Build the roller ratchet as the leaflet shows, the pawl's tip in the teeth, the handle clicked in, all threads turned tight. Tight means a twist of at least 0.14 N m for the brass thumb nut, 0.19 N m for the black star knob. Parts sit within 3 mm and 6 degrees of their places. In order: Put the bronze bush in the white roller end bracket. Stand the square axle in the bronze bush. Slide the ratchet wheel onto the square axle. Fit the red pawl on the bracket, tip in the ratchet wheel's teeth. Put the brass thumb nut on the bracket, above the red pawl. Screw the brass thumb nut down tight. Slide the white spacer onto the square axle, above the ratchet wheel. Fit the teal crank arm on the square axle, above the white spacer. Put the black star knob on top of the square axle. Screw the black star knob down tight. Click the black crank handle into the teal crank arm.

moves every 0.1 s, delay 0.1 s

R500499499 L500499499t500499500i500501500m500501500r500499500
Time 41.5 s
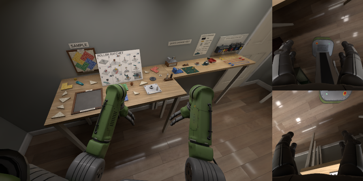C544 R575648331500600500400500507126t518426647i518574647m482574647r482426647e558614261 L479649334500600500600500493126t518574647i518426647m482426647r482574647e459614264

R500498499t500506500i500494500m500494500r500506500 Lt500494500i500506500m500506500r500494500
R500495499t500512500i500489500m500489500r500511500 Lt500488500i500512500m500512500r500488500
R499495499t500511500i500489500m500489500r500511500 Lt500489500i500512500m500512500r500488500
Rt500509499i500490499m500490499r500510499 L499499499t500491500i500511500m500511500r500489500
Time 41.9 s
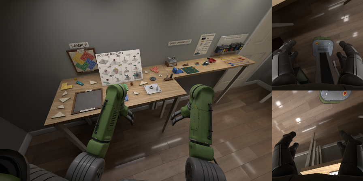C544 R575647331500600500400500507110t518437647i518563647m482563647r482437647e558612261 L479648334500600500600500493110t518563647i518437647m482437647r482563647e459614265

Rt500506500i500489500m500489500r500511500 Lt500494500i500511500m500511500r500489500
R500499499t500505500i500489500m500489500r500511500 Lt500495500i500511500m500511500r500489500
Rt500505500i500488500m500488500r500512500 Lt500495500i500511500m500511500r500489500
Rt500507500i500489500m500489500r500511500 Lt500493500i500511500m500511500r500489500
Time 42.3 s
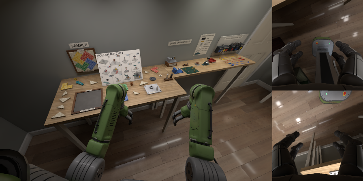C544 R575647331500600500400500507090t518444647i518550647m482550647r482450647e558612261 L479648334500600500600500493089t518555647i518450647m482450647r482550647e459614265

Rt500508500i500489500m500489500r500511500 Lt500492500i500511500m500511500r500489500
Rt500508500i500488500m500488500r500512500 L500499499501500500500t500491500i500512500m500512500r500488500
Rt500509500i500488500m500488500r500512500 Lt500491500i500512500m500512500r500488500
Rt500509500i500489500m500489500r500511500 Lt500491500i500511500m500511500r500489500
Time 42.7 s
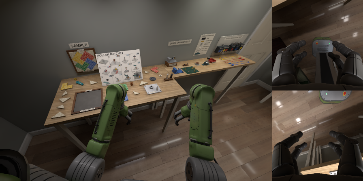C544 R575647331500600500400500507066t518455647i518536647m482536647r482464647e558612261 L479648334500600501600500493065t518545647i518464647m482464647r482536647e459614264

Rt500509500i500495500m500495500r500505500 Lt500492500i500505500m500505500r500495500
Rt500511500i500496500m500496500r500504500 Lt500489500i500504500m500504500r500496500
Rt500501499i500497499m500497499r500503499 Lt500498499i500505499m500505499r500495499
Rt500512497i500479494m500479494r500521494 Lt500487497i500522494m500522494r500478494
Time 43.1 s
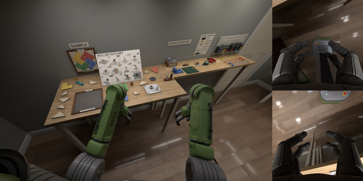C544 R575647331500600500400500507048t518465647i518530647m482530647r482470647e558612261 L479648334500600501600500493047t518534647i518471647m482471647r482529647e459614264

Rt500503500i500499500m500499500r500501500 Lt500497500i500501500m500501500r500499500
R500496499t500504501e500497500 L499497499t500496501i500495501m500495501r500505501e500497500
R500490499t500500501e500490500 L499490499e500491500
R500482499e500483500 L500482498e500483501
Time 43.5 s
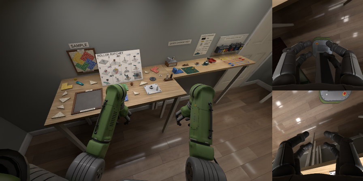C544 R575647331500600500400500507041t518470646i518527646m482527646r482473646e558612261 L479648334500600501600500493040t518529647i518473646m482473646r482527646e459614264

R499475499t500501500e500477500 L500475498e500476501
R499470499e500475501 L500470499e500474501
R500471499e500475500 L499471499e500475501
R500474499e500477500 L499474499e500477501
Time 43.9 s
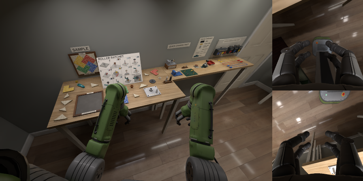C544 R575646331500600500400500507041t518471646i518529647m482529647r482471647e558611261 L479647334500600501600500493042t518529647i518472646m482472646r482529646e459613264

R499476499e500478500 L499476499e500477501
R499476499e500477500 L500476499e500477501
R499476499e500477500 L500476499e500477501
R500478498e500478500 L500479499e500478501
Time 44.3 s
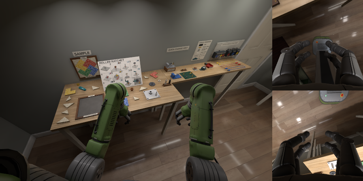C544 R575646331500600500400500507041t518471646i518529647m482529647r482471647e558611261 L479647334500600501600500493042t518529647i518471646m482471646r482529646e459613264

R500485498e500485500 L500485499e499483500
Re500492500 Le500492500
hold
hold
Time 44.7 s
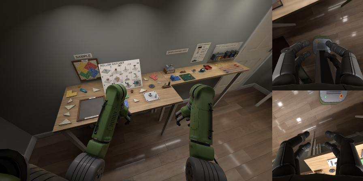C544 R575647331500600500400500507041t518471646i518529647m482529647r482471647e558612261 L479648334500600501600500493042t518529647i518471646m482471646r482529646e459614264

L499499499
hold
hold
B504502501
B511506503
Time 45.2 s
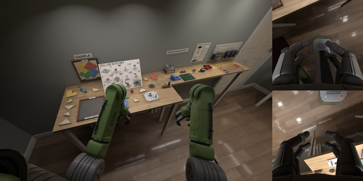C544 R575647331500600500400500507041t518471646i518529647m482529647r482471647e558612261 L479648334500600501600500493042t518529647i518471646m482471646r482529646e459614264

B520511505
B527515507
R496500505 B534519509
B540522510
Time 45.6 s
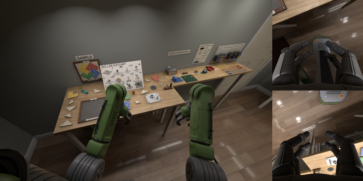C544 R575647332500600500400500507041t518471646i518529647m482529647r482471647e556612265 L478648335500600501600500493042t518529647i518471646m482471646r482529646e457614268

B546525511
B550528513
B554530514
B556532515
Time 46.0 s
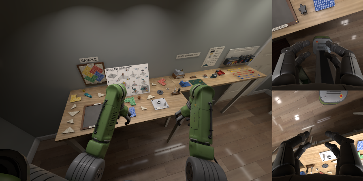C544 R575647332500600500400500507041t518471646i518529647m482529647r482471647e556612265 L479648334500600501600500493042t518529647i518471646m482471646r482529646e457614267

B559533515
B560533516
B560533515
B558533515
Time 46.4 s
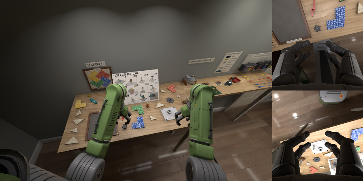C544 R575647331500600500400500507041t518471646i518529647m482529647r482471647e556612265 L479648334500600501600500493042t518529647i518471646m482471646r482529646e457614267

B556532514
B553529514
B549527513
B544524512
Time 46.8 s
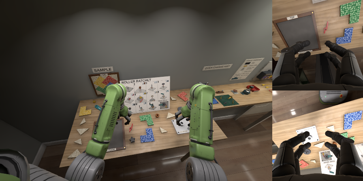C544 R575647331500600500400500507041t518471646i518529647m482529647r482471647e557611263 L479648333500600501600500493042t518529647i518471646m482471646r482529646e458614265

B538521510
B532517508
B525514506
B517509504
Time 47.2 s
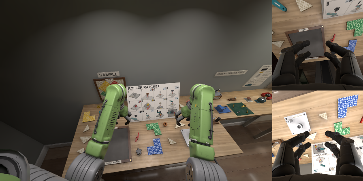C545 R576647330500600500400500507041t518471646i518529647m482529647r482471647e558611261 L479648333500600501600500493042t518529647i518471646m482471646r482529646e459613263

B509505502
hold
hold
hold
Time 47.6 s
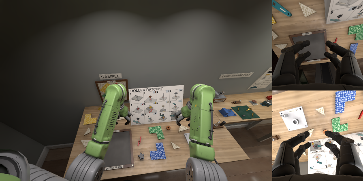C544 R575647330500600500400500507041t518471646i518529647m482529647r482471647e558611260 L479648333500600501600500493042t518529647i518471646m482471646r482529646e459613263

hold
hold
hold
hold
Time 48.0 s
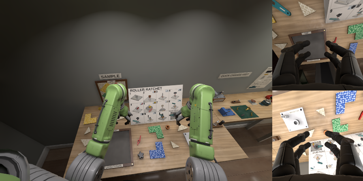C544 R575647331500600500400500507041t518471646i518529647m482529647r482471647e558612262 L479648334500600501600500493042t518529647i518471646m482471646r482529646e459614265

hold
hold
R499499498500495500500
R498500500500488500500
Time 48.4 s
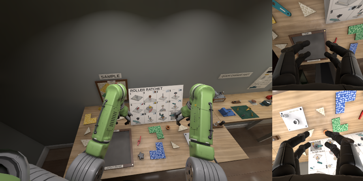C544 R575647331500600500400500506041t518471646i518529647m482529647r482471647e558611261 L479648334500600501600500493042t518529647i518471646m482471646r482529646e459614264

R496500502500477500500
R494499503500466500500
R492499503500455500500
R491499503500447500500
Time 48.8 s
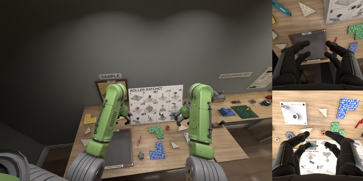C544 R574647332500600500405500469041t518471646i518529647m482529647r482471647e557611262 L479648334500600501600500493042t518529647i518471646m482471646r482529646e459614264

R491499503501443500500
R491500503501442500500
R491503503500441500500e498504504
R490508503500441500500e498509505
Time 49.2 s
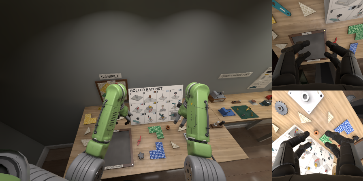C544 R570647334500600500456500410041t518471646i518529647m482529647r482471647e557611263 L479648334500600501600500493042t518529647i518471646m482471646r482529646e459614264

R491517504500442501500e498513503
R491526504500442500500
R491535504500441500500
R491542503501442500500
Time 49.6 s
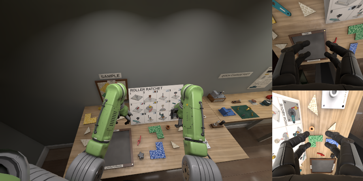C544 R566655336500600499536499407042t518471646i518529647m482529647r482471647e556616263 L479647334500600501600500493042t518529647i518471646m482471646r482529646e459613264

R491546503501445501500
R492545503501449501500
R494539502501459500500
R495533501501470500500
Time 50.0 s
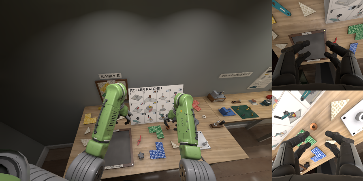C544 R563673338500600499590500457042t518471646i518529647m482529647r482471647e555622262 L479647334500600501600500493042t518529647i518471646m482471646r482529646e459613264

R497523500501483500500
R498514499501492500500
hold
R500501499
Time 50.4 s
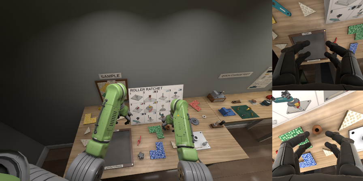C544 R562682338500600500598500479042t518471646i518529647m482529647r482471647e554625261 L479647334500600501600500493042t518529647i518471646m482471646r482529646e459613264

R500499499500500500500
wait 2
R500500499
hold
R500501499
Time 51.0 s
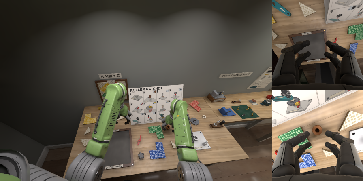C544 R562682338500600500598500479042t518471646i518529647m482529647r482471647e554625262 L479647334500600501600500493042t518529647i518471646m482471646r482529646e459613264

R500503500
R500508500
R500513500
R500514500t500505500i500494500m500494500r500506500
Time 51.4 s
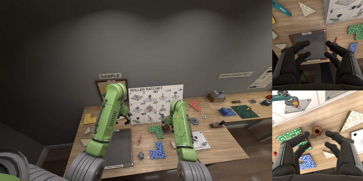C544 R562685339500600500598500479042t518471646i518529647m482529647r482471647e554626262 L479647334500600501600500493042t518529647i518471646m482471646r482529646e459613264

R499511500t500511500i500489500m500489500r500511500
R499506499t500512500i500488500m500488500r500512500
Rt500504499i500494498m500494498r500506498
Rt500512495i500480492m500483493r500517493
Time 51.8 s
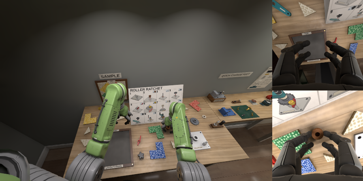C544 R562688339500600500598500479028t518479647i518522647m482518646r482482646e554627262 L479647334500600501600500493042t518529647i518471646m482471646r482529646e459613264

Rt500522490i500466483m500472485r500528485
Rt500526487i500462479m500470482r500530482
Rt500528487i500460479m500477487r500523487
Rt500529487
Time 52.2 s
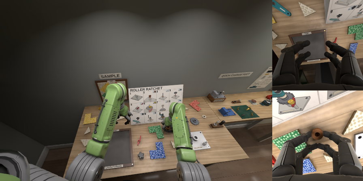C544 R562689339500600500598500479024t518480646i518520646m482505640r482495640e554627262 L479647334500600501600500493042t518529647i518471646m482471646r482529646e459613264

R500499499
Rt500528487
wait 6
R500493498
R501486498500501500500
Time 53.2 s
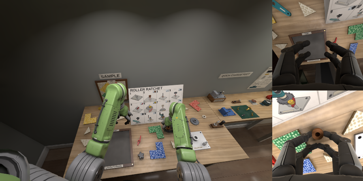C544 R562688338500600500598500479024t518480646i518521646m482505641r482495641e554627262 L479647334500600501600500493042t518529647i518471646m482471646r482529646e459613264

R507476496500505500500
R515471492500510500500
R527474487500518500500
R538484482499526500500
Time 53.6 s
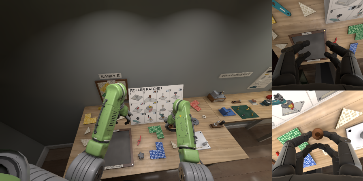C544 R568678336500600500594500465024t518480646i518521646m482505641r482495641e556624260 L479647334500600501600500493042t518529647i518471646m482471646r482529646e459613264

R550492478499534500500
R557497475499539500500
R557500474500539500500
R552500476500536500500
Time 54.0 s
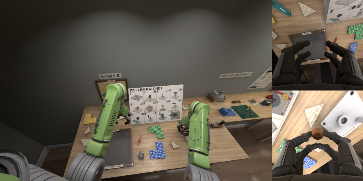C544 R589676327499600500565501424024t518480646i518521646m482505641r482495641e560624257 L479647334500600501600500493042t518529647i518471646m482471646r482529646e459613264

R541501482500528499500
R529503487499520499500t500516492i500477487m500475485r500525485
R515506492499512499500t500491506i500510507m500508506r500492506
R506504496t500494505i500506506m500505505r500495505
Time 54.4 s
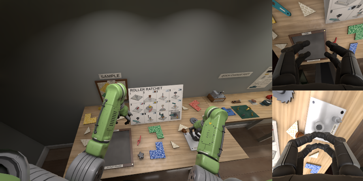C544 R603677321499600500538500408000t518492643i518504642m482506642r482494642e563626256 L479647334500600501600500493042t518529647i518471646m482471646r482529646e459613264

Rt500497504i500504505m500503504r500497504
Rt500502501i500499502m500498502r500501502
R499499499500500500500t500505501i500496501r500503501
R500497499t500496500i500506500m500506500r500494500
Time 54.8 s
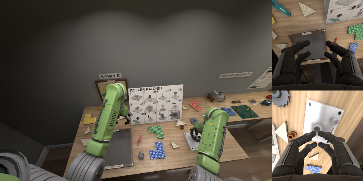C544 R603678321499600500537500407001t518491647i518507647m482508647r482492647e563626256 L479647334500600501600500493042t518529647i518471646m482471646r482529646e459613264

R500493499t500489500i500513500m500513500r500488500
R499489499t500484500i500518500m500518500r500483500
R499489499t500487500i500515500m500514500r500486500
R499492499
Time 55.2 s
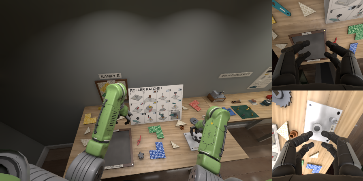C544 R603675321499600500537500407031t518476647i518523647m482523647r482477647e563625256 L479647334500600501600500493042t518529647i518471646m482471646r482529646e459613264

hold
hold
hold
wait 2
B501498500
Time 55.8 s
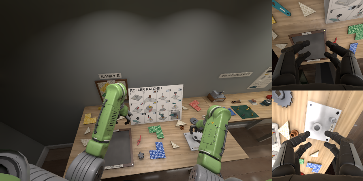C544 R603674321499600500537500407038t518473647i518527647m482527647r482473647e563624256 L479647334500600501600500493042t518529647i518471646m482471646r482529646e459613264

B508491502
R500499499 B518481505
B526473506
B525473506
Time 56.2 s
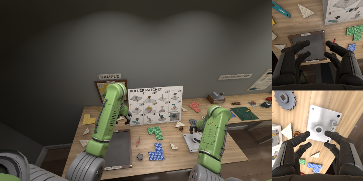C544 R604673322500600500537500407038t518473647i518527647m482527647r482473647e566624259 L480647335501600501600499493042t518529647i518471646m482471646r482529646e462613267

B517482503
hold
hold
hold
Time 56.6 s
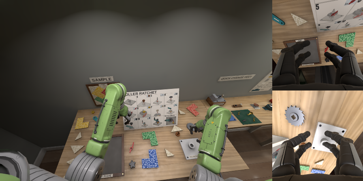C545 R601675319498600499537500407038t518473647i518527647m482527647r482473647e559624253 L477647332499600500600501493042t518529647i518471646m482471646r482529646e455613260

hold
hold
hold
hold
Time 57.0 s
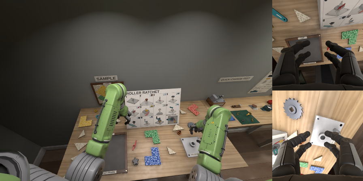C544 R604673322499600500537500407038t518473647i518527647m482527647r482473647e565624258 L479647335500600501600500493042t518529647i518471646m482471646r482529646e461613266

hold
hold
hold
R496496497501506499500
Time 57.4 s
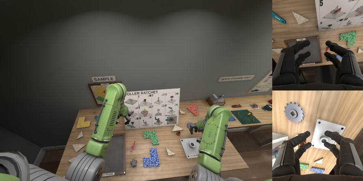C544 R603674320499600499537500407038t518473647i518527647m482527647r482473647e563624256 L478647334500600501600500493042t518529647i518471646m482471646r482529646e458613264

R496498500501514498500
R496498503500528499500
R495497504500541500500
R493495505500553500500
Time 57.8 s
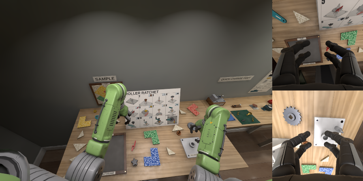C544 R602673322500600500502500400038t518473647i518527647m482527647r482473647e563626257 L479647334500600501600500493042t518529647i518471646m482471646r482529646e459613265

R490495503500559500500
R488494503500563500500 L499499498
R486494504500564500500
R486495505500564500500
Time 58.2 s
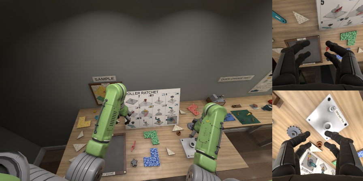C544 R597671324501600500425500434038t518473647i518527647m482527647r482473647e562629258 L479647334500600501600500493042t518529647i518471646m482471646r482529646e459613264

R487497506500563500500e498502505
R487499506500563500500e498498504
R487500506499563500500e498497505
R487502505497564502500
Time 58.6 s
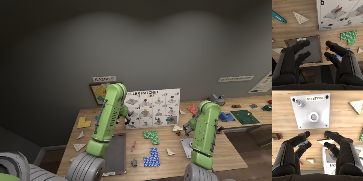C544 R592671326501600499401501517038t518473647i518527647m482527647r482473647e562631259 L479648334500600501600500493042t518529647i518471646m482471646r482529646e459614264

R487502506494563504500
R488503507490561510500
R490504507487559517500
R491506505487555527500
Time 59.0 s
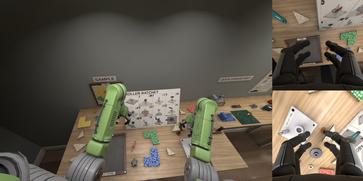C544 R587673329483598491449499586038t518473647i518527647m482527647r482473647e566628267 L479648334500600501600500493042t518529647i518471646m482471646r482529646e459614264

R491508504489550534500
R492509503493538539500
R493509502497525540500
R494508502501512536500
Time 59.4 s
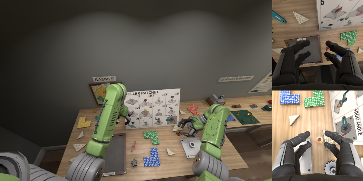C544 R582676331434575501503501600038t518473647i518527647m482527647r482473647e576628269 L479648334500600501600500493042t518529647i518471646m482471646r482529646e459614264

R494507502502504529500
R496505501502501520500
R497503500502501512500
Re508487505
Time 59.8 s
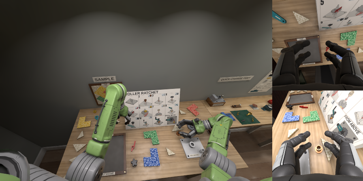C544 R580678332414551505507501600038t518473647i518527647m482527647r482473647e583628273 L479648334500600501600500493042t518529647i518471646m482471646r482529646e459614264

R498499499501500501500
R498499498
hold
R499500499500500500500
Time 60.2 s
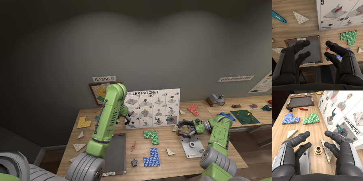C544 R579678333413550506507500600038t518473647i518527647m482527647r482473647e584629273 L479648334500600501600500493042t518529647i518471646m482471646r482529646e459614264

R500501499
R500503499
R500507499 L499500499
R500511499
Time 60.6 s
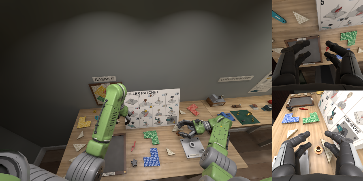C544 R580680332413549506507500600038t518473647i518527647m482527647r482473647e584629273 L479648334500600501600500493042t518529647i518471646m482471646r482529646e459614264

R500513499
R500513499t500504500i500497500m500497500r500503500
R500510499t500506500i500494500m500495500r500505500
R499506499t500506500m500495500r500505500
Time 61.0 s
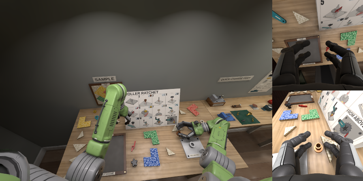C544 R580685333413549506507500600032t518476647i518525647m482525647r482475647e585631274 L479648334500600501600500493042t518529647i518471646m482471646r482529646e459614264

Rt500506500i500494500m500495500r500505500
Rt500506500i500494500m500495500r500505500
Rt500506500i500494500m500495500r500505500
Rt500506500i500494500m500495500r500505500
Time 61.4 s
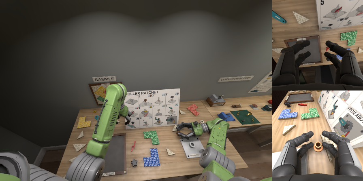C544 R580686333413550506507500600018t518484647i518518647m482519647r482481647e585631274 L479648334500600501600500493042t518529647i518471646m482471646r482529646e459614264

Rt500506500i500494500m500495500r500505500
Ri500494500m500494500r500505500
Rt500503498i500496498m500495498r500505498
Rt500509495i500487493m500485493r500515493
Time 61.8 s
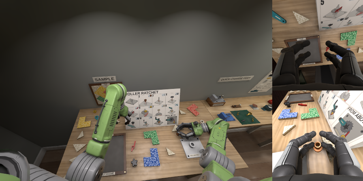C544 R580686333413550506507500600005t518490646i518511647m482516647r482484647e585631274 L479648334500600501600500493042t518529647i518471646m482471646r482529646e459614264

Rt500516491i500477487m500474486r500526486
Rt500519489i500473483m500467481r500533481
R499499499t500514492i500479488m500471484r500529484
Rt500507496i500489494m500480491r500520491
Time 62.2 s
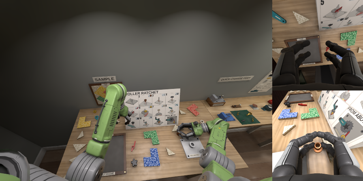C544 R580686333413549506507500600000t518495643i518505643m482514646r482486646e585631274 L479648334500600501600500493042t518529647i518471646m482471646r482529646e459614264

Rt500499500i500499500m500490497r500510497
Rt500494501i500506502m500497499r500503499
Rt500495501i500506502
Rt500497501
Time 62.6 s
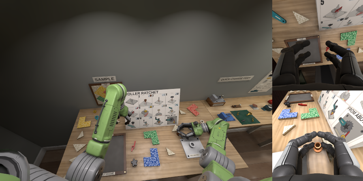C544 R580686333413549506507500600003t518490644i518509644m482516646r482484646e585631274 L479648334500600501600500493042t518529647i518471646m482471646r482529646e459614264

R499496499t500508497i500490495m500483493r500517493
R499493499t500517491i500477487m500471485r500529485
R498490498500500498500t500520489i500473484m500466481r500534481
R496490497500499496500t500514493i500481489m500470484r500530484
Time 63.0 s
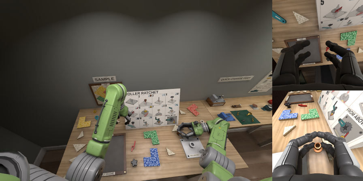C544 R580684332414550506507500600000t518494643i518504642m482514646r482486645e584631273 L479648334500600501600500493042t518529647i518471646m482471646r482529646e459614264

R492491497500498492500t500506497i500490495m500479491r500521491
R488494496499498488500t500499500i500500501m500489496r500511496
R486497494499498484500t500494502i500508503m500497499r500503499
R484497494499498482500
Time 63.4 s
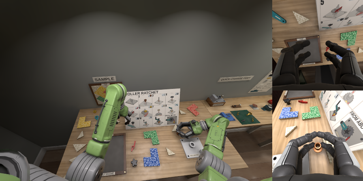C544 R576682331423563503505500600000t518491644i518506643m482515646r482485646e577633269 L479648334500600501600500493042t518529647i518471646m482471646r482529646e459614264

R484497494499498482500t500501500i500500499m500490497r500510497
R484498494499497482500t500512495i500484492m500477490r500523490
R484499493499497482500t500520489i500472483m500466481r500534481
R484499494500497482500i500477486e479502486
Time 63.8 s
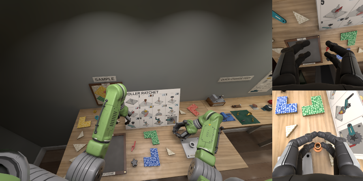C544 R571682329442581500501501600000t518494643i518504642m482514646r482486646e567636263 L479648334500600501600500493042t518529647i518471646m482471646r482529646e459614264

R484500494500497482500t500510495i500486493m500475488r500525488e480502485
R484500493500497481500t500502498i500496498m500484493r500516493e481503485
R484501493500498481500t500495502i500506503m500494498r500506498e482505485
R485501494500498482500t500494502i500508503m500497499r500503499e484504486 L499499499
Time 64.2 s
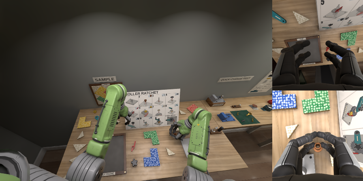C544 R565683326466594499498500600000t518492643i518505642m482515646r482485646e559637256 L479649334500600501600500493042t518529647i518471646m482471646r482529646e459614264

R485502493500498482500i500507503m500496499e486504486
R485503493501497482500t500506497i500492496m500483493r500516493e487503486
R485503493501497481500t500517491i500477487m500471485r500529485
R485503493501497482500t500520490i500473484m500466481r500534481
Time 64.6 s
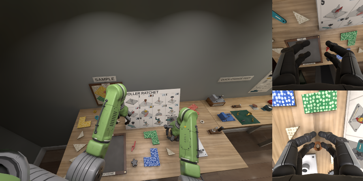C544 R560684324491600499494500600000t518493642i518505642m482514646r482485646e554639250 L479648334500600501600500493042t518529647i518471646m482471646r482529646e459614264

R486504493501498482500t500513493i500482490m500471484r500530484
R486505493501498482500t500506497i500491496m500479491r500520491
R488504494502498483500t500498500i500501501m500489496r500511496
R489504494502498486500t500493502i500508503m500497499r500503499
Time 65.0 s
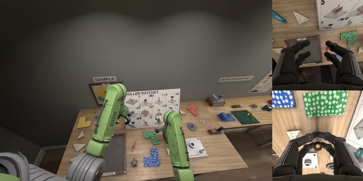C544 R555686322517599501491500600000t518493643i518505642m482515646r482486646e551640246 L479648334500600501600500493042t518529647i518471646m482471646r482529646e459614264

R492502496501498490500t500494502i500508503
R495502497500499494500t500500501i500501500m500490496r500509496
R498506498500500497500t500512495i500484492m500477489r500523490
R499510499t500521489i500472483m500466481r500533481
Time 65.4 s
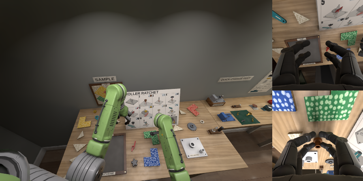C544 R553688321527596502490500599000t518492643i518507642m482507643r482493643e551641245 L479648334500600501600500493042t518529647i518471646m482471646r482529646e459614265

R500509499t500516491i500478487m500478487r500523487
R500505499t500508496i500488495m500488494r500512494
Rt500491504i500511506m500508505r500492505
R500500499t500490503i500511505m500508504r500492504
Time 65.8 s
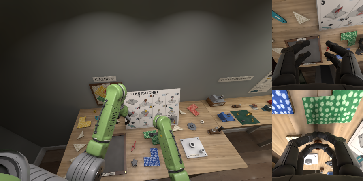C544 R553691321527596502490501599000t518492643i518505643m482506643r482494643e551641244 L479648334500600501600500493042t518529647i518471646m482471646r482529646e459614264

Rt500494502i500507503m500504502r500496502
Rt500499501i500502501m500502501r500498501
Rt500500501i500499501m500500501r500500501
Rt500492501i500509501m500510501r500490501
R500499499t500486500i500515500m500515500r500485500
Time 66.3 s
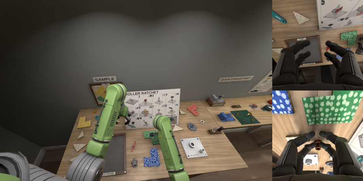C544 R553691321527596502490501599014t518484646i518514647m482513647r482487647e551641244 L479648334500600501600500493042t518529647i518471646m482471646r482529646e459614264

R500498499t500487500i500515500m500516500r500485500
Rm500510500
hold
hold
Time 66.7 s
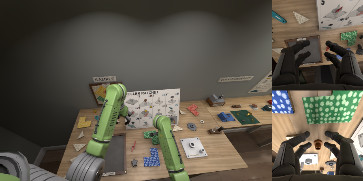C544 R553690321527596502490501599041t518471646i518529647m482528647r482472647e551641244 L479648334500600501600500493042t518529647i518471646m482471646r482529646e459614264

Rt500501500i500499500
Ri500499500
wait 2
R499493498
R498486497500500501500
R498479498500500502500
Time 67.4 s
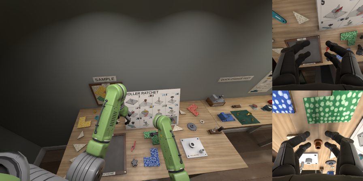C544 R553688320526596502490501599039t518472646i518528647m482528647r482472647e551641244 L479648334500600501600500493042t518529647i518471646m482471646r482529646e459614264

R500478501499500505500
R503484503498500509500
R504493504498500515500
R506498505498499521500
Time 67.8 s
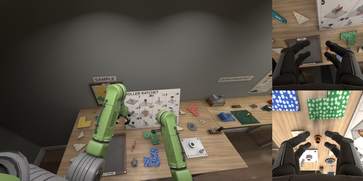C544 R553682322514599500490501599039t518472646i518528647m482528647r482472647e551638247 L479648334500600501600500493042t518529647i518471646m482471646r482529646e459614265

R507499506498499526500
R508499506497499529500
R508500505497499530500
R509500503497499530500
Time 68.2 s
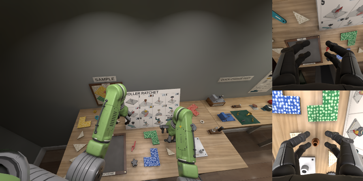C544 R555682324475597496488501599039t518472646i518528647m482528647r482472647e555638253 L479648334500600501600500493042t518529647i518471646m482471646r482529646e459614264

R508500501497499530500
R508501499496499530500
R508501498496499530500
R509502497496499530500
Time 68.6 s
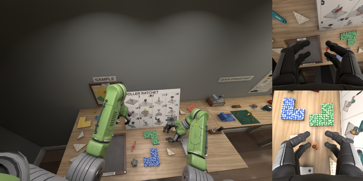C544 R557681324437577490486501599039t518472646i518528647m482528647r482472647e563635261 L479648334500600501600500493042t518529647i518471646m482471646r482529646e459614264

R508502496496499529500
R507502494496499527500
R506502493497499524500
R504502493497500519500
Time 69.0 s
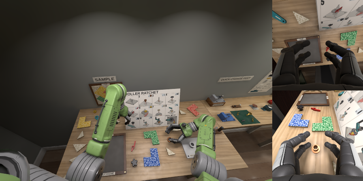C544 R560681323413547486484500599039t518472646i518528647m482528647r482472647e574625271 L479648334500600501600500493042t518529647i518471646m482471646r482529646e459614264

R502501494498500514500
R501500495499500508500
R500500497499500503500
R499500498
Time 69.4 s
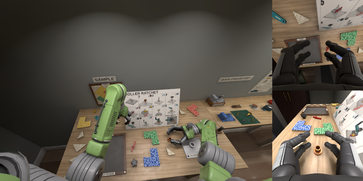C544 R561681321407534486485500599039t518472646i518528647m482528647r482472647e580621276 L479648334500600501600500493042t518529647i518471646m482471646r482529646e459614264

hold
hold
hold
R500501499
R500504499
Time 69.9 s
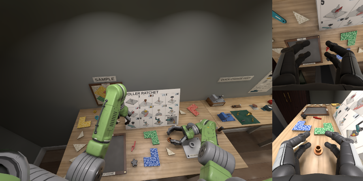C544 R561682321407534485484500599039t518472646i518528647m482528647r482472647e580621276 L479648334500600501600500493042t518529647i518471646m482471646r482529646e459614264

R501508499
R501511499
R500512500
R499512499t500502500i500497500m500497500r500503500
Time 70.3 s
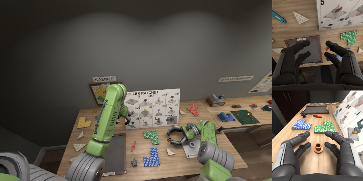C544 R561685321407534485484500599039t518472646i518528647m482528647r482472647e581624277 L479648334500600501600500493042t518529647i518471646m482471646r482529646e459614264

R499510499t500508500i500492500m500492500r500509500
R499506499t500506500i500495500m500494500r500506500
Rt500507498i500490497m500490497r500510497
Rt500513495i500479492m500479492r500521492
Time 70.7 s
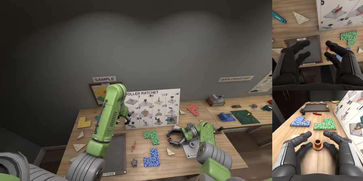C544 R561689321407534485484500599027t518479646i518522647m482523647r482478647e581626278 L479648334500600501600500493042t518529647i518471646m482471646r482529646e459614264

Rt500521491i500469485m500467485r500532485
R500499499t500518492i500474487m500467484r500533484
Rt500509495i500486493
Rt500503499i500496499m500476490r500525490
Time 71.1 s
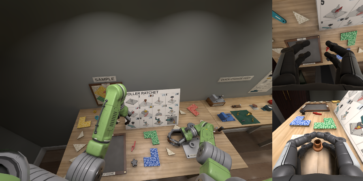C544 R561689321407534485484500599000t518492641i518502639m482520645r482480646e581626278 L479648334500600501600500493042t518529647i518471646m482471646r482529646e459614264

R499499499t500496502i500505503m500485495r500515495
Rt500489504i500515506m500495499r500505499
Rt500488504i500516506m500498500r500502500
Rt500500499i500500499m500485495r500515494
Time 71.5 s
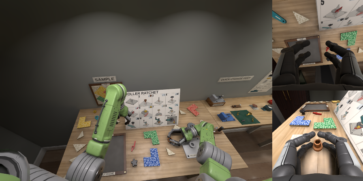C544 R561689321407534485484500599015t518482645i518514644m482522646r482478646e581626278 L479648334500600501600500493042t518529647i518471646m482471646r482529646e459614264

Rt500514493i500481490m500472488r500528487
Rt500520490i500474485m500467483r500534483
Rt500513494i500482490m500467484
Rt500505498i500492497m500471487r500529487
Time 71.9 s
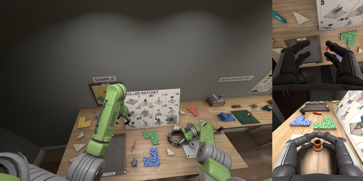C544 R561689321407534485484500599000t518492640i518502638m482520645r482480645e581627278 L479648334500600501600500493042t518529647i518471646m482471646r482529646e459614264

Rt500498501i500502502m500481493r500520493
Rt500492503i500511505m500491497r500510497
R499497499t500487504i500517506m500498500r500502500
R499494499t500492503i500512504m500495499r500505499
R499494499501500499500t500506498i500493497m500481493r500519493
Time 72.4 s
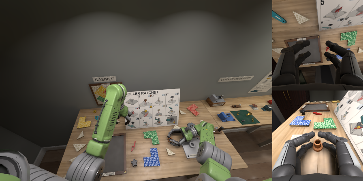C544 R561689321407534485484500599017t518481644i518514644m482522646r482478646e581626278 L479648334500600501600500493042t518529647i518471646m482471646r482529646e459614264

R498497499501500497500t500519492i500476487m500469485r500532485
R497498498501500493500t500518492i500475487m500467484r500533484
R497497498501499489500t500510495i500485492
R496496498502499486500t500503498i500495498m500474489r500526488
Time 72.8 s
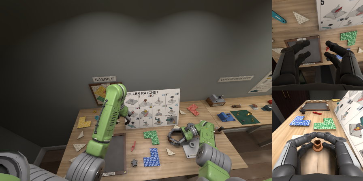C544 R561688321410540486484500599000t518492641i518502638m482520645r482480646e577627273 L479648334500600501600500493042t518529647i518471646m482471646r482529646e459614264

R495496499503500484500t500496502i500504503m500484495r500517494
R495497498503500482500t500490504i500513506m500494499r500507498
R496496499503500482500t500488505i500517507m500498500r500502500
R495497499503500483500t500497501i500504501m500488496r500512496
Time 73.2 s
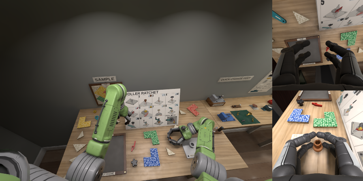C544 R560687321422561487484500599009t518485644i518510643m482522646r482479646e568630265 L479648334500600501600500493042t518529647i518471646m482471646r482529646e459614264

R496497499503500483500t500512495i500485492m500474489r500525489
R496498498502500482500t500520490i500474485m500466483r500534483
R496498498502500482500t500515493i500480489m500467484r500533484
R495499498503500482500t500506497i500491496m500470486r500531486
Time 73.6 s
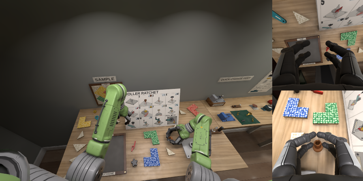C544 R559687321440579490484501599000t518492641i518502638m482520645r482480645e562631258 L479648334500600501600500493042t518529647i518471646m482471646r482529646e459614264

R495499499503500483500t500499500i500500501m500479491r500522491
R496500499503500483500t500493503i500509505m500488497r500512497
R496500499503500482500t500487505i500518507m500498500r500502500
R496501498503500482500t500491503i500513505m500495499r500505499
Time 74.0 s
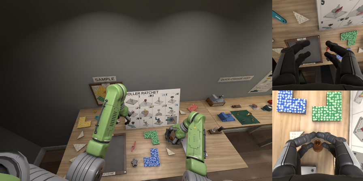C544 R558688321461592494484500599003t518487643i518507641m482521646r482479646e557633251 L479648334500600501600500493042t518529647i518471646m482471646r482529646e459614264

R496501498503500482500t500505498i500494497m500481493r500519493
R496501498502500483500t500518492i500476487m500469485r500532485
R496501498502500483500t500518491i500475486m500467483r500533483
R497502499503500482500t500510495i500485492m500468484
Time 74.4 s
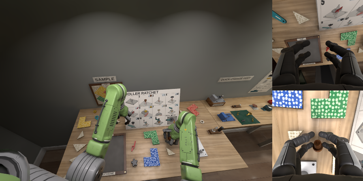C544 R557688321485599497485501599000t518491641i518503638m482520646r482480646e553634247 L479648334500600501600500493042t518529647i518471646m482471646r482529646e459614264

R497503499503500482500t500503499i500495499m500474489r500526488
R497502499503500484500t500496502i500505503m500484494r500517494
R498502498502500486500t500490504i500514506m500494498r500506498
R499501498502500489500t500488504i500517506m500498500r500502500
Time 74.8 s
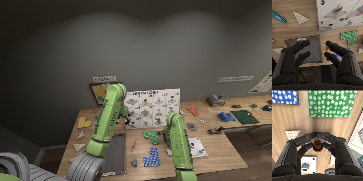C544 R557690321509600501485500599000t518489642i518504640m482521646r482480646e552636243 L479648334500600501600500493042t518529647i518471646m482471646r482529646e459614264

R499500500502499493500t500497501i500504501m500488496r500512496
R499501499501500497500t500512495i500484492m500475489r500525489
R500503499500500499500t500520491i500474486m500467483r500533483
R500503499t500515493i500480489m500468484
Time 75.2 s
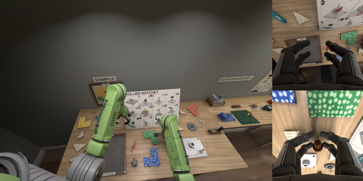C544 R557690321518598503485500599000t518489642i518505640m482520645r482480645e552636242 L479648334500600501600500493042t518529647i518471646m482471646r482529646e459614265

R499502499t500506497i500491496m500470486r500530486
R499501499t500499500i500500501m500479492r500521492
Rt500493503i500509505m500489497r500511497
Rt500487505i500518507m500499500r500501500
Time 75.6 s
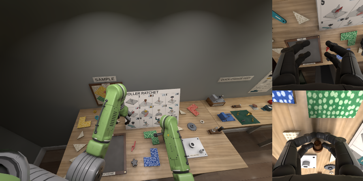C544 R557691321518598503484500599000t518490641i518503639m482520645r482480645e552636242 L479648334500600501600500493042t518529647i518471646m482471646r482529646e459614264

Rt500491503i500513505m500495499r500505499
Rt500505498i500494497m500481493r500519493
Rt500510496i500487494m500480492r500520492
R500498499t500502499i500497498m500489496r500511496
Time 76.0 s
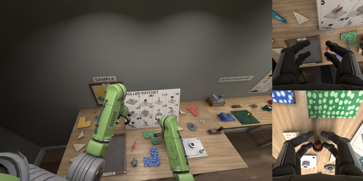C544 R557691321518598503484500599010t518485643i518511643m482521645r482479646e552636243 L479648334500600501600500493042t518529647i518471646m482471646r482529646e459614264

Rt500488503i500515504m500502500r500498499
R500498499t500483505i500523507m500508502r500492501
Rm500509501r500491501
Rt500494501
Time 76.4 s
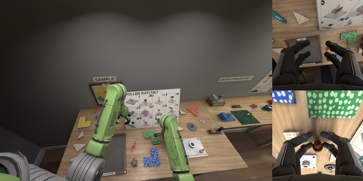C544 R557691321518598503484500599032t518474646i518523646m482525646r482475646e552636243 L479648334500600501600500493042t518529647i518471646m482471646r482529646e459614264

Ri500503500m500503500r500497500
hold
Rm500499500r500501500
hold
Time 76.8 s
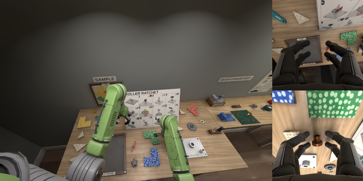C544 R557691321518598503484500599041t518471646i518528647m482530647r482470646e552636243 L479648334500600501600500493042t518529647i518471646m482471646r482529646e459614265

hold
hold
R499494499
R498487498500500501500
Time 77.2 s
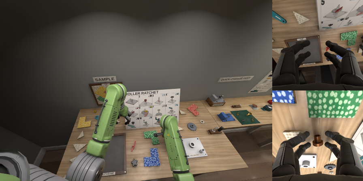C544 R557690321518598503484500599041t518471646i518528647m482529647r482471646e552636243 L479648334500600501600500493042t518529647i518471646m482471646r482529646e459614264

R498478499499500502500
R499473500499500504500
R501477503499499508500
R502485504498499512500
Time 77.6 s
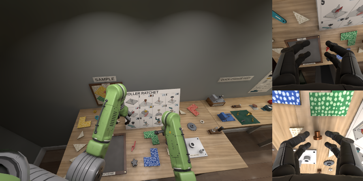C544 R556681321512599502484500599041t518471646i518528647m482529647r482471647e552633244 L479648334500600501600500493042t518529647i518471646m482471646r482529646e459614265

R502493506496499518500
R502498506496499523500
R503500506496499526500
R503500504495499528500
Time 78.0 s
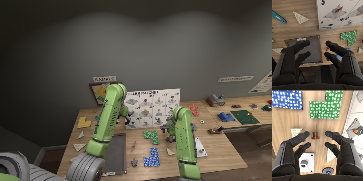C544 R556680324482598496482501598041t518471646i518528647m482529647r482471647e554631251 L479648334500600501600500493042t518529647i518471646m482471646r482529646e459614264

R504500502495499528500
R504500499495499528500
R504501497495498528500
R504501495495498528500
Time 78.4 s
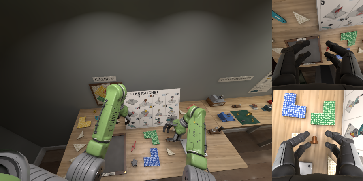C544 R557680324445583488480501598041t518471646i518528647m482529647r482471647e561629260 L479648334500600501600500493042t518529647i518471646m482471646r482529646e459614264

R504501494495499525500
R503501493496500522500
R502501493497499517500
R502501494498499512500
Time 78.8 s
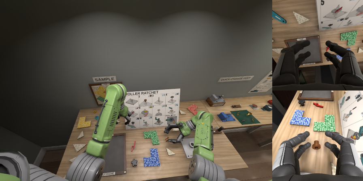C544 R557680321422560483478500598041t518471646i518528647m482529647r482471647e568625267 L479648334500600501600500493042t518529647i518471646m482471646r482529646e459614264

R501500496498499506500
R500499497499500502500
hold
R499499499
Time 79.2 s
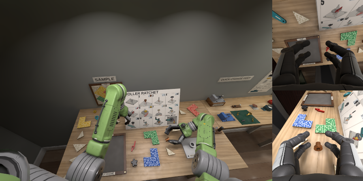C544 R558680321419556482478500598041t518471646i518528647m482529647r482471647e570623268 L479648334500600501600500493042t518529647i518471646m482471646r482529646e459614264

R499499499500500500500
hold
hold
R499502500
R499504500
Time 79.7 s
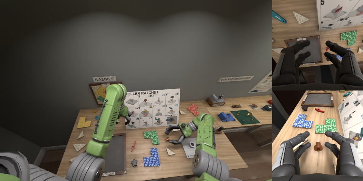C544 R558680321419555482478500598041t518471646i518528647m482529647r482471646e571623269 L479648334500600501600500493042t518529647i518471646m482471646r482529646e459614264

R499508499
R500511499
R500513499
R500513499t500502500i500497500m500497500r500503500
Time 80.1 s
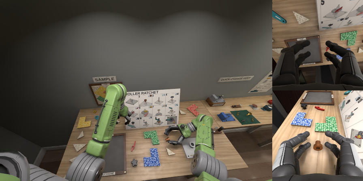C544 R558684321419555481478500598041t518471646i518528647m482529647r482471647e571626269 L479648334500600501600500493042t518529647i518471646m482471646r482529646e459614264

R499510499t500508500i500492500m500492500r500508500
R499506499t500512500i500488500m500488500r500512500
R499502499t500502499i500497499m500497499r500503499
Rt500508497i500487495m500486495r500514495
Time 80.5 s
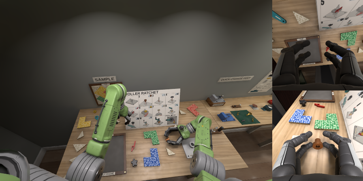C544 R558687321419555482478500598023t518480646i518520647m482522647r482477647e571628270 L479648334500600501600500493042t518529647i518471646m482471646r482529646e459614264

Rt500515493i500477489m500474488r500526488
Rt500522490i500469484m500466483r500534483
Rt500515493i500479489
Rt500506498i500491497m500470487r500530487
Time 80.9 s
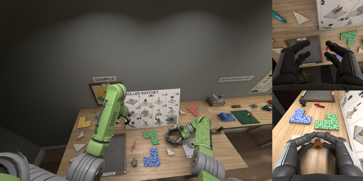C544 R558687321419555482478500598000t518492641i518502638m482521645r482479645e571628270 L479648334500600501600500493042t518529647i518471646m482471646r482529646e459614264

Rt500499501i500501502m500479493r500520493
Rt500492502i500510504m500489497r500511497
Rt500488504i500517506m500497500r500503500
Rt500493502i500509503m500491497r500509498
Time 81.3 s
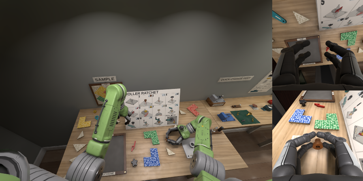C544 R558687321419556482478500598010t518484644i518510643m482522646r482478646e571628270 L479648334500600501600500493042t518529647i518471646m482471646r482529646e459614264

Rt500507497i500491495m500477491r500522491
Rt500520491i500474486m500466483r500534483
Rt500517492
Rt500509496i500488494
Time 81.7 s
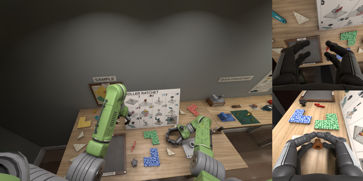C544 R558687321419556482478500598000t518491641i518502638m482521646r482479645e571628270 L479648334500600501600500493042t518529647i518471646m482471646r482529646e459614264

Rt500502499i500497499m500475489r500525489
Rt500495502i500506503m500484495r500516495
R500497499t500489504i500515506m500494499r500505499
R500495499t500488504i500516506m500497500r500503500
R499495499501500499500t500499501i500503502m500487496r500513496
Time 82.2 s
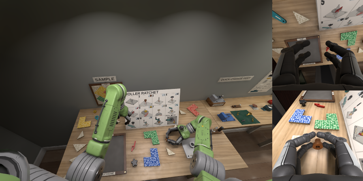C544 R558687321419556482478500598011t518484644i518511643m482522646r482478646e571628269 L479648334500600501600500493042t518529647i518471646m482471646r482529646e459614264

R498497499501500496500t500513495i500483492m500474489r500526489
R497498498501500492500t500520491i500473486m500466483r500534483
R497497498502500488500i500479488
R496497498504500485500t500507497i500490495m500469485r500531485
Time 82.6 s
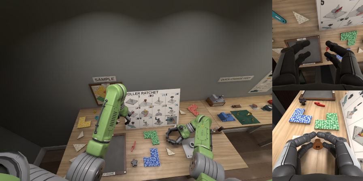C544 R557686321423562482478501598000t518491641i518502639m482520646r482480646e567629265 L479648334500600501600500493042t518529647i518471646m482471646r482529646e459614264

R495497498504500483500t500500499i500499500m500478491r500522491e483504482
R495498498504500481500t500493502i500509504m500487496r500513496e483503482
R495498499504500481500t500487504i500518506m500497499r500503499e484503482
R495499499504500481500t500491503i500514505m500494498r500506498e485504482
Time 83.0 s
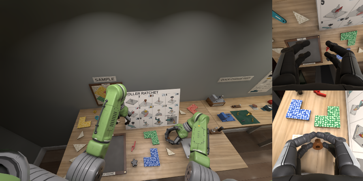C544 R557686320441580486478500598003t518487642i518506641m482521646r482479646e561631258 L479649334500600501600500493042t518529647i518471646m482471646r482529646e459614264

R496499498504500481500t500505498i500495497m500480492r500520492e486503483
R496499498504500481500t500518493i500476488m500468485r500532485
R496499498504500481500t500518492i500474487m500466483r500534484
R496501498504500481500t500510496i500485493r500533484
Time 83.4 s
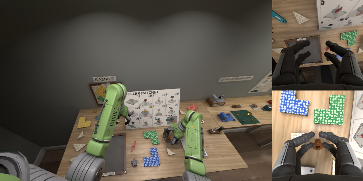C544 R556686320465593492478501598000t518491641i518503638m482521646r482480646e555632251 L479648334500600501600500493042t518529647i518471646m482471646r482529646e459614264

R496502498504500481500t500503498i500495498m500473488r500526488
R496502499504500481500t500497502i500504503m500482494r500517494
R496502499505500481500t500490504i500514506m500492498r500507498
R497503498505500481500t500488504i500517506m500497499r500502499
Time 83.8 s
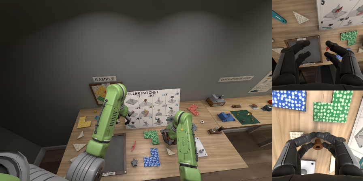C544 R555687320492600497479501598000t518489642i518504640m482521646r482480646e553634245 L479648334500600501600500493042t518529647i518471646m482471646r482529646e459614265

R497503498504500481500t500497500i500504501m500487495r500512496
R497503499504500483500t500512495i500485492m500474489r500526489
R497503499504500485500t500520491i500474486m500466483r500534483
R499502499503500489500t500515493i500480489
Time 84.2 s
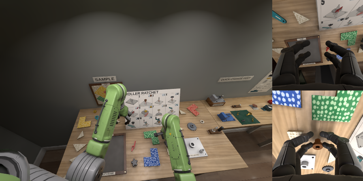C544 R555689320517598504479500598000t518489642i518505640m482520646r482479646e552635241 L479648334500600501600500493042t518529647i518471646m482471646r482529646e459614265

R499501499501500492500t500507497i500490495m500469485r500531485
R499502499t500499500i500500501m500478491r500522491
R500503499t500493502i500509504m500488496r500513496
R500502499t500487505i500518507m500498500r500503500
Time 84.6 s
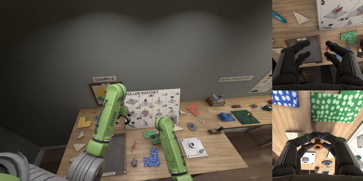C544 R555690320526596505479501598000t518490641i518503639m482520646r482479646e552636241 L479648334500600501600500493042t518529647i518471646m482471646r482529646e459614265

R500502498t500491504i500513505m500495499r500506499
Rt500505499i500494498m500480493r500519493
Rt500518492i500476488m500468485r500532485
Rt500519491i500475486m500466483r500534483
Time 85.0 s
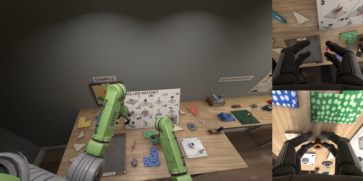C544 R555691320526596505479501598009t518485644i518510643m482521646r482479646e552636241 L479648334500600501600500493042t518529647i518471646m482471646r482529646e459614264

Rt500511494i500485491r500533483
Rt500503499i500495498m500473488r500527488
Rt500501500i500499500m500477490r500523490
Rt500494502i500508504m500486495r500514495
R500498499t500484504i500520506m500500499r500500499
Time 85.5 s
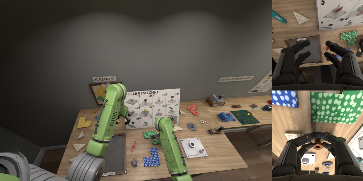C544 R555691320526596505479501598000t518490642i518503639m482520646r482480646e552636241 L479648334500600501600500493042t518529647i518471646m482471646r482529646e459614264

Rt500480505i500526507m500508501r500492501
Rm500509500r500491500
Rr500492501
Rt500499500m500503500r500497500
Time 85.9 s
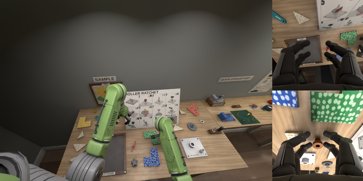C544 R555690320526596505479501598041t518471647i518528647m482528646r482472646e552636241 L479648334500600501600500493042t518529647i518471646m482471646r482529646e459614265

Ri500501500
hold
Ri500499500
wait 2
R499493499
R499485499
R499473499
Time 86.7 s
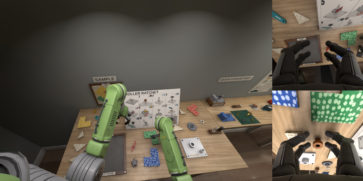C544 R555689320526596505479501598042t518471647i518529647m482529646r482471646e551635241 L479648334500600501600500493042t518529647i518471646m482471646r482529646e459614264

R499465499
R499468499
R500477499
R500488499499500500500e500491503
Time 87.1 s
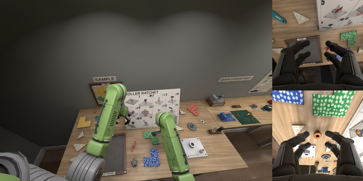C544 R554677320526596505479500598042t518471647i518529647m482529646r482471646e551631242 L479648334500600501600500493042t518529647i518471646m482471646r482529646e459614265

Re500494502
hold
hold
hold
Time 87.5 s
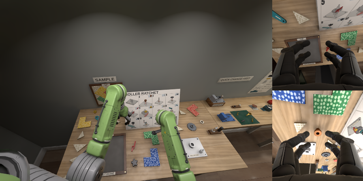C544 R554675320526596505479501598042t518471647i518529647m482529646r482471646e551630243 L479649334500600501600500493042t518529647i518471646m482471646r482529646e459615264

hold
B498503499
B491513498
B483525497
B478531496
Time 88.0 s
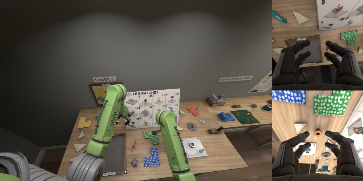C545 R553676319525597504479501598042t518471647i518529647m482529646r482471646e547630240 L478649333499600501600501493042t518529647i518471646m482471646r482529646e455615262

B481526497
B490515499
hold
hold
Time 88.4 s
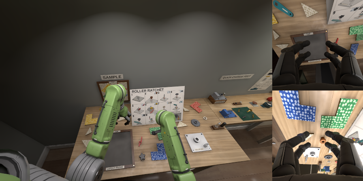C544 R556674322527596505479501598042t518471647i518529647m482529646r482471646e556630246 L481649335501600502600499493042t518529647i518471646m482471646r482529646e464615268

hold
hold
hold
hold
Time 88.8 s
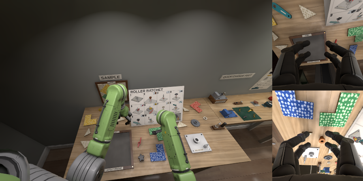C545 R553676319525597504479502598042t518471647i518529647m482529646r482471646e549630241 L478649334499600500600501493042t518529647i518471646m482471646r482529646e457615263

hold
hold
hold
hold
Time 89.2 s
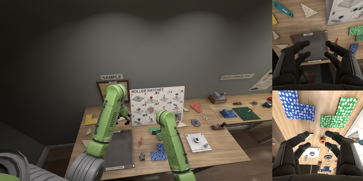C544 R555675321526596505479501598042t518471647i518529647m482529646r482471646e553630244 L479649335500600501600500493042t518529647i518471646m482471646r482529646e461615266

R503500503499496501500
R503499506499490503500
R506498511499481505500
R510498516498472506500
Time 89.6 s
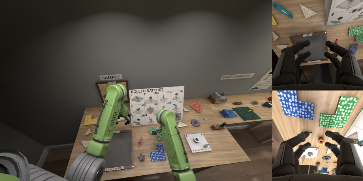C544 R555676322523597505470502595042t518471647i518529647m482529646r482471646e551630243 L479649334500600501600500493042t518529647i518471646m482471646r482529646e459615264

R518499521496462508500
R526500523493454509500
R530503520492453508500
R530508514493457506500
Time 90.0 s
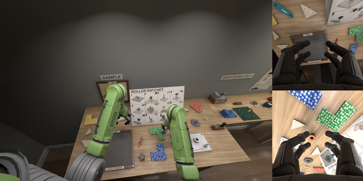C544 R563676331508599506424502565042t518471647i518529647m482529646r482471646e554627253 L479649334500600501600500493042t518529647i518471646m482471646r482529646e460615265

R525514508494466504500
R518518503495475502500
R510516500497485501500
R504511499
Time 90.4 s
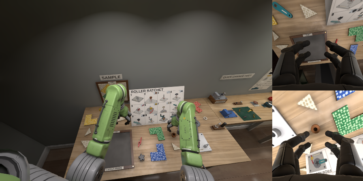C544 R572682334500600499403501526042t518471647i518529647m482529646r482471646e556626259 L479649334500600501600500493042t518529647i518471646m482471646r482529646e459615264

R501506498500498500500
hold
hold
hold
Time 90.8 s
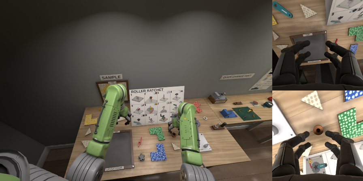C544 R573684334500600499403500522042t518471647i518529647m482529646r482471646e557626259 L479649334500600501600500493042t518529647i518471646m482471646r482529646e459615264

R499502499
R498505498
R498509498
R499512499t500503500i500497500m500498500r500502500e500502499
R500511499t500508500i500491500m500492500r500508500e500502500
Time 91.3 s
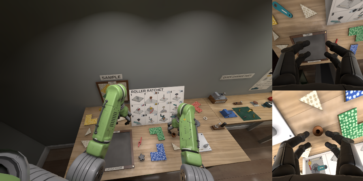C544 R572687334500600499403500522042t518471647i518529647m482529646r482471646e556627259 L479649334500600501600500493042t518529647i518471646m482471646r482529646e459615264

R499508499t500512500i500488500m500488500r500512500e500501500
Rt500508500i500496500m500492500r500508500
Rt500506498i500489496m500491497r500509497
R500500499t500515493i500474488m500479490r500521490
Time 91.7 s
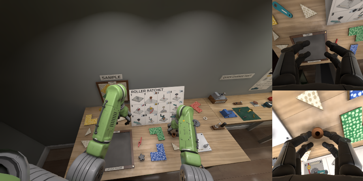C544 R572690334500600499403500523028t518479647i518523647m482519646r482481646e556628259 L479649334500600501600500493042t518529647i518471646m482471646r482529646e459615264

Rt500525487i500461479m500468482r500532482
Rm500475485r500525485
Rt500529487i500460479m500479489r500521489
Rt500528487
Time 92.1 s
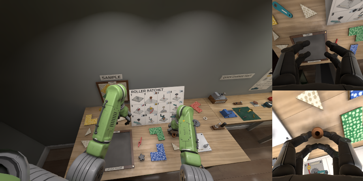C544 R572690334500600499403500523024t518480646i518520646m482505639r482495640e556628259 L479649334500600501600500493042t518529647i518471646m482471646r482529646e459615264

hold
hold
R500495500
R502489500499499500500
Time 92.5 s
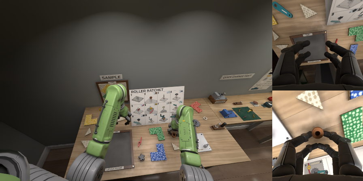C544 R572690334500600499403500523024t518480646i518521646m482505641r482495641e556628259 L479649334500600501600500493042t518529647i518471646m482471646r482529646e459615264

R506480499499496500500
R511473496500492500500
R520474492500485500500
R530480489500478500500
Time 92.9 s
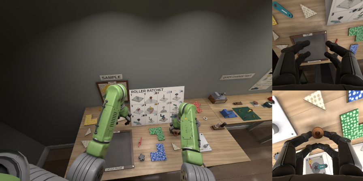C544 R576682333500600499401500515024t518481646i518521646m482505641r482495641e558624259 L479649334500600501600500493042t518529647i518471646m482471646r482529646e459615264

R541490486499470499500
R548496485500464499500
R547499485500464500500
R543499486500468500500
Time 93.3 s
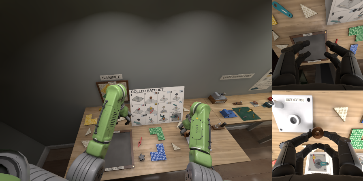C544 R593678328501600499404501471024t518480646i518521646m482505641r482495641e562620258 L479649334500600501600500493042t518529647i518471646m482471646r482529646e459615264

R533501489500475499500
R523504492500482499500
R512505495500490499500
R504506497500496499500
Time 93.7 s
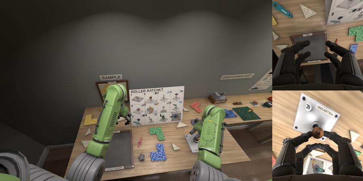C544 R605680325501600500418500443024t518480646i518521646m482505641r482495641e565619259 L479649334500600501600500493042t518529647i518471646m482471646r482529646e459615264

R500504499
hold
hold
hold
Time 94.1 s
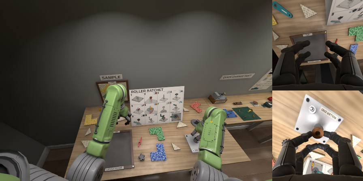C544 R606681324502600500419501441024t518480646i518521646m482505641r482495641e565620259 L479649334500600501600500493042t518529647i518471646m482471646r482529646e459615264

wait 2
R499498498
hold
R499499499
hold
R499499499
R499499499
R499500500
R499501500500499500500
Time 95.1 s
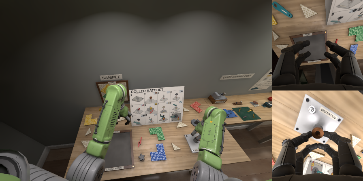C544 R606681324502600500419501441024t518480646i518521646m482505641r482495641e565620259 L479649334500600501600500493042t518529647i518471646m482471646r482529646e459615264

R499504500
R499506500
R499507499
R499506499
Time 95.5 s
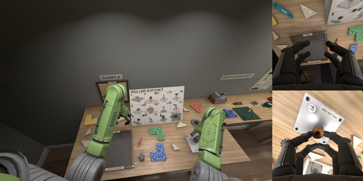C544 R606683325501600499420501441024t518481646i518521646m482505641r482495641e565621259 L479649334500600501600500493042t518529647i518471646m482471646r482529646e459615264

R499506499
hold
R500504499
hold
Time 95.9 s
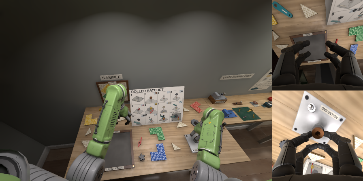C544 R606684325502600499420501441024t518481646i518521646m482505641r482495641e565621259 L479649334500600501600500493042t518529647i518471646m482471646r482529646e459615265

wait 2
R500501498t500514495i500478492m500489495r500511495
R500499498t500501500i500499500m500499500r500501500
Rt500499500i500501500m500501500r500499500
Rt500499500i500501500m500501500r500499500
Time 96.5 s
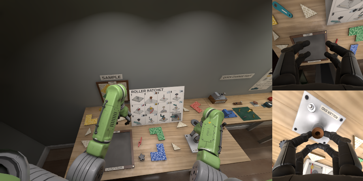C544 R606684325502600499420501441027t518479646i518522647m482506642r482494642e565621259 L479649334500600501600500493042t518529647i518471646m482471646r482529646e459615264

Rt500498499i500501499m500501499r500499499
Rt500498500i500501500m500502500r500498500
Rt500493500i500505500m500513502r500487502
Rm500516504r500484504
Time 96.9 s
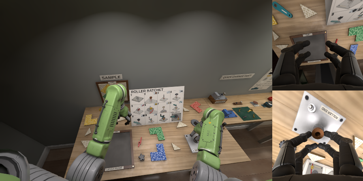C544 R606684325502600499420501441031t518477646i518524646m482509642r482492642e565621259 L479649334500600501600500493042t518529647i518471646m482471646r482529646e459615264

Rt500496500i500503500m500515504r500485504
R499498499t500500501m500509503r500490503
R500494499i500499500m500505501
R500490498t500501500i500498500m500499501r500501501
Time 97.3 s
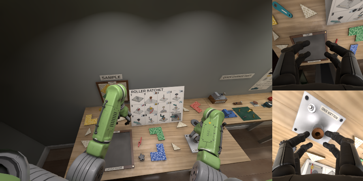C544 R606684325501600499420501441040t518472647i518528646m482525646r482475646e565621259 L479649334500600501600500493042t518529647i518471646m482471646r482529646e459615264

R500487498501500501500t500505500i500495500m500496500r500504500
R500488497t500505500r500505500
R500492497t500505500i500495500m500495500r500505500
Rt500505500i500495500m500496500r500505500
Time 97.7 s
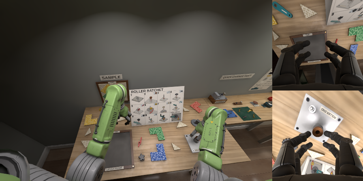C544 R606680324501600500420501440031t518477647i518524646m482522646r482478647e565620258 L479649334500600501600500493042t518529647i518471646m482471646r482529646e459615264

Rt500505500i500495500m500496500r500505500
Rt500505500i500495500m500495500r500505500
Rt500505500i500495500r500505500
Rt500505500i500495500m500495500r500505500
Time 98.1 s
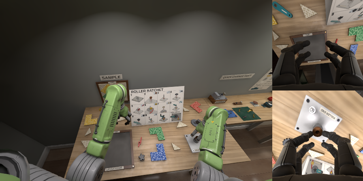C544 R606679324501600500420501441019t518483647i518518646m482517646r482484647e565619258 L479649334500600501600500493042t518529647i518471646m482471646r482529646e459615264

Rt500505500i500495500m500495500r500505500
Rt500505500i500495500m500495500r500505500
Rt500505500i500495500m500495500r500505500
R499501499t500505500i500495500m500495500r500505500
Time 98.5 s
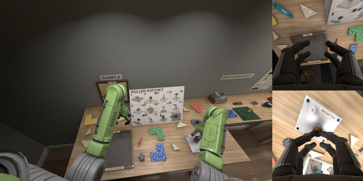C544 R606679324501600500420501441007t518489647i518512647m482511647r482489647e565619258 L479649334500600501600500493042t518529647i518471646m482471646r482529646e459615264

R499504499t500505500i500495500m500495500r500505500
R500505499t500504500i500495500m500495500r500504500
R500506498t500501500i500497500m500498500r500501500
R499508498t500516492i500478488m500477488r500523487
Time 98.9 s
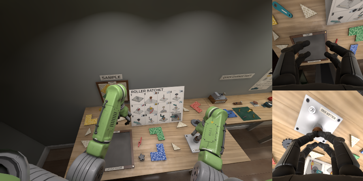C544 R606680324501600500420501441000t518494647i518508647m482507647r482493647e565620259 L479649334500600501600500493042t518529647i518471646m482471646r482529646e459615264

R499510498t500530480i500460470m500459469r500542468
R499510498t500538469i500452453m500451451r500550450
Rt500537470i500452454m500452452r500549451
Rt500535471m500452453r500548452
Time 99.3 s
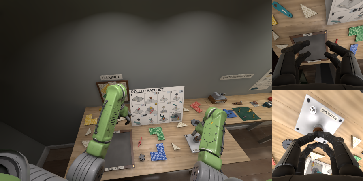C544 R607682324502600501420502440000t518497645i518506645m482505646r482496646e565621259 L479649334500600501600500493042t518529647i518471646m482471646r482529646e459615265

R497507496t500535472i500452455m500452454r500548453
hold
R497508496
R496511496t500532475i500454459m500455458r500546457
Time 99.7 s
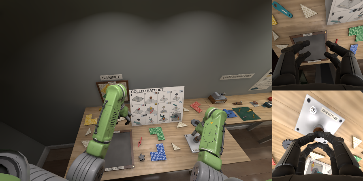C544 R607682324502600501420502440000t518497644i518506645m482505646r482496646e565621259 L479649334500600501600500493042t518529647i518471646m482471646r482529646e459615265

R496513496t500527481i500460468m500460467r500540466
R496514495t500521485i500467476m500467475r500533474
R497512496t500520487i500469479m500469478r500532477
Rt500522486i500468478m500467476r500533476
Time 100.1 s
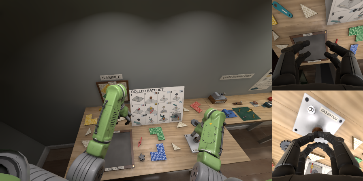C544 R606684324502600500420502440000t518496644i518505644m482505646r482496645e565622258 L479649334500600501600500493042t518529647i518471646m482471646r482529646e459615265

Rt500523486i500467478m500466475r500534475
Rt500524485i500466477m500465474r500536474
Rt500525485i500465476m500464473r500537473
R499509497t500526484i500464475m500463472r500538472
R499511497t500527483i500463473m500461471r500539470
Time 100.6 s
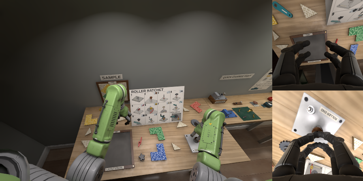C544 R606685324502600500420502440000t518496644i518505644m482505646r482496646e565622258 L479649334500600501600500493042t518529647i518471646m482471646r482529646e460615265

R499513497t500528482i500462472m500461469r500540469
R500516497i500461471m500460468r500541468
R500517497t500529481m500459468r500541467
Rt500530480i500460470m500458466r500542466
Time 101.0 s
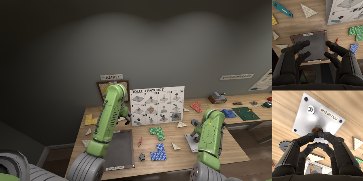C544 R607685325502600501419502441000t518496644i518505644m482505646r482496645e566622260 L479649335500600501600500493042t518529647i518471646m482471646r482529646e460615266

Ri500459469m500458465r500543465
R500516497499500502500t500531479i500459468m500457464r500543464
Rt500532478i500458467m500456463r500544462
Rt500532477i500457465m500456461r500545461
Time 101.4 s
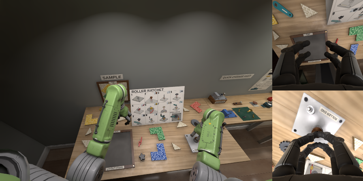C544 R607685325503600500419502441000t518496644i518505644m482505645r482496645e566622260 L479649335500600501600500493042t518529647i518471646m482471646r482529646e460615266

R500509497500500501500t500533476i500456464m500455460r500545459
R500495499500500500500i500456463m500454459r500546459
R501480500500499499500t501530479i500460468m500458464r500542464
R503465501501498499500t501513491i500478486m500477484r500523484e501492501
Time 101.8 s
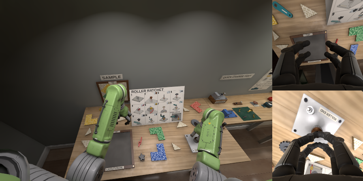C544 R606682324504600499420502441000t518496645i518505645m482505645r482496645e564621258 L479649334500600501600500493042t518529647i518471646m482471646r482529646e459615264

R508463502501494500500t500491500i500505499m500504498r500495498e506491507
R517470506501488501500t500484502i500515502m500515501r500484501
R529481513500480501500
R543492519500472501500t500491502
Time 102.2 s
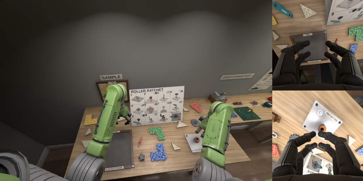C544 R613670327503600500430502428017t519483646i518516646m482515646r482485646e569616264 L479649334500600501600500493042t518529647i518471646m482471646r482529646e460615265

R554498524500466501500m500505501
R561500526500462501500
R560499526500462500500
R555498523501464500500
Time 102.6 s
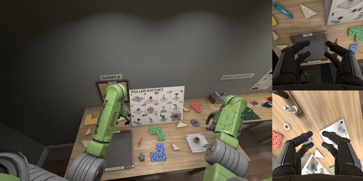C544 R636670337500600500474500404024t519480647i518520647m482520647r482480646e585607278 L479649334500600501600500493042t518529647i518471646m482471646r482529646e459615264

R545498519501470499500
R534498514501477499500
R521499509501485499500
R511499504501492499500
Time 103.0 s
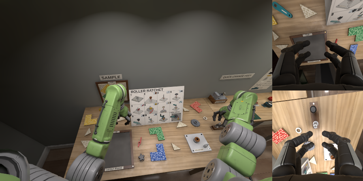C544 R651669344500600500508500400024t519480647i518520647m482520647r482480646e598598287 L478649334500600501600500493042t518529647i518471646m482471646r482529646e458615264

R503500501
R500499500
hold
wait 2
R498502499
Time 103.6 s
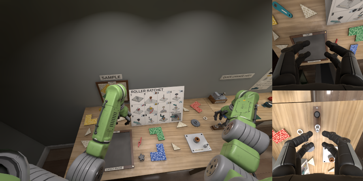C544 R652669344500600500510500401024t519480647i518520647m482520647r482480646e599598288 L478649334500600501600500493042t518529647i518471646m482471646r482529646e459615264

R498505499500499500500e500506501
R498510499
R499514499500499499500
R499518499
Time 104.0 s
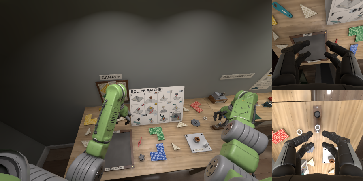C544 R652672344500600500511500401024t519480647i518520647m482520647r482480646e599600288 L479648334500600501600500493042t518529647i518471646m482471646r482529646e459614264

R499518498500499500500t500503500i500497500m500497500r500502500
R499513499t500505500i500495500m500495500r500504500
R499507499t500505500r500505500
R499502499t500505500i500495500m500495500r500505500
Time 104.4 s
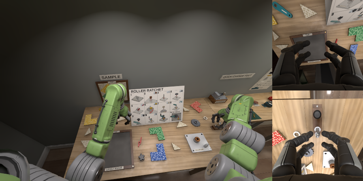C544 R652679344500600500512500401017t519483647i518517647m482517647r482482646e600602289 L478648334500600501600500493042t518529647i518471646m482471646r482529646e459614264

Rt500505500i500495500m500495500r500505500
Rt500505500i500495500m500495500r500505500
Rt500505500i500495500m500495500r500505500e498512498
Rt500500499i500500499m500495500r500505500e498511498
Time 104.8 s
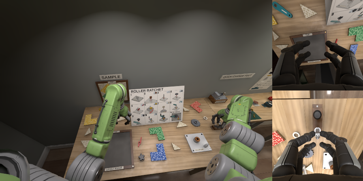C544 R652679344500600500512500401009t519488647i518513647m482511647r482488646e600603289 L478648334500600501600500493042t518529647i518471646m482471646r482529646e459614264

Ri500500499m500495500r500505500
Rm500495500r500505500
Rt500505498i500493497m500494497r500506497
Rt500516493i500478490m500480489r500519489
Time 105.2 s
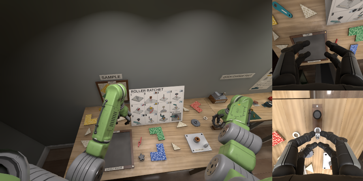C544 R652679344500600500512500401010t519487646i518514647m482507647r482493647e599605288 L478648334500600501600500493042t518529647i518471646m482471646r482529646e459614264

Rt500525487i500466480m500468478r500531478
Rt500527484i500463476m500465474r500534475
Rt500526485m500466476
R498498499r500533477
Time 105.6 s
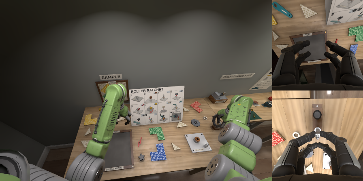C544 R652679344500600500512500401005t519490646i518512646m482505645r482495645e599605288 L478648334500600501600500493042t518529647i518471646m482471646r482529646e459614264

hold
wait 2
R498493499
R498486499501500499500
R496477498501502499500
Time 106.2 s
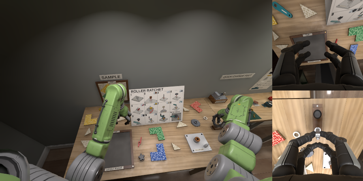C544 R652677344501600501512501401005t519490646i518512646m482505645r482495645e599604288 L478648334500600501600500493042t518529647i518471646m482471646r482529646e458614264

R491472495500507500500
R482474492500516500500
R472483487500526500500
R460492481500537500500
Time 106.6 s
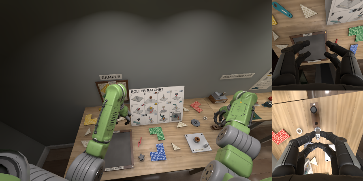C544 R646668342502600501491501400005t519490646i518512646m482505645r482495645e593606283 L478648334500600501600500493042t518529647i518471646m482471646r482529646e458614264

R450497477499546501500
R444500475499553501500
R443500474499555501500
R445500475499552501500
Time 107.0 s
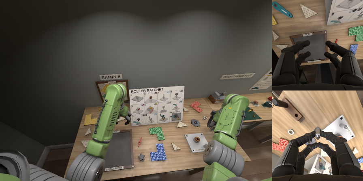C544 R625667333502600501430502429005t519490646i518512646m482505645r482495645e578617272 L479648334500600501600500493042t518529647i518471646m482471646r482529646e459614264

R451500478499547501500
R461500483499537501500
R472501487499527501500
R484501492500516501500
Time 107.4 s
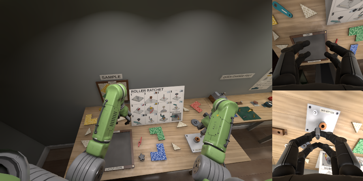C544 R610667326502600500403502475005t519490646i518512646m482505645r482495645e568623263 L479648334500600501600500493042t518529647i518471646m482471646r482529646e459614264

R492501496500508501500
hold
hold
hold
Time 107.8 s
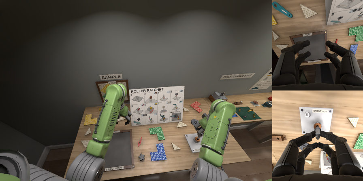C544 R608667325501600500402501482005t519490646i518512646m482505645r482495645e567624262 L479648334500600501600500493042t518529647i518471646m482471646r482529646e459614264

hold
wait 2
R500500499
hold
R499500499
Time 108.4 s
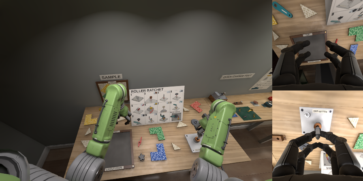C544 R608668325501600499402501482005t519490646i518512646m482505645r482495645e567624262 L479648334500600501600500493042t518529647i518471646m482471646r482529646e459614264

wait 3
R500500498
R501502498500501500500
R501504498
R500504499
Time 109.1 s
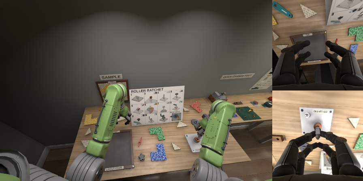C544 R608669324501600499402501483005t519490646i518512646m482505645r482495645e567625262 L479648334500600501600500493042t518529647i518471646m482471646r482529646e459614264

R499505499
R499504499
R499504499
R499504499
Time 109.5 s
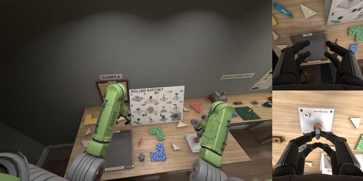C544 R608671324501600499402501483005t519490646i518512646m482505645r482495645e567626261 L479648334500600501600500493042t518529647i518471646m482471646r482529646e459614264

R499505499
R499505499
R500505499
R500505499
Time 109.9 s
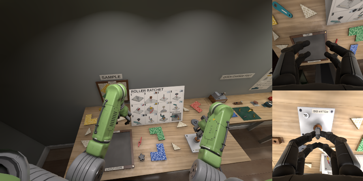C544 R608673324501600499402501483005t519490646i518512646m482505645r482495645e567627261 L479648334500600501600500493042t518529647i518471646m482471646r482529646e459614264

R499504499
R499504499
R499505499
R499505499
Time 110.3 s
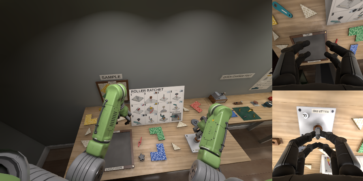C544 R608676324501600499402501483005t519490646i518512646m482505645r482495645e567628261 L479648334500600501600500493042t518529647i518471646m482471646r482529646e459614264

hold
hold
hold
Rt500519490i500471484m500474483r500526484
R500498499t500507497i500489496m500490496r500510496
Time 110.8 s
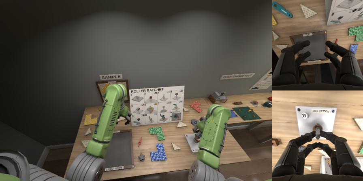C544 R608677324501600499402501483005t519490646i518512646m482505645r482495645e567629261 L479648334500600501600500493042t518529647i518471646m482471646r482529646e459614264

Rt500499500i500501500m500501500r500499500
Rt500499500i500501500
Rt500499499i500501499m500501499r500499499
Rt500498499i500501499m500501499r500499499
Rt500494500i500505500m500507500r500493500
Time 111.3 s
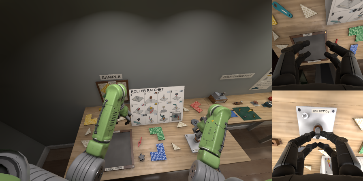C544 R608677324501600499402501483011t519488646i518514646m482507645r482493645e567628261 L479648334500600501600500493042t518529647i518471646m482471646r482529646e459614264

Rt500491501i500510500m500512501r500488501
Rt500494501i500507501m500512501
Ri500503500m500508501r500492501
R499497499r500496501
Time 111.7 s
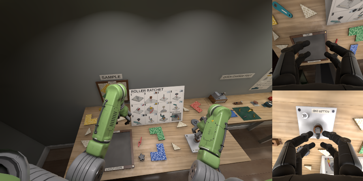C544 R608677324501600499402501483026t519480646i518522646m482518646r482482646e567628261 L479648334500600501600500493042t518529647i518471646m482471646r482529646e459614264

R499492499i500499500
R499484499500500499500t500495500i500504500m500505500r500494500
R500474500499499499500t500493500i500506500m500507500r500493500
R501470504499495500500
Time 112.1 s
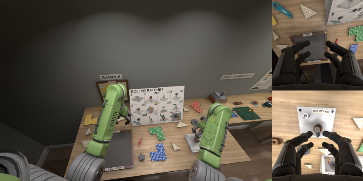C544 R608672324502600499402501483030t519477646i518523646m482522646r482477646e567626262 L479648334500600501600500493042t518529647i518471646m482471646r482529646e459614264

R504477513500488500500
R508490524500479500500
R512504537500469501500
R515516547500461501500
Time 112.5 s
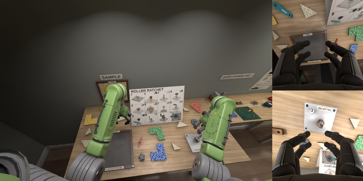C544 R611665332502600499408501462039t519473647i518527646m482527647r482473646e572620271 L479648334500600501600500493042t518529647i518471646m482471646r482529646e459614265

R517529552501456500500
R516535549502458500500
R512534538502466500500
R508528526502476500500
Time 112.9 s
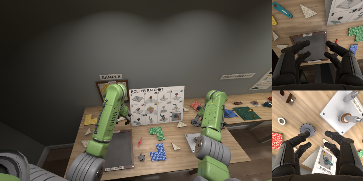C544 R617677351500600498443499418039t519473647i518528646m482527647r482473646e579616286 L479648334500600501600500493042t518529647i518471646m482471646r482529646e459614264

R503520513502487499500
R501511505502494499500
R499505501
hold
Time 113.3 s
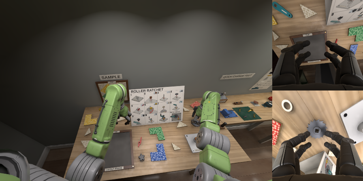C544 R619684357500600499459500409039t519473646i518528646m482527647r482473646e581616290 L479648334500600501600500493042t518529647i518471646m482471646r482529646e459614264

hold
R499499499
R499500499
R499502499
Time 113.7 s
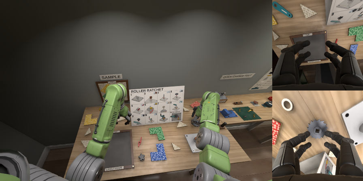C544 R619685357501600500459500409039t519473646i518528646m482527647r482473646e581617289 L479648334500600501600500493042t518529647i518471646m482471646r482529646e459614264

R499505499
R499510499
R499512499t500504500i500496500m500496500r500504500
R499510499t500510500i500491500m500490500r500510500
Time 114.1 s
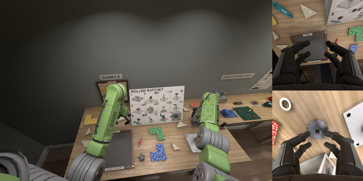C544 R619688357501600500458500409039t519473646i518528646m482527647r482473646e581618290 L479648334500600501600500493042t518529647i518471646m482471646r482529646e459614264

R499506499t500512500i500489500m500488500r500512500
Rt500502500i500498500m500497500r500503500
R499500498t500507497i500488496m500489496r500511496
Rt500516492i500475489m500478489r500522489
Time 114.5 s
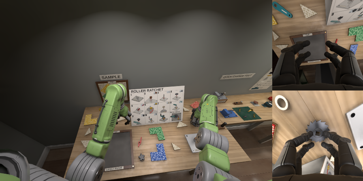C544 R619690357501600500458500409025t519480647i518521647m482518646r482482646e581618290 L479648334500600501600500493042t518529647i518471646m482471646r482529646e459614264

Rt500524488i500467483m500469483r500530483
Rt500523489m500478488r500521488
Rt500525489i500466483m500481490r500519490
Rt500524489
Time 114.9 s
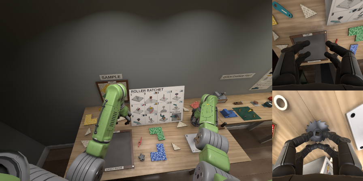C544 R619691357501600500458500409021t519482646i518519645m482505641r482495641e581618290 L479648334500600501600500493042t518529647i518471646m482471646r482529646e459614264

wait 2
R499494499
R499488498500500499500
R498476495500503499500
R495466488500507499500
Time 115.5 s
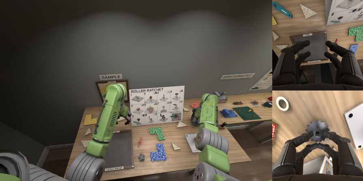C544 R618687356501600500457501410021t519482646i518519645m482505641r482495641e580618288 L479648334500600501600500493042t518529647i518471646m482471646r482529646e459614264

R491457478500513500500
R487454468500518500500
R483458458500525500500
R481467451499529500500
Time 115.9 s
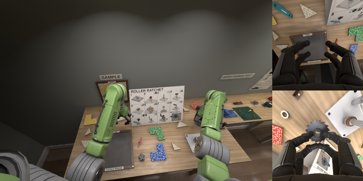C544 R614670345502600501437502422021t519482646i518519645m482505641r482495641e575619278 L479648334500600501600500493042t518529647i518471646m482471646r482529646e459614264

R481479451499529501500
R483489456499526501500
R487496466499521501500
R491499476499515500500
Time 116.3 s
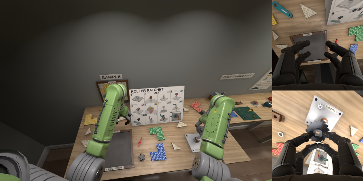C544 R608664328502600501414502450021t519482646i518519646m482505641r482495641e568622264 L479648334500600501600500493042t518529647i518471646m482471646r482529646e459614265

R495500486499509500500
R497500493
R498499497499501501500
R499499498
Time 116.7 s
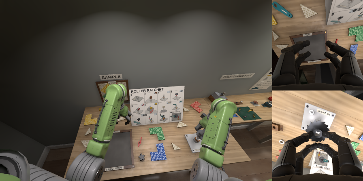C544 R607665324501600500410501457021t519482646i518519646m482505641r482495641e566623261 L479648334500600501600500493042t518529647i518471646m482471646r482529646e459614264

R499498499499500500500
R499498499
hold
hold
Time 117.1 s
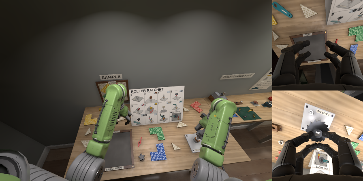C544 R607665324501600499410501457021t519482646i518519646m482505641r482495641e566622261 L479648334500600501600500493042t518529647i518471646m482471646r482529646e459614264

R500500499500501500500
R500502500500502500500
R500503500
R500504499
R499504499
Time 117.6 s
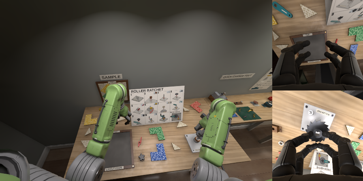C544 R607666324501600499409500459021t519482646i518519646m482505641r482495641e567623262 L479648334500600501600500493042t518529647i518471646m482471646r482529646e459614264

R499504499
R499504499
R499505498
R499504499
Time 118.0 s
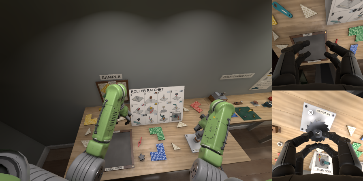C544 R607669324501600499409500459021t519482646i518519646m482505641r482495641e567625261 L479648334500600501600500493042t518529647i518471646m482471646r482529646e459614264

R499504499
R499504499
R499505499
R499505499
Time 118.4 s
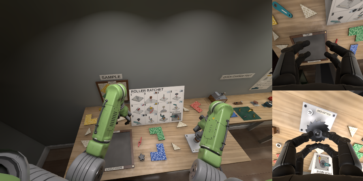C544 R607671324501600499409500459021t519482646i518519646m482505641r482495641e566626261 L479648334500600501600500493042t518529647i518471646m482471646r482529646e459614264

R499504499
R499504499
R499504499
R499505499
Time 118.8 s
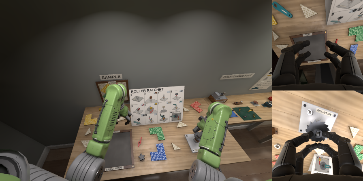C544 R607673324501600499409500459021t519482646i518519646m482505641r482495641e566627261 L479648334500600501600500493042t518529647i518471646m482471646r482529646e459614264

R499504499
R499504499
R499504499
R499505499
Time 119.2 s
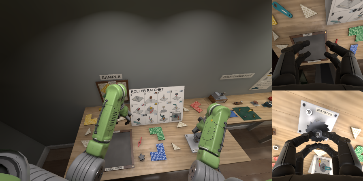C544 R607676324501600499409500459021t519482646i518519646m482505641r482495641e566628261 L479648334500600501600500493042t518529647i518471646m482471646r482529646e459614264

R500504499
R500504499
R499504498
R499505498
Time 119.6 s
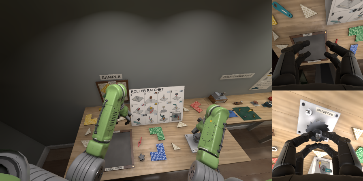C544 R607678324501600499409500459021t519482646i518519646m482505641r482495641e566630260 L479648334500600501600500493042t518529647i518471646m482471646r482529646e459614264

R499504499
hold
R499500499
hold
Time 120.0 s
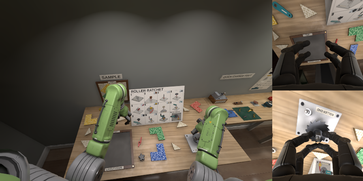C544 R607680324501600499409501459021t519482646i518519645m482505641r482495641e566630260 L479648334500600501600500493042t518529647i518471646m482471646r482529646e459614264

hold
Rt500512495i500481493m500490495r500510495
R499499499t500501500i500499500m500499500r500501500
Rt500499500i500501500m500501500r500499500
Rt500499500i500502500m500501500r500499500
Rt500499500i500502500m500502500r500499500
Rt500498500i500502500m500502500r500498500
Rt500493500i500507500m500513502r500487502
Rt500491500i500509500m500515503r500485503
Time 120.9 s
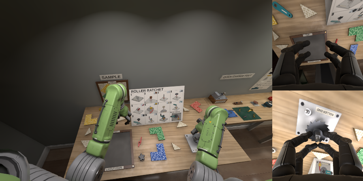C544 R607680324501600499409500459028t519478646i518522646m482509642r482491642e566630260 L479648334500600501600500493042t518529647i518471646m482471646r482529646e459614264

Rt500494500i500509500m500514503r500486503
R499498499t500498500i500507501m500509502r500491502
R499494499t500502500i500505501 L495499500500499500500
R499487499500500499500i500500501m500503501r500497501 L490499502500497500500
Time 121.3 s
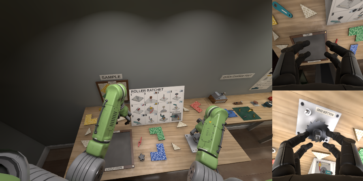C544 R607680324501600499409500459045t519471646i518532646m482524646r482476645e566630260 L479648334500600501600500493042t518529647i518471646m482471646r482529646e459614264

R499475499i500495500m500502501r500498501 L479499508500493500500
R499465499i500494500 L469500514500490500500
R493466501499501500500 L460499519501488500500
R485474502499503500500 L456499521501487500500
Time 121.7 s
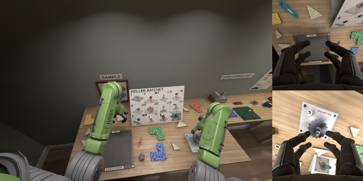C544 R607669324502600499409502459039t519473646i518528647m482526647r482473646e566625261 L469648339500600501600500504042t518529647i518471646m482471646r482529646e457614268

R473485503499506500500 L460500518500488500500
R461494504499510500500e487495496 L469500514500491500500
R446499504498513500500e482495494 L482499507501494501500
R436500503497515500500 L492498503
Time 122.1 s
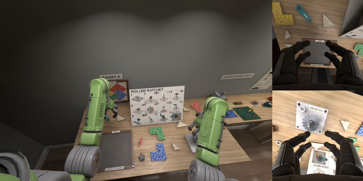C544 R594665326502600497405501469038t519473646i518527647m482527647r482473646e561622259 L455649345501600500598499519042t518529647i518471646m482471646r482529646e454614273

R431500501497517500500
R430500499498518500500
R429499497498518501500
R429500494498517501500
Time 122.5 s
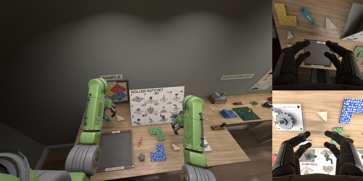C544 R567665327502600493400502492038t519473646i518527647m482527647r482473646e554624257 L454649346500600501598500520042t518529647i518471646m482471646r482529646e454615273

R430501491497517501500
R430503488497518501500
R430509484497518502500
R432517481498517502500
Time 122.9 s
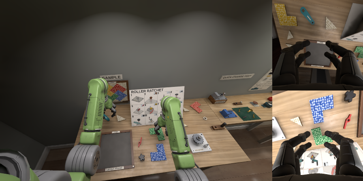C544 R538666323500599489401502516038t519473646i518527647m482527647r482473646e549625255 L454649346500600501598500520042t518529647i518471646m482471646r482529646e454615273

R437528480498516502500
R443536481498515502500
R454538483498512503500 L500500499
R466534487499509502500
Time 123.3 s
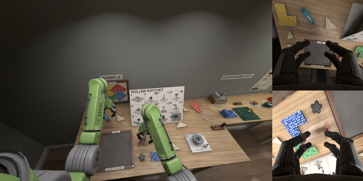C544 R513678315497599487407502537038t519473646i518527647m482527647r482473646e545638255 L454649346499600501598500520042t518529647i518471646m482471646r482529646e454615273

R480525491500506502500
R491515495
R498507498
hold
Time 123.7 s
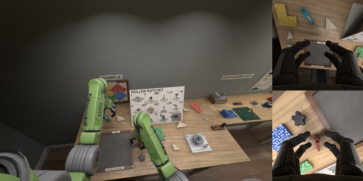C544 R506687312495599487410501544038t519473646i518527647m482527647r482473646e544644254 L454650346500600501598500520042t518529647i518471646m482471646r482529646e454615273

hold
hold
hold
hold
R502500499
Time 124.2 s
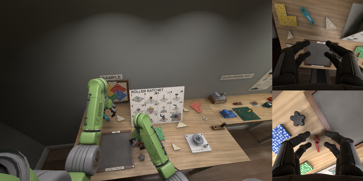C544 R506688312494599487410500544038t519473646i518527647m482527647r482473646e544644254 L454650346500600501598500520042t518529647i518471646m482471646r482529646e454615273

Re501480498
Re501480498
hold
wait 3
R501502500
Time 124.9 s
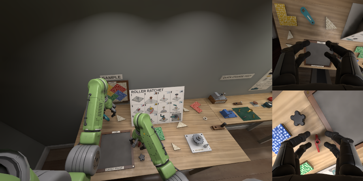C544 R506688312494599487410500544038t519473646i518527647m482527647r482473646e544644254 L454650346500600501598500520042t518529647i518471646m482471646r482529646e454615273

R501505500
R501509499
R501512499
R500512499
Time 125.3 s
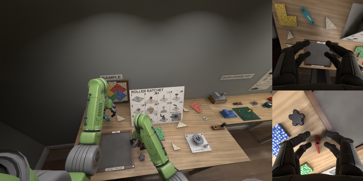C544 R506691312494599487410501544038t519473646i518527647m482527647r482473646e544645253 L454650346500600501598500520042t518529647i518471646m482471646r482529646e454615273

R500509499
hold
R501504498
Ri500503501m500502500
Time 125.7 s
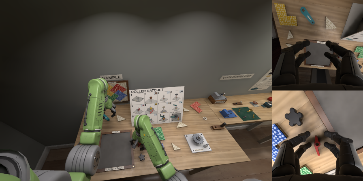C544 R506693313494599487410500544035t519473646i518525646m482526646r482473646e544646254 L454650346500600501598500520042t518529647i518471646m482471646r482529646e454615274

hold
R501503498i500504501
R501501498m500502501
R500499497t500502500i500500501m500499501r500502501
Rt500504501i500497501m500496501r500504501
R500500498t500504500i500496500m500495500r500505500
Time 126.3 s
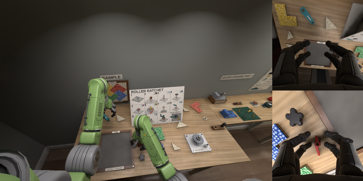C544 R506693312494599487410500544033t519475646i518525647m482526647r482475647e544646253 L454650346500600501598500520042t518529647i518471646m482471646r482529646e454615273

Rt500505500i500495500m500494500r500506500
Rt500505500i500495500m500494500r500506500
Rt500505500i500495500m500494500r500505500
Rt500505500i500495500m500494500r500506500
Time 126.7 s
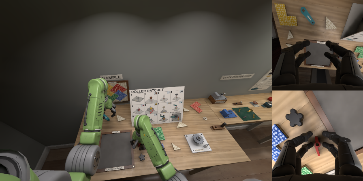C544 R506693312494599487410500544022t519481647i518519647m482520647r482481647e545646253 L454649346500600501598500520042t518529647i518471646m482471646r482529646e454615273

Rt500505500i500495500m500494500r500506500
Rt500505500i500495500m500494500r500506500
R500501499t500505500i500495500m500499499r500501499
Rt500505500i500495500
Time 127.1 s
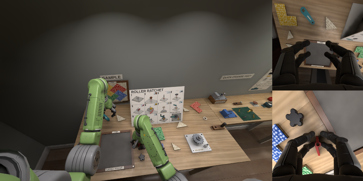C544 R506693312494599487410500544010t519487647i518513647m482517647r482484648e544646253 L454650346500600501598500520042t518529647i518471646m482471646r482529646e454615273

Rt500503499i500495498m500492497r500509497
Rt500507496i500488494m500483494r500517494
Rt500512493i500481490m500475490r500525489
Rt500511493i500483490m500474488r500527487
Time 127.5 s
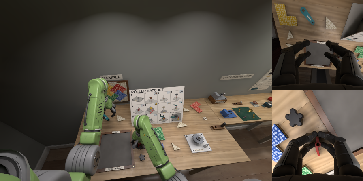C544 R506693312494599487410501544000t519493644i518505643m482515646r482485646e544646253 L454650346500600501598500520042t518529647i518471646m482471646r482529646e454615273

R500498499t500505498i500493497m500482493r500519493
R500493499t500497501i500503501m500492498r500509497
R503483501499499500500t500495501i500506502m500494498r500507498
R510470503t500496501m500494498
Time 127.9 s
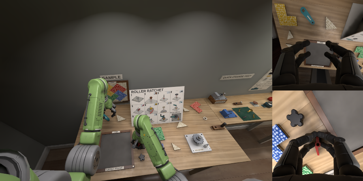C544 R506690312494599486410501543000t519491645i518507644m482516647r482485647e544645254 L454650346500600501598500520042t518529647i518471646m482471646r482529646e454615273

R519460505500498500500t500502499i500498499m500488495r500513495
R532453508500497500500t500510496i500487494m500478491r500522491
R545453511500495500500t500513494i500482491m500473488r500527487
R557460512500494499500t500509496i500486493m500475489r500525488
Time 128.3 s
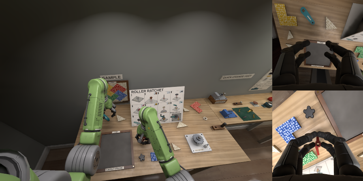C544 R518673316494599486408500539000t519493643i518505643m482516647r482486647e547631254 L454650346500600501598500520042t518529647i518471646m482471646r482529646e454615273

R565472511500493499500t500502499i500497499m500485494r500515494
R569485509500493499500t500495502i500506502m500494498r500506498
R570494507500493499500i500506502
R570499503500493499500t500497501i500504502m500492498r500508498
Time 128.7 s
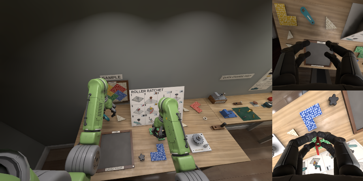C544 R545665320496599486405500531002t519490645i518508644m482516647r482485647e551620254 L454650346500600501598500520042t518529647i518471646m482471646r482529646e454615273

R569500500500493499500t500506498i500492497m500483494r500517493
R569500496500492499500t500513494i500482491m500474488r500526487
R569499493500492499500t500512494i500483491m500474487r500527487
R569500489500493498500t500505497i500492496m500480491r500521491e514499505
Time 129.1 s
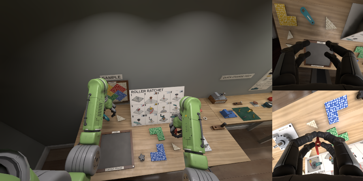C544 R573665319496599485402500521000t519493644i518504643m482516647r482486647e557617255 L454649346500600501598500520042t518529647i518471646m482471646r482529646e454615273

R569500487501493498500t500498501i500502501m500490497r500510497e515501505
R568500483500492499500t500495502i500507502m500494498r500506498e517499505
R567500481500492499500i500506502
R562505480500493499500t500501499i500499499m500488495r500513495
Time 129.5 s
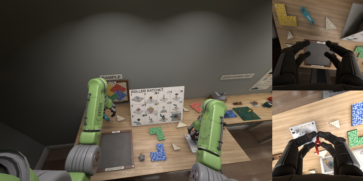C544 R600665313498599485401500510004t519489645i518509644m482516647r482485647e563616257 L454649346500600501598500520042t518529647i518471646m482471646r482529646e454615273

R554512480500494498500t500509496i500487494m500479491r500522490
R541519483500496498500t500513494i500482491m500474488r500527487
R528522487501497499500t500510495i500486493m500475488r500526487e508510500
R515518493501498499500t500502499i500497499m500485494r500516493
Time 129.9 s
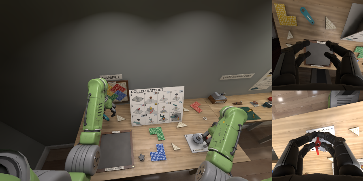C544 R618671307499599485400500504000t519493643i518504642m482516647r482486647e569619258 L454649346500600501598500520042t518529647i518471646m482471646r482529646e453615273

R506512496t500495502i500507503m500494498r500506498
hold
R500501499t500497501i500504502m500492498r500508498
Rt500506497i500492496m500483493r500517492
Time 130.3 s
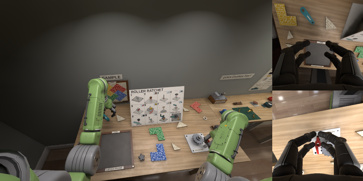C544 R620675306500599485400501503005t519489645i518510645m482516647r482485647e569620257 L454649346500600501598500520042t518529647i518471646m482471646r482529646e454615273

Rt500513494i500482491m500474488r500526487
Rt500512494i500483491m500474487r500527487
Ri500487493
Rt500502499i500496498m500483493r500517493
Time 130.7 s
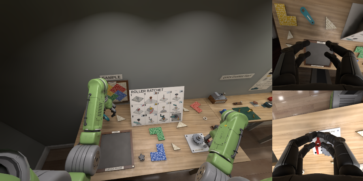C544 R620675306500599485400501503000t519493643i518504642m482516646r482486647e569620257 L454649346499600501598500520042t518529647i518471646m482471646r482529646e454615273

Rt500495502i500506503m500493498r500507498
Rt500494502i500507503m500494498r500506498
hold
Rt500503499i500496498m500487495r500514495
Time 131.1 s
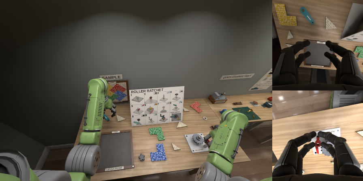C544 R620675306500599485400501503006t519488645i518510645m482516647r482485647e569620257 L454649346500600501598500520042t518529647i518471646m482471646r482529646e454615273

Rt500511495i500485492m500478490r500523489
R500499499500497500500t500514493i500481490m500474487r500527486
R501499500500494500500t500510495i500486493m500474488r500526487
R501500500500494499500t500503498i500495498m500486494r500516492
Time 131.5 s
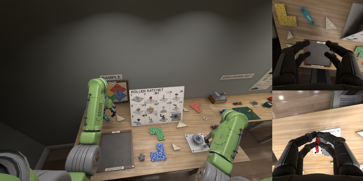C544 R620675306501599485400501499000t519493643i518504642m482512645r482488647e569620257 L454649346499600501598500520042t518529647i518471646m482471646r482529646e454615273

R500501499t500496501i500505502m500496499r500506497
R499503499t500495502i500507503m500498500r500505498
R499504499r500505498
R499505499t500503500i500496499m500490497r500512495
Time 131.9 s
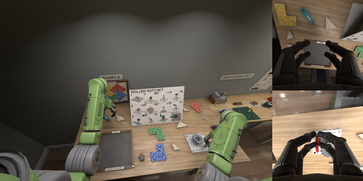C544 R620676306502599485400502497005t519489645i518510644m482513646r482487647e569621257 L454649346500600501598500520042t518529647i518471646m482471646r482529646e454615273

R500505499t500511496i500485493m500481492r500521490
R500504499t500513494i500482490m500478489r500524487
R500504499t500508496i500489494m500481491r500522489
R500505498t500500499i500499500m500491497r500512495
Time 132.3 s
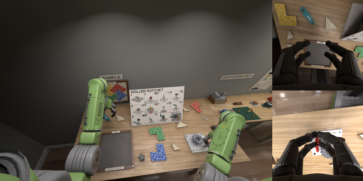C544 R620678306502599485400502497000t519493643i518504642m482511645r482487647e569622257 L454649346500600501598500520042t518529647i518471646m482471646r482529646e454615273

R500507498t500495502i500507503m500498500r500505498
R500508498t500495502
R501500500500500500500t500499501i500503501m500495499r500507498
R501498500t500507497i500490496m500484494r500516493
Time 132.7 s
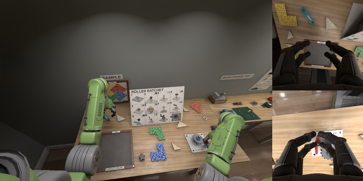C544 R621679307502599486400502497005t519489645i518510645m482514646r482488646e569623257 L454649346500600501598500520042t518529647i518471646m482471646r482529646e454615274

R500497499t500514493i500481490m500476488r500524488
Rt500509495i500487493m500480490r500515492
Rt500504498i500494497m500486494r500508496
Rt500504498i500494497m500486493r500509495
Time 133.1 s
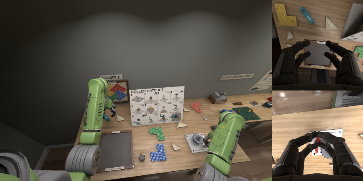C544 R620678306502599486400502497000t519493643i518505642m482510645r482496643e569622257 L454649346500600501598500520042t518529647i518471646m482471646r482529646e454615273

Rt500503498i500495497m500487494r500509496
R500500498500500501500t500497501i500504501m500497498r500499500
R500498498t500495502i500507503m500499500r500496502
R500496498500500501500
R500493498t500500501i500500501m500496499r500501500
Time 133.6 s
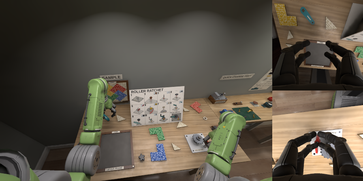C544 R620678306501599486400501497005t519488645i518510645m482510645r482493645e569622257 L454649346500600501598500520042t518529647i518471646m482471646r482529646e454615273

R500492499t500503499i500496498m500495498r500504498
R499492499t500505498i500493497m500494497r500506497
R499494499t500505498i500493497m500493497r500506497
Rt500497502i500506503m500504502r500495502
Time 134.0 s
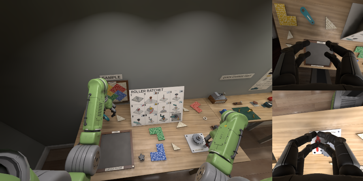C544 R620675306501599486400501497000t519492644i518505643m482507644r482494644e569621257 L454649346499600501598500520042t518529647i518471646m482471646r482529646e454615273

Rt500501500i500499500m500496499r500504499
Rt500498501i500502501m500500501r500501500
Rt500499502i500502502m500501502r500498502
Rt500497502i500505503m500504502r500496502
Rt500496501i500506502m500506501r500493502
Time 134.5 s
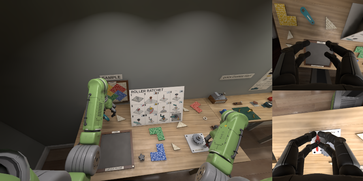C544 R620675306501599486400501497004t519489646i518510646m482509646r482492646e569620257 L454649346499600501598500520042t518529647i518471646m482471646r482529646e454615273

Rt500492500i500509501m500509500r500490501
Rt500490500i500510500m500510500r500489500
Rm500508500r500491500
hold
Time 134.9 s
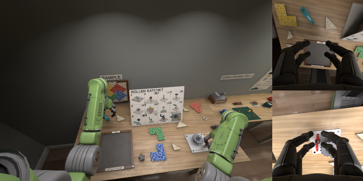C544 R620675306501599486400501497024t519479647i518519647m482519646r482481647e569620257 L454649346500600501598500520042t518529647i518471646m482471646r482529646e454615273

hold
hold
hold
R499500499500504501500
R498501499500508501500
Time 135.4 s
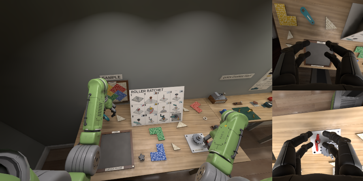C544 R620675306501599486400501497027t519478647i518521647m482521647r482478647e569620257 L454649346500600501598500520042t518529647i518471646m482471646r482529646e454615273

R498504498500511501500
R497508498500512500500
R498510498500509500500
R498511499500505500500
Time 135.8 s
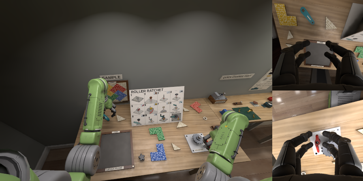C544 R619678306498599486401499512027t519478647i518521647m482521647r482478647e569622257 L454649346500600501598500520042t518529647i518471646m482471646r482529646e454615273

R499508499
R499505499
R500502499
hold
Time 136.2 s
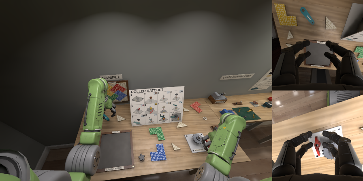C544 R619681306497599486401499515027t519478647i518521647m482521647r482478647e570624257 L454649346500600501598500520042t518529647i518471646m482471646r482529646e454615273

hold
R499499499
R499498499
Rt500503500i500497500m500497500r500503500
R499499499t500505500i500495500m500495500r500505500
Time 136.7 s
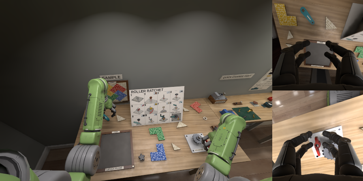C544 R619681306497599486401499515026t519479647i518521647m482521647r482479647e570624257 L454649346500600501598500520042t518529647i518471646m482471646r482529646e454615273

Rt500505500r500505500
R499500499t500505500i500495500m500495500r500505500
Rt500505500i500495500m500495500r500505500
Rt500505500i500495500m500499500r500501500
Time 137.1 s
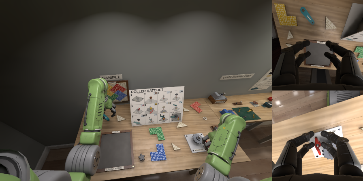C544 R619681306497599486401499515013t519486647i518515647m482516647r482483647e569624257 L454649346500600501598500520042t518529647i518471646m482471646r482529646e454615273

Rt500505500i500495500
Rt500502499i500497499m500494498r500507498
Rt500505497i500490496m500486495r500515495
Rt500510494i500483491m500478490r500523490
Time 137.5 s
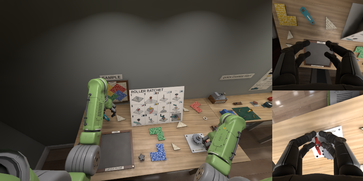C544 R619681306497599486401499515002t519491645i518509645m482516647r482484647e569624257 L454649346499600501598500520042t518529647i518471646m482471646r482529646e454615273

Rt500513493i500481489m500474487r500526487
Rt500508496i500489494m500478490r500522490
Rt500499500i500500499m500489496r500512495
Rt500495502i500506502m500495499r500506498
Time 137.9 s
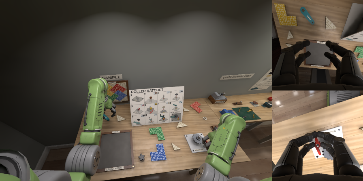C544 R619681306497599486401499515000t519493644i518505643m482515646r482485647e569624257 L454649346499600501598500520042t518529647i518471646m482471646r482529646e453615273

Rr500506498
Rt500499500i500502501m500492497r500508497
R499500499t500507497i500491496m500482493r500517493
R500502499500499501500t500513493i500482490m500474487r500526487
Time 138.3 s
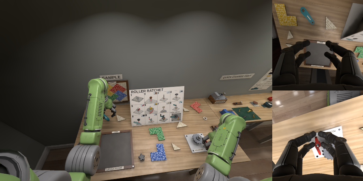C544 R619681306497599486401499515000t519491644i518507644m482515647r482485647e569624257 L454649346499600501598500520042t518529647i518471646m482471646r482529646e454615273

R500503499t500512494i500483491
R500503499t500505497i500492496m500481491r500520491
R500502499500498500500t500498501i500502501m500491497r500510497
R500501500500495500500t500495502i500506503m500495498r500506498
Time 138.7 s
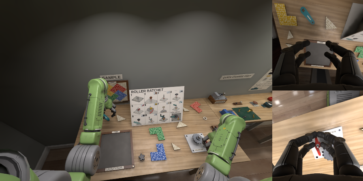C544 R619682306497599486401498513000t519492643i518505643m482515647r482485646e570624258 L454649346500600501598500520042t518529647i518471646m482471646r482529646e454615274

R501500499500492500500
R501500499500490500500t500501500i500499500m500488496r500512496
R501500499500489500500t500509496i500487494m500479491r500521491
R500499500500490500500t500513494i500482490m500474488r500526488
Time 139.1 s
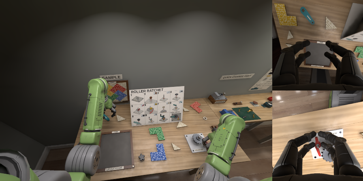C544 R620682306498599485400498500000t519492644i518506643m482515647r482485646e570624257 L454649346500600501598500520042t518529647i518471646m482471646r482529646e454615273

R500499500500492500500t500510495i500486492m500475488r500524488
R500499500500494500500t500502499i500497498m500485494r500515494
R500499500500496500500t500495502i500507503m500495499r500505499
Rt500495502
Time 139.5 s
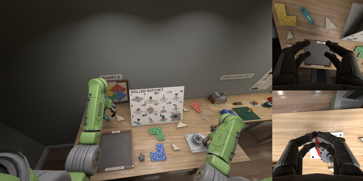C544 R620682306500599485400498491000t519492644i518506643m482515647r482485647e569624258 L454649346499600501598500520042t518529647i518471646m482471646r482529646e454615273

Rt500497501i500504502m500493498r500507498
Rt500506497i500492496m500483493r500517493
Rt500513494i500482491m500475488r500525488
Rt500512494i500483491m500474487r500526487
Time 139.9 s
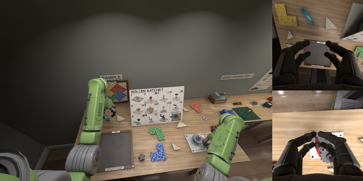C544 R620682306500599485400498491000t519493643i518505643m482515647r482485647e569624258 L454649346500600501598500520042t518529647i518471646m482471646r482529646e454615273

Rt500508496i500488493m500476488r500524488
Rt500502498i500495497m500483492r500517492
R499498500t500491502i500509502m500496498r500504498
Rt500484503i500518504m500506500r500494500
Ri500518504m500507500r500493500
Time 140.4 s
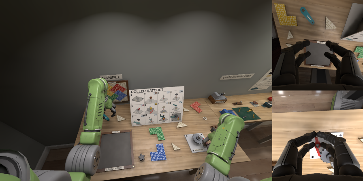C544 R620682306500599485400498491010t519485645i518511644m482516646r482483647e569624257 L454649346499600501598500520042t518529647i518471646m482471646r482529646e454615273

Rt500492502i500512503m500507500r500493500
Rm500503500r500497500
Ri500501500
hold
R500498499t500501500 L499500499500499500500t500498500i500502500m500502500r500498500
R500493499i500499500 L498500501500495500500t500493498i500509498m500509498r500491498
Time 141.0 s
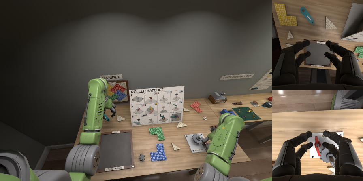C544 R620682306500599485400498491029t519477647i518522646m482522646r482478647e569623257 L454649346500600501598500520042t518529647i518471646m482471646r482529646e454615273

R500485499500500501500 L497499504500490500500t500498500i500502500m500502500r500498500
R500472497e502494501 L493499508500479500500e498496509
R501462495499501500500e502497501 L489500511499468500500e497494513
R503462491499503500500e503498503 L484500515499457499500e494492518
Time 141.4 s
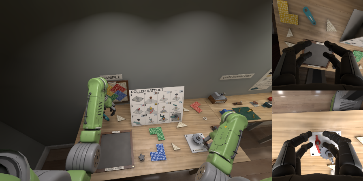C544 R620674305499599485400498491027t519478646i518522646m482522646r482478647e570621258 L452649349499600501591500541035t518526647i518475646m482475646r482525646e453613277

R504469489500504500500 L481499519499450498500e492491521
R504481491e502493499 L480499521499445498500e491489522
R502491495e502498500 L480499521499443498500e490488520
L480501520500443498500e490491518
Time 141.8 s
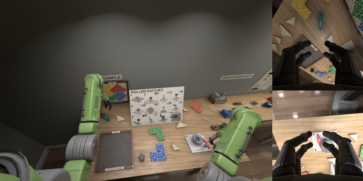C544 R622664302499599485400498495027t519478646i518522646m482522646r482478646e571621257 L445650357502600498542501591036t518526647i518474646m482474646r482526646e449610285

L481501521501443498500e490499518
L481507520501443498500
L481513520501443498500
L480522520502443498500
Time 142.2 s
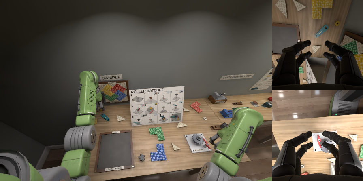C544 R622663302499599485400498495027t519478646i518522646m482522646r482478646e571620257 L437651366506600501464501593036t518526647i518474646m482474646r482526646e445611292

Re498483499 L480532520503443498500
L481540520503443499500
L482544520504443499500
L483546518504446500500
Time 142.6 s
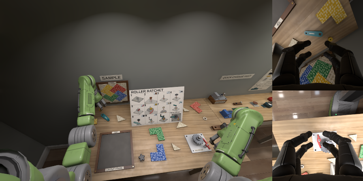C544 R622664302499599485400498495027t519478646i518522646m482522646r482478646e571617257 L429666375504600508408501539036t518526647i518474646m482474646r482526646e442623296

L484544517504451500500
L488539514503461501500
L492531509502472501500
L496521504502484500500
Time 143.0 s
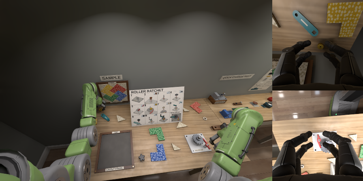C544 R622664302499599485400498495027t519478646i518522646m482522646r482478646e570616256 L423683382497599512403500478036t518526647i518474646m482474646r482526646e441627299

L498513501502492500500
R500499498 L499506499
hold
hold
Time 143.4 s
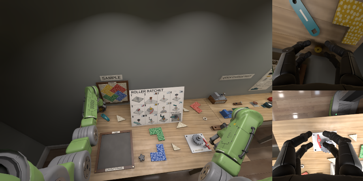C544 R622664301499599485400498495027t519478646i518522646m482522646r482478646e570616256 L422688383496599513406500467036t518526647i518474646m482474646r482526646e441628299

hold
L499502500e500505504
L499506500
L498510500
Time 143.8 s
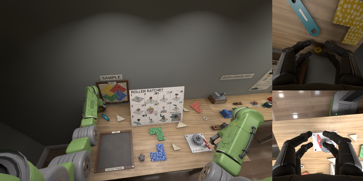C544 R622662302499599485400498495027t519478646i518522646m482522646r482478646e570615257 L422688383496599513406500467036t518526647i518474646m482474646r482526646e441628299

L498511500t500497500i500502500m500502500r500498500
L499512498t500491500i500508500m500508500r500492500
L500509498t500488500i500512500m500512500r500488500
Lt500498500i500502500m500502500r500498500
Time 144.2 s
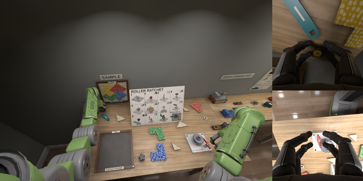C544 R622662302499599485400498495027t519478646i518522646m482522646r482478646e571615257 L421692383496599513406500467023t518519647i518480647m482480647r482520647e441628299

Lt500495498i500506498m500507498r500494498
Lt500493497i500509496m500511496r500489496
Lt500491497i500512496m500513495r500487495
Li500508497
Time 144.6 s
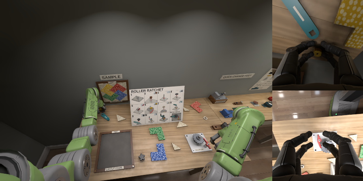C544 R622662302499599485400498495027t519478646i518522646m482522646r482478646e571615257 L421692383496599513405500467006t518512644i518489643m482482646r482519646e441628299

Lt500498499r500488496
Li500501500
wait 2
L503500496499500500500
L506500494
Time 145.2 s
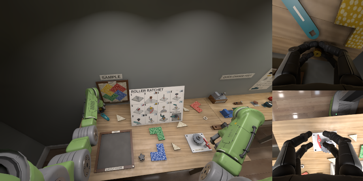C544 R622662302499599485400498495027t519478646i518522646m482522646r482478646e571615257 L422692383496599513405500467001t518510643i518493642m482482646r482518646e441628299

L510500490
L512500487
L511500487
L508500490
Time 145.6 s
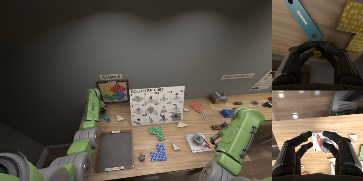C544 R622662301499599485400498495027t519478646i518522646m482522646r482478646e571615256 L426692379496599513405500467001t518510643i518493642m482482646r482518646e444632295

L504501494
Li500499500m500511496
Lt500504501i500495501m500507498r500493498
L500500499t500511503i500487503m500498500r500501500
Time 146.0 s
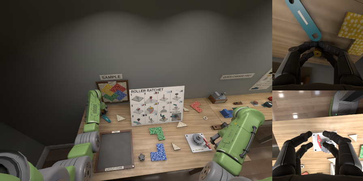C544 R622662302499599485400498495027t519478646i518522646m482522646r482478646e570615257 L427692378496599513405500467001t518510643i518493642m482482646r482518646e444632294

Lt500515503i500482504m500493501r500507501
Lt500513502m500492501r500508501
L499500499t500510502m500493501r500507501
Lt500507501i500493501m500497500r500503500
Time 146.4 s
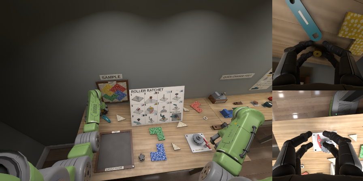C544 R622662302499599485400498495027t519478646i518522646m482522646r482478646e570615257 L427692378496599512405500467030t518524646i518478646m482475647r482525647e444632294

Lt500506501i500494501
Li500495501
hold
Li500496501
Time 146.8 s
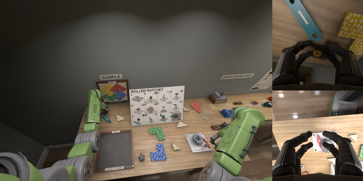C544 R622662302499599485400498495027t519478646i518522646m482522646r482478646e570615257 L427692378496599512405500467039t518529647i518474646m482474646r482526647e444632294

L500500499t501500500i500499501m500502500r500498500
L500495499t500495499i500506499m500507498r500493498
L500488501t500491498i500512497m500512497r500488497
L498483507500501500500t500499500i500499500m500498500r500502500
L496483512500502500500m500494502
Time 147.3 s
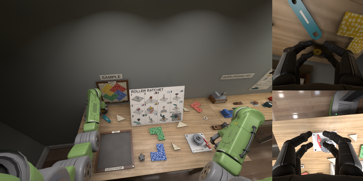C544 R622662302499599485400498495027t519478646i518522646m482522646r482478646e571615257 L427688379496599512405500468026t519523646i518481645m482481645r482519645e444631295

L493488517500503500500
L492495519501503500500
L494499514
L497500506
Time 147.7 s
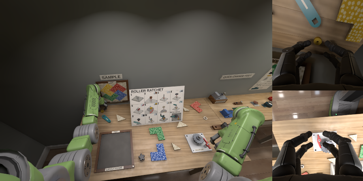C544 R622662301499599485400498495027t519478646i518522646m482522646r482478646e571615256 L425686386496599513404500471037t519526647i518474646m482474647r482526646e442625302

hold
L500499499
hold
hold
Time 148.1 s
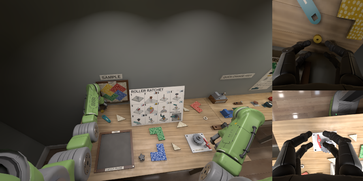C544 R622662301499599485400498495027t519478646i518522646m482522646r482478646e570615257 L424686386496599513404500471037t519527647i518474646m482474647r482526646e442625302

L500502499
L501505499
L501510499
L500513499t500497500i500502500m500503500r500498500
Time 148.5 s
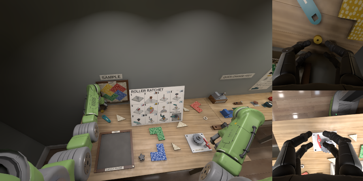C544 R622662301499599485400498495027t519478646i518522646m482522646r482478646e571615256 L425688386496599513404500471037t519527647i518474646m482474647r482526646e442625302

L500512498t500492500i500508500m500509500r500493500
L500508498t500488500i500511500m500512499r500489500
L500504498t500493500i500511500m500506499r500490500
Lt500501500i500499500m500505500r500496500
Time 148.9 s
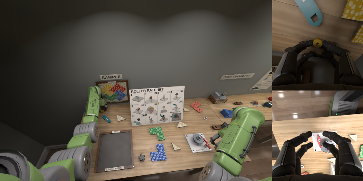C544 R622662301499599485400498495027t519478646i518522646m482522646r482478646e571615257 L425692387496599513404500471022t519518647i518480647m482484646r482517646e442626302

Lt500498499i500502499m500501500
Lt500490497i500511496m500509497r500492497
Lt500484494i500520492m500517492r500483492
Lt500481492i500527489m500522489r500478490
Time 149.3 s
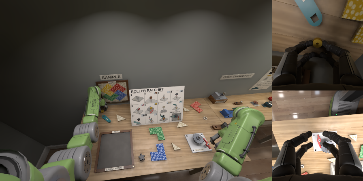C544 R622662302499599485400498495027t519478646i518522646m482522646r482478646e571615257 L425692386496599513404500471021t519517647i518481646m482492643r482509643e442626302

L500500499m500515493r500485493
Li500527489
Li500526489
hold
L500499499
L500495499
L501487498
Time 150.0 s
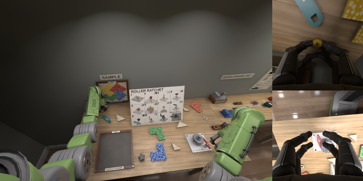C544 R622662302499599485400498495027t519478646i518522646m482522646r482478646e571615257 L425692386496599513404500471020t519517646i518481646m482495642r482506642e442626302

L504475495500501500500
L510465489499503500500
L517456481499504500500
L525452473500506500500
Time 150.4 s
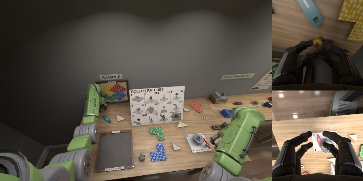C544 R622662301499599485400498495027t519478646i518522646m482522646r482478646e571615256 L427681384496599513404500473020t519517646i518481646m482495642r482506642e444627299

L533455464500508500500
L539462458499509499500
L543474454499510499500
L544485452499511500500
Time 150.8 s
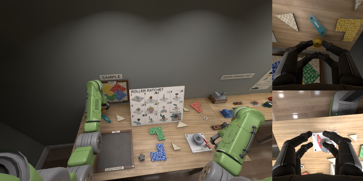C544 R622662302499599485400498495027t519478646i518522646m482522646r482478646e570615257 L441664369498599514401500484020t519517646i518481646m482495642r482506642e450630287

L545494451498511500500
L544498452498511500500
L540500457499510499500
L534500463499508499500
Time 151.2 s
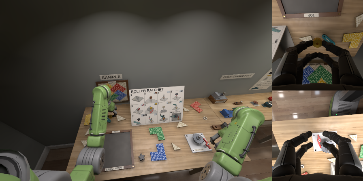C544 R622662302499599485400498495027t519478646i518522646m482522646r482478646e570615257 L459662350499599514400500499020t519517646i518481646m482495642r482506642e455633271

L526500471499506500500
L518501479499505500500
L510501488
L504500494
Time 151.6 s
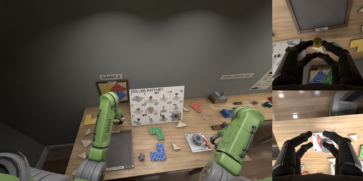C544 R622662302499599485400498495027t519478646i518522646m482522646r482478646e570615257 L469662340501599513400500507020t519517646i518481646m482495642r482506642e457634264

hold
hold
hold
B500498499
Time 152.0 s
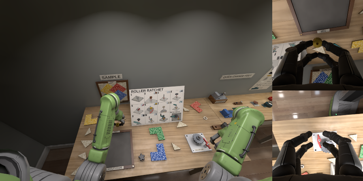C544 R622662302499599485400498495027t519478646i518522646m482522646r482478646e570615257 L470662339501599513400500508020t519517646i518481646m482495642r482506642e457634263

B501493496
B503484492
B505475487
B507467482
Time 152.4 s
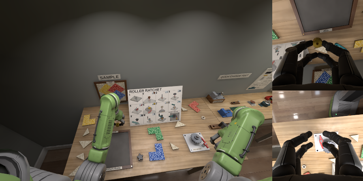C544 R623661302499599485400499495027t519478646i518522646m482522646r482478646e573615257 L471662340502599513400501508020t519517646i518481646m482495642r482506642e459634264

B508460478
B509453474
B509447471
B510442469
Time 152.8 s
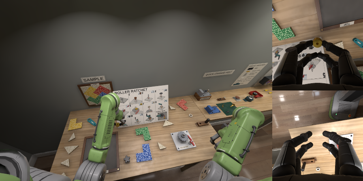C544 R623662302499599484400498495027t519478646i518522646m482522646r482478646e571615256 L470662339501599513400500508020t519517646i518481646m482495642r482506642e457634263

B511439467
B511437466
B511436465
B511435465
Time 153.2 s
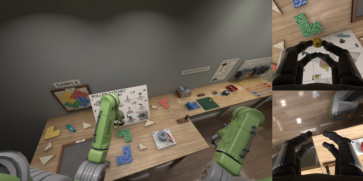C544 R622662302499599485400498495027t519478646i518522646m482522646r482478646e571615257 L470662339501599513400500508020t519517646i518481646m482495642r482506642e457634263

B511436465
B511439466
B510443469
B509447472
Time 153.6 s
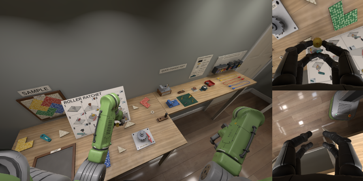C544 R622662302498599485400498495027t519478646i518522646m482522646r482478646e569615257 L470662339501599513400500507020t519517646i518481646m482495642r482506642e456634263

B508453475
R497498499500500500500 B508460478
B507467481
B505475486
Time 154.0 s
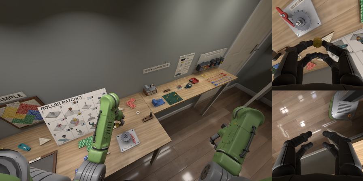C544 R621662302498599485400497495027t519478646i518522646m482522646r482478646e569615257 L469662339501599513400500507020t519517646i518481646m482495642r482506642e455634263

B503483491
hold
hold
hold
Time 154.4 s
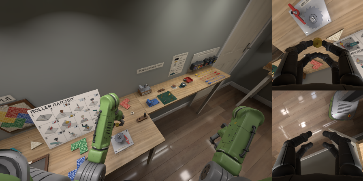C544 R621662302498599485400497495027t519478646i518522646m482522646r482478646e569615257 L469662339501599513400500507020t519517646i518481646m482495642r482506642e455634263

hold
R500500499
L503499500500501500500
hold
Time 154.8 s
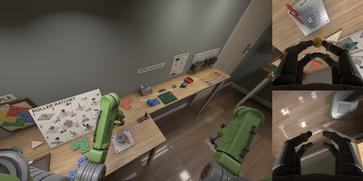C544 R622662302498599485400498495027t519478646i518522646m482522646r482478646e571615257 L470662339501599513400500508020t519517646i518481646m482495642r482506642e457634263

hold
hold
hold
L501499496500505500500
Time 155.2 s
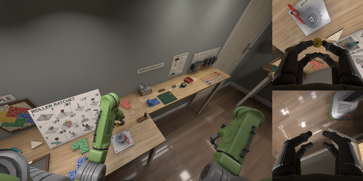C544 R622662302498599485400497495027t519478646i518522646m482522646r482478646e570615257 L470662339501599513400500508020t519517646i518481646m482495642r482506642e457634263

L506500492500511500500
L513500486500521500500
L518500479500531500500
L524500472500542500500
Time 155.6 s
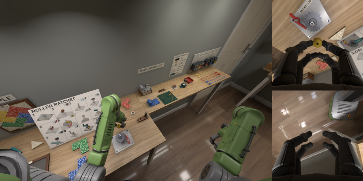C544 R622662302498599484400497495027t519478646i518522646m482522646r482478646e571615257 L475662334505599512406500535020t519517646i518481646m482495642r482506642e457633259

L528502467500549500500
L529508467500551500500
L526515470500547499500
L521521476499538499500
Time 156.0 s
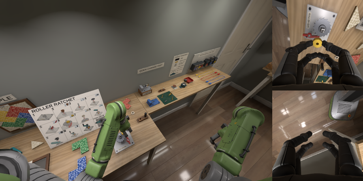C544 R622662302498599485400497495027t519478646i518522646m482522646r482478646e571615257 L487665322511599507450499587020t519517646i518481646m482495642r482506642e456633251

L515524483499527499500
L508519490500515500500
L503512495501507500500
L500505498
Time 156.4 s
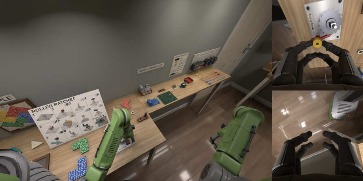C544 R622662302498599484400497495027t519478646i518522646m482522646r482478646e570615257 L492673317512599503475500597020t519517646i518481646m482495642r482506642e455635248

hold
hold
hold
L500500500
L500500501
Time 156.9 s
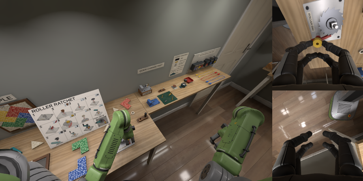C544 R622662302498599485400497495027t519478646i518522646m482522646r482478646e571615257 L492674317512599504475500597020t519517646i518481646m482495642r482506642e455636248

L500501501500501500500
L500501500
L499502499
L499503499
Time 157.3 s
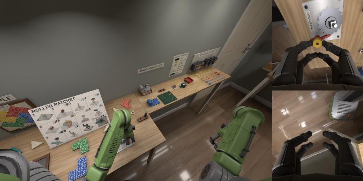C544 R622662302498599484400497495027t519478646i518522646m482522646r482478646e570615257 L492674318512599503476500597020t519517646i518481646m482495642r482506642e455636248

L499505499
L499505499
L499504499
L499504499
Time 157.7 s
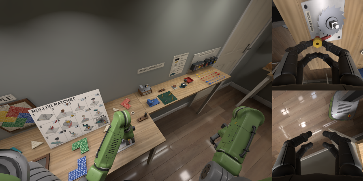C544 R622662302498599485400497495027t519478646i518522646m482522646r482478646e571615257 L492676318512599503476500597020t519517646i518481646m482495642r482506642e455637248

hold
L499502499
L499500499
hold
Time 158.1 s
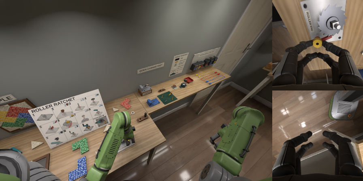C544 R622662302498599485400497495027t519478646i518522646m482522646r482478646e570615257 L492678318512599503476500597020t519517646i518481646m482495642r482506642e455637248

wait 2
L499499499t500486495i500520492m500510495r500491496
Lt500495499i500507498m500503499r500497499
Lt500501500i500499500m500499500r500501500
Li500499500m500499500r500501500
L499499499t500502500i500499500m500498500r500502500
Li500498500m500498500r500502500
L499499499499500502500t500504500i500496500m500493501r500507501
L500500499498500506500m500489502r500511502
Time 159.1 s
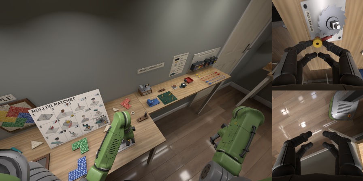C544 R622662302498599485400497495027t519478646i518522646m482522646r482478646e571615257 L492677318511599503476500597027t519521647i518478647m482491643r482510643e455637248

L501500499498500508500i500498500m500489503r500511503
L501501499498500509500i500501500m500491503r500508503
L500502499499500507500r500505502
L502502501m500497501
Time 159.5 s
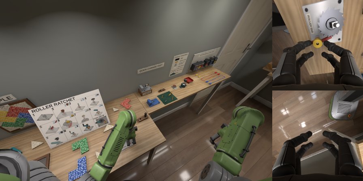C544 R622662302498599484400497495027t519478646i518522646m482522646r482478646e570615257 L492678318500600500476500597031t519523647i518477647m482479647r482521646e457635251

L508501513m500498500r500502500
L512500522
L501500512
L485500496i500504499
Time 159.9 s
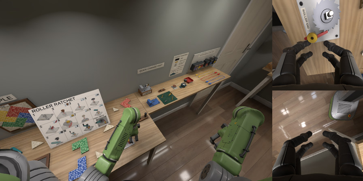C544 R622662302498599485400497495027t519478646i518522646m482522646r482478646e570615257 L495678323499600500476500597033t519523647i518474647m482477647r482523647e460635257

L472500492i500504499
L466500494i500508498
L479500479i500514497
L499500463i500514497
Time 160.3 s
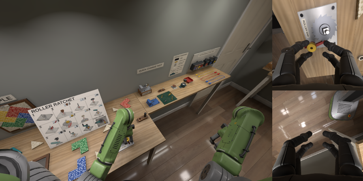C544 R622662302498599485400497495027t519478646i518522646m482522646r482478646e570615257 L486678319500600501475499597031t519523647i518476646m482477647r482523647e455635250

L515500475i500503500
L524500498i500498501
L529500505r500494499
L531499502r500498500
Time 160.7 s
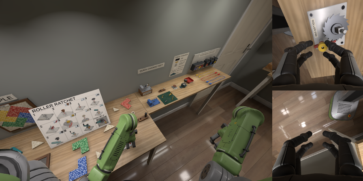C544 R623662302499599485400498495027t519478646i518522646m482522646r482478646e571615257 L494678315499600501475499597036t520531648i518478646m482477647r482524647e457635250

L518501516t498491498
L499500533t499490498i500499500
L482498523t500497499
L474499500t500501500
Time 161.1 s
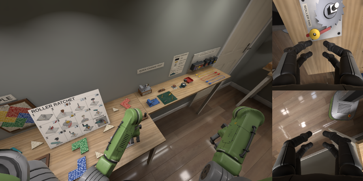C544 R622662302498599485400497495027t519478646i518522646m482522646r482478646e570615257 L495678323499600500476500597028t518521646i518477647m482477647r482523647e459635257

L469500492
L466500494i500506499
L481500480i500512498
L501500464i500510498
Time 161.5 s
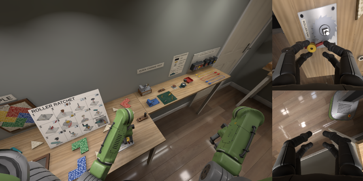C544 R622662302498599485400498495027t519478646i518522646m482522646r482478646e570615258 L486678319500600501475500597032t518523646i518475647m482476647r482523647e456635250

L516501475i500503500
L523499498i500499500
L528500504r500496499
L532499502
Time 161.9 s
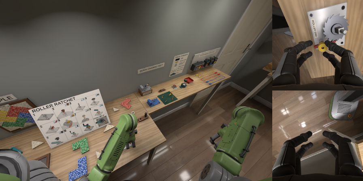C544 R623662302499599485400498495027t519478646i518522646m482522646r482478646e571615257 L494678315499600501475499597037t519531648i518478646m482477647r482523647e457636250

L519500517t499491499
L499499534t499490498
L482499523t500497499
L475499499t500501500
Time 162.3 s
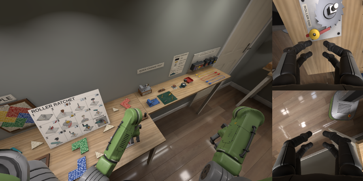C544 R622662302498599485400497495027t519478646i518522646m482522646r482478646e570615257 L495678323499600500476500597028t518521646i518477646m482477647r482523647e459635257

L470499492
L466500494i500506499
L481500480i500511498
L501500464i500510499
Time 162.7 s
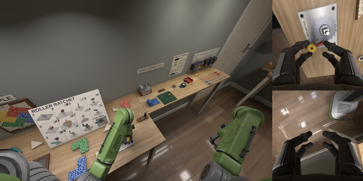C544 R622662302498599485400498495027t519478646i518522646m482522646r482478646e570615258 L486678319500600501475500597032t518523647i518475647m482476647r482523647e456635250

L516500475i500502500
L523499498
L528500505
L531499503t499496499i500499500
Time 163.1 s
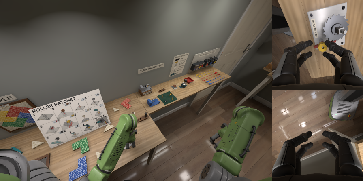C544 R623662302499599485400498495027t519478646i518522646m482522646r482478646e571615257 L494678315499600501475499597037t519531648i518478646m482477647r482523647e457636250

L518500517t499490498
L499500534t499490498
L483499523t500498500
L475499500t500501500
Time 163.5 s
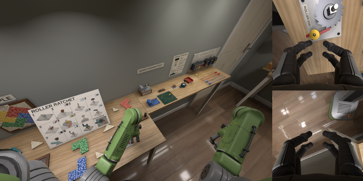C544 R622662302498599485400497495027t519478646i518522646m482522646r482478646e570615257 L495678323499600500476500597028t518521646i518477646m482477647r482523647e459635257

L470499491
L466500494t500501500
L481500480i500512498
L501500464i500510498
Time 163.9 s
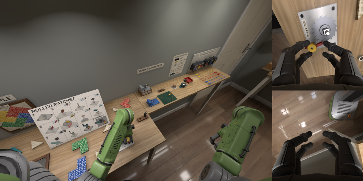C544 R622662302498599485400498495027t519478646i518522646m482522646r482478646e570615258 L486678319500600501475500597031t518523646i518475647m482476647r482523647e456636251

L516500475i500503500
L524499498i500499500
L528500505r500495499
L532499499e510498513
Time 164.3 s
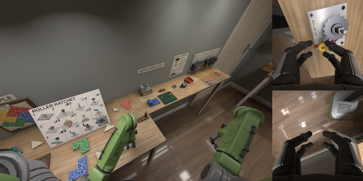C544 R623662302499599485400498495027t519478646i518522646m482522646r482478646e572615257 L494678315499600501475499597037t520531648i518478646m482477647r482523647e457636250

L524501494t498491498e506498506
Lt499489498
Lt500496499
Lt501500500
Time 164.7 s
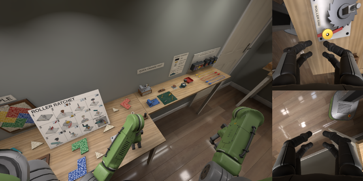C544 R622663302498599485400497495027t519478646i518522646m482522646r482478646e570616257 L499679313499600500476499597028t518521646i518477646m482477647r482523647e457636251

hold
Lt500502501
L499500501
L498500501
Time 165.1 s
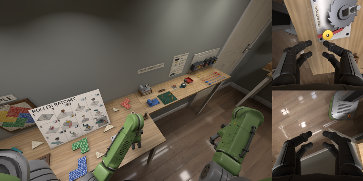C544 R622663302498599484400498495027t519478646i518522646m482522646r482478646e571616257 L499679313500600500476500597030t518523647i518477646m482477647r482523647e458636251

hold
hold
hold
L499499499
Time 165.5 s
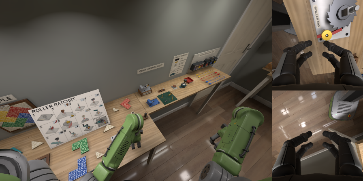C544 R622663302498599485400497495027t519478646i518522646m482522646r482478646e570616257 L499679314500600500476500597030t518523647i518477646m482477647r482523647e458636251

L497499510
L492500531
L485500535
L479499514
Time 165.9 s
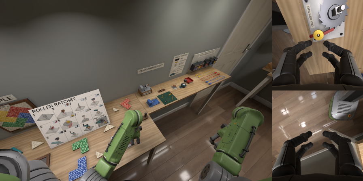C544 R622663302498599485400497495027t519478646i518522646m482522646r482478646e570616257 L496679323500600500476500597030t518523647i518477646m482477647r482523647e460635257

L474499494
L466500493
L469500489i500512499
L487500471i500516498
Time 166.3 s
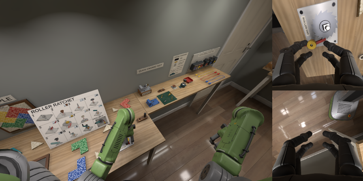C544 R621663302498599485400497495027t519478646i518522646m482522646r482478646e569616258 L485679321500600500475500597035t518523647i518472647m482477647r482523647e455635252

L507501466i500508499
L519500485i500501500
L527500503i500498500r500497499
L530499503
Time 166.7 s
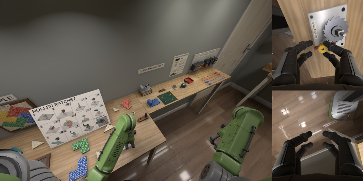C544 R622662302499599484400498495027t519478646i518522646m482522646r482478646e571616257 L492679315499600501475499597033t519527648i518479647m482477647r482524647e456636249

L526500506
L509500525t499492498
L491499532
L479498513t500499499
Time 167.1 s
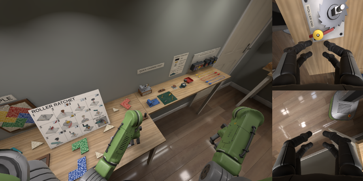C544 R622663302498599485400497495027t519478646i518522646m482522646r482478646e570616257 L496679323499600500476500597029t518522646i518477646m482477647r482523646e460635257

L472500495
L466500494t500501500
L469500490i500511498
L488500471i500515497
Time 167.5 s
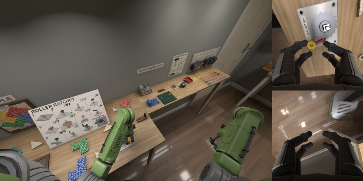C544 R622663302498599485400497495027t519478646i518522646m482522646r482478646e570616258 L486679321500600500475500597035t518523646i518472647m482477647r482523646e456636252

L507501466i500507499
L519500485i500501500
L526500502
L530499503
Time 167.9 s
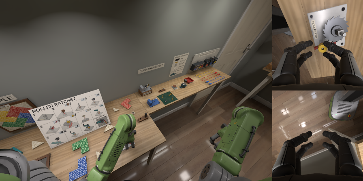C544 R622662302498599485400498495027t519478646i518522646m482522646r482478646e571616258 L492679315499600501475499597033t519527647i518478646m482477647r482524646e456636249

L527499507i500499500
L510500526t499491499
L491499532
L479499512t500499500
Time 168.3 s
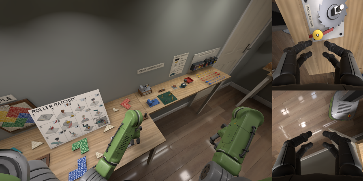C544 R622663302498599485400497495027t519478646i518522646m482522646r482478646e570616257 L496679323499600500476500597029t518522647i518477646m482477647r482523646e460636257

L472499494
L465500494
L465501489
L483500471i500515498
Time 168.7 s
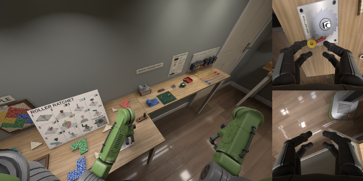C544 R621663302498599485400497495027t519478646i518522646m482522646r482478646e568615257 L485679321500600500475500597036t518523646i518470647m482477647r482523646e455636252

L505501465
L519501485i500502500
L528500503
L532499503r500495499
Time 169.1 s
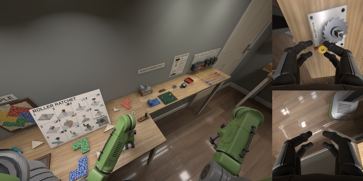C544 R623662302499599485400498495027t519478646i518522646m482522646r482478646e572616258 L492679315499600501475499597031t519526647i518478646m482477647r482524647e457636249

L528498507i500499500r500498500
L510499525t499492498
L491499532t500495499
L479499513t500499500
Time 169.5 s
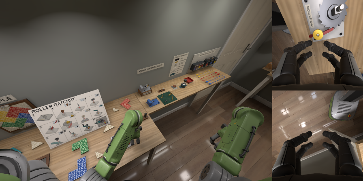C544 R622663302498599485400497495027t519478646i518522646m482522646r482478646e570616257 L496679323499600500476500597029t518523646i518477646m482477647r482522646e460636257

L472500495
L465500494t500501500r500501500
L466502492
L493499496500500499500r500500501 B500500500
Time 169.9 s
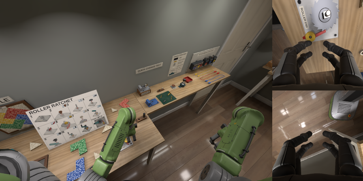C545 R619664301497599484400496495027t519478646i518522646m482522646r482478646e564615254 L488678321503600501473500596032t518523646i518475648m482477647r482523647e451636251

L494499495i500503498r500499500
Lr500499500
hold
hold
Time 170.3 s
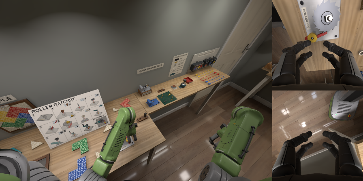C544 R622662302499599485400498495027t519478646i518522646m482522646r482478646e571616257 L494677323506600501472501596034t518523646i518474647m482477647r482522647e459637256

L497503500i500506499
Li500507500
L496501498t500502500i500506500m500499500r500502500
L495500496
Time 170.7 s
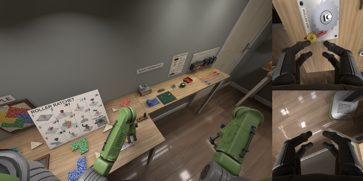C544 R622663302498599485400497495027t519478646i518522646m482522646r482478646e570616257 L493677323504600500474501596034t518523646i518473647m482477647r482523647e458636256

L494500493501501502500t500501500i500506499
L494500490501501503500i500506499m500499500
L494502489500501504500
L495502491500501503500
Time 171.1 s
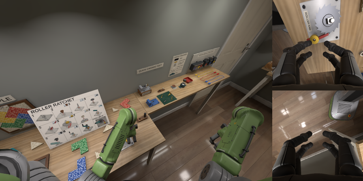C544 R622663302498599484400497495027t519478646i518522646m482522646r482478646e570616257 L492677320501600500474500597030t518525646i518479646m482476647r482524647e457636253

L496503493500501502500
L498504496500500501500i500499501
L499504498i500498501
L499504499i500498501
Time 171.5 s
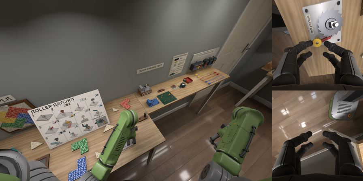C544 R622663302498599485400497495027t519478646i518522646m482522646r482478646e571616257 L491678318499600500474500597030t518525646i518479646m482475647r482524647e457636252

L499503499t500495500i500500501m500506500r500494500
L499502499t500489500i500501500m500511500r500488500
Lt500489500i500500499m500512500r500488500
L499500499t500496499i500511498m500507498r500492498
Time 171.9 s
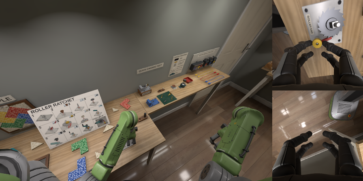C544 R622663302498599484400497495027t519478646i518522646m482522646r482478646e570616257 L491680318499600500474499597023t518517647i518478647m482484647r482515647e457636252

Lt500483491i500533485m500525486r500475486
Lt500469480i500550468m500540470r500460469
Lt500462474i500554458m500541465r500459464
Li500553459m500537470r500463469
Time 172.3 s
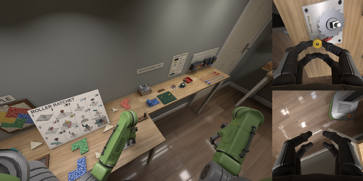C544 R622663302498599485400497495027t519478646i518522646m482522646r482478646e570616257 L491680318499600500474500597018t518516646i518482646m482495641r482504641e457637252

Lt500462474i500554458m500538469r500462469
Lt500462475
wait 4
L500498498
hold
hold
L500498498
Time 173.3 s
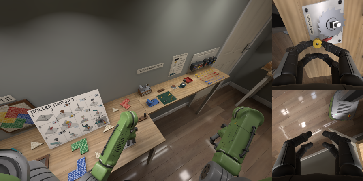C544 R622663302498599484400498495027t519478646i518522646m482522646r482478646e571615257 L491680318499600500474500597018t518516645i518482646m482495641r482504641e457636251

hold
L500498498500501500500
L500498498500504500500
L500498497500507500500
L500498496501512501500
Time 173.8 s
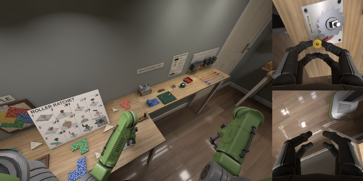C544 R622663302498599484400498495027t519478646i518522646m482522646r482478646e571615257 L491680317499600500479500598018t519516645i518482646m482495641r482504641e457636251

L500498496501515501500
L500498496500514500500
L501498497500511500500
hold
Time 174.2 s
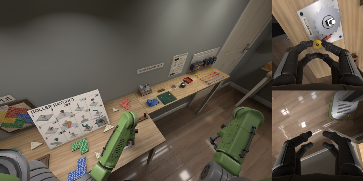C544 R622663302498599484400498495027t519478646i518522646m482522646r482478646e571615257 L492680317499600500496500600018t519516645i518482646m482495641r482504641e457636250

hold
L501498498500501500500
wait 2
L501498498500505500500
L501498497500509500500
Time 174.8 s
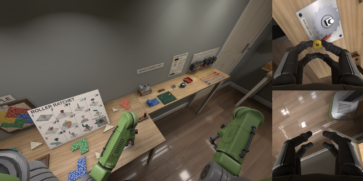C544 R622663302498599484400498495027t519478646i518522646m482522646r482478646e571615257 L491680316499600500498500600018t520516645i518482646m482495641r482504641e457635250

L501498497500511500500
L502498497501510500500
L502498497501507500500
hold
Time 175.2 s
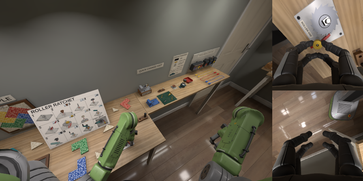C544 R622662302498599484400498495027t519478646i518522646m482522646r482478646e571615257 L491680316499600501511499599016t520515645i518483646m482495641r482504641e457635249

hold
Li501552459r500462468
Lt499470483i501543472m500531479r500469478
Lt500489495i501517493m500512494r500488494
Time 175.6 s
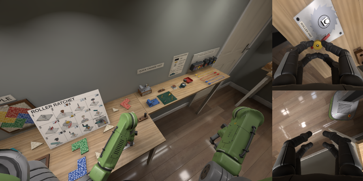C544 R622662302498599484400498495027t519478646i518522646m482522646r482478646e571616257 L491680316499600501512499599016t519516645i518483646m482495641r482504641e457635249

L504497498t500501500i500500501m500501500r500500501
Lt500501500i500499500m500499500r500501500
Lt499501499i500499499m500499499r500501499
Lt499500499i500499499m500499499r500501499
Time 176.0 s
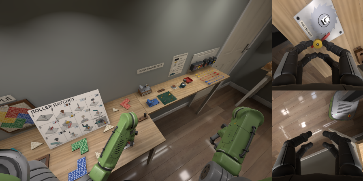C544 R622663302498599484400498495027t519478646i518522646m482522646r482478646e571616257 L492679316499600501513499599023t520519646i518480647m482493642r482507642e456635249

Lt499504500i500496500m500493501r500507501
Lt499509500i500493500m500486503r500514503
Lt499509501m500485504r500515504
Lt500503501i500497500m500488503r500512503
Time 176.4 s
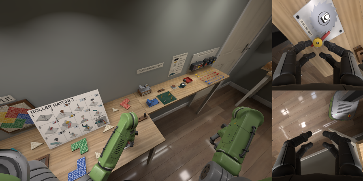C544 R622663302498599485400497495027t519478646i518522646m482522646r482478646e570616257 L492679316499600501513499599037t518527646i518474646m482481644r482518645e456635249

Lm500493502r500508502
hold
L499500499m500498501
hold
Lr500501500
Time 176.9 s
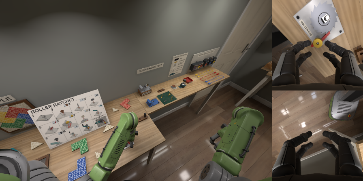C544 R622663302498599485400497495027t519478646i518522646m482522646r482478646e571616257 L492679316499600501513499599037t519526647i518474646m482474647r482526646e456635249

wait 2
L499493499500501501500
L499486499501502501500
L499480503501503501500
L500478510500504500500
L501484524500507500500
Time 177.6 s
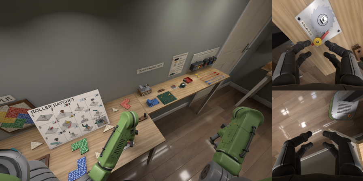C544 R622663302498599485400497495027t519478646i518522646m482522646r482478646e570616257 L491673317498600502516498599037t519526647i518474646m482474647r482526646e457631252

L503493538500510500500
L504499552500513500500
L505500563500516499500
L506502570500518499500
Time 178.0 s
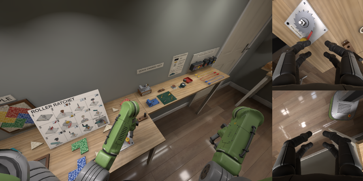C544 R622663302498599485400498495027t519478646i518522646m482522646r482478646e570616257 L493671334498600501530500595037t519526647i518474646m482474647r482526646e464627269

L506507571500518499500
L505516567501517499500
L504524560502515499500
L503529547502512499500
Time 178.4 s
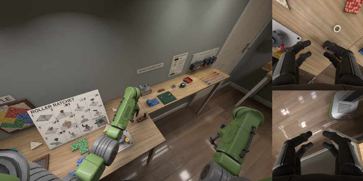C544 R622663302498599485400498495027t519478646i518522646m482522646r482478646e570616256 L495676362499600500553501585037t519526647i518474646m482474647r482526646e470621292

L502530534502509499500
L501525519502506499500
L500516508
L500507501
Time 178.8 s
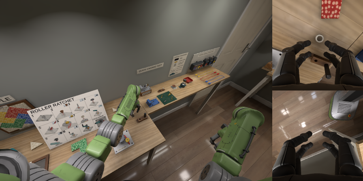C544 R622663301498599485400498495027t519478646i518522646m482522646r482478646e570615256 L496687374499600500563501578037t519526647i518474646m482474647r482526646e472619301

L499502499
hold
hold
L499502500500499500500
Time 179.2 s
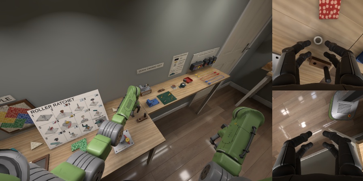C544 R622663302498599485400497495027t519478646i518522646m482522646r482478646e570615257 L496688375499600501562499578037t519526647i518474646m482474647r482526646e472620301

L499506500499499500500
L500510500499499499500
L499513500
L499512499500499500500
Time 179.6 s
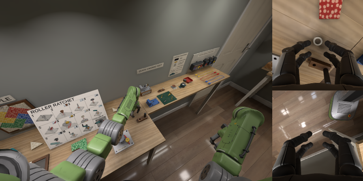C544 R622663301498599484400497495027t519478646i518522646m482522646r482478646e570615257 L497691375500600500561500579037t519526647i518474646m482474647r482526646e472620302

L499508499
L499504499
hold
hold
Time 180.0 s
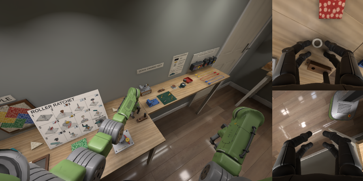C544 R622663302498599485400497495027t519478646i518522646m482522646r482478646e570616257 L497693376500600500561500579037t519526647i518474646m482473646r482526646e473620303

hold
L498501498r500501501
L498499499t500497500i500502500m500502500r500498501
Lt500492500i500508500m500508500r500492500
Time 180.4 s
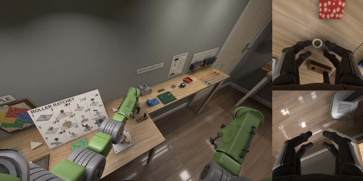C544 R622663302498599485400497495027t519478646i518522646m482522646r482478646e570616257 L497693376500600500561500579036t519526647i518474646m482474646r482526647e472620303

L498500499t500491500i500509500m500509500r500492500
Lt500493498i500510497m500510497r500490497
L499501497t500488495i500518493m500518493r500482493
Lt500483492i500524489m500521490r500478490
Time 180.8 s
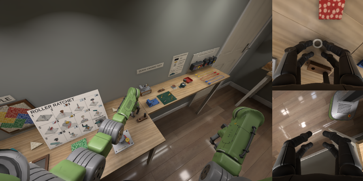C544 R622663301498599485400497495027t519478646i518522646m482522646r482478646e570615257 L496693376500600500561500579023t519519646i518481646m482487644r482513644e472620302

Lt500484493i500522491m500516493r500484493
Lt500483493i500524490m500510496r500490496
Lt500483494m500509497
hold
hold
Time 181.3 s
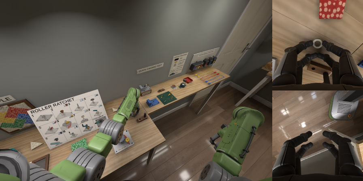C544 R622663302498599485400497495027t519478646i518522646m482522646r482478646e570615257 L497693375500600500561500579022t519518646i518481646m482494641r482506641e472620302

hold
L499494499
L499486498
L497472493500499500500
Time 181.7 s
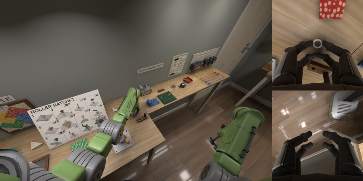C544 R622663302498599484400497495027t519478646i518522646m482522646r482478646e570615257 L497692375500600500561500579022t519518646i518481646m482494642r482506641e472620302

L494462484500497500500
L489455471500495500500
L485454459500493500500
L480462447499491500500
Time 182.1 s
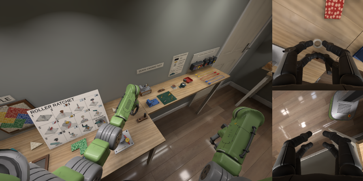C544 R622663301498599484400497495027t519478646i518522646m482522646r482478646e570615256 L494677367500600501557499582022t519518646i518481646m482494642r482506641e469622291

L477473439499489500500
L476487435499488501500
L476495434498488501500
L478500439498490500500
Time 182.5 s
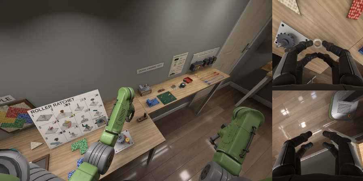C544 R622663302498599484400497495027t519478646i518522646m482522646r482478646e570615257 L486667344500600502544498590022t519518646i518481646m482494642r482506641e461626269

L481500446498491500500
L485500457498492501500
L489500469498494501500
L493501482
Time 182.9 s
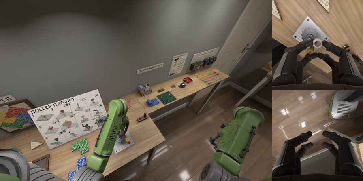C544 R622663302498599484400497495027t519478646i518522646m482522646r482478646e571616258 L479667324500600501532499595022t519518646i518481646m482494642r482506641e456627252

L496501491499499500500
hold
hold
hold
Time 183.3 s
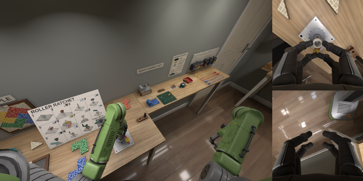C544 R622663302498599484400497495027t519478646i518522646m482522646r482478646e571616257 L477667321499600500531500595022t519518646i518481646m482494642r482506641e455627250

hold
hold
L500500498
hold
hold
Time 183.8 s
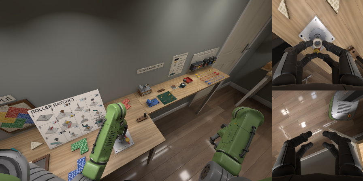C544 R622663302498599484400497495027t519478646i518522646m482522646r482478646e571616257 L478667320499600500531500595022t519518646i518481646m482494642r482506641e455627250

hold
L499500499
L499502499
L499503499
L499504499
L499505500
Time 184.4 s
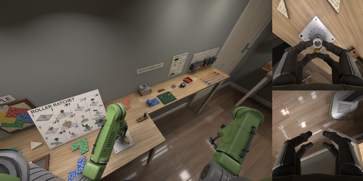C544 R622663302498599485400497495027t519478646i518522646m482522646r482478646e571616257 L478668320499600500531500595022t519518646i518481646m482494642r482506641e455628250

L499505500
L499505499
L499505499
L499505499
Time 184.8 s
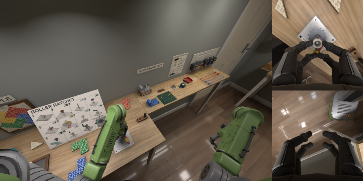C544 R622663302498599484400497495027t519478646i518522646m482522646r482478646e571616257 L478671320499600500531500595022t519518646i518481646m482494642r482506641e455629250

L499505499
L499505499
L499505499e499501498
L499505499e499500498
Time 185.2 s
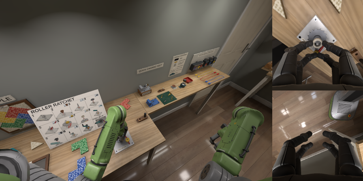C544 R622663302498599484400497495027t519478646i518522646m482522646r482478646e571616257 L477673320499600500531500595022t519518646i518481646m482494642r482506641e455630249

L499505499
L499505499
L500505499
L500505499
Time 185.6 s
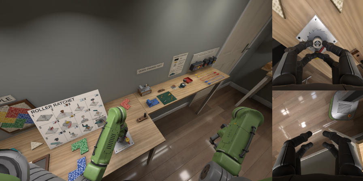C544 R622663302498599485400497495027t519478646i518522646m482522646r482478646e571616257 L477676320499600500531500595022t519518646i518481646m482494642r482506641e455631249

L499505499
L499505499
L499505499
L499504499
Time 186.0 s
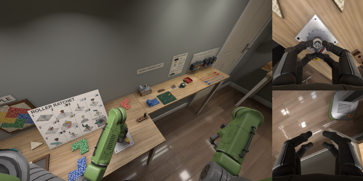C544 R622663302498599485400497495027t519478646i518522646m482522646r482478646e571616257 L477678320499600500531500595022t519518646i518481646m482494642r482506641e455632249

hold
Lt500483492i500524491
hold
hold
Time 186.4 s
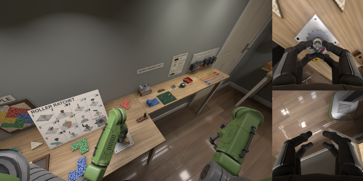C544 R622663302498599485400497495027t519478646i518522646m482522646r482478646e570616257 L477678320499600500531500595022t519518646i518480646m482494642r482506641e455633249

L500499499t500491497i500513496m500505498r500495498
Lt500501501i500501500m500501500r500499500
L499499499t500502500i500500499m500499500r500501500
L499499499t500502500i500499500m500498500r500501500
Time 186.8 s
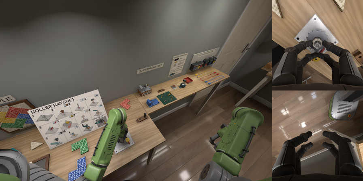C544 R622663302498599485400497495027t519478646i518522646m482522646r482478646e571616257 L478678320499600500531500595025t519520647i518479646m482493642r482507642e455632249

Lt500502500i500499500m500498500r500502500
Lt500502500i500498500m500497500r500503500
Lt500507500i500493500m500487502r500513502
Lt500505500m500485503r500515503
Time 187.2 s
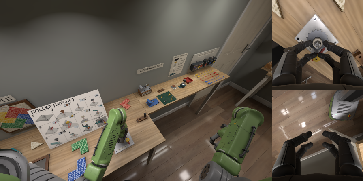C544 R622663302498599484400497495027t519478646i518522646m482522646r482478646e571616257 L478678320499600500531500595031t519523646i518476646m482488643r482511643e455632249

Li500496500m500486503r500514503
L499499499i500500501m500492502r500509502
L499495499i500501500m500495502r500505502
L499489499t500502500i500499500m500496501r500504501
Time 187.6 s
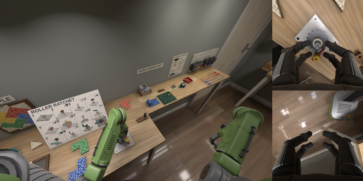C544 R622663302498599484400497495027t519478646i518522646m482522646r482478646e570616257 L477677320499600500531500595038t519527647i518473647m482475646r482525646e455632249

L499478499
L499469499m500498500r500502500
L500466499
L500469499
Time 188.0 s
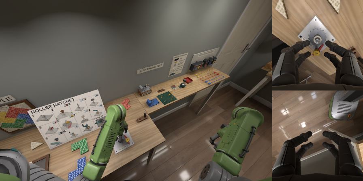C544 R622663302498599484400497495027t519478646i518522646m482522646r482478646e571616257 L478667320500600500531500595041t519528647i518471647m482472646r482528646e455626250

L499478499
L499488499
hold
hold
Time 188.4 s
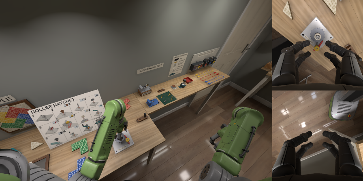C544 R622663302498599484400497495027t519478646i518522646m482522646r482478646e570616257 L478660320499600500531500595041t519528647i518471647m482472646r482528646e455622251

hold
hold
B499502501
B495509504
B489520509
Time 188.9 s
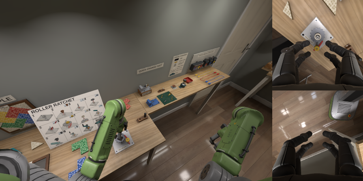C544 R622663302498599484400497495027t519478646i518522646m482522646r482478646e569616257 L477661320499600500531500595041t519528647i518471647m482472646r482528646e454622250

L496499498 B482532515
B476542520
B472550523
B469555525
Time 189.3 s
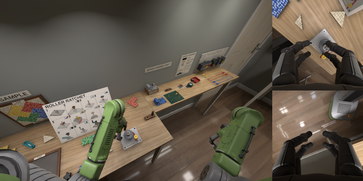C544 R621663301498599484400497495027t519478646i518522646m482522646r482478646e568616256 L476660320499600500531500595041t519528647i518471647m482472646r482528646e454622249

B466558527
B466559528
B467557527
B470553525
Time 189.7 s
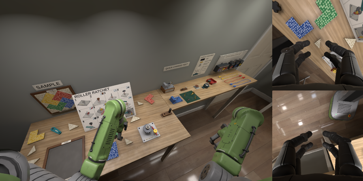C544 R622663302498599485400498495027t519478646i518522646m482522646r482478646e571616257 L478660320500600500531500595041t519528647i518471647m482472646r482528646e456622251

B473547522
B478539518
B484529513
B490518508
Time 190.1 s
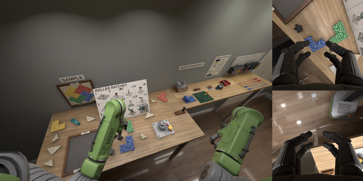C544 R623662302499599485400498495027t519478646i518522646m482522646r482478646e573616258 L479661321500600500531500595041t519528647i518471647m482472646r482528646e458622252

hold
hold
hold
hold
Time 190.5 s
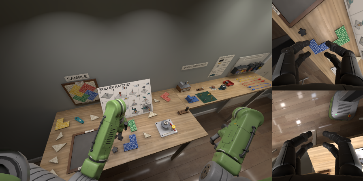C544 R622663302498599484400497495027t519478646i518522646m482522646r482478646e570616257 L478660320499600500531500595041t519528647i518471647m482472646r482528646e455622251

hold
hold
hold
hold
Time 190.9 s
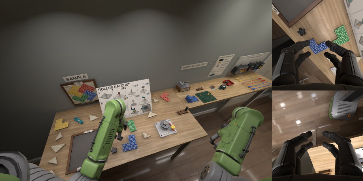C544 R622663302498599485400498495027t519478646i518522646m482522646r482478646e571616257 L478660320500600500531500595041t519528647i518471647m482472646r482528646e456622251

hold
hold
L497500505500496500500
L491500511500490500500
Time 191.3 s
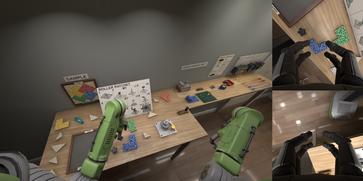C544 R622663302498599484400497495027t519478646i518522646m482522646r482478646e570616257 L477661321499600500529500596041t519528647i518471647m482472646r482528646e455622251

L481499521500481500500
L472499530501473500500
L460499536501462500500e499500529
L451500537500454500500e494496531
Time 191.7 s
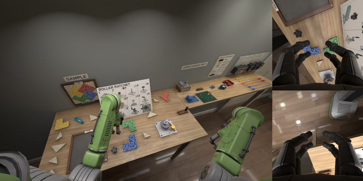C544 R622663302498599485400497495027t519478646i518522646m482522646r482478646e571616257 L467661333500600500493500600041t519528647i518471647m482472646r482528646e456623261

L442499532500450500500e490493528
L437499526501448501500e486493524
L432499519501447501500e483496521
L430499514501447501500e480498520
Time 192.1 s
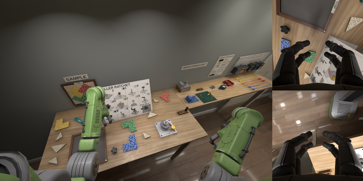C544 R622664302498599485400498495027t519478646i518522646m482522646r482478646e570616257 L442661344500600499429501570041t519528647i518471647m482472646r482528646e450620271

L429500511501447501500e477497519
L429500510501447501500
L429504510500447501500
L430509512500447501500
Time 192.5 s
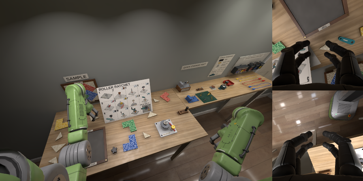C544 R622663302498599485400497495027t519478646i518522646m482522646r482478646e571616257 L414661349501600499400501503041t519528647i518471647m482472646r482528646e440619280

L432519516500448501500
L434528520501448502500
L441537524501451502500
L450541526501456502500
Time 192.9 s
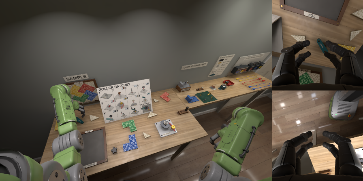C544 R622663302498599485400498495027t519478646i518522646m482522646r482478646e571616257 L387672356501600498423500436041t519528647i518471647m482472646r482528646e426622292

L464539524502466501500
L476533520502475501500
L488523513502486501500
L495514506502493502500
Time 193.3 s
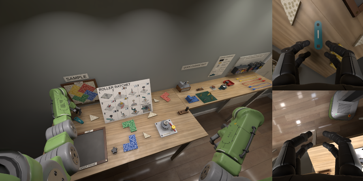C544 R622663301498599485400498495027t519478646i518522646m482522646r482478646e571616256 L376686364501600499452500412041t519528647i518471647m482472646r482528646e417617300

hold
L501501500
hold
hold
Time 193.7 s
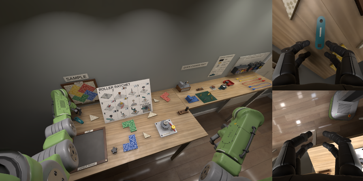C544 R622663302498599485400498495027t519478646i518522646m482522646r482478646e571616257 L375687365500600500454500411041t519528647i518471647m482472646r482528646e417617301

hold
hold
L501499499
L502499499
hold
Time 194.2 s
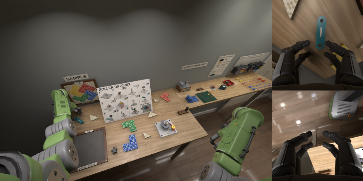C544 R622663302498599484400498495027t519478646i518522646m482522646r482478646e571616257 L375688366500600500454500411041t519528647i518471647m482472646r482528646e417617300

hold
hold
L503498496
L507498493
L510499489500501500500
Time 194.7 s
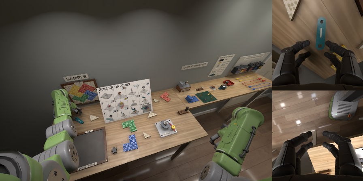C544 R622663301498599484400498495027t519478646i518522646m482522646r482478646e571616256 L377687364500600500454500411041t519528647i518471647m482472646r482528646e419619299

L511499488
L508499491
L504499495
hold
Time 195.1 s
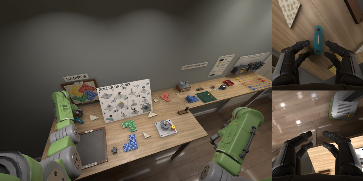C544 R622663302498599485400498495027t519478646i518522646m482522646r482478646e571616257 L380687362500600500453500412041t519528647i518471647m482472646r482528646e421623296

hold
hold
hold
L500501498
L500505498
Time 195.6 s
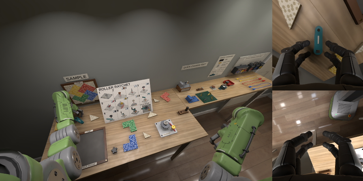C544 R622663302498599484400498495027t519478646i518522646m482522646r482478646e571616257 L380688361500600500453500412041t519528647i518471647m482472646r482528646e421623296

L501510498
L501513499t500497500i500503500m500502500r500498500
L500512499t500492500i500508500m500508500r500492500
L500508499t500488500i500512500m500512500r500488500
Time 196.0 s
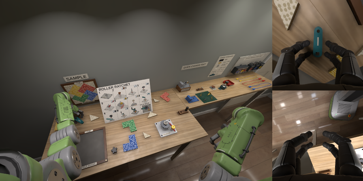C544 R622663302498599485400498495027t519478646i518522646m482522646r482478646e571616257 L380692361500600500453500412038t519527647i518473647m482473646r482527646e421624296

Lt500488500i500512500m500512500r500488500
Lt500497499i500505499m500504499r500496499
Lt500492496i500514494m500516494r500485494
Lt500484491i500526487m500527486r500473487
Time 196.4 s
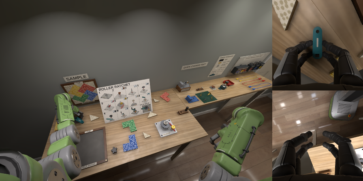C544 R622663302498599485400498495027t519478646i518522646m482522646r482478646e571616257 L379693361500600501453500412022t519519647i518480647m482479647r482520647e421624296

Lt500482492m500528487r500472487
Lt500481491i500526487m500529486r500471486
Li500527486m500530485r500470485
Lt500483493i500524489m500526488r500473488
Lt500487495i500518493m500521492r500479492
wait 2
L501494499m500521491r500479491
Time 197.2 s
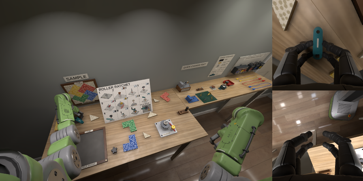C544 R622663302498599485400498495027t519478646i518522646m482522646r482478646e571616257 L380693361500600500453500412020t519518646i518482646m482481646r482519646e421624296

L503485498
L508471496500503500500
L517460492500507500500
L529453486500512500500t500485493i500522490m500524489r500476489
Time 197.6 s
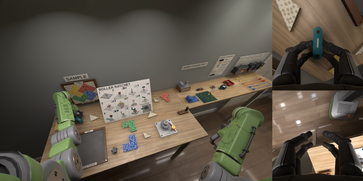C544 R622663301499599484400498495027t519478646i518522646m482522646r482478646e571616256 L383684360500600500449500414020t519518646i518482646m482481646r482519646e424625293

L541453481500516500500t500483492i500525488m500527487r500473487
L554462478499521499500t500481491i500527486m500530485r500470485
L563474476499524499500
L568487476499526499500i500527487
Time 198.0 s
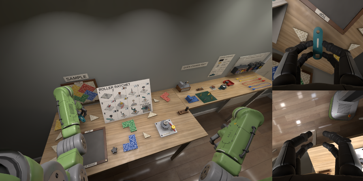C544 R622663302498599484400498495027t519478646i518522646m482522646r482478646e571616257 L403668352500600501428500431019t519517645i518482645m482481646r482519646e435628284

L569495477499527500500
L569499479499527500500
L568500481499527499500
L568500483499527499500
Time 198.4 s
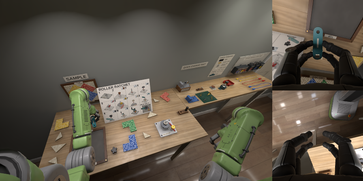C544 R622663302498599484400498495027t519478646i518522646m482522646r482478646e571616257 L430667344499600501408500462019t519517645i518482645m482481646r482519646e447630272

L569500485499527499500
L569500487499527499500
L569500489499527499500
L570500491499527499500
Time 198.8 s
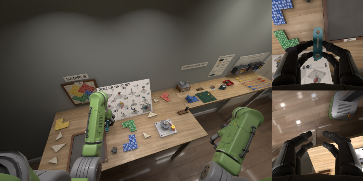C544 R622663302498599484400498495027t519478646i518522646m482522646r482478646e571616257 L458667339499600500400499498019t519517645i518482645m482481646r482519646e455630266

L570500493499527499500
L570499495500527499500
L570499496500527499500
L570499498500527499500
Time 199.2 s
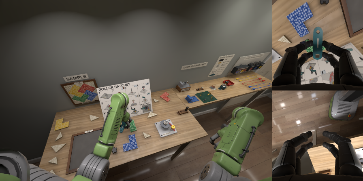C544 R622663302498599484400498495027t519478646i518522646m482522646r482478646e570616257 L487667337499600500406499535019t519517645i518482645m482481646r482519646e462629268

L570500501500527499500
L571500503500527499500
L571499505500527498500
L571498507500527498500
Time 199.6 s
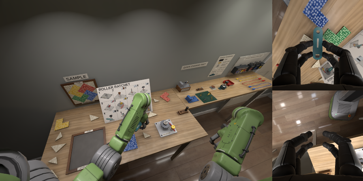C544 R622663302498599484400498495027t519478646i518522646m482522646r482478646e570616257 L515668339499600500426499567019t519517645i518482645m482481646r482519646e475627277

L570498508500527499500
L566498509501525499500
L559498509501522498500
L546498508501518498500
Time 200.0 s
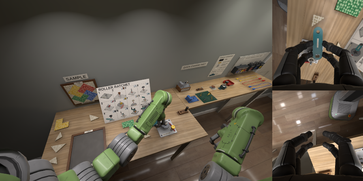C544 R622663302498599484400498495027t519478646i518522646m482522646r482478646e570616257 L542668343499600499453500588019t519517645i518482645m482481646r482519646e491619286

L533498506501513498500
L518499503501508499500
L508499501
hold
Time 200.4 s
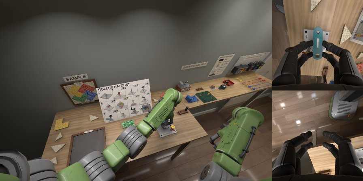C544 R622663302498599485400497495027t519478646i518522646m482522646r482478646e570616256 L551668345499600500465500594019t519517645i518482645m482481646r482519646e497615290

hold
L499499499500500499500
hold
hold
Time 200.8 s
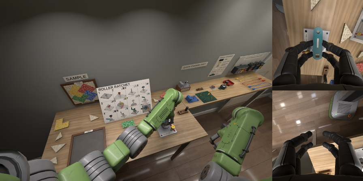C544 R622663302498599485400497495027t519478646i518522646m482522646r482478646e570616257 L552667345500600500465500594019t519517645i518482645m482481646r482519646e498615290

Le501485501
Le501485501
L497499499
hold
L497498499
hold
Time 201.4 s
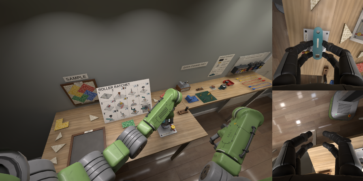C544 R622663302498599485400497495027t519478646i518522646m482522646r482478646e570616257 L551668345500600500465500594019t519517645i518482645m482481646r482519646e497615290

Le501485501
hold
L499500499
L499501499
L499503500
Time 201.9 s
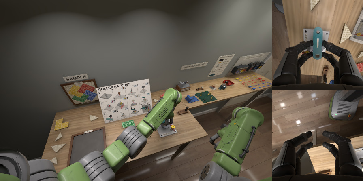C544 R622663302498599485400497495027t519478646i518522646m482522646r482478646e570616257 L551668345500600500465500594019t519517645i518482645m482481646r482519646e497615290

L499504500
L499504499
L498504498
L499504498
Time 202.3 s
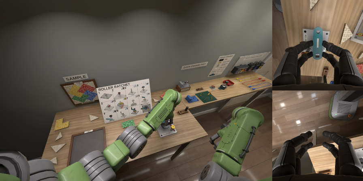C544 R622663302498599484400497495027t519478646i518522646m482522646r482478646e570616257 L551670345500600500465500594019t519517645i518482645m482481646r482519646e497616290

L499505499
L499504499500501500500
L498505499
L498505499500500500500
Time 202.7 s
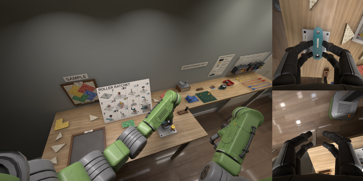C544 R622663302498599485400497495027t519478646i518522646m482522646r482478646e570616257 L551672345500600500466500594019t519517645i518482645m482481646r482519646e497616290

L499504499
L499504499
L499504499
L498505498
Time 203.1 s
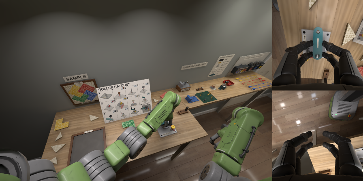C544 R622663302498599485400497495027t519478646i518522646m482522646r482478646e570616257 L551674345500600500465500594019t519517645i518482645m482481646r482519646e497617290

L499504499
L499504499
L499501499
hold
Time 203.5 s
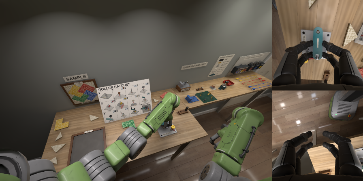C544 R622663302498599485400497495027t519478646i518522646m482522646r482478646e570616257 L551676345500600500465500594019t519517645i518482645m482481646r482519646e497618290

hold
Lt500486495i500520492m500523490r500476490
L499499499t500495499i500507498m500508498r500491498
Lt500501500i500499500m500499500r500501500
Lt500501500m500499500r500501500
L498499499t500502500i500499500m500499500r500501500
Li500498500m500499500r500502500
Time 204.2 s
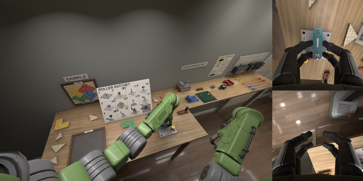C544 R622663302498599485400497495027t519478646i518522646m482522646r482478646e570616257 L551676345500600500465500594024t519520646i518480646m482478646r482521646e497618290

Lt500504500i500496500m500496500r500504500
L499499499
Li500497500r500502500
Lt500502500i500498500r500501500
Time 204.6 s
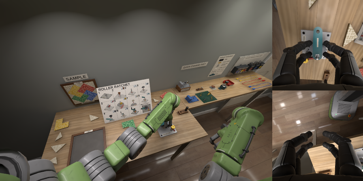C544 R622663302498599484400497495027t519478646i518522646m482522646r482478646e570616257 L551676345500600500465500594031t519524646i518476646m482475646r482525646e497618290

L499494499t500502500i500498500m500499500r500501500
L499488499t500503500i500497500m500498500r500502500
L497479498500499500500t500504500i500496500m500497500r500504500
L495473496499498500500
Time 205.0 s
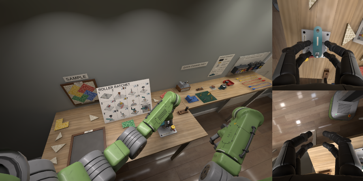C544 R622663302498599484400497495027t519478646i518522646m482522646r482478646e570616257 L551672345500600500465500594038t519527646i518473646m482473646r482527646e497616290

L487476494500494500500m500498500
L477485490500488500500
L462495483500481501500
L451498478499475501500
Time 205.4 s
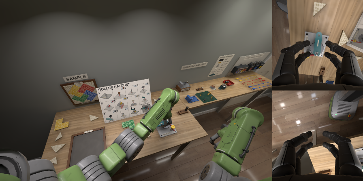C544 R622663302498599484400497495027t519478646i518522646m482522646r482478646e570616257 L543664341500600500451500587041t519529646i518471646m482471646r482529646e491619285

L441500473499470501500
L436500472499467500500
L433501470499465501500
L433501470499465501500
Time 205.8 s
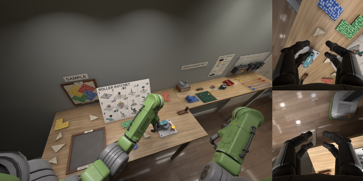C544 R622663302498599484400497495027t519478646i518522646m482522646r482478646e570616257 L518664330501600500418501557041t519529646i518471646m482471646r482529646e474628272

L434501470499465501500
L434501471499465501500
L433506471499465502500
L433512471499465502500
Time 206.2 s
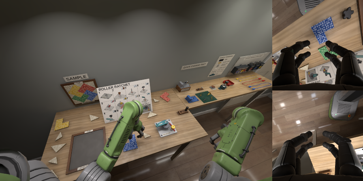C544 R622663302498599484400497495027t519478646i518522646m482522646r482478646e571616257 L492665319501600501401501512041t519529646i518471646m482471646r482529646e459631255

L436522472499467501500
L442531474499470501500
L454535478499475501500
L465534484499481501500
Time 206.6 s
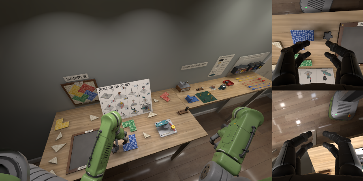C544 R622663302498599485400497495027t519478646i518522646m482522646r482478646e571616258 L470676309501600500404501470041t519529646i518471646m482471646r482529646e452640239

L479527490499489501500
L489518495500495501500
L496509498500498501500
hold
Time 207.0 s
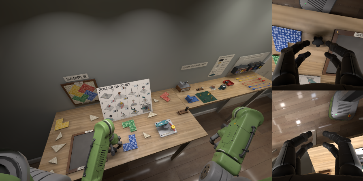C544 R622663302498599484400497495027t519478646i518522646m482522646r482478646e571616257 L464684307501600500408501460041t519529646i518471646m482471646r482529646e452645234

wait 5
L500500499
hold
hold
hold
L499502498
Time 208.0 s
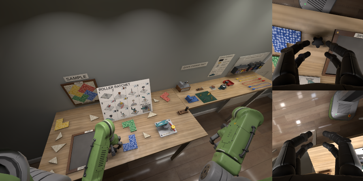C544 R622663302498599484400497495027t519478646i518522646m482522646r482478646e571616257 L464684307500600500408500460041t519529646i518471646m482471646r482529646e452645234

L499506498
L499510498
L500513499t500498500i500502500m500502500r500498500
L500512499t500493500i500507500m500508500r500492500
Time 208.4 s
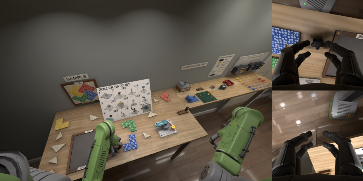C544 R622663302498599485400497495027t519478646i518522646m482522646r482478646e571616257 L464688306500600500408500460041t519528646i518472646m482471646r482529646e451646233

L499508499t500489500i500511500m500511500r500489500
Lt500489500i500511500m500511500r500489500
L499501499t500490500i500510500m500510500r500489500
Lt500496498i500509497m500507497r500493497
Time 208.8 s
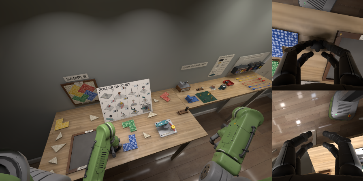C544 R622663302498599484400497495027t519478646i518522646m482522646r482478646e571616257 L464690306500600500408500460025t519519647i518479647m482483646r482517646e451647233

Lt500489494i500519491m500515492r500485492
Lt500481490i500530485m500523487r500478487
Lt500479490r500481489
Lt500476490i500530486m500516492r500484492
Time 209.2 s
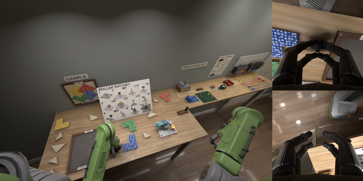C544 R622663302498599484400497495027t519478646i518522646m482522646r482478646e571616257 L464690306500600500408500460022t519519646i518481645m482495640r482506640e451647233

hold
Lt500477490
Li500532485m500516492r500484492
L499498499
L500494499
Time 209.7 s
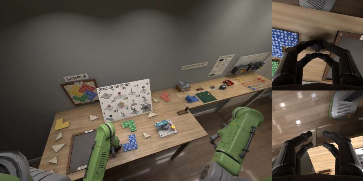C544 R622663302498599484400497495027t519478646i518522646m482522646r482478646e571616257 L464690306500600500408500460022t519518646i518481646m482495641r482506641e451647233

L500488499
L499477499
L499469499
L499470499
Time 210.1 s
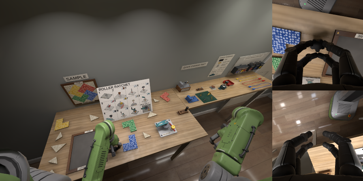C544 R622663302498599484400497495027t519478646i518522646m482522646r482478646e571616257 L464682306500600500408500460022t519518646i518481646m482495641r482506641e452644234

L500477499
L500487499
L499495499
hold
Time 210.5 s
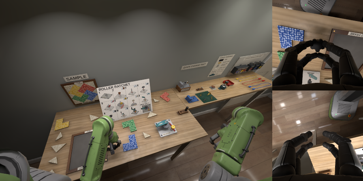C544 R622663302498599484400497495027t519478646i518522646m482522646r482478646e571616257 L464675306500600500408500460022t519518646i518481646m482495641r482506641e452640235

hold
hold
B502497500
B510487499
B519473499
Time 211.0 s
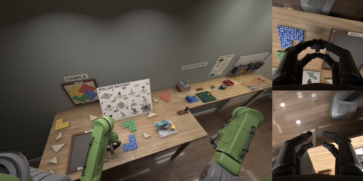C544 R623663302499599485400498495027t519478646i518522646m482522646r482478646e572616258 L464675306501600500408500460022t519518646i518481646m482495641r482506641e454640236

B526464498
L508500504499500501500 B527463498
B522470498
B512482499
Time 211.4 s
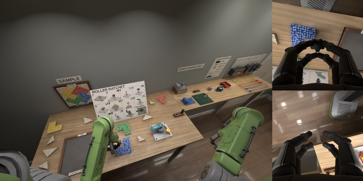C544 R622663302498599484400497495027t519478646i518522646m482522646r482478646e571616258 L464675306500600499408500460022t519518646i518481646m482495641r482506641e453640236

hold
L488499492
hold
hold
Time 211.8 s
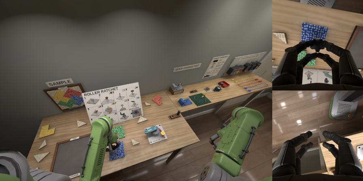C544 R621662301499599485400498495027t519478646i518522646m482522646r482478646e569616256 L463675305501600499408500460022t519518646i518481646m482495641r482506641e451640234

hold
hold
hold
hold
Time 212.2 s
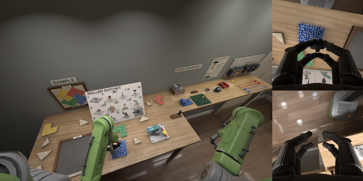C544 R622663302498599484400497495027t519478646i518522646m482522646r482478646e570616257 L464676306500600499408500460022t519518646i518481646m482495641r482506641e452640235

hold
hold
R497498498 L502494500500501500500
L511488505500503500500
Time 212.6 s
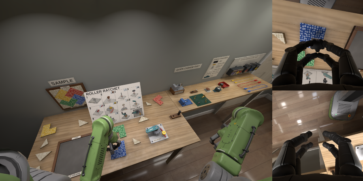C544 R622663302498599485400498495027t519478646i518522646m482522646r482478646e571616258 L464675306501600499408500460022t519518646i518481646m482495641r482506641e452639236

L523479511500506500500
L533473514500508500500
L544476518500511499500
L551484521500513499500t499479490
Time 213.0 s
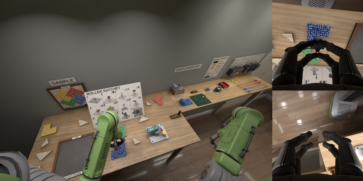C544 R622663302498599484400497495027t519478646i518522646m482522646r482478646e570616257 L474667311500600499405499469022t519518646i518481646m482495641r482506641e453631244

L557492525501515499500
L560497526501516499500
L562499527501516498500
L562499527501516498500
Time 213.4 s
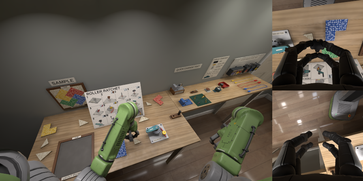C544 R622663302499599485400498495027t519478646i518522646m482522646r482478646e571616257 L498664321499600499401499489022t518518646i518481646m482495641r482506641e464629262

L562499526501516499500
L560499525501516499500
L555498523501514498500
L548498521501512498500
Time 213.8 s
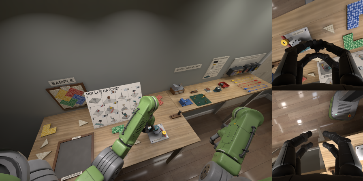C544 R622663302498599485400498495027t519478646i518522646m482522646r482478646e570616257 L523664332499600499401499512022t518518646i518481646m482495641r482506641e479626276

L536498517501510498500
L525499512501507498500
L514499506501504499500
L506499502501502499500
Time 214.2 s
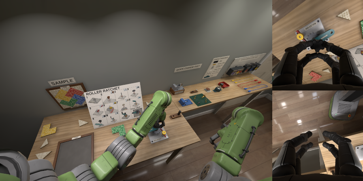C544 R622663302498599485400498495027t519478646i518522646m482522646r482478646e570616257 L537664338500600499403500524022t518518646i518481646m482495641r482506641e487623283

hold
hold
Le497478498
hold
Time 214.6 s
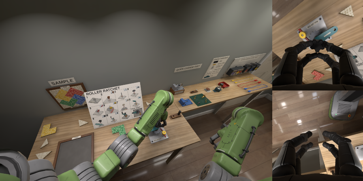C544 R622663302498599485400497495027t519478646i518522646m482522646r482478646e570616257 L538664338501600499403501525022t518518646i518481646m482495641r482506641e488623283

hold
hold
Le498477498
L499498500
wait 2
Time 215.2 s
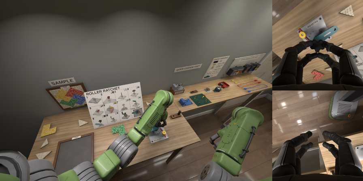C544 R622663302498599485400497495027t519478646i518522646m482522646r482478646e570616257 L538664339501600499403501525022t518518646i518481646m482495641r482506641e488623284

hold
L499499499500499500500t501479491i499532484
L500500499500497500500i499532484
Li499532484
L499501500i499532484
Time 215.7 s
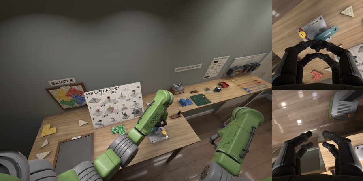C544 R622663302498599485400497495027t519478646i518522646m482522646r482478646e570616257 L538664339500600499403501522022t519518646i518481646m482495641r482506641e488623284

L499502500500499500500i499532484
L499504499i499532484
L499505499i499532484
L498505499i499532484
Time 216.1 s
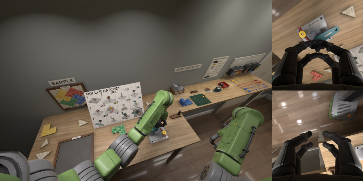C544 R622663302498599485400497495027t519478646i518522646m482522646r482478646e570616257 L538666339500600499402500521022t519518646i518481646m482495641r482506641e488624284

L498505499i499532484
L498506498i499532484
L499504499i499532484
L499501499i499532484
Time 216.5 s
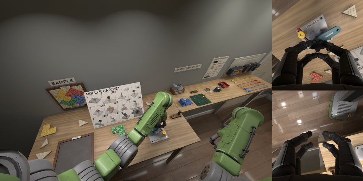C544 R622663302498599485400497495027t519478646i518522646m482522646r482478646e570616257 L538668339500600499402501521022t519518646i518481646m482495641r482506641e488625284

Li499532484
Li499532484
Li499532484
L499500499500506500500i499532484
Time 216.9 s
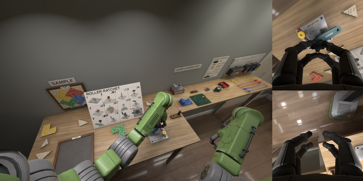C544 R622663302498599485400497495027t519478646i518522646m482522646r482478646e570616257 L538668339500600499402501521022t519518646i518481646m482495641r482506641e488625284

L500500499500517500500i499532484
L501500498500531500500i499532484
L502500497500545499500i499532484
L503500496500553499500i499532484
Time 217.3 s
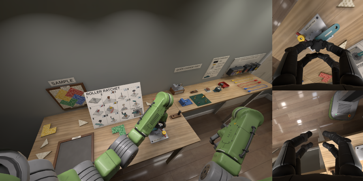C544 R622663302498599485400497495027t519478646i518522646m482522646r482478646e570616257 L539668339500600499418501557022t519518646i518481646m482495641r482506641e488624284

L502500495501556500500i499532484
L502500494501557500500i499532484
L501500494500557500500i499532484
L499500494500557500500
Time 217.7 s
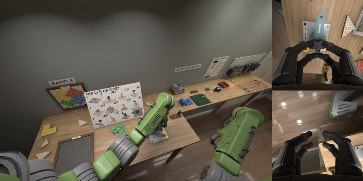C544 R622663302498599485400497495027t519478646i518522646m482522646r482478646e570616257 L540668337499600499484501599022t519518646i518481646m482495641r482506641e489621282

L498500494500557500500
L497500494500557499500
L496501494500557500500
L495500494500557500500
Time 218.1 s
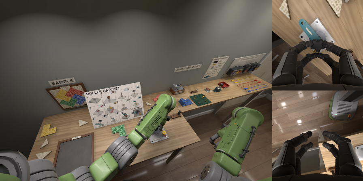C544 R622663302498599484400497495027t519478646i518522646m482522646r482478646e570616257 L540668335499600500560501580022t519518646i518481646m482495641r482506641e487619280

L495500495499556500500
L494500497499556500500
L493501498500557500500
L493501498500557500500
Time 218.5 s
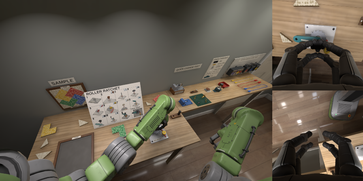C544 R622663302498599484400497495027t519478646i518522646m482522646r482478646e570616257 L538668334499600501599501513022t519518646i518481646m482495641r482506641e485616278

L493500499500557500500
L493500501500556500500
L494500502500557500500
Re501501501 L495500502500551500500t500489496i500517494m500508496r500491496e498488501
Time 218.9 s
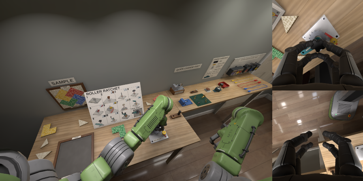C544 R622663302498599485400497495027t519478646i518522646m482522646r482478646e570616257 L536668334500600501579501438022t519518646i518481646m482495641r482506641e483614277

L496500502500540500500t500499500i500501500m500501500r500499500
L497501501500526500500t500501500i500499500m500499500r500501500
L498501500500512501500t500501500i500499500m500499500r500501500
Lt500502500i500499500m500498500r500502500
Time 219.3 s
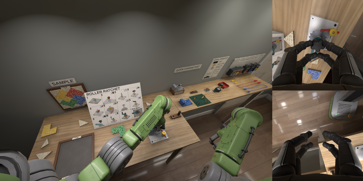C544 R622664302498599485400497495027t519478646i518522646m482522646r482478646e570617257 L535669335500600501547501412026t519520646i518479646m482493642r482507642e483612277

Lt500503500i500498500m500498500r500502500
Lt499510500i500491500m500485502r500514502
Lt499516500i500486500m500479504r500521504
Lt499511500i500490500m500480503r500520503
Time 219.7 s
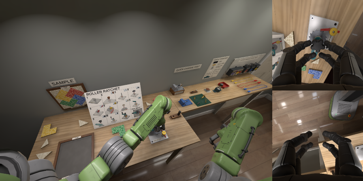C544 R622664302498599484400497495027t519478646i518522646m482522646r482478646e570617257 L535670335500600501548501412043t519530646i518471646m482481644r482519644e483612277

Lt500503500i500496500m500487502r500513502
Lm500493501r500507501
L499499499500494499500
L500499498500482500500
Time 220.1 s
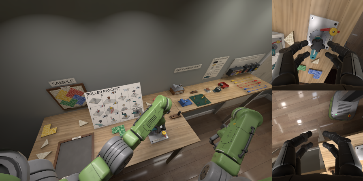C544 R622664302498599485400497495027t519478646i518522646m482522646r482478646e570617257 L535670335500600501550501413051t519534646i518467646m482468646r482532646e483612277

L501499497500466500500m500499500
L503499498500452500500
L504499498500443500500
L504498499501440500500
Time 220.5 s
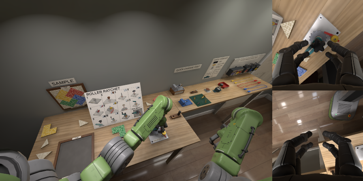C544 R622664302498599485400497495027t519478646i518522646m482522646r482478646e570617257 L537670334499600500591501458051t519533646i518467646m482468646r482532646e484614278

L503499500501439500500
L502499501500439500500
L500499501500439500500
L500499502500439500500
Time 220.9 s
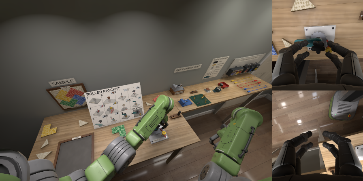C544 R622664302498599485400497495027t519478646i518522646m482522646r482478646e570617257 L538669335499600500591501541051t519533646i518467646m482467646r482532646e486618279

L499499502500439500500
L498499501500439500500
L497499500501439500500
L497499500501439500500
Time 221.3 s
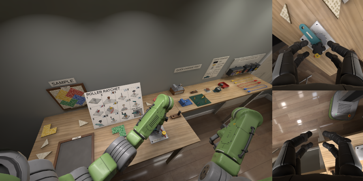C544 R622664302498599484400497495027t519478646i518522646m482522646r482478646e570617257 L538669336499600499528501596051t519533646i518467646m482467646r482532646e486621280

L497499499500439500500
L497500498500439500500
L498499498500439500500
L499499498500439500500
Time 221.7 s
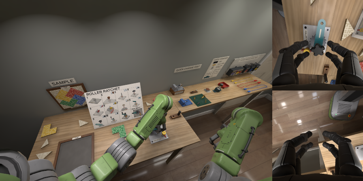C544 R622664302498599485400497495027t519478646i518522646m482522646r482478646e570617257 L537669336500600499445501584051t519533646i518467646m482467646r482532646e486625281

L499499497500439500500
L499499496500439500500
L500499496500439500500
L501499497500439500500
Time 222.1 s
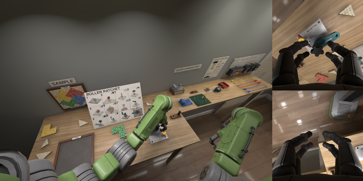C544 R622664302498599485400497495027t519478646i518522646m482522646r482478646e570617257 L537669335500600499401501513051t519533646i518467646m482467646r482532646e486629280

L503499498501439500500
L503499499501439500500
L503499500500439500500
L503499501500439500500
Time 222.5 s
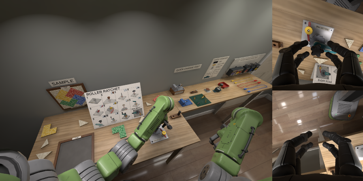C544 R622664302498599485400497495027t519478646i518522646m482522646r482478646e570617257 L539669335500600500426500433051t519533646i518467646m482467646r482532646e488631281

L503499501500442500500
L502499502500448500500
L500499502500462500500t500496500i500505500m500505500r500495500
L499500501501481499500
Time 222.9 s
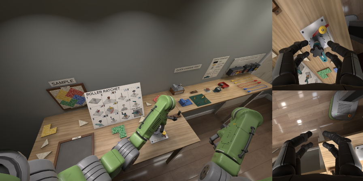C544 R622664302498599485400497495027t519478646i518522646m482522646r482478646e570617257 L540669336499600500488500401049t519533646i518468646m482468646r482532646e490631283

L499500499t500496500i500505500
L499500498500500500500t500496500i500505500m500504500r500495500
Lt500496500i500505500m500504500r500495500
Lt500496500i500505500m500504500
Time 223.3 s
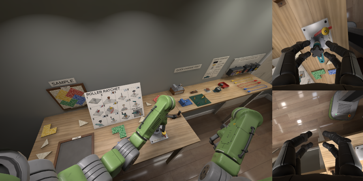C544 R622664302498599485400497495027t519478646i518522646m482522646r482478646e570617257 L540669336500600500492500400037t519527646i518474646m482474646r482525646e490632283

Lt500496500i500505500m500504500r500495500
Lt500496500i500504500m500504500r500496500
Lt500496500i500504500m500504500r500496500
Lt500496500i500504500m500504500r500496500
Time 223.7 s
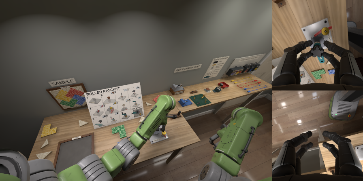C544 R622664302498599484400497495027t519478646i518522646m482522646r482478646e570617257 L540669336500600500492500400027t519522646i518479646m482478646r482521646e490632283

Lt500496500i500504500m500499500r500500501
Lt500496500i500504500m500499500r500501500
Lt500496501i500504501
L498499499500502500500t500496500i500504500
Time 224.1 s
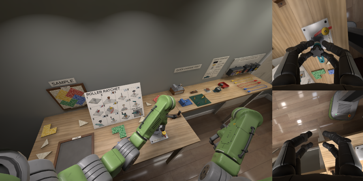C544 R622664302498599485400497495027t519478646i518522646m482522646r482478646e570617257 L540669336500600500492500400017t519517646i518484647m482477647r482521647e490632283

L498499498500512500500t500495500i500505500
L498499497500525500500t500495500i500506500
L498499496500542500500t500495500i500505500r500499500
L497499495500555499500t500495500i500505500r500499500
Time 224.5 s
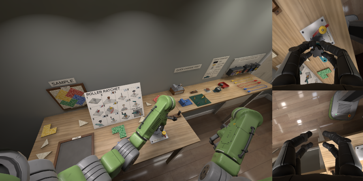C544 R622664302498599484400497495027t519478646i518522646m482522646r482478646e570617257 L540669335500600500460500408006t519511647i518490647m482476647r482522647e489631282

L495499495500561499500t500495500i500506500
L494500495500562500500t500495500
L494500496500562500500t500498499i500504498m500505499r500495499
L494500497500563500500t500492495i500513492m500515495r500484494
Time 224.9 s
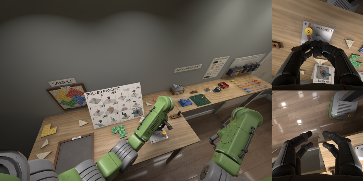C544 R622664302498599484400497495027t519478646i518522646m482522646r482478646e570617257 L538669334501600500404501471000t519507647i518493647m482477647r482522647e487631280

L493500498500563500500t500491494i500516491m500518494r500482493
L493499500500562500500t500498499i500505498m500505499r500494498
L494499501500562500500t499500500i500503499m500503499r500496499
L494499502500562500500i500502499
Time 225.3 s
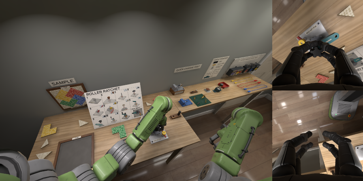C544 R622664302498599484400497495027t519478646i518522646m482522646r482478646e570617257 L536669334501600500416501555000t519507646i518494646m482479646r482521646e485629279

L495499503500562500500t500499499m500504499r500495499
L496499504500563500500i500503498
L497499504500563500500
L498499504500562500500
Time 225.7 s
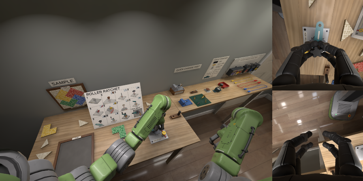C544 R622664302498599484400497495027t519478646i518522646m482522646r482478646e570617257 L535669336500600499489501599000t519507645i518494646m482478646r482521646e485625280

L499499504500562500500i500504499
L500499504500563500500
L501499504501563500500
L502499504500562499500
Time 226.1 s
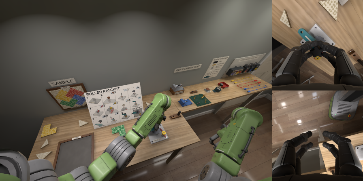C544 R622664302498599485400497495027t519478646i518522646m482522646r482478646e570617257 L536669338499600499570501572000t519507646i518494646m482479646r482521646e485620281

L503499502500562499500
L504499501500562500500
L505499500501563500500
L505499499501563500500
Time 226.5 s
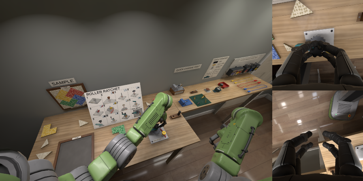C544 R622664302498599485400497495027t519478646i518522646m482522646r482478646e570617257 L538669339499600500600501492000t519507646i518494646m482479646r482521646e487616282

L504499497500562500500
R499499499 L503499496500560500500r500495499
L502499496500550499500t500505501i500496500m500500499r500499500
L501499497500537499500t500517502i500483501m500494500r500506500
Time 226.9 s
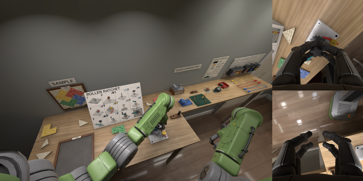C544 R622664302498599484400497495027t519478646i518522646m482522646r482478646e570617257 L540669338499600500563501422000t519508646i518494646m482478646r482521647e487613281

L500499498500521500500t500524501i500475500m500489500r500511500
Lt500520500i500475500m500489500r500511500
Li500485500m500492500
Li500494500m500497500
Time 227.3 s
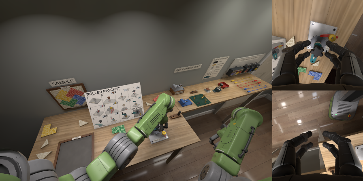C544 R622664302498599484400497495027t519478646i518522646m482522646r482478646e570617257 L540669338499600501547501412048t519532647i518468647m482467646r482532647e487612281

hold
hold
L498499500500488500500
L497499501500474500500
L496499502500458500500
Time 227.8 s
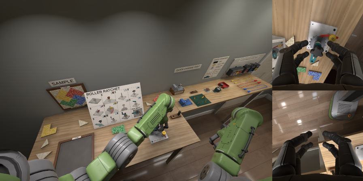C544 R622664302498599485400497495027t519478646i518522646m482522646r482478646e570617257 L540669338499600500557501418051t519533647i518467647m482467646r482533647e487613281

L495500503500446500500
L494500502501440500500
L492500501501439500500
L492499500500439500500
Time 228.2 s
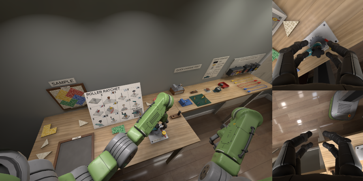C544 R622664302498599484400497495027t519478646i518522646m482522646r482478646e570617257 L538670339499600500598501479051t519533647i518467647m482467646r482533647e487617282

L492499498500439500500
L493499497500439500500
L494500495500439500500
L495499495500439500500
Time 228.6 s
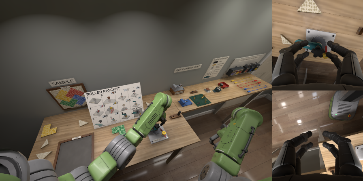C544 R622664302498599485400497495027t519478646i518522646m482522646r482478646e570617257 L536669339500600500580501560051t519533647i518467647m482467646r482533647e485621281

L495499494500439500500
L497499493500439500500
L498500493500438500500
L500499493500438500500
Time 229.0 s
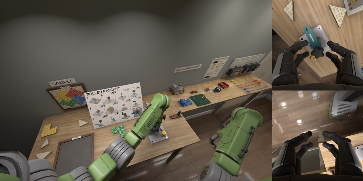C544 R622664302498599484400497495027t519478646i518522646m482522646r482478646e570617257 L534669336500600500506500600051t519533647i518467647m482467646r482533647e484625280

L501499493500439500500
L502499494500439500500
L503499495499439500500
L503499496500439500500
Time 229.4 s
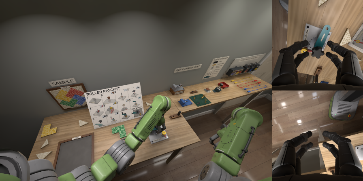C544 R622664302498599485400497495027t519478646i518522646m482522646r482478646e570617257 L535669334500600500428500569051t519533647i518467647m482467646r482533647e485629280

L504499496500439500500
L505499498500439500500
L505499499500439500500
L504499500500439500500
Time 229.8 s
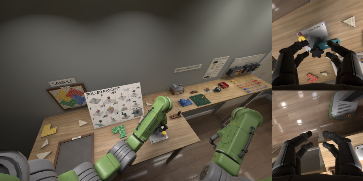C544 R622664302498599485400497495027t519478646i518522646m482522646r482478646e570617257 L538669334500600500400500490051t519533647i518467647m482467646r482533647e487631280

L504499501500440499500
L503499503500445499500
L502499503500453500500t500497500i500503500m500502500r500497500
L500500501500471500500t500495500i500505500m500505500r500495500
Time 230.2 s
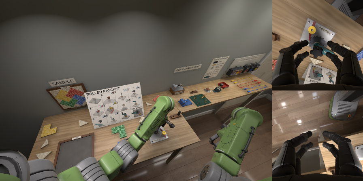C544 R622664302498599485400497495027t519478646i518522646m482522646r482478646e570617257 L540669335501600500438500421050t519533647i518467647m482467646r482533647e489632282

Lt500495500i500505500r500495500
L498500499501498500500t500495500i500505500m500505500r500495500
Lt500495500i500505500m500505500r500495500
Lt500495500i500505500m500505500r500495500
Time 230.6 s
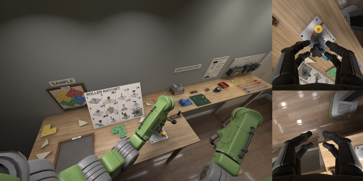C544 R622664302498599485400497495027t519478646i518522646m482522646r482478646e570617257 L540669335500600501453501412039t519527647i518473647m482472646r482527647e489633282

Lt500495500i500505500m500504500r500495500
Lt500495500i500505500m500504500r500495500
Lt500495500i500505500m500504500r500495500
Lt500495500i500505500m500505500r500495500
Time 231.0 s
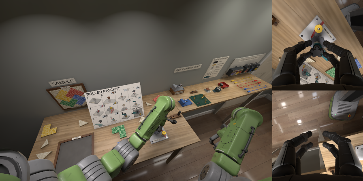C544 R622664302498599484400497495027t519478646i518522646m482522646r482478646e570617257 L540669335500600501453501412026t519521647i518479647m482477646r482521647e489633282

Lt500495500i500505500m500499500r500495500
Lt500495500i500505500m500499500r500500499
Lt500495500i500505500
Lt500495500i500505500r500501500
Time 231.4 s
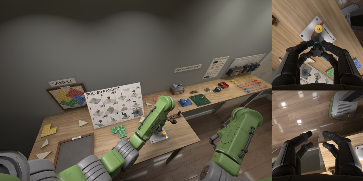C544 R622664302498599485400497495027t519478646i518522646m482522646r482478646e570617257 L540669335500600501453501412014t519514647i518484647m482476647r482520647e489633282

L499500498500507500500t500495500i500505500
L499499497500518500500t500495500i500505500
L498499496500534500500t500495500i500505500
L496499496500549500500t500495500i500506500
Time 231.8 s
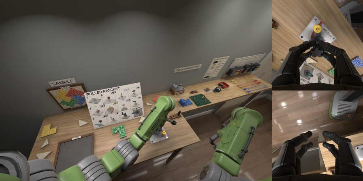C544 R622664302498599484400497495027t519478646i518522646m482522646r482478646e570617257 L540669335500600501439501421002t519508647i518490647m482476647r482522647e489633281

L494499496499559500500t500499499i500501499m500502499r500497499
L493500496499562500500t500495497i500508496m500510497r500489496
L493500498500563500500t500493496i500511494m500513496r500486495
L493499499500563500500
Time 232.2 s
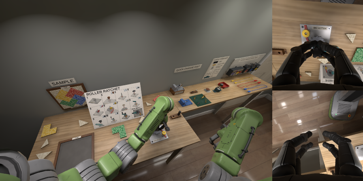C544 R622664302498599484400497495027t519478646i518522646m482522646r482478646e570617257 L538670333501600500400501490000t519505646i518493646m482477646r482520646e487631280

L494499500500563500500t500498499i500503499m500504499r500495499
L494499501500563500500
L495499503500563500500t500499499
L496499504500563500500
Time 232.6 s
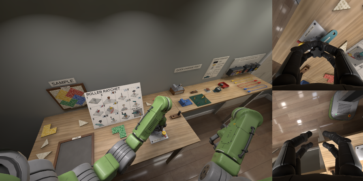C544 R622664302498599484400497495027t519478646i518522646m482522646r482478646e570617257 L536670334500600499429501571000t519506646i518493646m482478646r482520647e485629280

L497499504500563500500
L498499504500562500500
L499499504500563499500
L500499504500563499500
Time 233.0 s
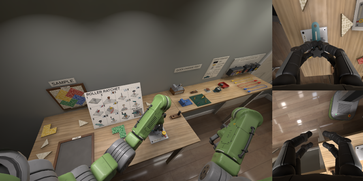C544 R622664302498599484400497495027t519478646i518522646m482522646r482478646e570617257 L535670336500600499509501600000t519506646i518493646m482478646r482520647e485625281

L501499504500563500500
L503499503500562500500
L504499502500562500500
L504500501500563499500
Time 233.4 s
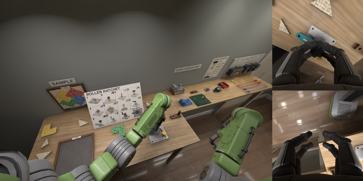C544 R622664302498599485400497495027t519478646i518522646m482522646r482478646e570617257 L536670338499600499583501556000t519506646i518493646m482478646r482520646e486621282

L504499500500563499500
L504499499501563500500
L504499498501563500500
L504499496500563500500
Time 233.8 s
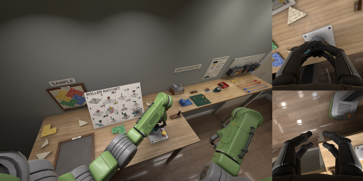C544 R622664302498599484400497495027t519478646i518522646m482522646r482478646e570617257 L538670339499600500596501471000t519506646i518493646m482478646r482520646e487617282

L503499496500556500500t499500500i500501499m500503499r500496499
L502499496500544500500t500511501i500490501m500497500r500503500
L500499497500528500500t500522501i500478501m500491500r500511500
L499499498500513500500t500524500i500476500m500490500r500513500
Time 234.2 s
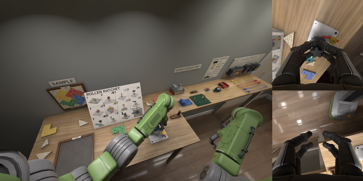C544 R622664302498599484400497495027t519478646i518522646m482522646r482478646e570617257 L540670338499600501554501416008t518512646i518489646m482477646r482521647e487614281

L499499499500504499500t500516500i500482500m500491500
L499500499
Lm500498500
Li500499500
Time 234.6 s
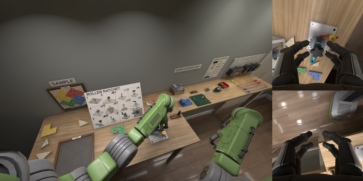C544 R622664302498599484400497495027t519478646i518522646m482522646r482478646e570617257 L540670338500600501547501412049t518532647i518468647m482467646r482533647e487614281

hold
hold
L498499500500488500500
L497499501500473500500
L495499501500457500500
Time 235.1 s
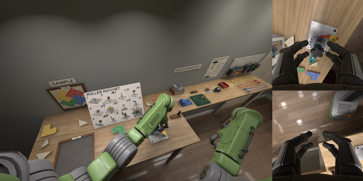C544 R622664302498599485400497495027t519478646i518522646m482522646r482478646e570617257 L540670338500600500562501422050t518533647i518467647m482467646r482533647e487615281

L494499501500446500500
L493499499500439500500
L493499499500438500500
L494500497500438500500
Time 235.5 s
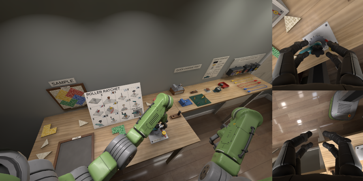C544 R622664302498599484400497495027t519478646i518522646m482522646r482478646e570617257 L538670338500600500600500491050t518533647i518467647m482467646r482533647e486619281

L495499497500438500500
L496499496500438500500
L497499496500438500500
L499500496500437501500
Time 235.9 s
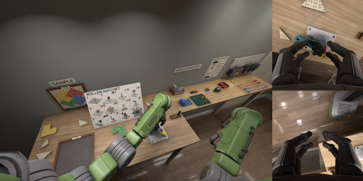C544 R622664302498599485400497495027t519478646i518522646m482522646r482478646e570617257 L536670337500600500571500571050t518533647i518467647m482467646r482533647e486623281

L500499496500438500500
L500499497500438500500
L500499497500438500500
L501499499500438500500
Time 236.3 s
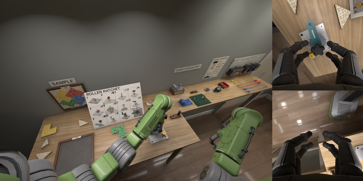C544 R622664302498599485400497495027t519478646i518522646m482522646r482478646e570617257 L537670336500600500491500600050t518533647i518467647m482467646r482533647e486626281

L501499500500438500500
L500500500500438500500
L500499501500438500500
L499499501500438500500
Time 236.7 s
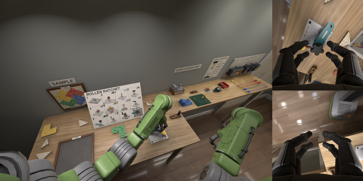C544 R622664302498599485400497495027t519478646i518522646m482522646r482478646e570617257 L537670337500600500418500557050t518533647i518467647m482467646r482533647e487629282

L498499501500438499500
L496499501500438500500
L496499501500438500500
L495499500500437500500
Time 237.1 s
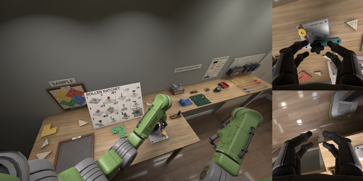C544 R622664302498599485400497495027t519478646i518522646m482522646r482478646e570617257 L537669338500600500404500473050t518533647i518467647m482467646r482533647e487631283

L495499499500437500500
L495499498500438500500
L495499496500439500500
L495499495501444500500
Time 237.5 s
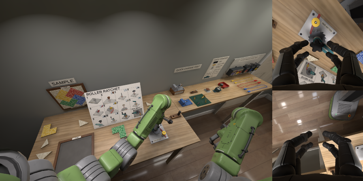C544 R622664302498599484400497495027t519478646i518522646m482522646r482478646e570617257 L535670337500600500460500409050t518533647i518467647m482467646r482533647e487633282

L496499495501453500500t500497500i500503500m500502500r500497500
L497500496500471500500t500495500i500505500m500505500r500495500
L498500498t500495500i500505500r500495500
Lt500495500i500505500m500505500r500495500
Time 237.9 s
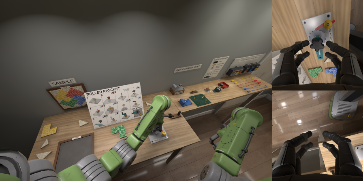C544 R622664302498599485400497495027t519478646i518522646m482522646r482478646e570617257 L534670336500600501504501400042t518528647i518471647m482470646r482529647e486635282

Lt500495500i500505500m500505500r500495500
Lt500495500i500505500m500505500r500495500
L499499499t500495500i500505500m500504500r500495500
Lt500495500i500505500m500504500r500495500
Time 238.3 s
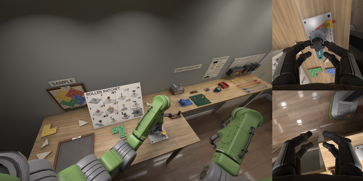C544 R622664302498599484400497495027t519478646i518522646m482522646r482478646e570617257 L534670336500600501503501400031t518523647i518476647m482476646r482524647e486635282

Lt500499500i500501500m500504500r500495500
Lt500501500m500504500r500495500
Lm500504500r500495500
Lm500504500r500495500
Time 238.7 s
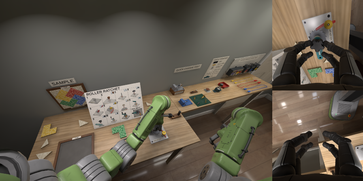C544 R622664302498599485400497495027t519478646i518522646m482522646r482478646e570617257 L534670336500600501503501400029t518522647i518477647m482480646r482518647e486635282

Lm500504500r500495500
L499499499500501500500m500504500r500495500
L500499500500511500500m500504500r500495500
L500499501500524500500m500504500r500495500
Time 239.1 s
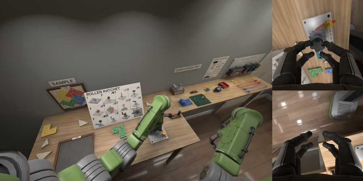C544 R622664302498599485400497495027t519478646i518522646m482522646r482478646e570617257 L535670336500600500498500400030t518522647i518477647m482485646r482512647e487634282

L501499503500540500500m500504500r500495500
L501500504500551500500m500504501r500495500
L501499504500557499500m500504501r500495500
L502499503500559499500m500505500
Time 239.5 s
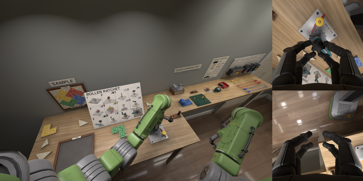C544 R622664302498599485400497495027t519478646i518522646m482522646r482478646e570617257 L535670338500600500437500422031t518523647i518476647m482489647r482508647e487633283

L503499502500560500500m500506499
L504499501500559500500t500494499i500509498m500507497r500493497
L504499500500559500500t500485495i500521493m500518491r500481490
L505499499500559499500t500478491i500532486m500527483r500470481
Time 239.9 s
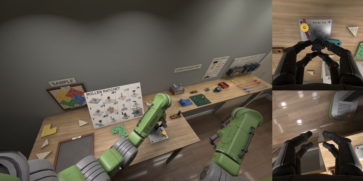C544 R622664302498599484400497495027t519478646i518522646m482522646r482478646e570617257 L537670339500600500400500494026t519520647i518478647m482494646r482505647e488630284

L504499498500559499500t500478490i500533484m500529481r500469479
L504499497500559500500t500478490i500533484m500529481r500468479
L503499496501559500500m500529482
L503499495501559500500
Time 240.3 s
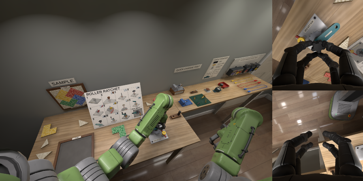C544 R622664302498599484400497495027t519478646i518522646m482522646r482478646e570617257 L540670338500600499429501570023t519518646i518479646m482495645r482505646e489628283

L502499494500559500500t499479491
L501499493500559500500
L500499493500559500500
L499499493500559500500
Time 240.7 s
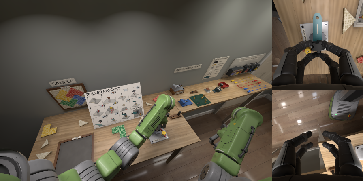C544 R622664302498599484400497495027t519478646i518522646m482522646r482478646e570617257 L540670336500600500504500600023t519518646i518479646m482495645r482505646e489626282

L497499493499559500500
L496499494499559500500
L495499495500559500500
L494499495500559500500
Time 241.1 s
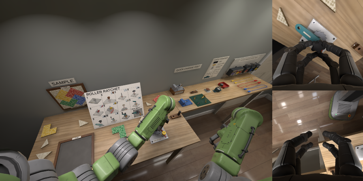C544 R622664302498599484400497495027t519478646i518522646m482522646r482478646e570617257 L539670334499600499576501565023t519518646i518479646m482495645r482505646e487624280

L494499496500559500500
L493499497500559500500
L493499499500559500500
L493499500500559500500
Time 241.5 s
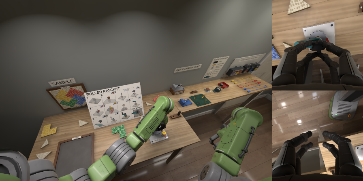C544 R622664302498599484400497495027t519478646i518522646m482522646r482478646e570617257 L537670334499600500599501487023t519518646i518479646m482495645r482505646e485622278

L493499501500559500500
L494499501500557500500t500484493i500526489m500522487r500475485
L495499501500547500500t500495498i500509497m500508496r500491496
L496499501500535500500t500501500i500499500m500499500r500501500
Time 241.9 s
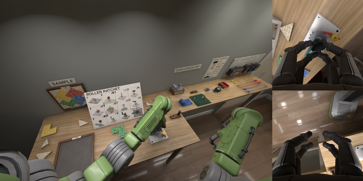C544 R622664302498599484400497495027t519478646i518522646m482522646r482478646e570617257 L535670335500600500562500422024t519518646i518478647m482495645r482505646e484619278

Re501501501 L497499501500520500500t500501500i500499500m500499500r500501500e500491501
L498499500t500502500i500499500m500499500r500501500
Lt499502500i500498500m500499500r500502500
Lt499506500i500495500m500493500r500507499
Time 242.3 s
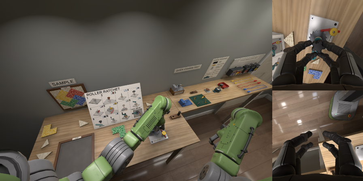C544 R622665302498599484400497495027t519478646i518522646m482522646r482478646e570618257 L535671335500600500548500412028t519521646i518476647m482492646r482507647e483617278

Lt499513500i500490500m500481500r500521499
Lt499520500i500487500m500477501r500532498
Lt500514500i500491500m500481501r500523500
Lt500503500i500496499r500510500
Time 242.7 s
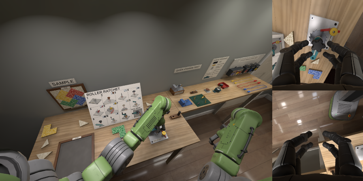C544 R622665302498599485400497495027t519478646i518522646m482522646r482478646e570618257 L535671335500600500548500412058t518539646i518465647m482472647r482534646e483617278

L499499499500498500500t500496501i500501500r500500501
L500499498500488500500t500494501i500503500
L500499497501475500500t500496500
L501499496501459500500r500499500
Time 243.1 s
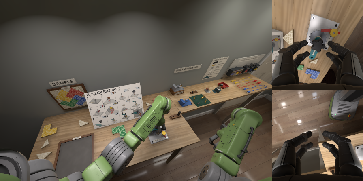C544 R622665302498599484400497495027t519478646i518522646m482522646r482478646e570618257 L535671335500600501562501421052t518534647i518466647m482467647r482534647e484618278

L502499496500447500500
L503499496500441500500
L504499497500439500500
L504500498500439500500
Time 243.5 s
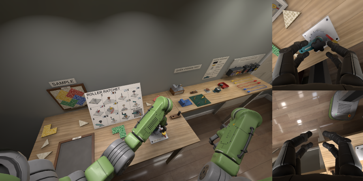C544 R622665302498599485400497495027t519478646i518522646m482522646r482478646e570618257 L537671334499600500599501489050t518533646i518467647m482467647r482534647e485621278

L504499500500439500500
L504499500500439500500
L504499502500439500500
L503499503500439500500
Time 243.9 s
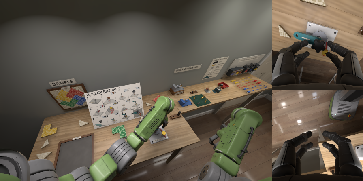C544 R622665302498599485400497495027t519478646i518522646m482522646r482478646e570618257 L539671334499600499573501568050t518533646i518467647m482467647r482534647e487624280

L501499503500439500500
L500499504501439500500
L500499504501439500500
L499499504500440500500
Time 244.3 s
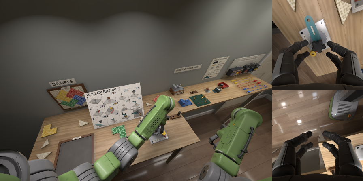C544 R622665302498599485400497495027t519478646i518522646m482522646r482478646e570618257 L540671336500600500496500600050t518533646i518467647m482467647r482534647e488626282

L497499504500439500500
L496499504500439500500
L496499503500439500500
L495499502500439500500
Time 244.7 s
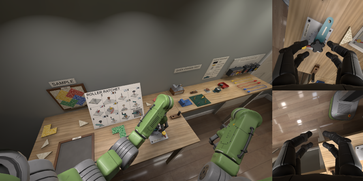C544 R622665302498599485400497495027t519478646i518522646m482522646r482478646e570618257 L539671338500600499422501562050t518533646i518467647m482467647r482534647e488628283

L494499502500439500500
L493499501500439500500
L493499499500440500500
L493499497501440500500
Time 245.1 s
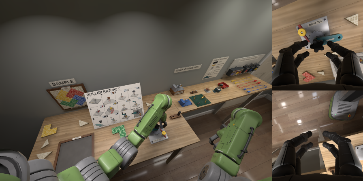C544 R622665302498599485400497495027t519478646i518522646m482522646r482478646e570618257 L537671339501600500402501482050t518533646i518467647m482467647r482534647e487631283

L493499496500440500500
L494500496500445500500
L496499496500453500500t500498500i500503500m500503500r500497500
L498500497500472500500t500495500i500505500m500505500r500495500
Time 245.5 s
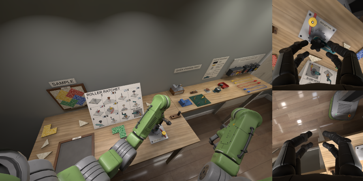C544 R622665302498599485400497495027t519478646i518522646m482522646r482478646e570618257 L535671338500600500442501418050t518533646i518467647m482468647r482533647e486633282

L499500498500489500500i500505500m500505500r500495500
Lt500495500i500505500m500505500r500495500
Lt500495500i500505500m500505500r500495500
L498499499t500495500i500505500m500505500r500495500
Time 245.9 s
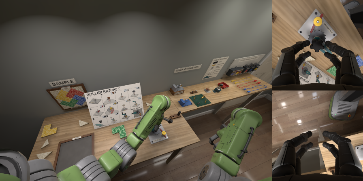C544 R622665302498599484400497495027t519478646i518522646m482522646r482478646e570618257 L535671337500600500451500413037t518526646i518473647m482474647r482527647e486634282

Lt500495500i500505500m500506500r500495500
Lt500495500i500505500m500505500r500495500
Lt500495500i500505500m500506500r500495500
Lt500495500i500501500m500506500r500495500
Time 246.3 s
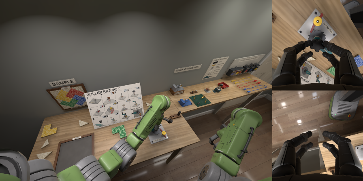C544 R622665302498599484400497495027t519478646i518522646m482522646r482478646e570618257 L535671337500600500450500413027t518520647i518477647m482480647r482521647e486634282

Lt500501500m500506500r500495500
Lm500506500r500495500
Lm500506500r500495500
Lm500506500r500495500
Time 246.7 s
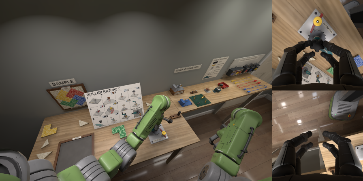C544 R622665302498599485400497495027t519478646i518522646m482522646r482478646e570618257 L535671337500600500450500413028t518521647i518477647m482487647r482515647e486634282

L500499500500506500500m500506500r500495500
L501499502500518500500m500506500r500495500
L502499503500534500500m500505500r500495500
L502500503500549500500r500495500
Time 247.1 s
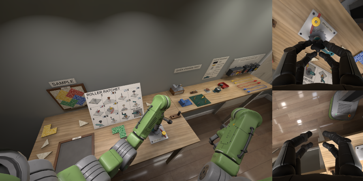C544 R622665302498599485400497495027t519478646i518522646m482522646r482478646e570618257 L536671338500600500431500428029t518522647i518477647m482494647r482510647e487633283

L503500502500558500500r500495500
L504499501500561499500t500495499i500507498m500507497r500494497
L505499500500562499500t500486495i500520493m500519489r500483490
L505499499500562499500t500479491i500531486m500530481r500473482
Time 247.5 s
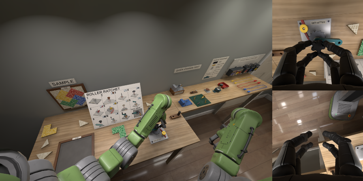C544 R622665302498599485400497495027t519478646i518522646m482522646r482478646e570618257 L538671339501600499400501503026t519520646i518478646m482496646r482507646e488630284

L504499497501562500500t500478490i500533484m500531479r500470481
L504499496501562500500
L503499495500562500500m500530480
L502499494500562500500
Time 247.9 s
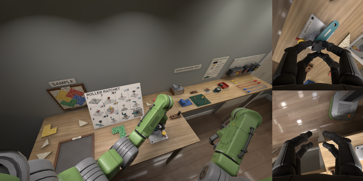C544 R622665302498599484400497495027t519478646i518522646m482522646r482478646e570618257 L540671338500600499438501578023t519519646i518480646m482497646r482507646e489628283

L501499493500562500500
L500498493500562500500
L499498493500562500500
L498499493500562500500
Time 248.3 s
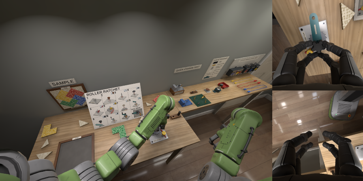C544 R622665302498599484400497495027t519478646i518522646m482522646r482478646e570618257 L540671336500600499520501598023t519519646i518480646m482497646r482507646e488626281

L496499494500562500500
L495498494500562500500
L494499495500562500500
L494499496500562500500
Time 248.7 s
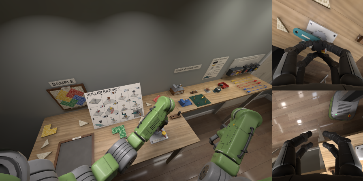C544 R622665302498599484400497495027t519478646i518522646m482522646r482478646e570618257 L539671334500600500588500547023t519519646i518479646m482497646r482507646e486624279

L493499498500562500500
L493499499500562500500
L493499500500555500500t500489496i500517494m500516491r500484492
L495499500500544500500t500501500i500501500m500501500r500499500
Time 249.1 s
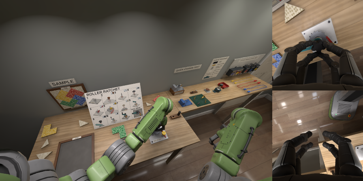C544 R622665302498599484400497495027t519478646i518522646m482522646r482478646e570618257 L537671334500600500594500466024t519519646i518479646m482497646r482507646e484622278

L496499500500529501500i500499500m500499500r500501500
Lt500501500i500499500m500499500r500501500
L499499498500503500500t500502499i500499499m500499499r500501499
L499499498t500503500i500498499m500498499r500502499
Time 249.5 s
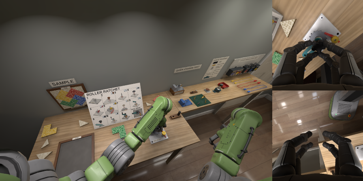C544 R622665302498599484400497495027t519478646i518522646m482522646r482478646e570618257 L536671334499600500582501443028t519521646i518477647m482494646r482509646e484620278

Lt499510501i500491500m500488500r500513500
Lt499518501i500486500m500476501r500522501
Lm500476501r500520501
Lt500506500i500494500m500483500r500513500
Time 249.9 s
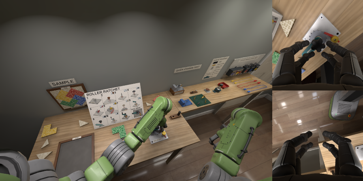C544 R622665302498599485400497495027t519478646i518522646m482522646r482478646e570618257 L536671334499600500582501443056t518537646i518465646m482475647r482527647e484620278

Lt500499500i500500501r500506500
L499500499500495500500t500496500i500503500
L500499499500486500500t500496500
L501499498500474500500
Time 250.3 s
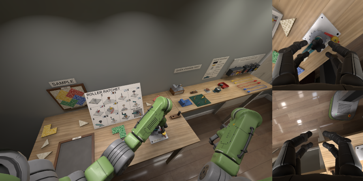C544 R622665302498599484400497495027t519478646i518522646m482522646r482478646e570618257 L536671334499600500587501451053t518535646i518466646m482467646r482532647e484621278

L502499497500462500500i500501500
L503499498501454500500
L503499499500451500500
L503499499500451500500
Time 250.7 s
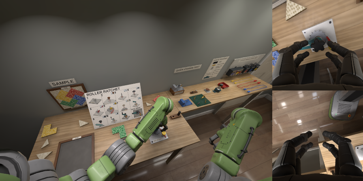C544 R622665302498599485400497495027t519478646i518522646m482522646r482478646e570618257 L538671333499600500600501508051t518533646i518467646m482467646r482533647e486623279

L503498500500451500500
L503499500500454500500
L502499501500458500500
L501500501500470500500t500495500i500505500m500505500r500495500
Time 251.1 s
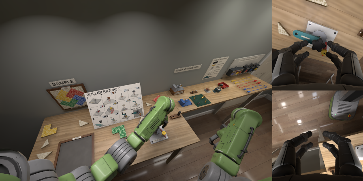C544 R622665302498599484400497495027t519478646i518522646m482522646r482478646e570618257 L539671334499600499575501567051t518533646i518467646m482467646r482533647e487625280

L500500500501485500500
L499500499t500495500i500505500m500505500r500495500
Lt500495500i500505500m500505500r500495500
Lt500495500i500505500m500505500r500495500
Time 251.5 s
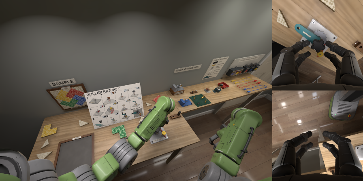C544 R622665302498599485400497495027t519478646i518522646m482522646r482478646e570618257 L540671334499600500565501576039t518527646i518472646m482473646r482527647e487625280

Lt500495500i500505500m500505500r500495500
Lt500495500i500505500m500505500r500495500
Lt500495500i500505500m500505500r500495500
Lt500501500i500504500m500505500r500495500
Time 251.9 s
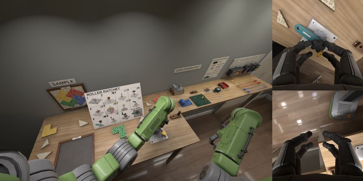C544 R622665302498599484400497495027t519478646i518522646m482522646r482478646e570618257 L540671334499600500565501576027t518521647i518478646m482479646r482521647e487625280

Lt500502500i500505500m500505500r500495500
Li500499500m500505500r500495500
Lm500505500r500495500
Li500498500m500505500r500495500
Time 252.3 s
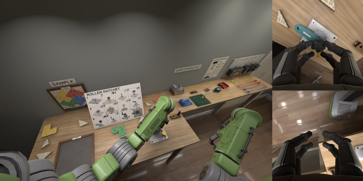C544 R622665302498599485400497495027t519478646i518522646m482522646r482478646e570618257 L540671334499600500565501576029t518524647i518479647m482485647r482515647e487625280

Lm500505500r500495500
Lm500505500r500495500
Lm500505500r500495500
Lm500505500r500495500
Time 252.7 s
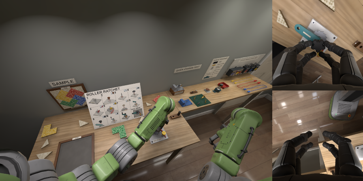C544 R622665302498599484400497495027t519478646i518522646m482522646r482478646e570618257 L540671334499600500565501576029t518523647i518478647m482490647r482510647e487625280

Lm500505500r500495500
Lt500496499i500506499m500505498r500494498
Lt500498500i500502500m500502500r500497500
Lt500498500i500505500m500503500
Lt500493498i500510497m500510495r500489495
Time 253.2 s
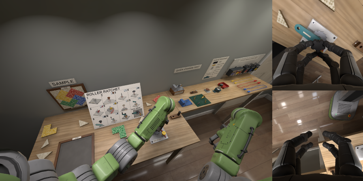C544 R622665302498599484400497495027t519478646i518522646m482522646r482478646e570618257 L540671334499600500565501576027t518523647i518480647m482493647r482507648e487625280

Lt500484494i500522491m500522487r500478487
Lt500477490i500531484m500532479r500468479
Lt500484494i500522490m500523487r500477486
Lt500491497i500513495m500514493r500486493
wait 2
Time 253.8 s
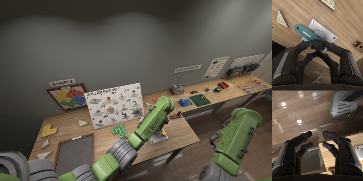C544 R622665302498599484400497495027t519478646i518522646m482522646r482478646e570618257 L540671334499600500565501576023t518521646i518482646m482495646r482505646e487625280

L498499499500505500500t500487495i500519492m500520489r500480489
L498499499500514500500t500486495i500520492m500521489r500479488
L498499498500523500500t500485494i500521491m500522488r500478487
L497499498500529500500
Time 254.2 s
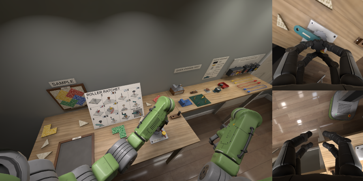C544 R622665302498599484400497495027t519478646i518522646m482522646r482478646e570618257 L539671334499600500577501563023t519521646i518482646m482495646r482505646e487625280

L497499498500531500500t500483493i500524489m500524486r500476486
L497499498500528500500t500480492i500528487m500528483r500472483
L497499498500523500500t499477490i500532483m500532479r500468479
L497499498500519500500t499474488i500536480m500536475r500464475
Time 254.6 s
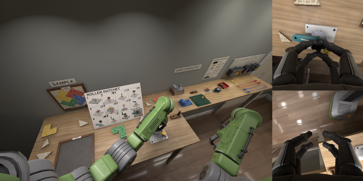C544 R622665302498599484400497495027t519478646i518522646m482522646r482478646e570618257 L538671334499600500595501530022t520520646i518482646m482495646r482505646e486624279

L498499498500516500500t499472486i500540476m500539471r500461471
L498499498500513500500t499469483i500543472m500541466r500458466
L498499498500510500500m500541467
L498499498500507500500t498470484
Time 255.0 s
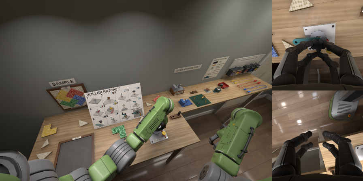C544 R622665302498599484400497495027t519478646i518522646m482522646r482478646e570618257 L538671334499600500599501512021t520519645i518482646m482495646r482504646e486623278

L499499498500505500500i501543472
L499499498500504499500
L499498498500504499500
L499498498500504500500
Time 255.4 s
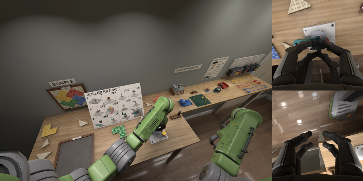C544 R622665302498599484400497495027t519478646i518522646m482522646r482478646e570618257 L538671333500600500600500508022t520519646i518482646m482495646r482504646e486623278

Li501543472
Li501543472
Li502543472
Li502543472
Li502543472
L500499498501501500500i502543472
L500499498501498500500i502543472
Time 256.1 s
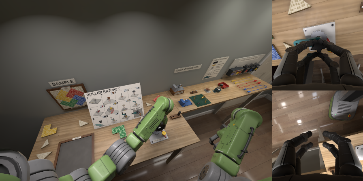C544 R622665302498599484400497495027t519478646i518522646m482522646r482478646e570618257 L538671333499600499600501507022t520519646i518482646m482495646r482504646e486623278

L501498498500494500500i502544472
L501498498500489499500i503543472
L501499498500487499500i503544472
L501499498500487500500i503543472
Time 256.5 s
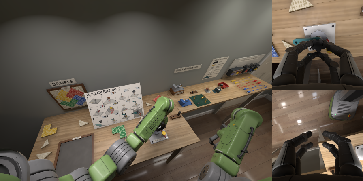C544 R622665302498599484400497495027t519478646i518522646m482522646r482478646e570618257 L538671333499600500598501520021t519519645i518482646m482495646r482504646e486623278

L500498498500490500500t500484493i502524489m500524486r500476486
Lt501500500i500500501m500501500r500499500
L499498499t501501500i500499500m500499500r500501500
Lt501501500i500499500m500499500r500501500
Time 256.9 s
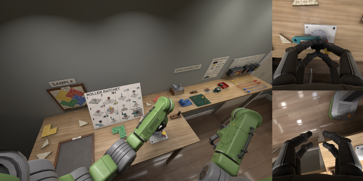C544 R622665302498599485400497495027t519478646i518522646m482522646r482478646e570618257 L538671333499600499595501531024t519520646i518480647m482494647r482506647e486624279

Lt501501499i500499499m500499499r500501499
Lt500502499i500499499m500498499r500502499
Lt500509501i500492500m500488500r500512500
Lt499512501i500487500m500479500r500520500
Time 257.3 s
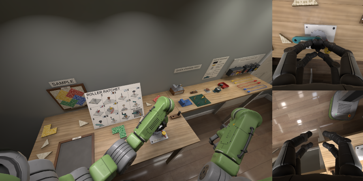C544 R622665302498599484400497495027t519478646i518522646m482522646r482478646e570618257 L539671333500600499595501530032t519524645i518477646m482490646r482510646e486624279

Lt499509501i500487500m500481501r500519500
Lt499503500i500496500r500512500
R498499501500499500500 L498497499t500498500i500502500
R496498504500497500500 L498492499t500496500i500505500
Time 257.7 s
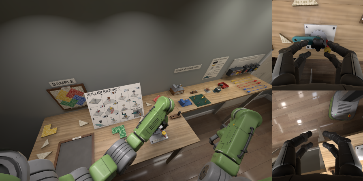C544 R622665302498599484400497494027t519478646i518522646m482522646r482478646e570618257 L539671333499600500595501530049t519532646i518468646m482472647r482528646e486623279

R492498511501493500500 L496487498500499501500
R487498522502488500500 L491483495
R482499534502483500500 L483484491500497500500
R477499545503478500500 L473490486499496500500
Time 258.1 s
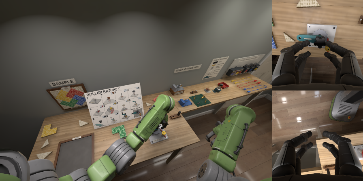C544 R617665311500599486402497479027t519478646i518522646m482522646r482478646e569618261 L535665332499600500595501532042t519529646i518471646m482471647r482528646e484622277

R473499553504475501500 L462496481499494500500
R471498557504472501500 L452500475500492500500
R470498559504471501500 L444500472500491501500
R470498560505471501500 L440500469499490501500
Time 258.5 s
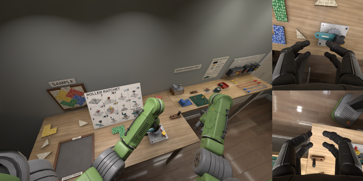C544 R607665334503599490417497444027t519478646i518521646m482522646r482478646e570617272 L518664323500600500591500542042t519529646i518471646m482471647r482528646e471625266

R471499560505471502500 L439500469499490501500
R472499559505471503500 L439501468499490501500
R473502557504473503500 L442501470499490501500
R476507552504475502500e499495523 L448501473499491501500e474492460
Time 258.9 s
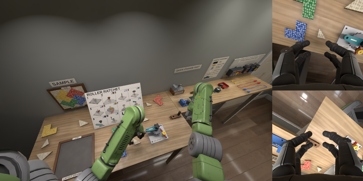C544 R596665358502600496446498416027t519478646i518521646m482522646r482478646e569613288 L494664311500600500584500554042t519529646i518471646m482471647r482528646e456626248

R479514543504479502500e497492530 L457501477499493501500e481493466
R485520532503484502500 L467500482499495501500e488494475
R490521521502490501500 L478501487499496501500
R495516511502495501500 L488502493
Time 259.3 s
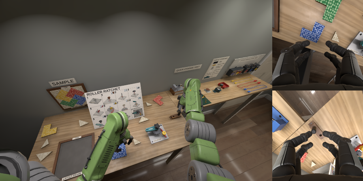C544 R589672372500600498467499406027t519478646i518521646m482522646r482478646e569610299 L480663303500600499579500561042t519529646i518471646m482471647r482528646e450623236

R498509504 L495502497
R500504500 L498502498500500501500
hold
hold
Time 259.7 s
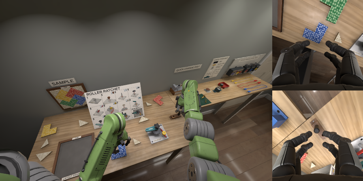C544 R588674374500600500468500405027t519478646i518521646m482522646r482478646e568611299 L479664303499600499579501561042t519529646i518471646m482471647r482529646e449623235

hold
L500500499
hold
R500501499
R500503499
R500507499
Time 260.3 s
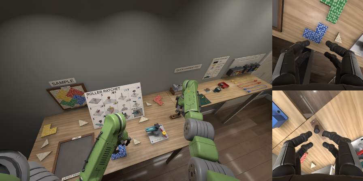C544 R588675374500600500468500405027t519478646i518521646m482522646r482478646e568611299 L479664303499600499579501561042t519529646i518471646m482471647r482529646e450623236

R500511499
R500513499
R499513499t500502500i500498500m500498500r500502500
R499510499t500505500i500496500m500496500r500505500
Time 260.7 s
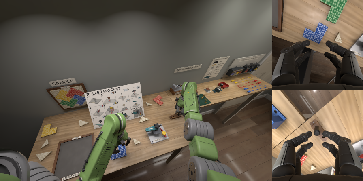C544 R589680374500600500468500405027t519478646i518521646m482522646r482478646e569613300 L479664303499600499579501561042t519529646i518471646m482471647r482529646e450624236

R499506499i500496500m500496500
R500502499t500505500i500496500m500496500r500505500
Rt500505500i500496500m500496500r500505500
Rt500505500i500496500m500496500r500505500
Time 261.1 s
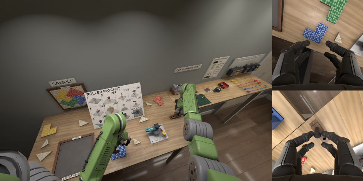C544 R589682374500600500468500405017t519484647i518517646m482518646r482483647e569613300 L479664303499600499579501561042t519529646i518471646m482471647r482529646e450623236

Rt500499500i500501500m500496500r500505500
Rm500496500r500505500
Rm500496500
Rt500504499i500495499m500497499r500504499
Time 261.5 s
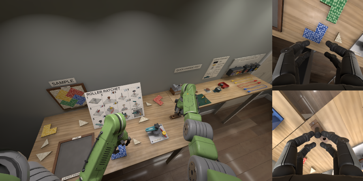C544 R589682374500600500468500405018t519484647i518518647m482513646r482489647e569613300 L479664303499600499579501561042t519529646i518471646m482471647r482529646e450624236

Rt500513495i500482493m500486493r500515493
Rt500521490i500472486m500476486r500525485
Rt500523489i500469483m500474485r500525484
R499498499
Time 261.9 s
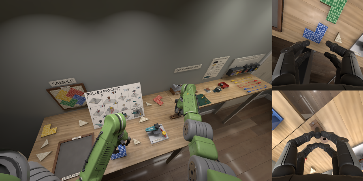C544 R589682374500600500468500405012t519487646i518515646m482506643r482496643e569614300 L479664303499600499579501561042t519529646i518471646m482471647r482529646e450623236

R499493498i500469484m500477487
R499486498
R494473498
R487462498
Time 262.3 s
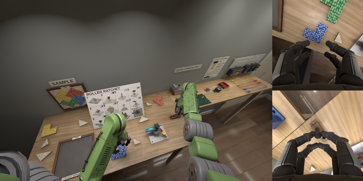C544 R588677374500600500468500405012t519487646i518515646m482506643r482496643e568612299 L479664303499600499579501561042t519529646i518471646m482471647r482529646e449623235

R474457497499499500500
R461460495499498500500
R447471492
R439483487500498500500
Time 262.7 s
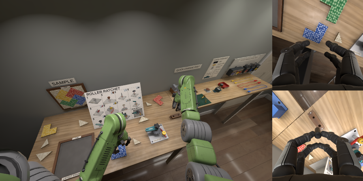C544 R574662372500600500470500405012t519487646i518515646m482506643r482496643e561609296 L479664303499600499579501561042t519529646i518471646m482471647r482529646e449623236

R435493481
R435497476499498500500
R437499470499498500500
R440500465499498501500e478507472 Le500501501
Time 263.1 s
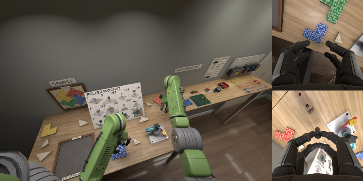C544 R548660363501600500473500404012t519487646i518515646m482506643r482496643e550613288 L479664303499600499579501561042t519529646i518471646m482471647r482529646e450623236

R444500459499498501500
R447500455499498501500
R453500453499498501500
R460500454500498500500
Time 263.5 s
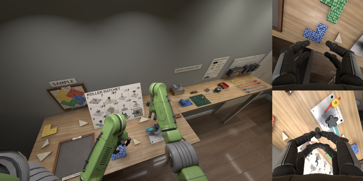C544 R527661346500600500475500403012t519487646i518515646m482506643r482496643e544618274 L479665303499600499579501561042t519529646i518471646m482471647r482529646e450624236

R470500460499498500500
R478500469
R488500482
R494501491
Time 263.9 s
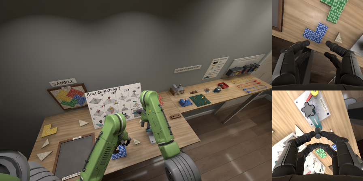C544 R517661334500600500477500403012t519487646i518515646m482506643r482496643e543620265 L479665303499600499579501561042t519529646i518471646m482471647r482529646e450624237

hold
hold
R500499498
hold
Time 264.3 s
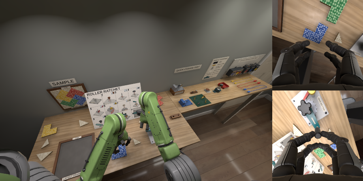C544 R517661333500600499477499403012t519487646i518515646m482506643r482496643e542620264 L479665303499600499579501561042t519529646i518471646m482471647r482529646e450624236

hold
R501500500499500500500
R501500501498500500500
R501501501498500500500
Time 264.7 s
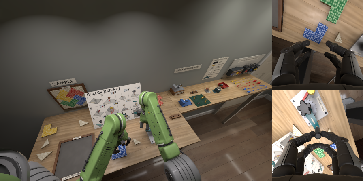C544 R517661333500600498477498403012t519487646i518515646m482506643r482496643e542619265 L479665303499600499579501561042t519529646i518471646m482471647r482529646e450625236

R501502500
R500503499
R500504498500500500500
R500505498
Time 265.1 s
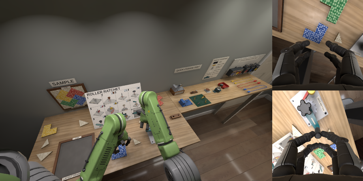C544 R517663333500600496477497403012t519487646i518515646m482506643r482496643e542620265 L479665303499600499579501561042t519529646i518471646m482471647r482529646e450624236

R501505499
R501506499
R500506499
R500505499
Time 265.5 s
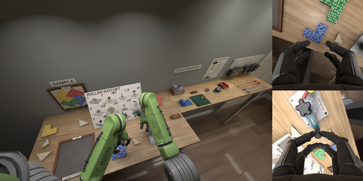C544 R517665333500600496477496403012t519487646i518515646m482506643r482496643e542621265 L479665303499600499579501561042t519529646i518471646m482471647r482529646e450624236

R500505499
hold
hold
hold
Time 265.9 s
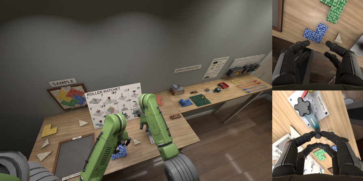C544 R517667333500600496477497403012t519487646i518515646m482506643r482496643e542622265 L479665303499600499579501561042t519529646i518471646m482471647r482529646e450624236

hold
hold
hold
R501500499
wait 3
R500502498t500525486i500463478m500472482r500528481
R499504498t500536476i500451462m500459466r500540465
R498506498t500537474i500449459m500458463r500542462
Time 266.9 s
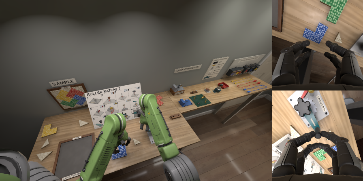C544 R517667333500600496477497403012t519487646i518515646m482506643r482496643e542623265 L479665303499600499579501561042t519529646i518471646m482471647r482529646e450624236

R498506498t500537474i500449458m500458463
R499507498
R499508498
R499509498
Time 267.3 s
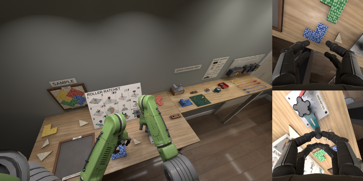C544 R516669333500600497477497403011t519489645i518516645m482505643r482496643e542624265 L479665303499600499579501561042t519529646i518471646m482471647r482529646e450625237

R499510498
hold
hold
hold
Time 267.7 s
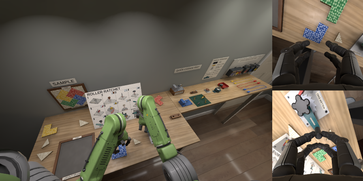C544 R515670334501600497477497403011t519489644i518516645m482505643r482496643e542624266 L479665303499600499579501561042t519529646i518471646m482471647r482529646e450625237

R501511498
R501514497
R502515497
R502516497
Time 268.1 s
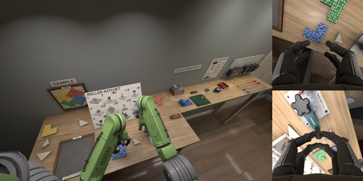C544 R515670334501600497477498403011t519489644i518516645m482505643r482496643e542625266 L479665303499600499579501561042t519529646i518471646m482471647r482529646e450625237

R502516497
hold
hold
R503513497t500533478i500450463m500460467r500540465
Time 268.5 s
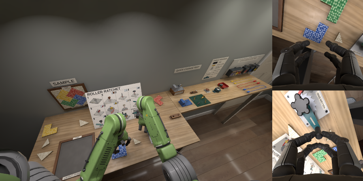C544 R515670334501600498477498403011t519490644i518516645m482505643r482496643e542625266 L479665304499600499579501561042t519529646i518471646m482471647r482529646e450625237

R504511497t500529483i500454470m500465474r500536472
R506507497t500526485i500458474m500468477r500533476
R507502497t500524487i500460477m500470480r500530479
R508497498t500523488i500462479m500472482r500528481
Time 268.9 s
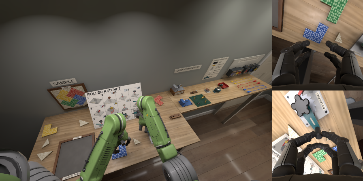C544 R516670333501600497477497403011t518489644i518517645m482505643r482496643e543624265 L479665303499600499579501561042t519529646i518471646m482471647r482529646e451625237

R508494498t500522489i500463481m500474484r500527483
R507493499t500522489i500465481m500475484r500526483
R504494499t500522489i500466482m500475485r500525484
Rt500522489m500476485
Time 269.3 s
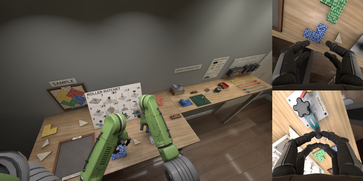C544 R517667332500600496477497403012t518488645i518516646m482506643r482496644e543623264 L479665303499600499579501561042t519529646i518471646m482471647r482529646e450624236

Rt500521489i500467483m500476486r500524485
hold
hold
R501499500
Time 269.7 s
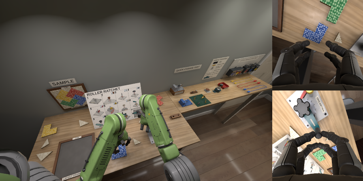C544 R517667332500600496477497403012t518488645i518516646m482506643r482496644e543623264 L479665303499600499579501561042t519529646i518471646m482471647r482529646e450624236

R502499501
R502499501
R502500500i500468483m500477486
hold
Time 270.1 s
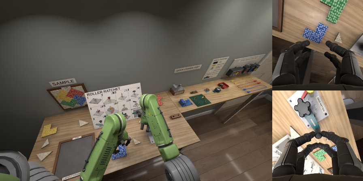C544 R518667333500600496477496403012t518488645i518516646m482506643r482496644e543622265 L479665303499600499579501561042t519529646i518471646m482471647r482529646e450624236

Ri500468484
R500500499
R499499499t500516492i500475489m500482490r500518490
Rt500506498i500491497m500494497r500507497
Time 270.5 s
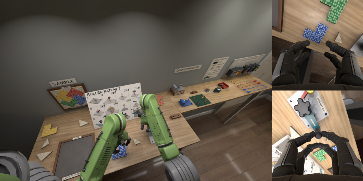C544 R518667333500600496477496403012t518488645i518516646m482506643r482496644e543622265 L479665303499600499579501561042t519529646i518471646m482471647r482529646e450624236

Rt500499500i500501500m500501500r500499500
Rt500499500i500501500m500501500
R500499498t500498500i500501500m500501500r500499500
Ri500501500m500501500r500498500
Rt500494500i500505500m500507501r500493501
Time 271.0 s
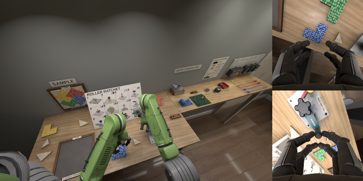C544 R517667333500600496477497403018t518485646i518519647m482508644r482494644e543622265 L479665303499600499579501561042t519529646i518471646m482471647r482529646e450624236

Rt500490500i500509499m500513501r500485501
Rt500492501i500507500m500514502r500485502
R500498499i500503500r500488501
R500495499i500499500m500506501r500494501
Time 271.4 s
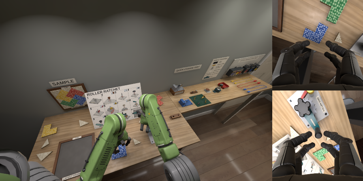C544 R517667333500600496477497403034t518476647i518526646m482521646r482480646e543622265 L479665303499600499579501561042t519529646i518471646m482471647r482529646e450624236

R500491499
R500487499i500499500
R501486499r500499500
R500486499
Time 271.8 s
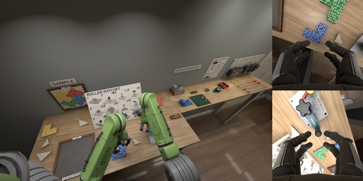C544 R517663333500600497477497403033t518476647i518525646m482524646r482476646e543620265 L479665303499600499579501561042t519529646i518471646m482471647r482529646e450624236

R500489499
R500493499
R501496499
hold
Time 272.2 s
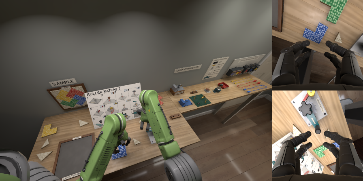C544 R517659333500600497477497403033t518476647i518525646m482524646r482475646e542617265 L479665303499600499579501561042t519529646i518471646m482471647r482529646e450624236

hold
R500500499
R500500498
R501499493
R502498487
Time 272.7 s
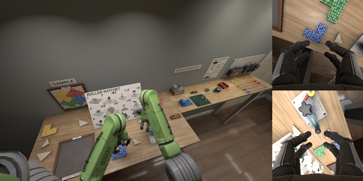C544 R518659332500600496477497403033t518476647i518525646m482524646r482475646e543618264 L479665303499600499579501561042t519529646i518471646m482471647r482529646e450624236

R504498475500501500500
R508499464500502500500
R515500452499503500500
R521500446499503500500e519505450
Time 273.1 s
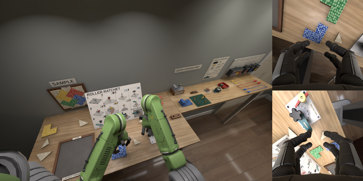C544 R521659319500600497474497403033t518476647i518525646m482524646r482475646e547619252 L479665303499600499579501561042t519529646i518471646m482471647r482529646e450624236

R526500447499503500500e519506450
R529500454
R526500465499502499500
R520501475
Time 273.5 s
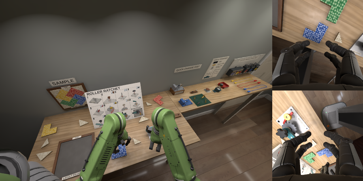C544 R531657301499600497471497404033t518476647i518525646m482525646r482475646e554619234 L479664303499600499579501561042t519529646i518471646m482471647r482529646e450624237

R512501486
R506501494
hold
hold
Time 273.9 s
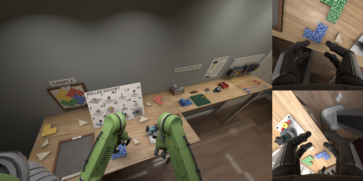C544 R535658297500600496471497404033t518476647i518525646m482525646r482475646e555619229 L479664303499600499579501561042t519529646i518471646m482471647r482529646e450624237

hold
hold
hold
hold
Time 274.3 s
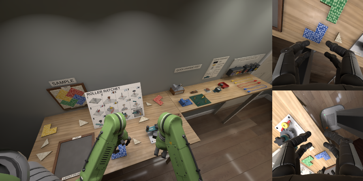C544 R535658297500600496471496404033t518476647i518525646m482525646r482475646e555619229 L479664303499600499579501561042t519529646i518471646m482471647r482529646e450624237

hold
hold
hold
hold
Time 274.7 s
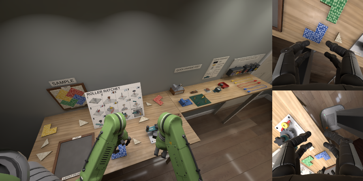C544 R535658297500600496471496404033t518476647i518525646m482525646r482475646e555619229 L479664303499600499579501561042t519529646i518471646m482471647r482529646e450624237

done
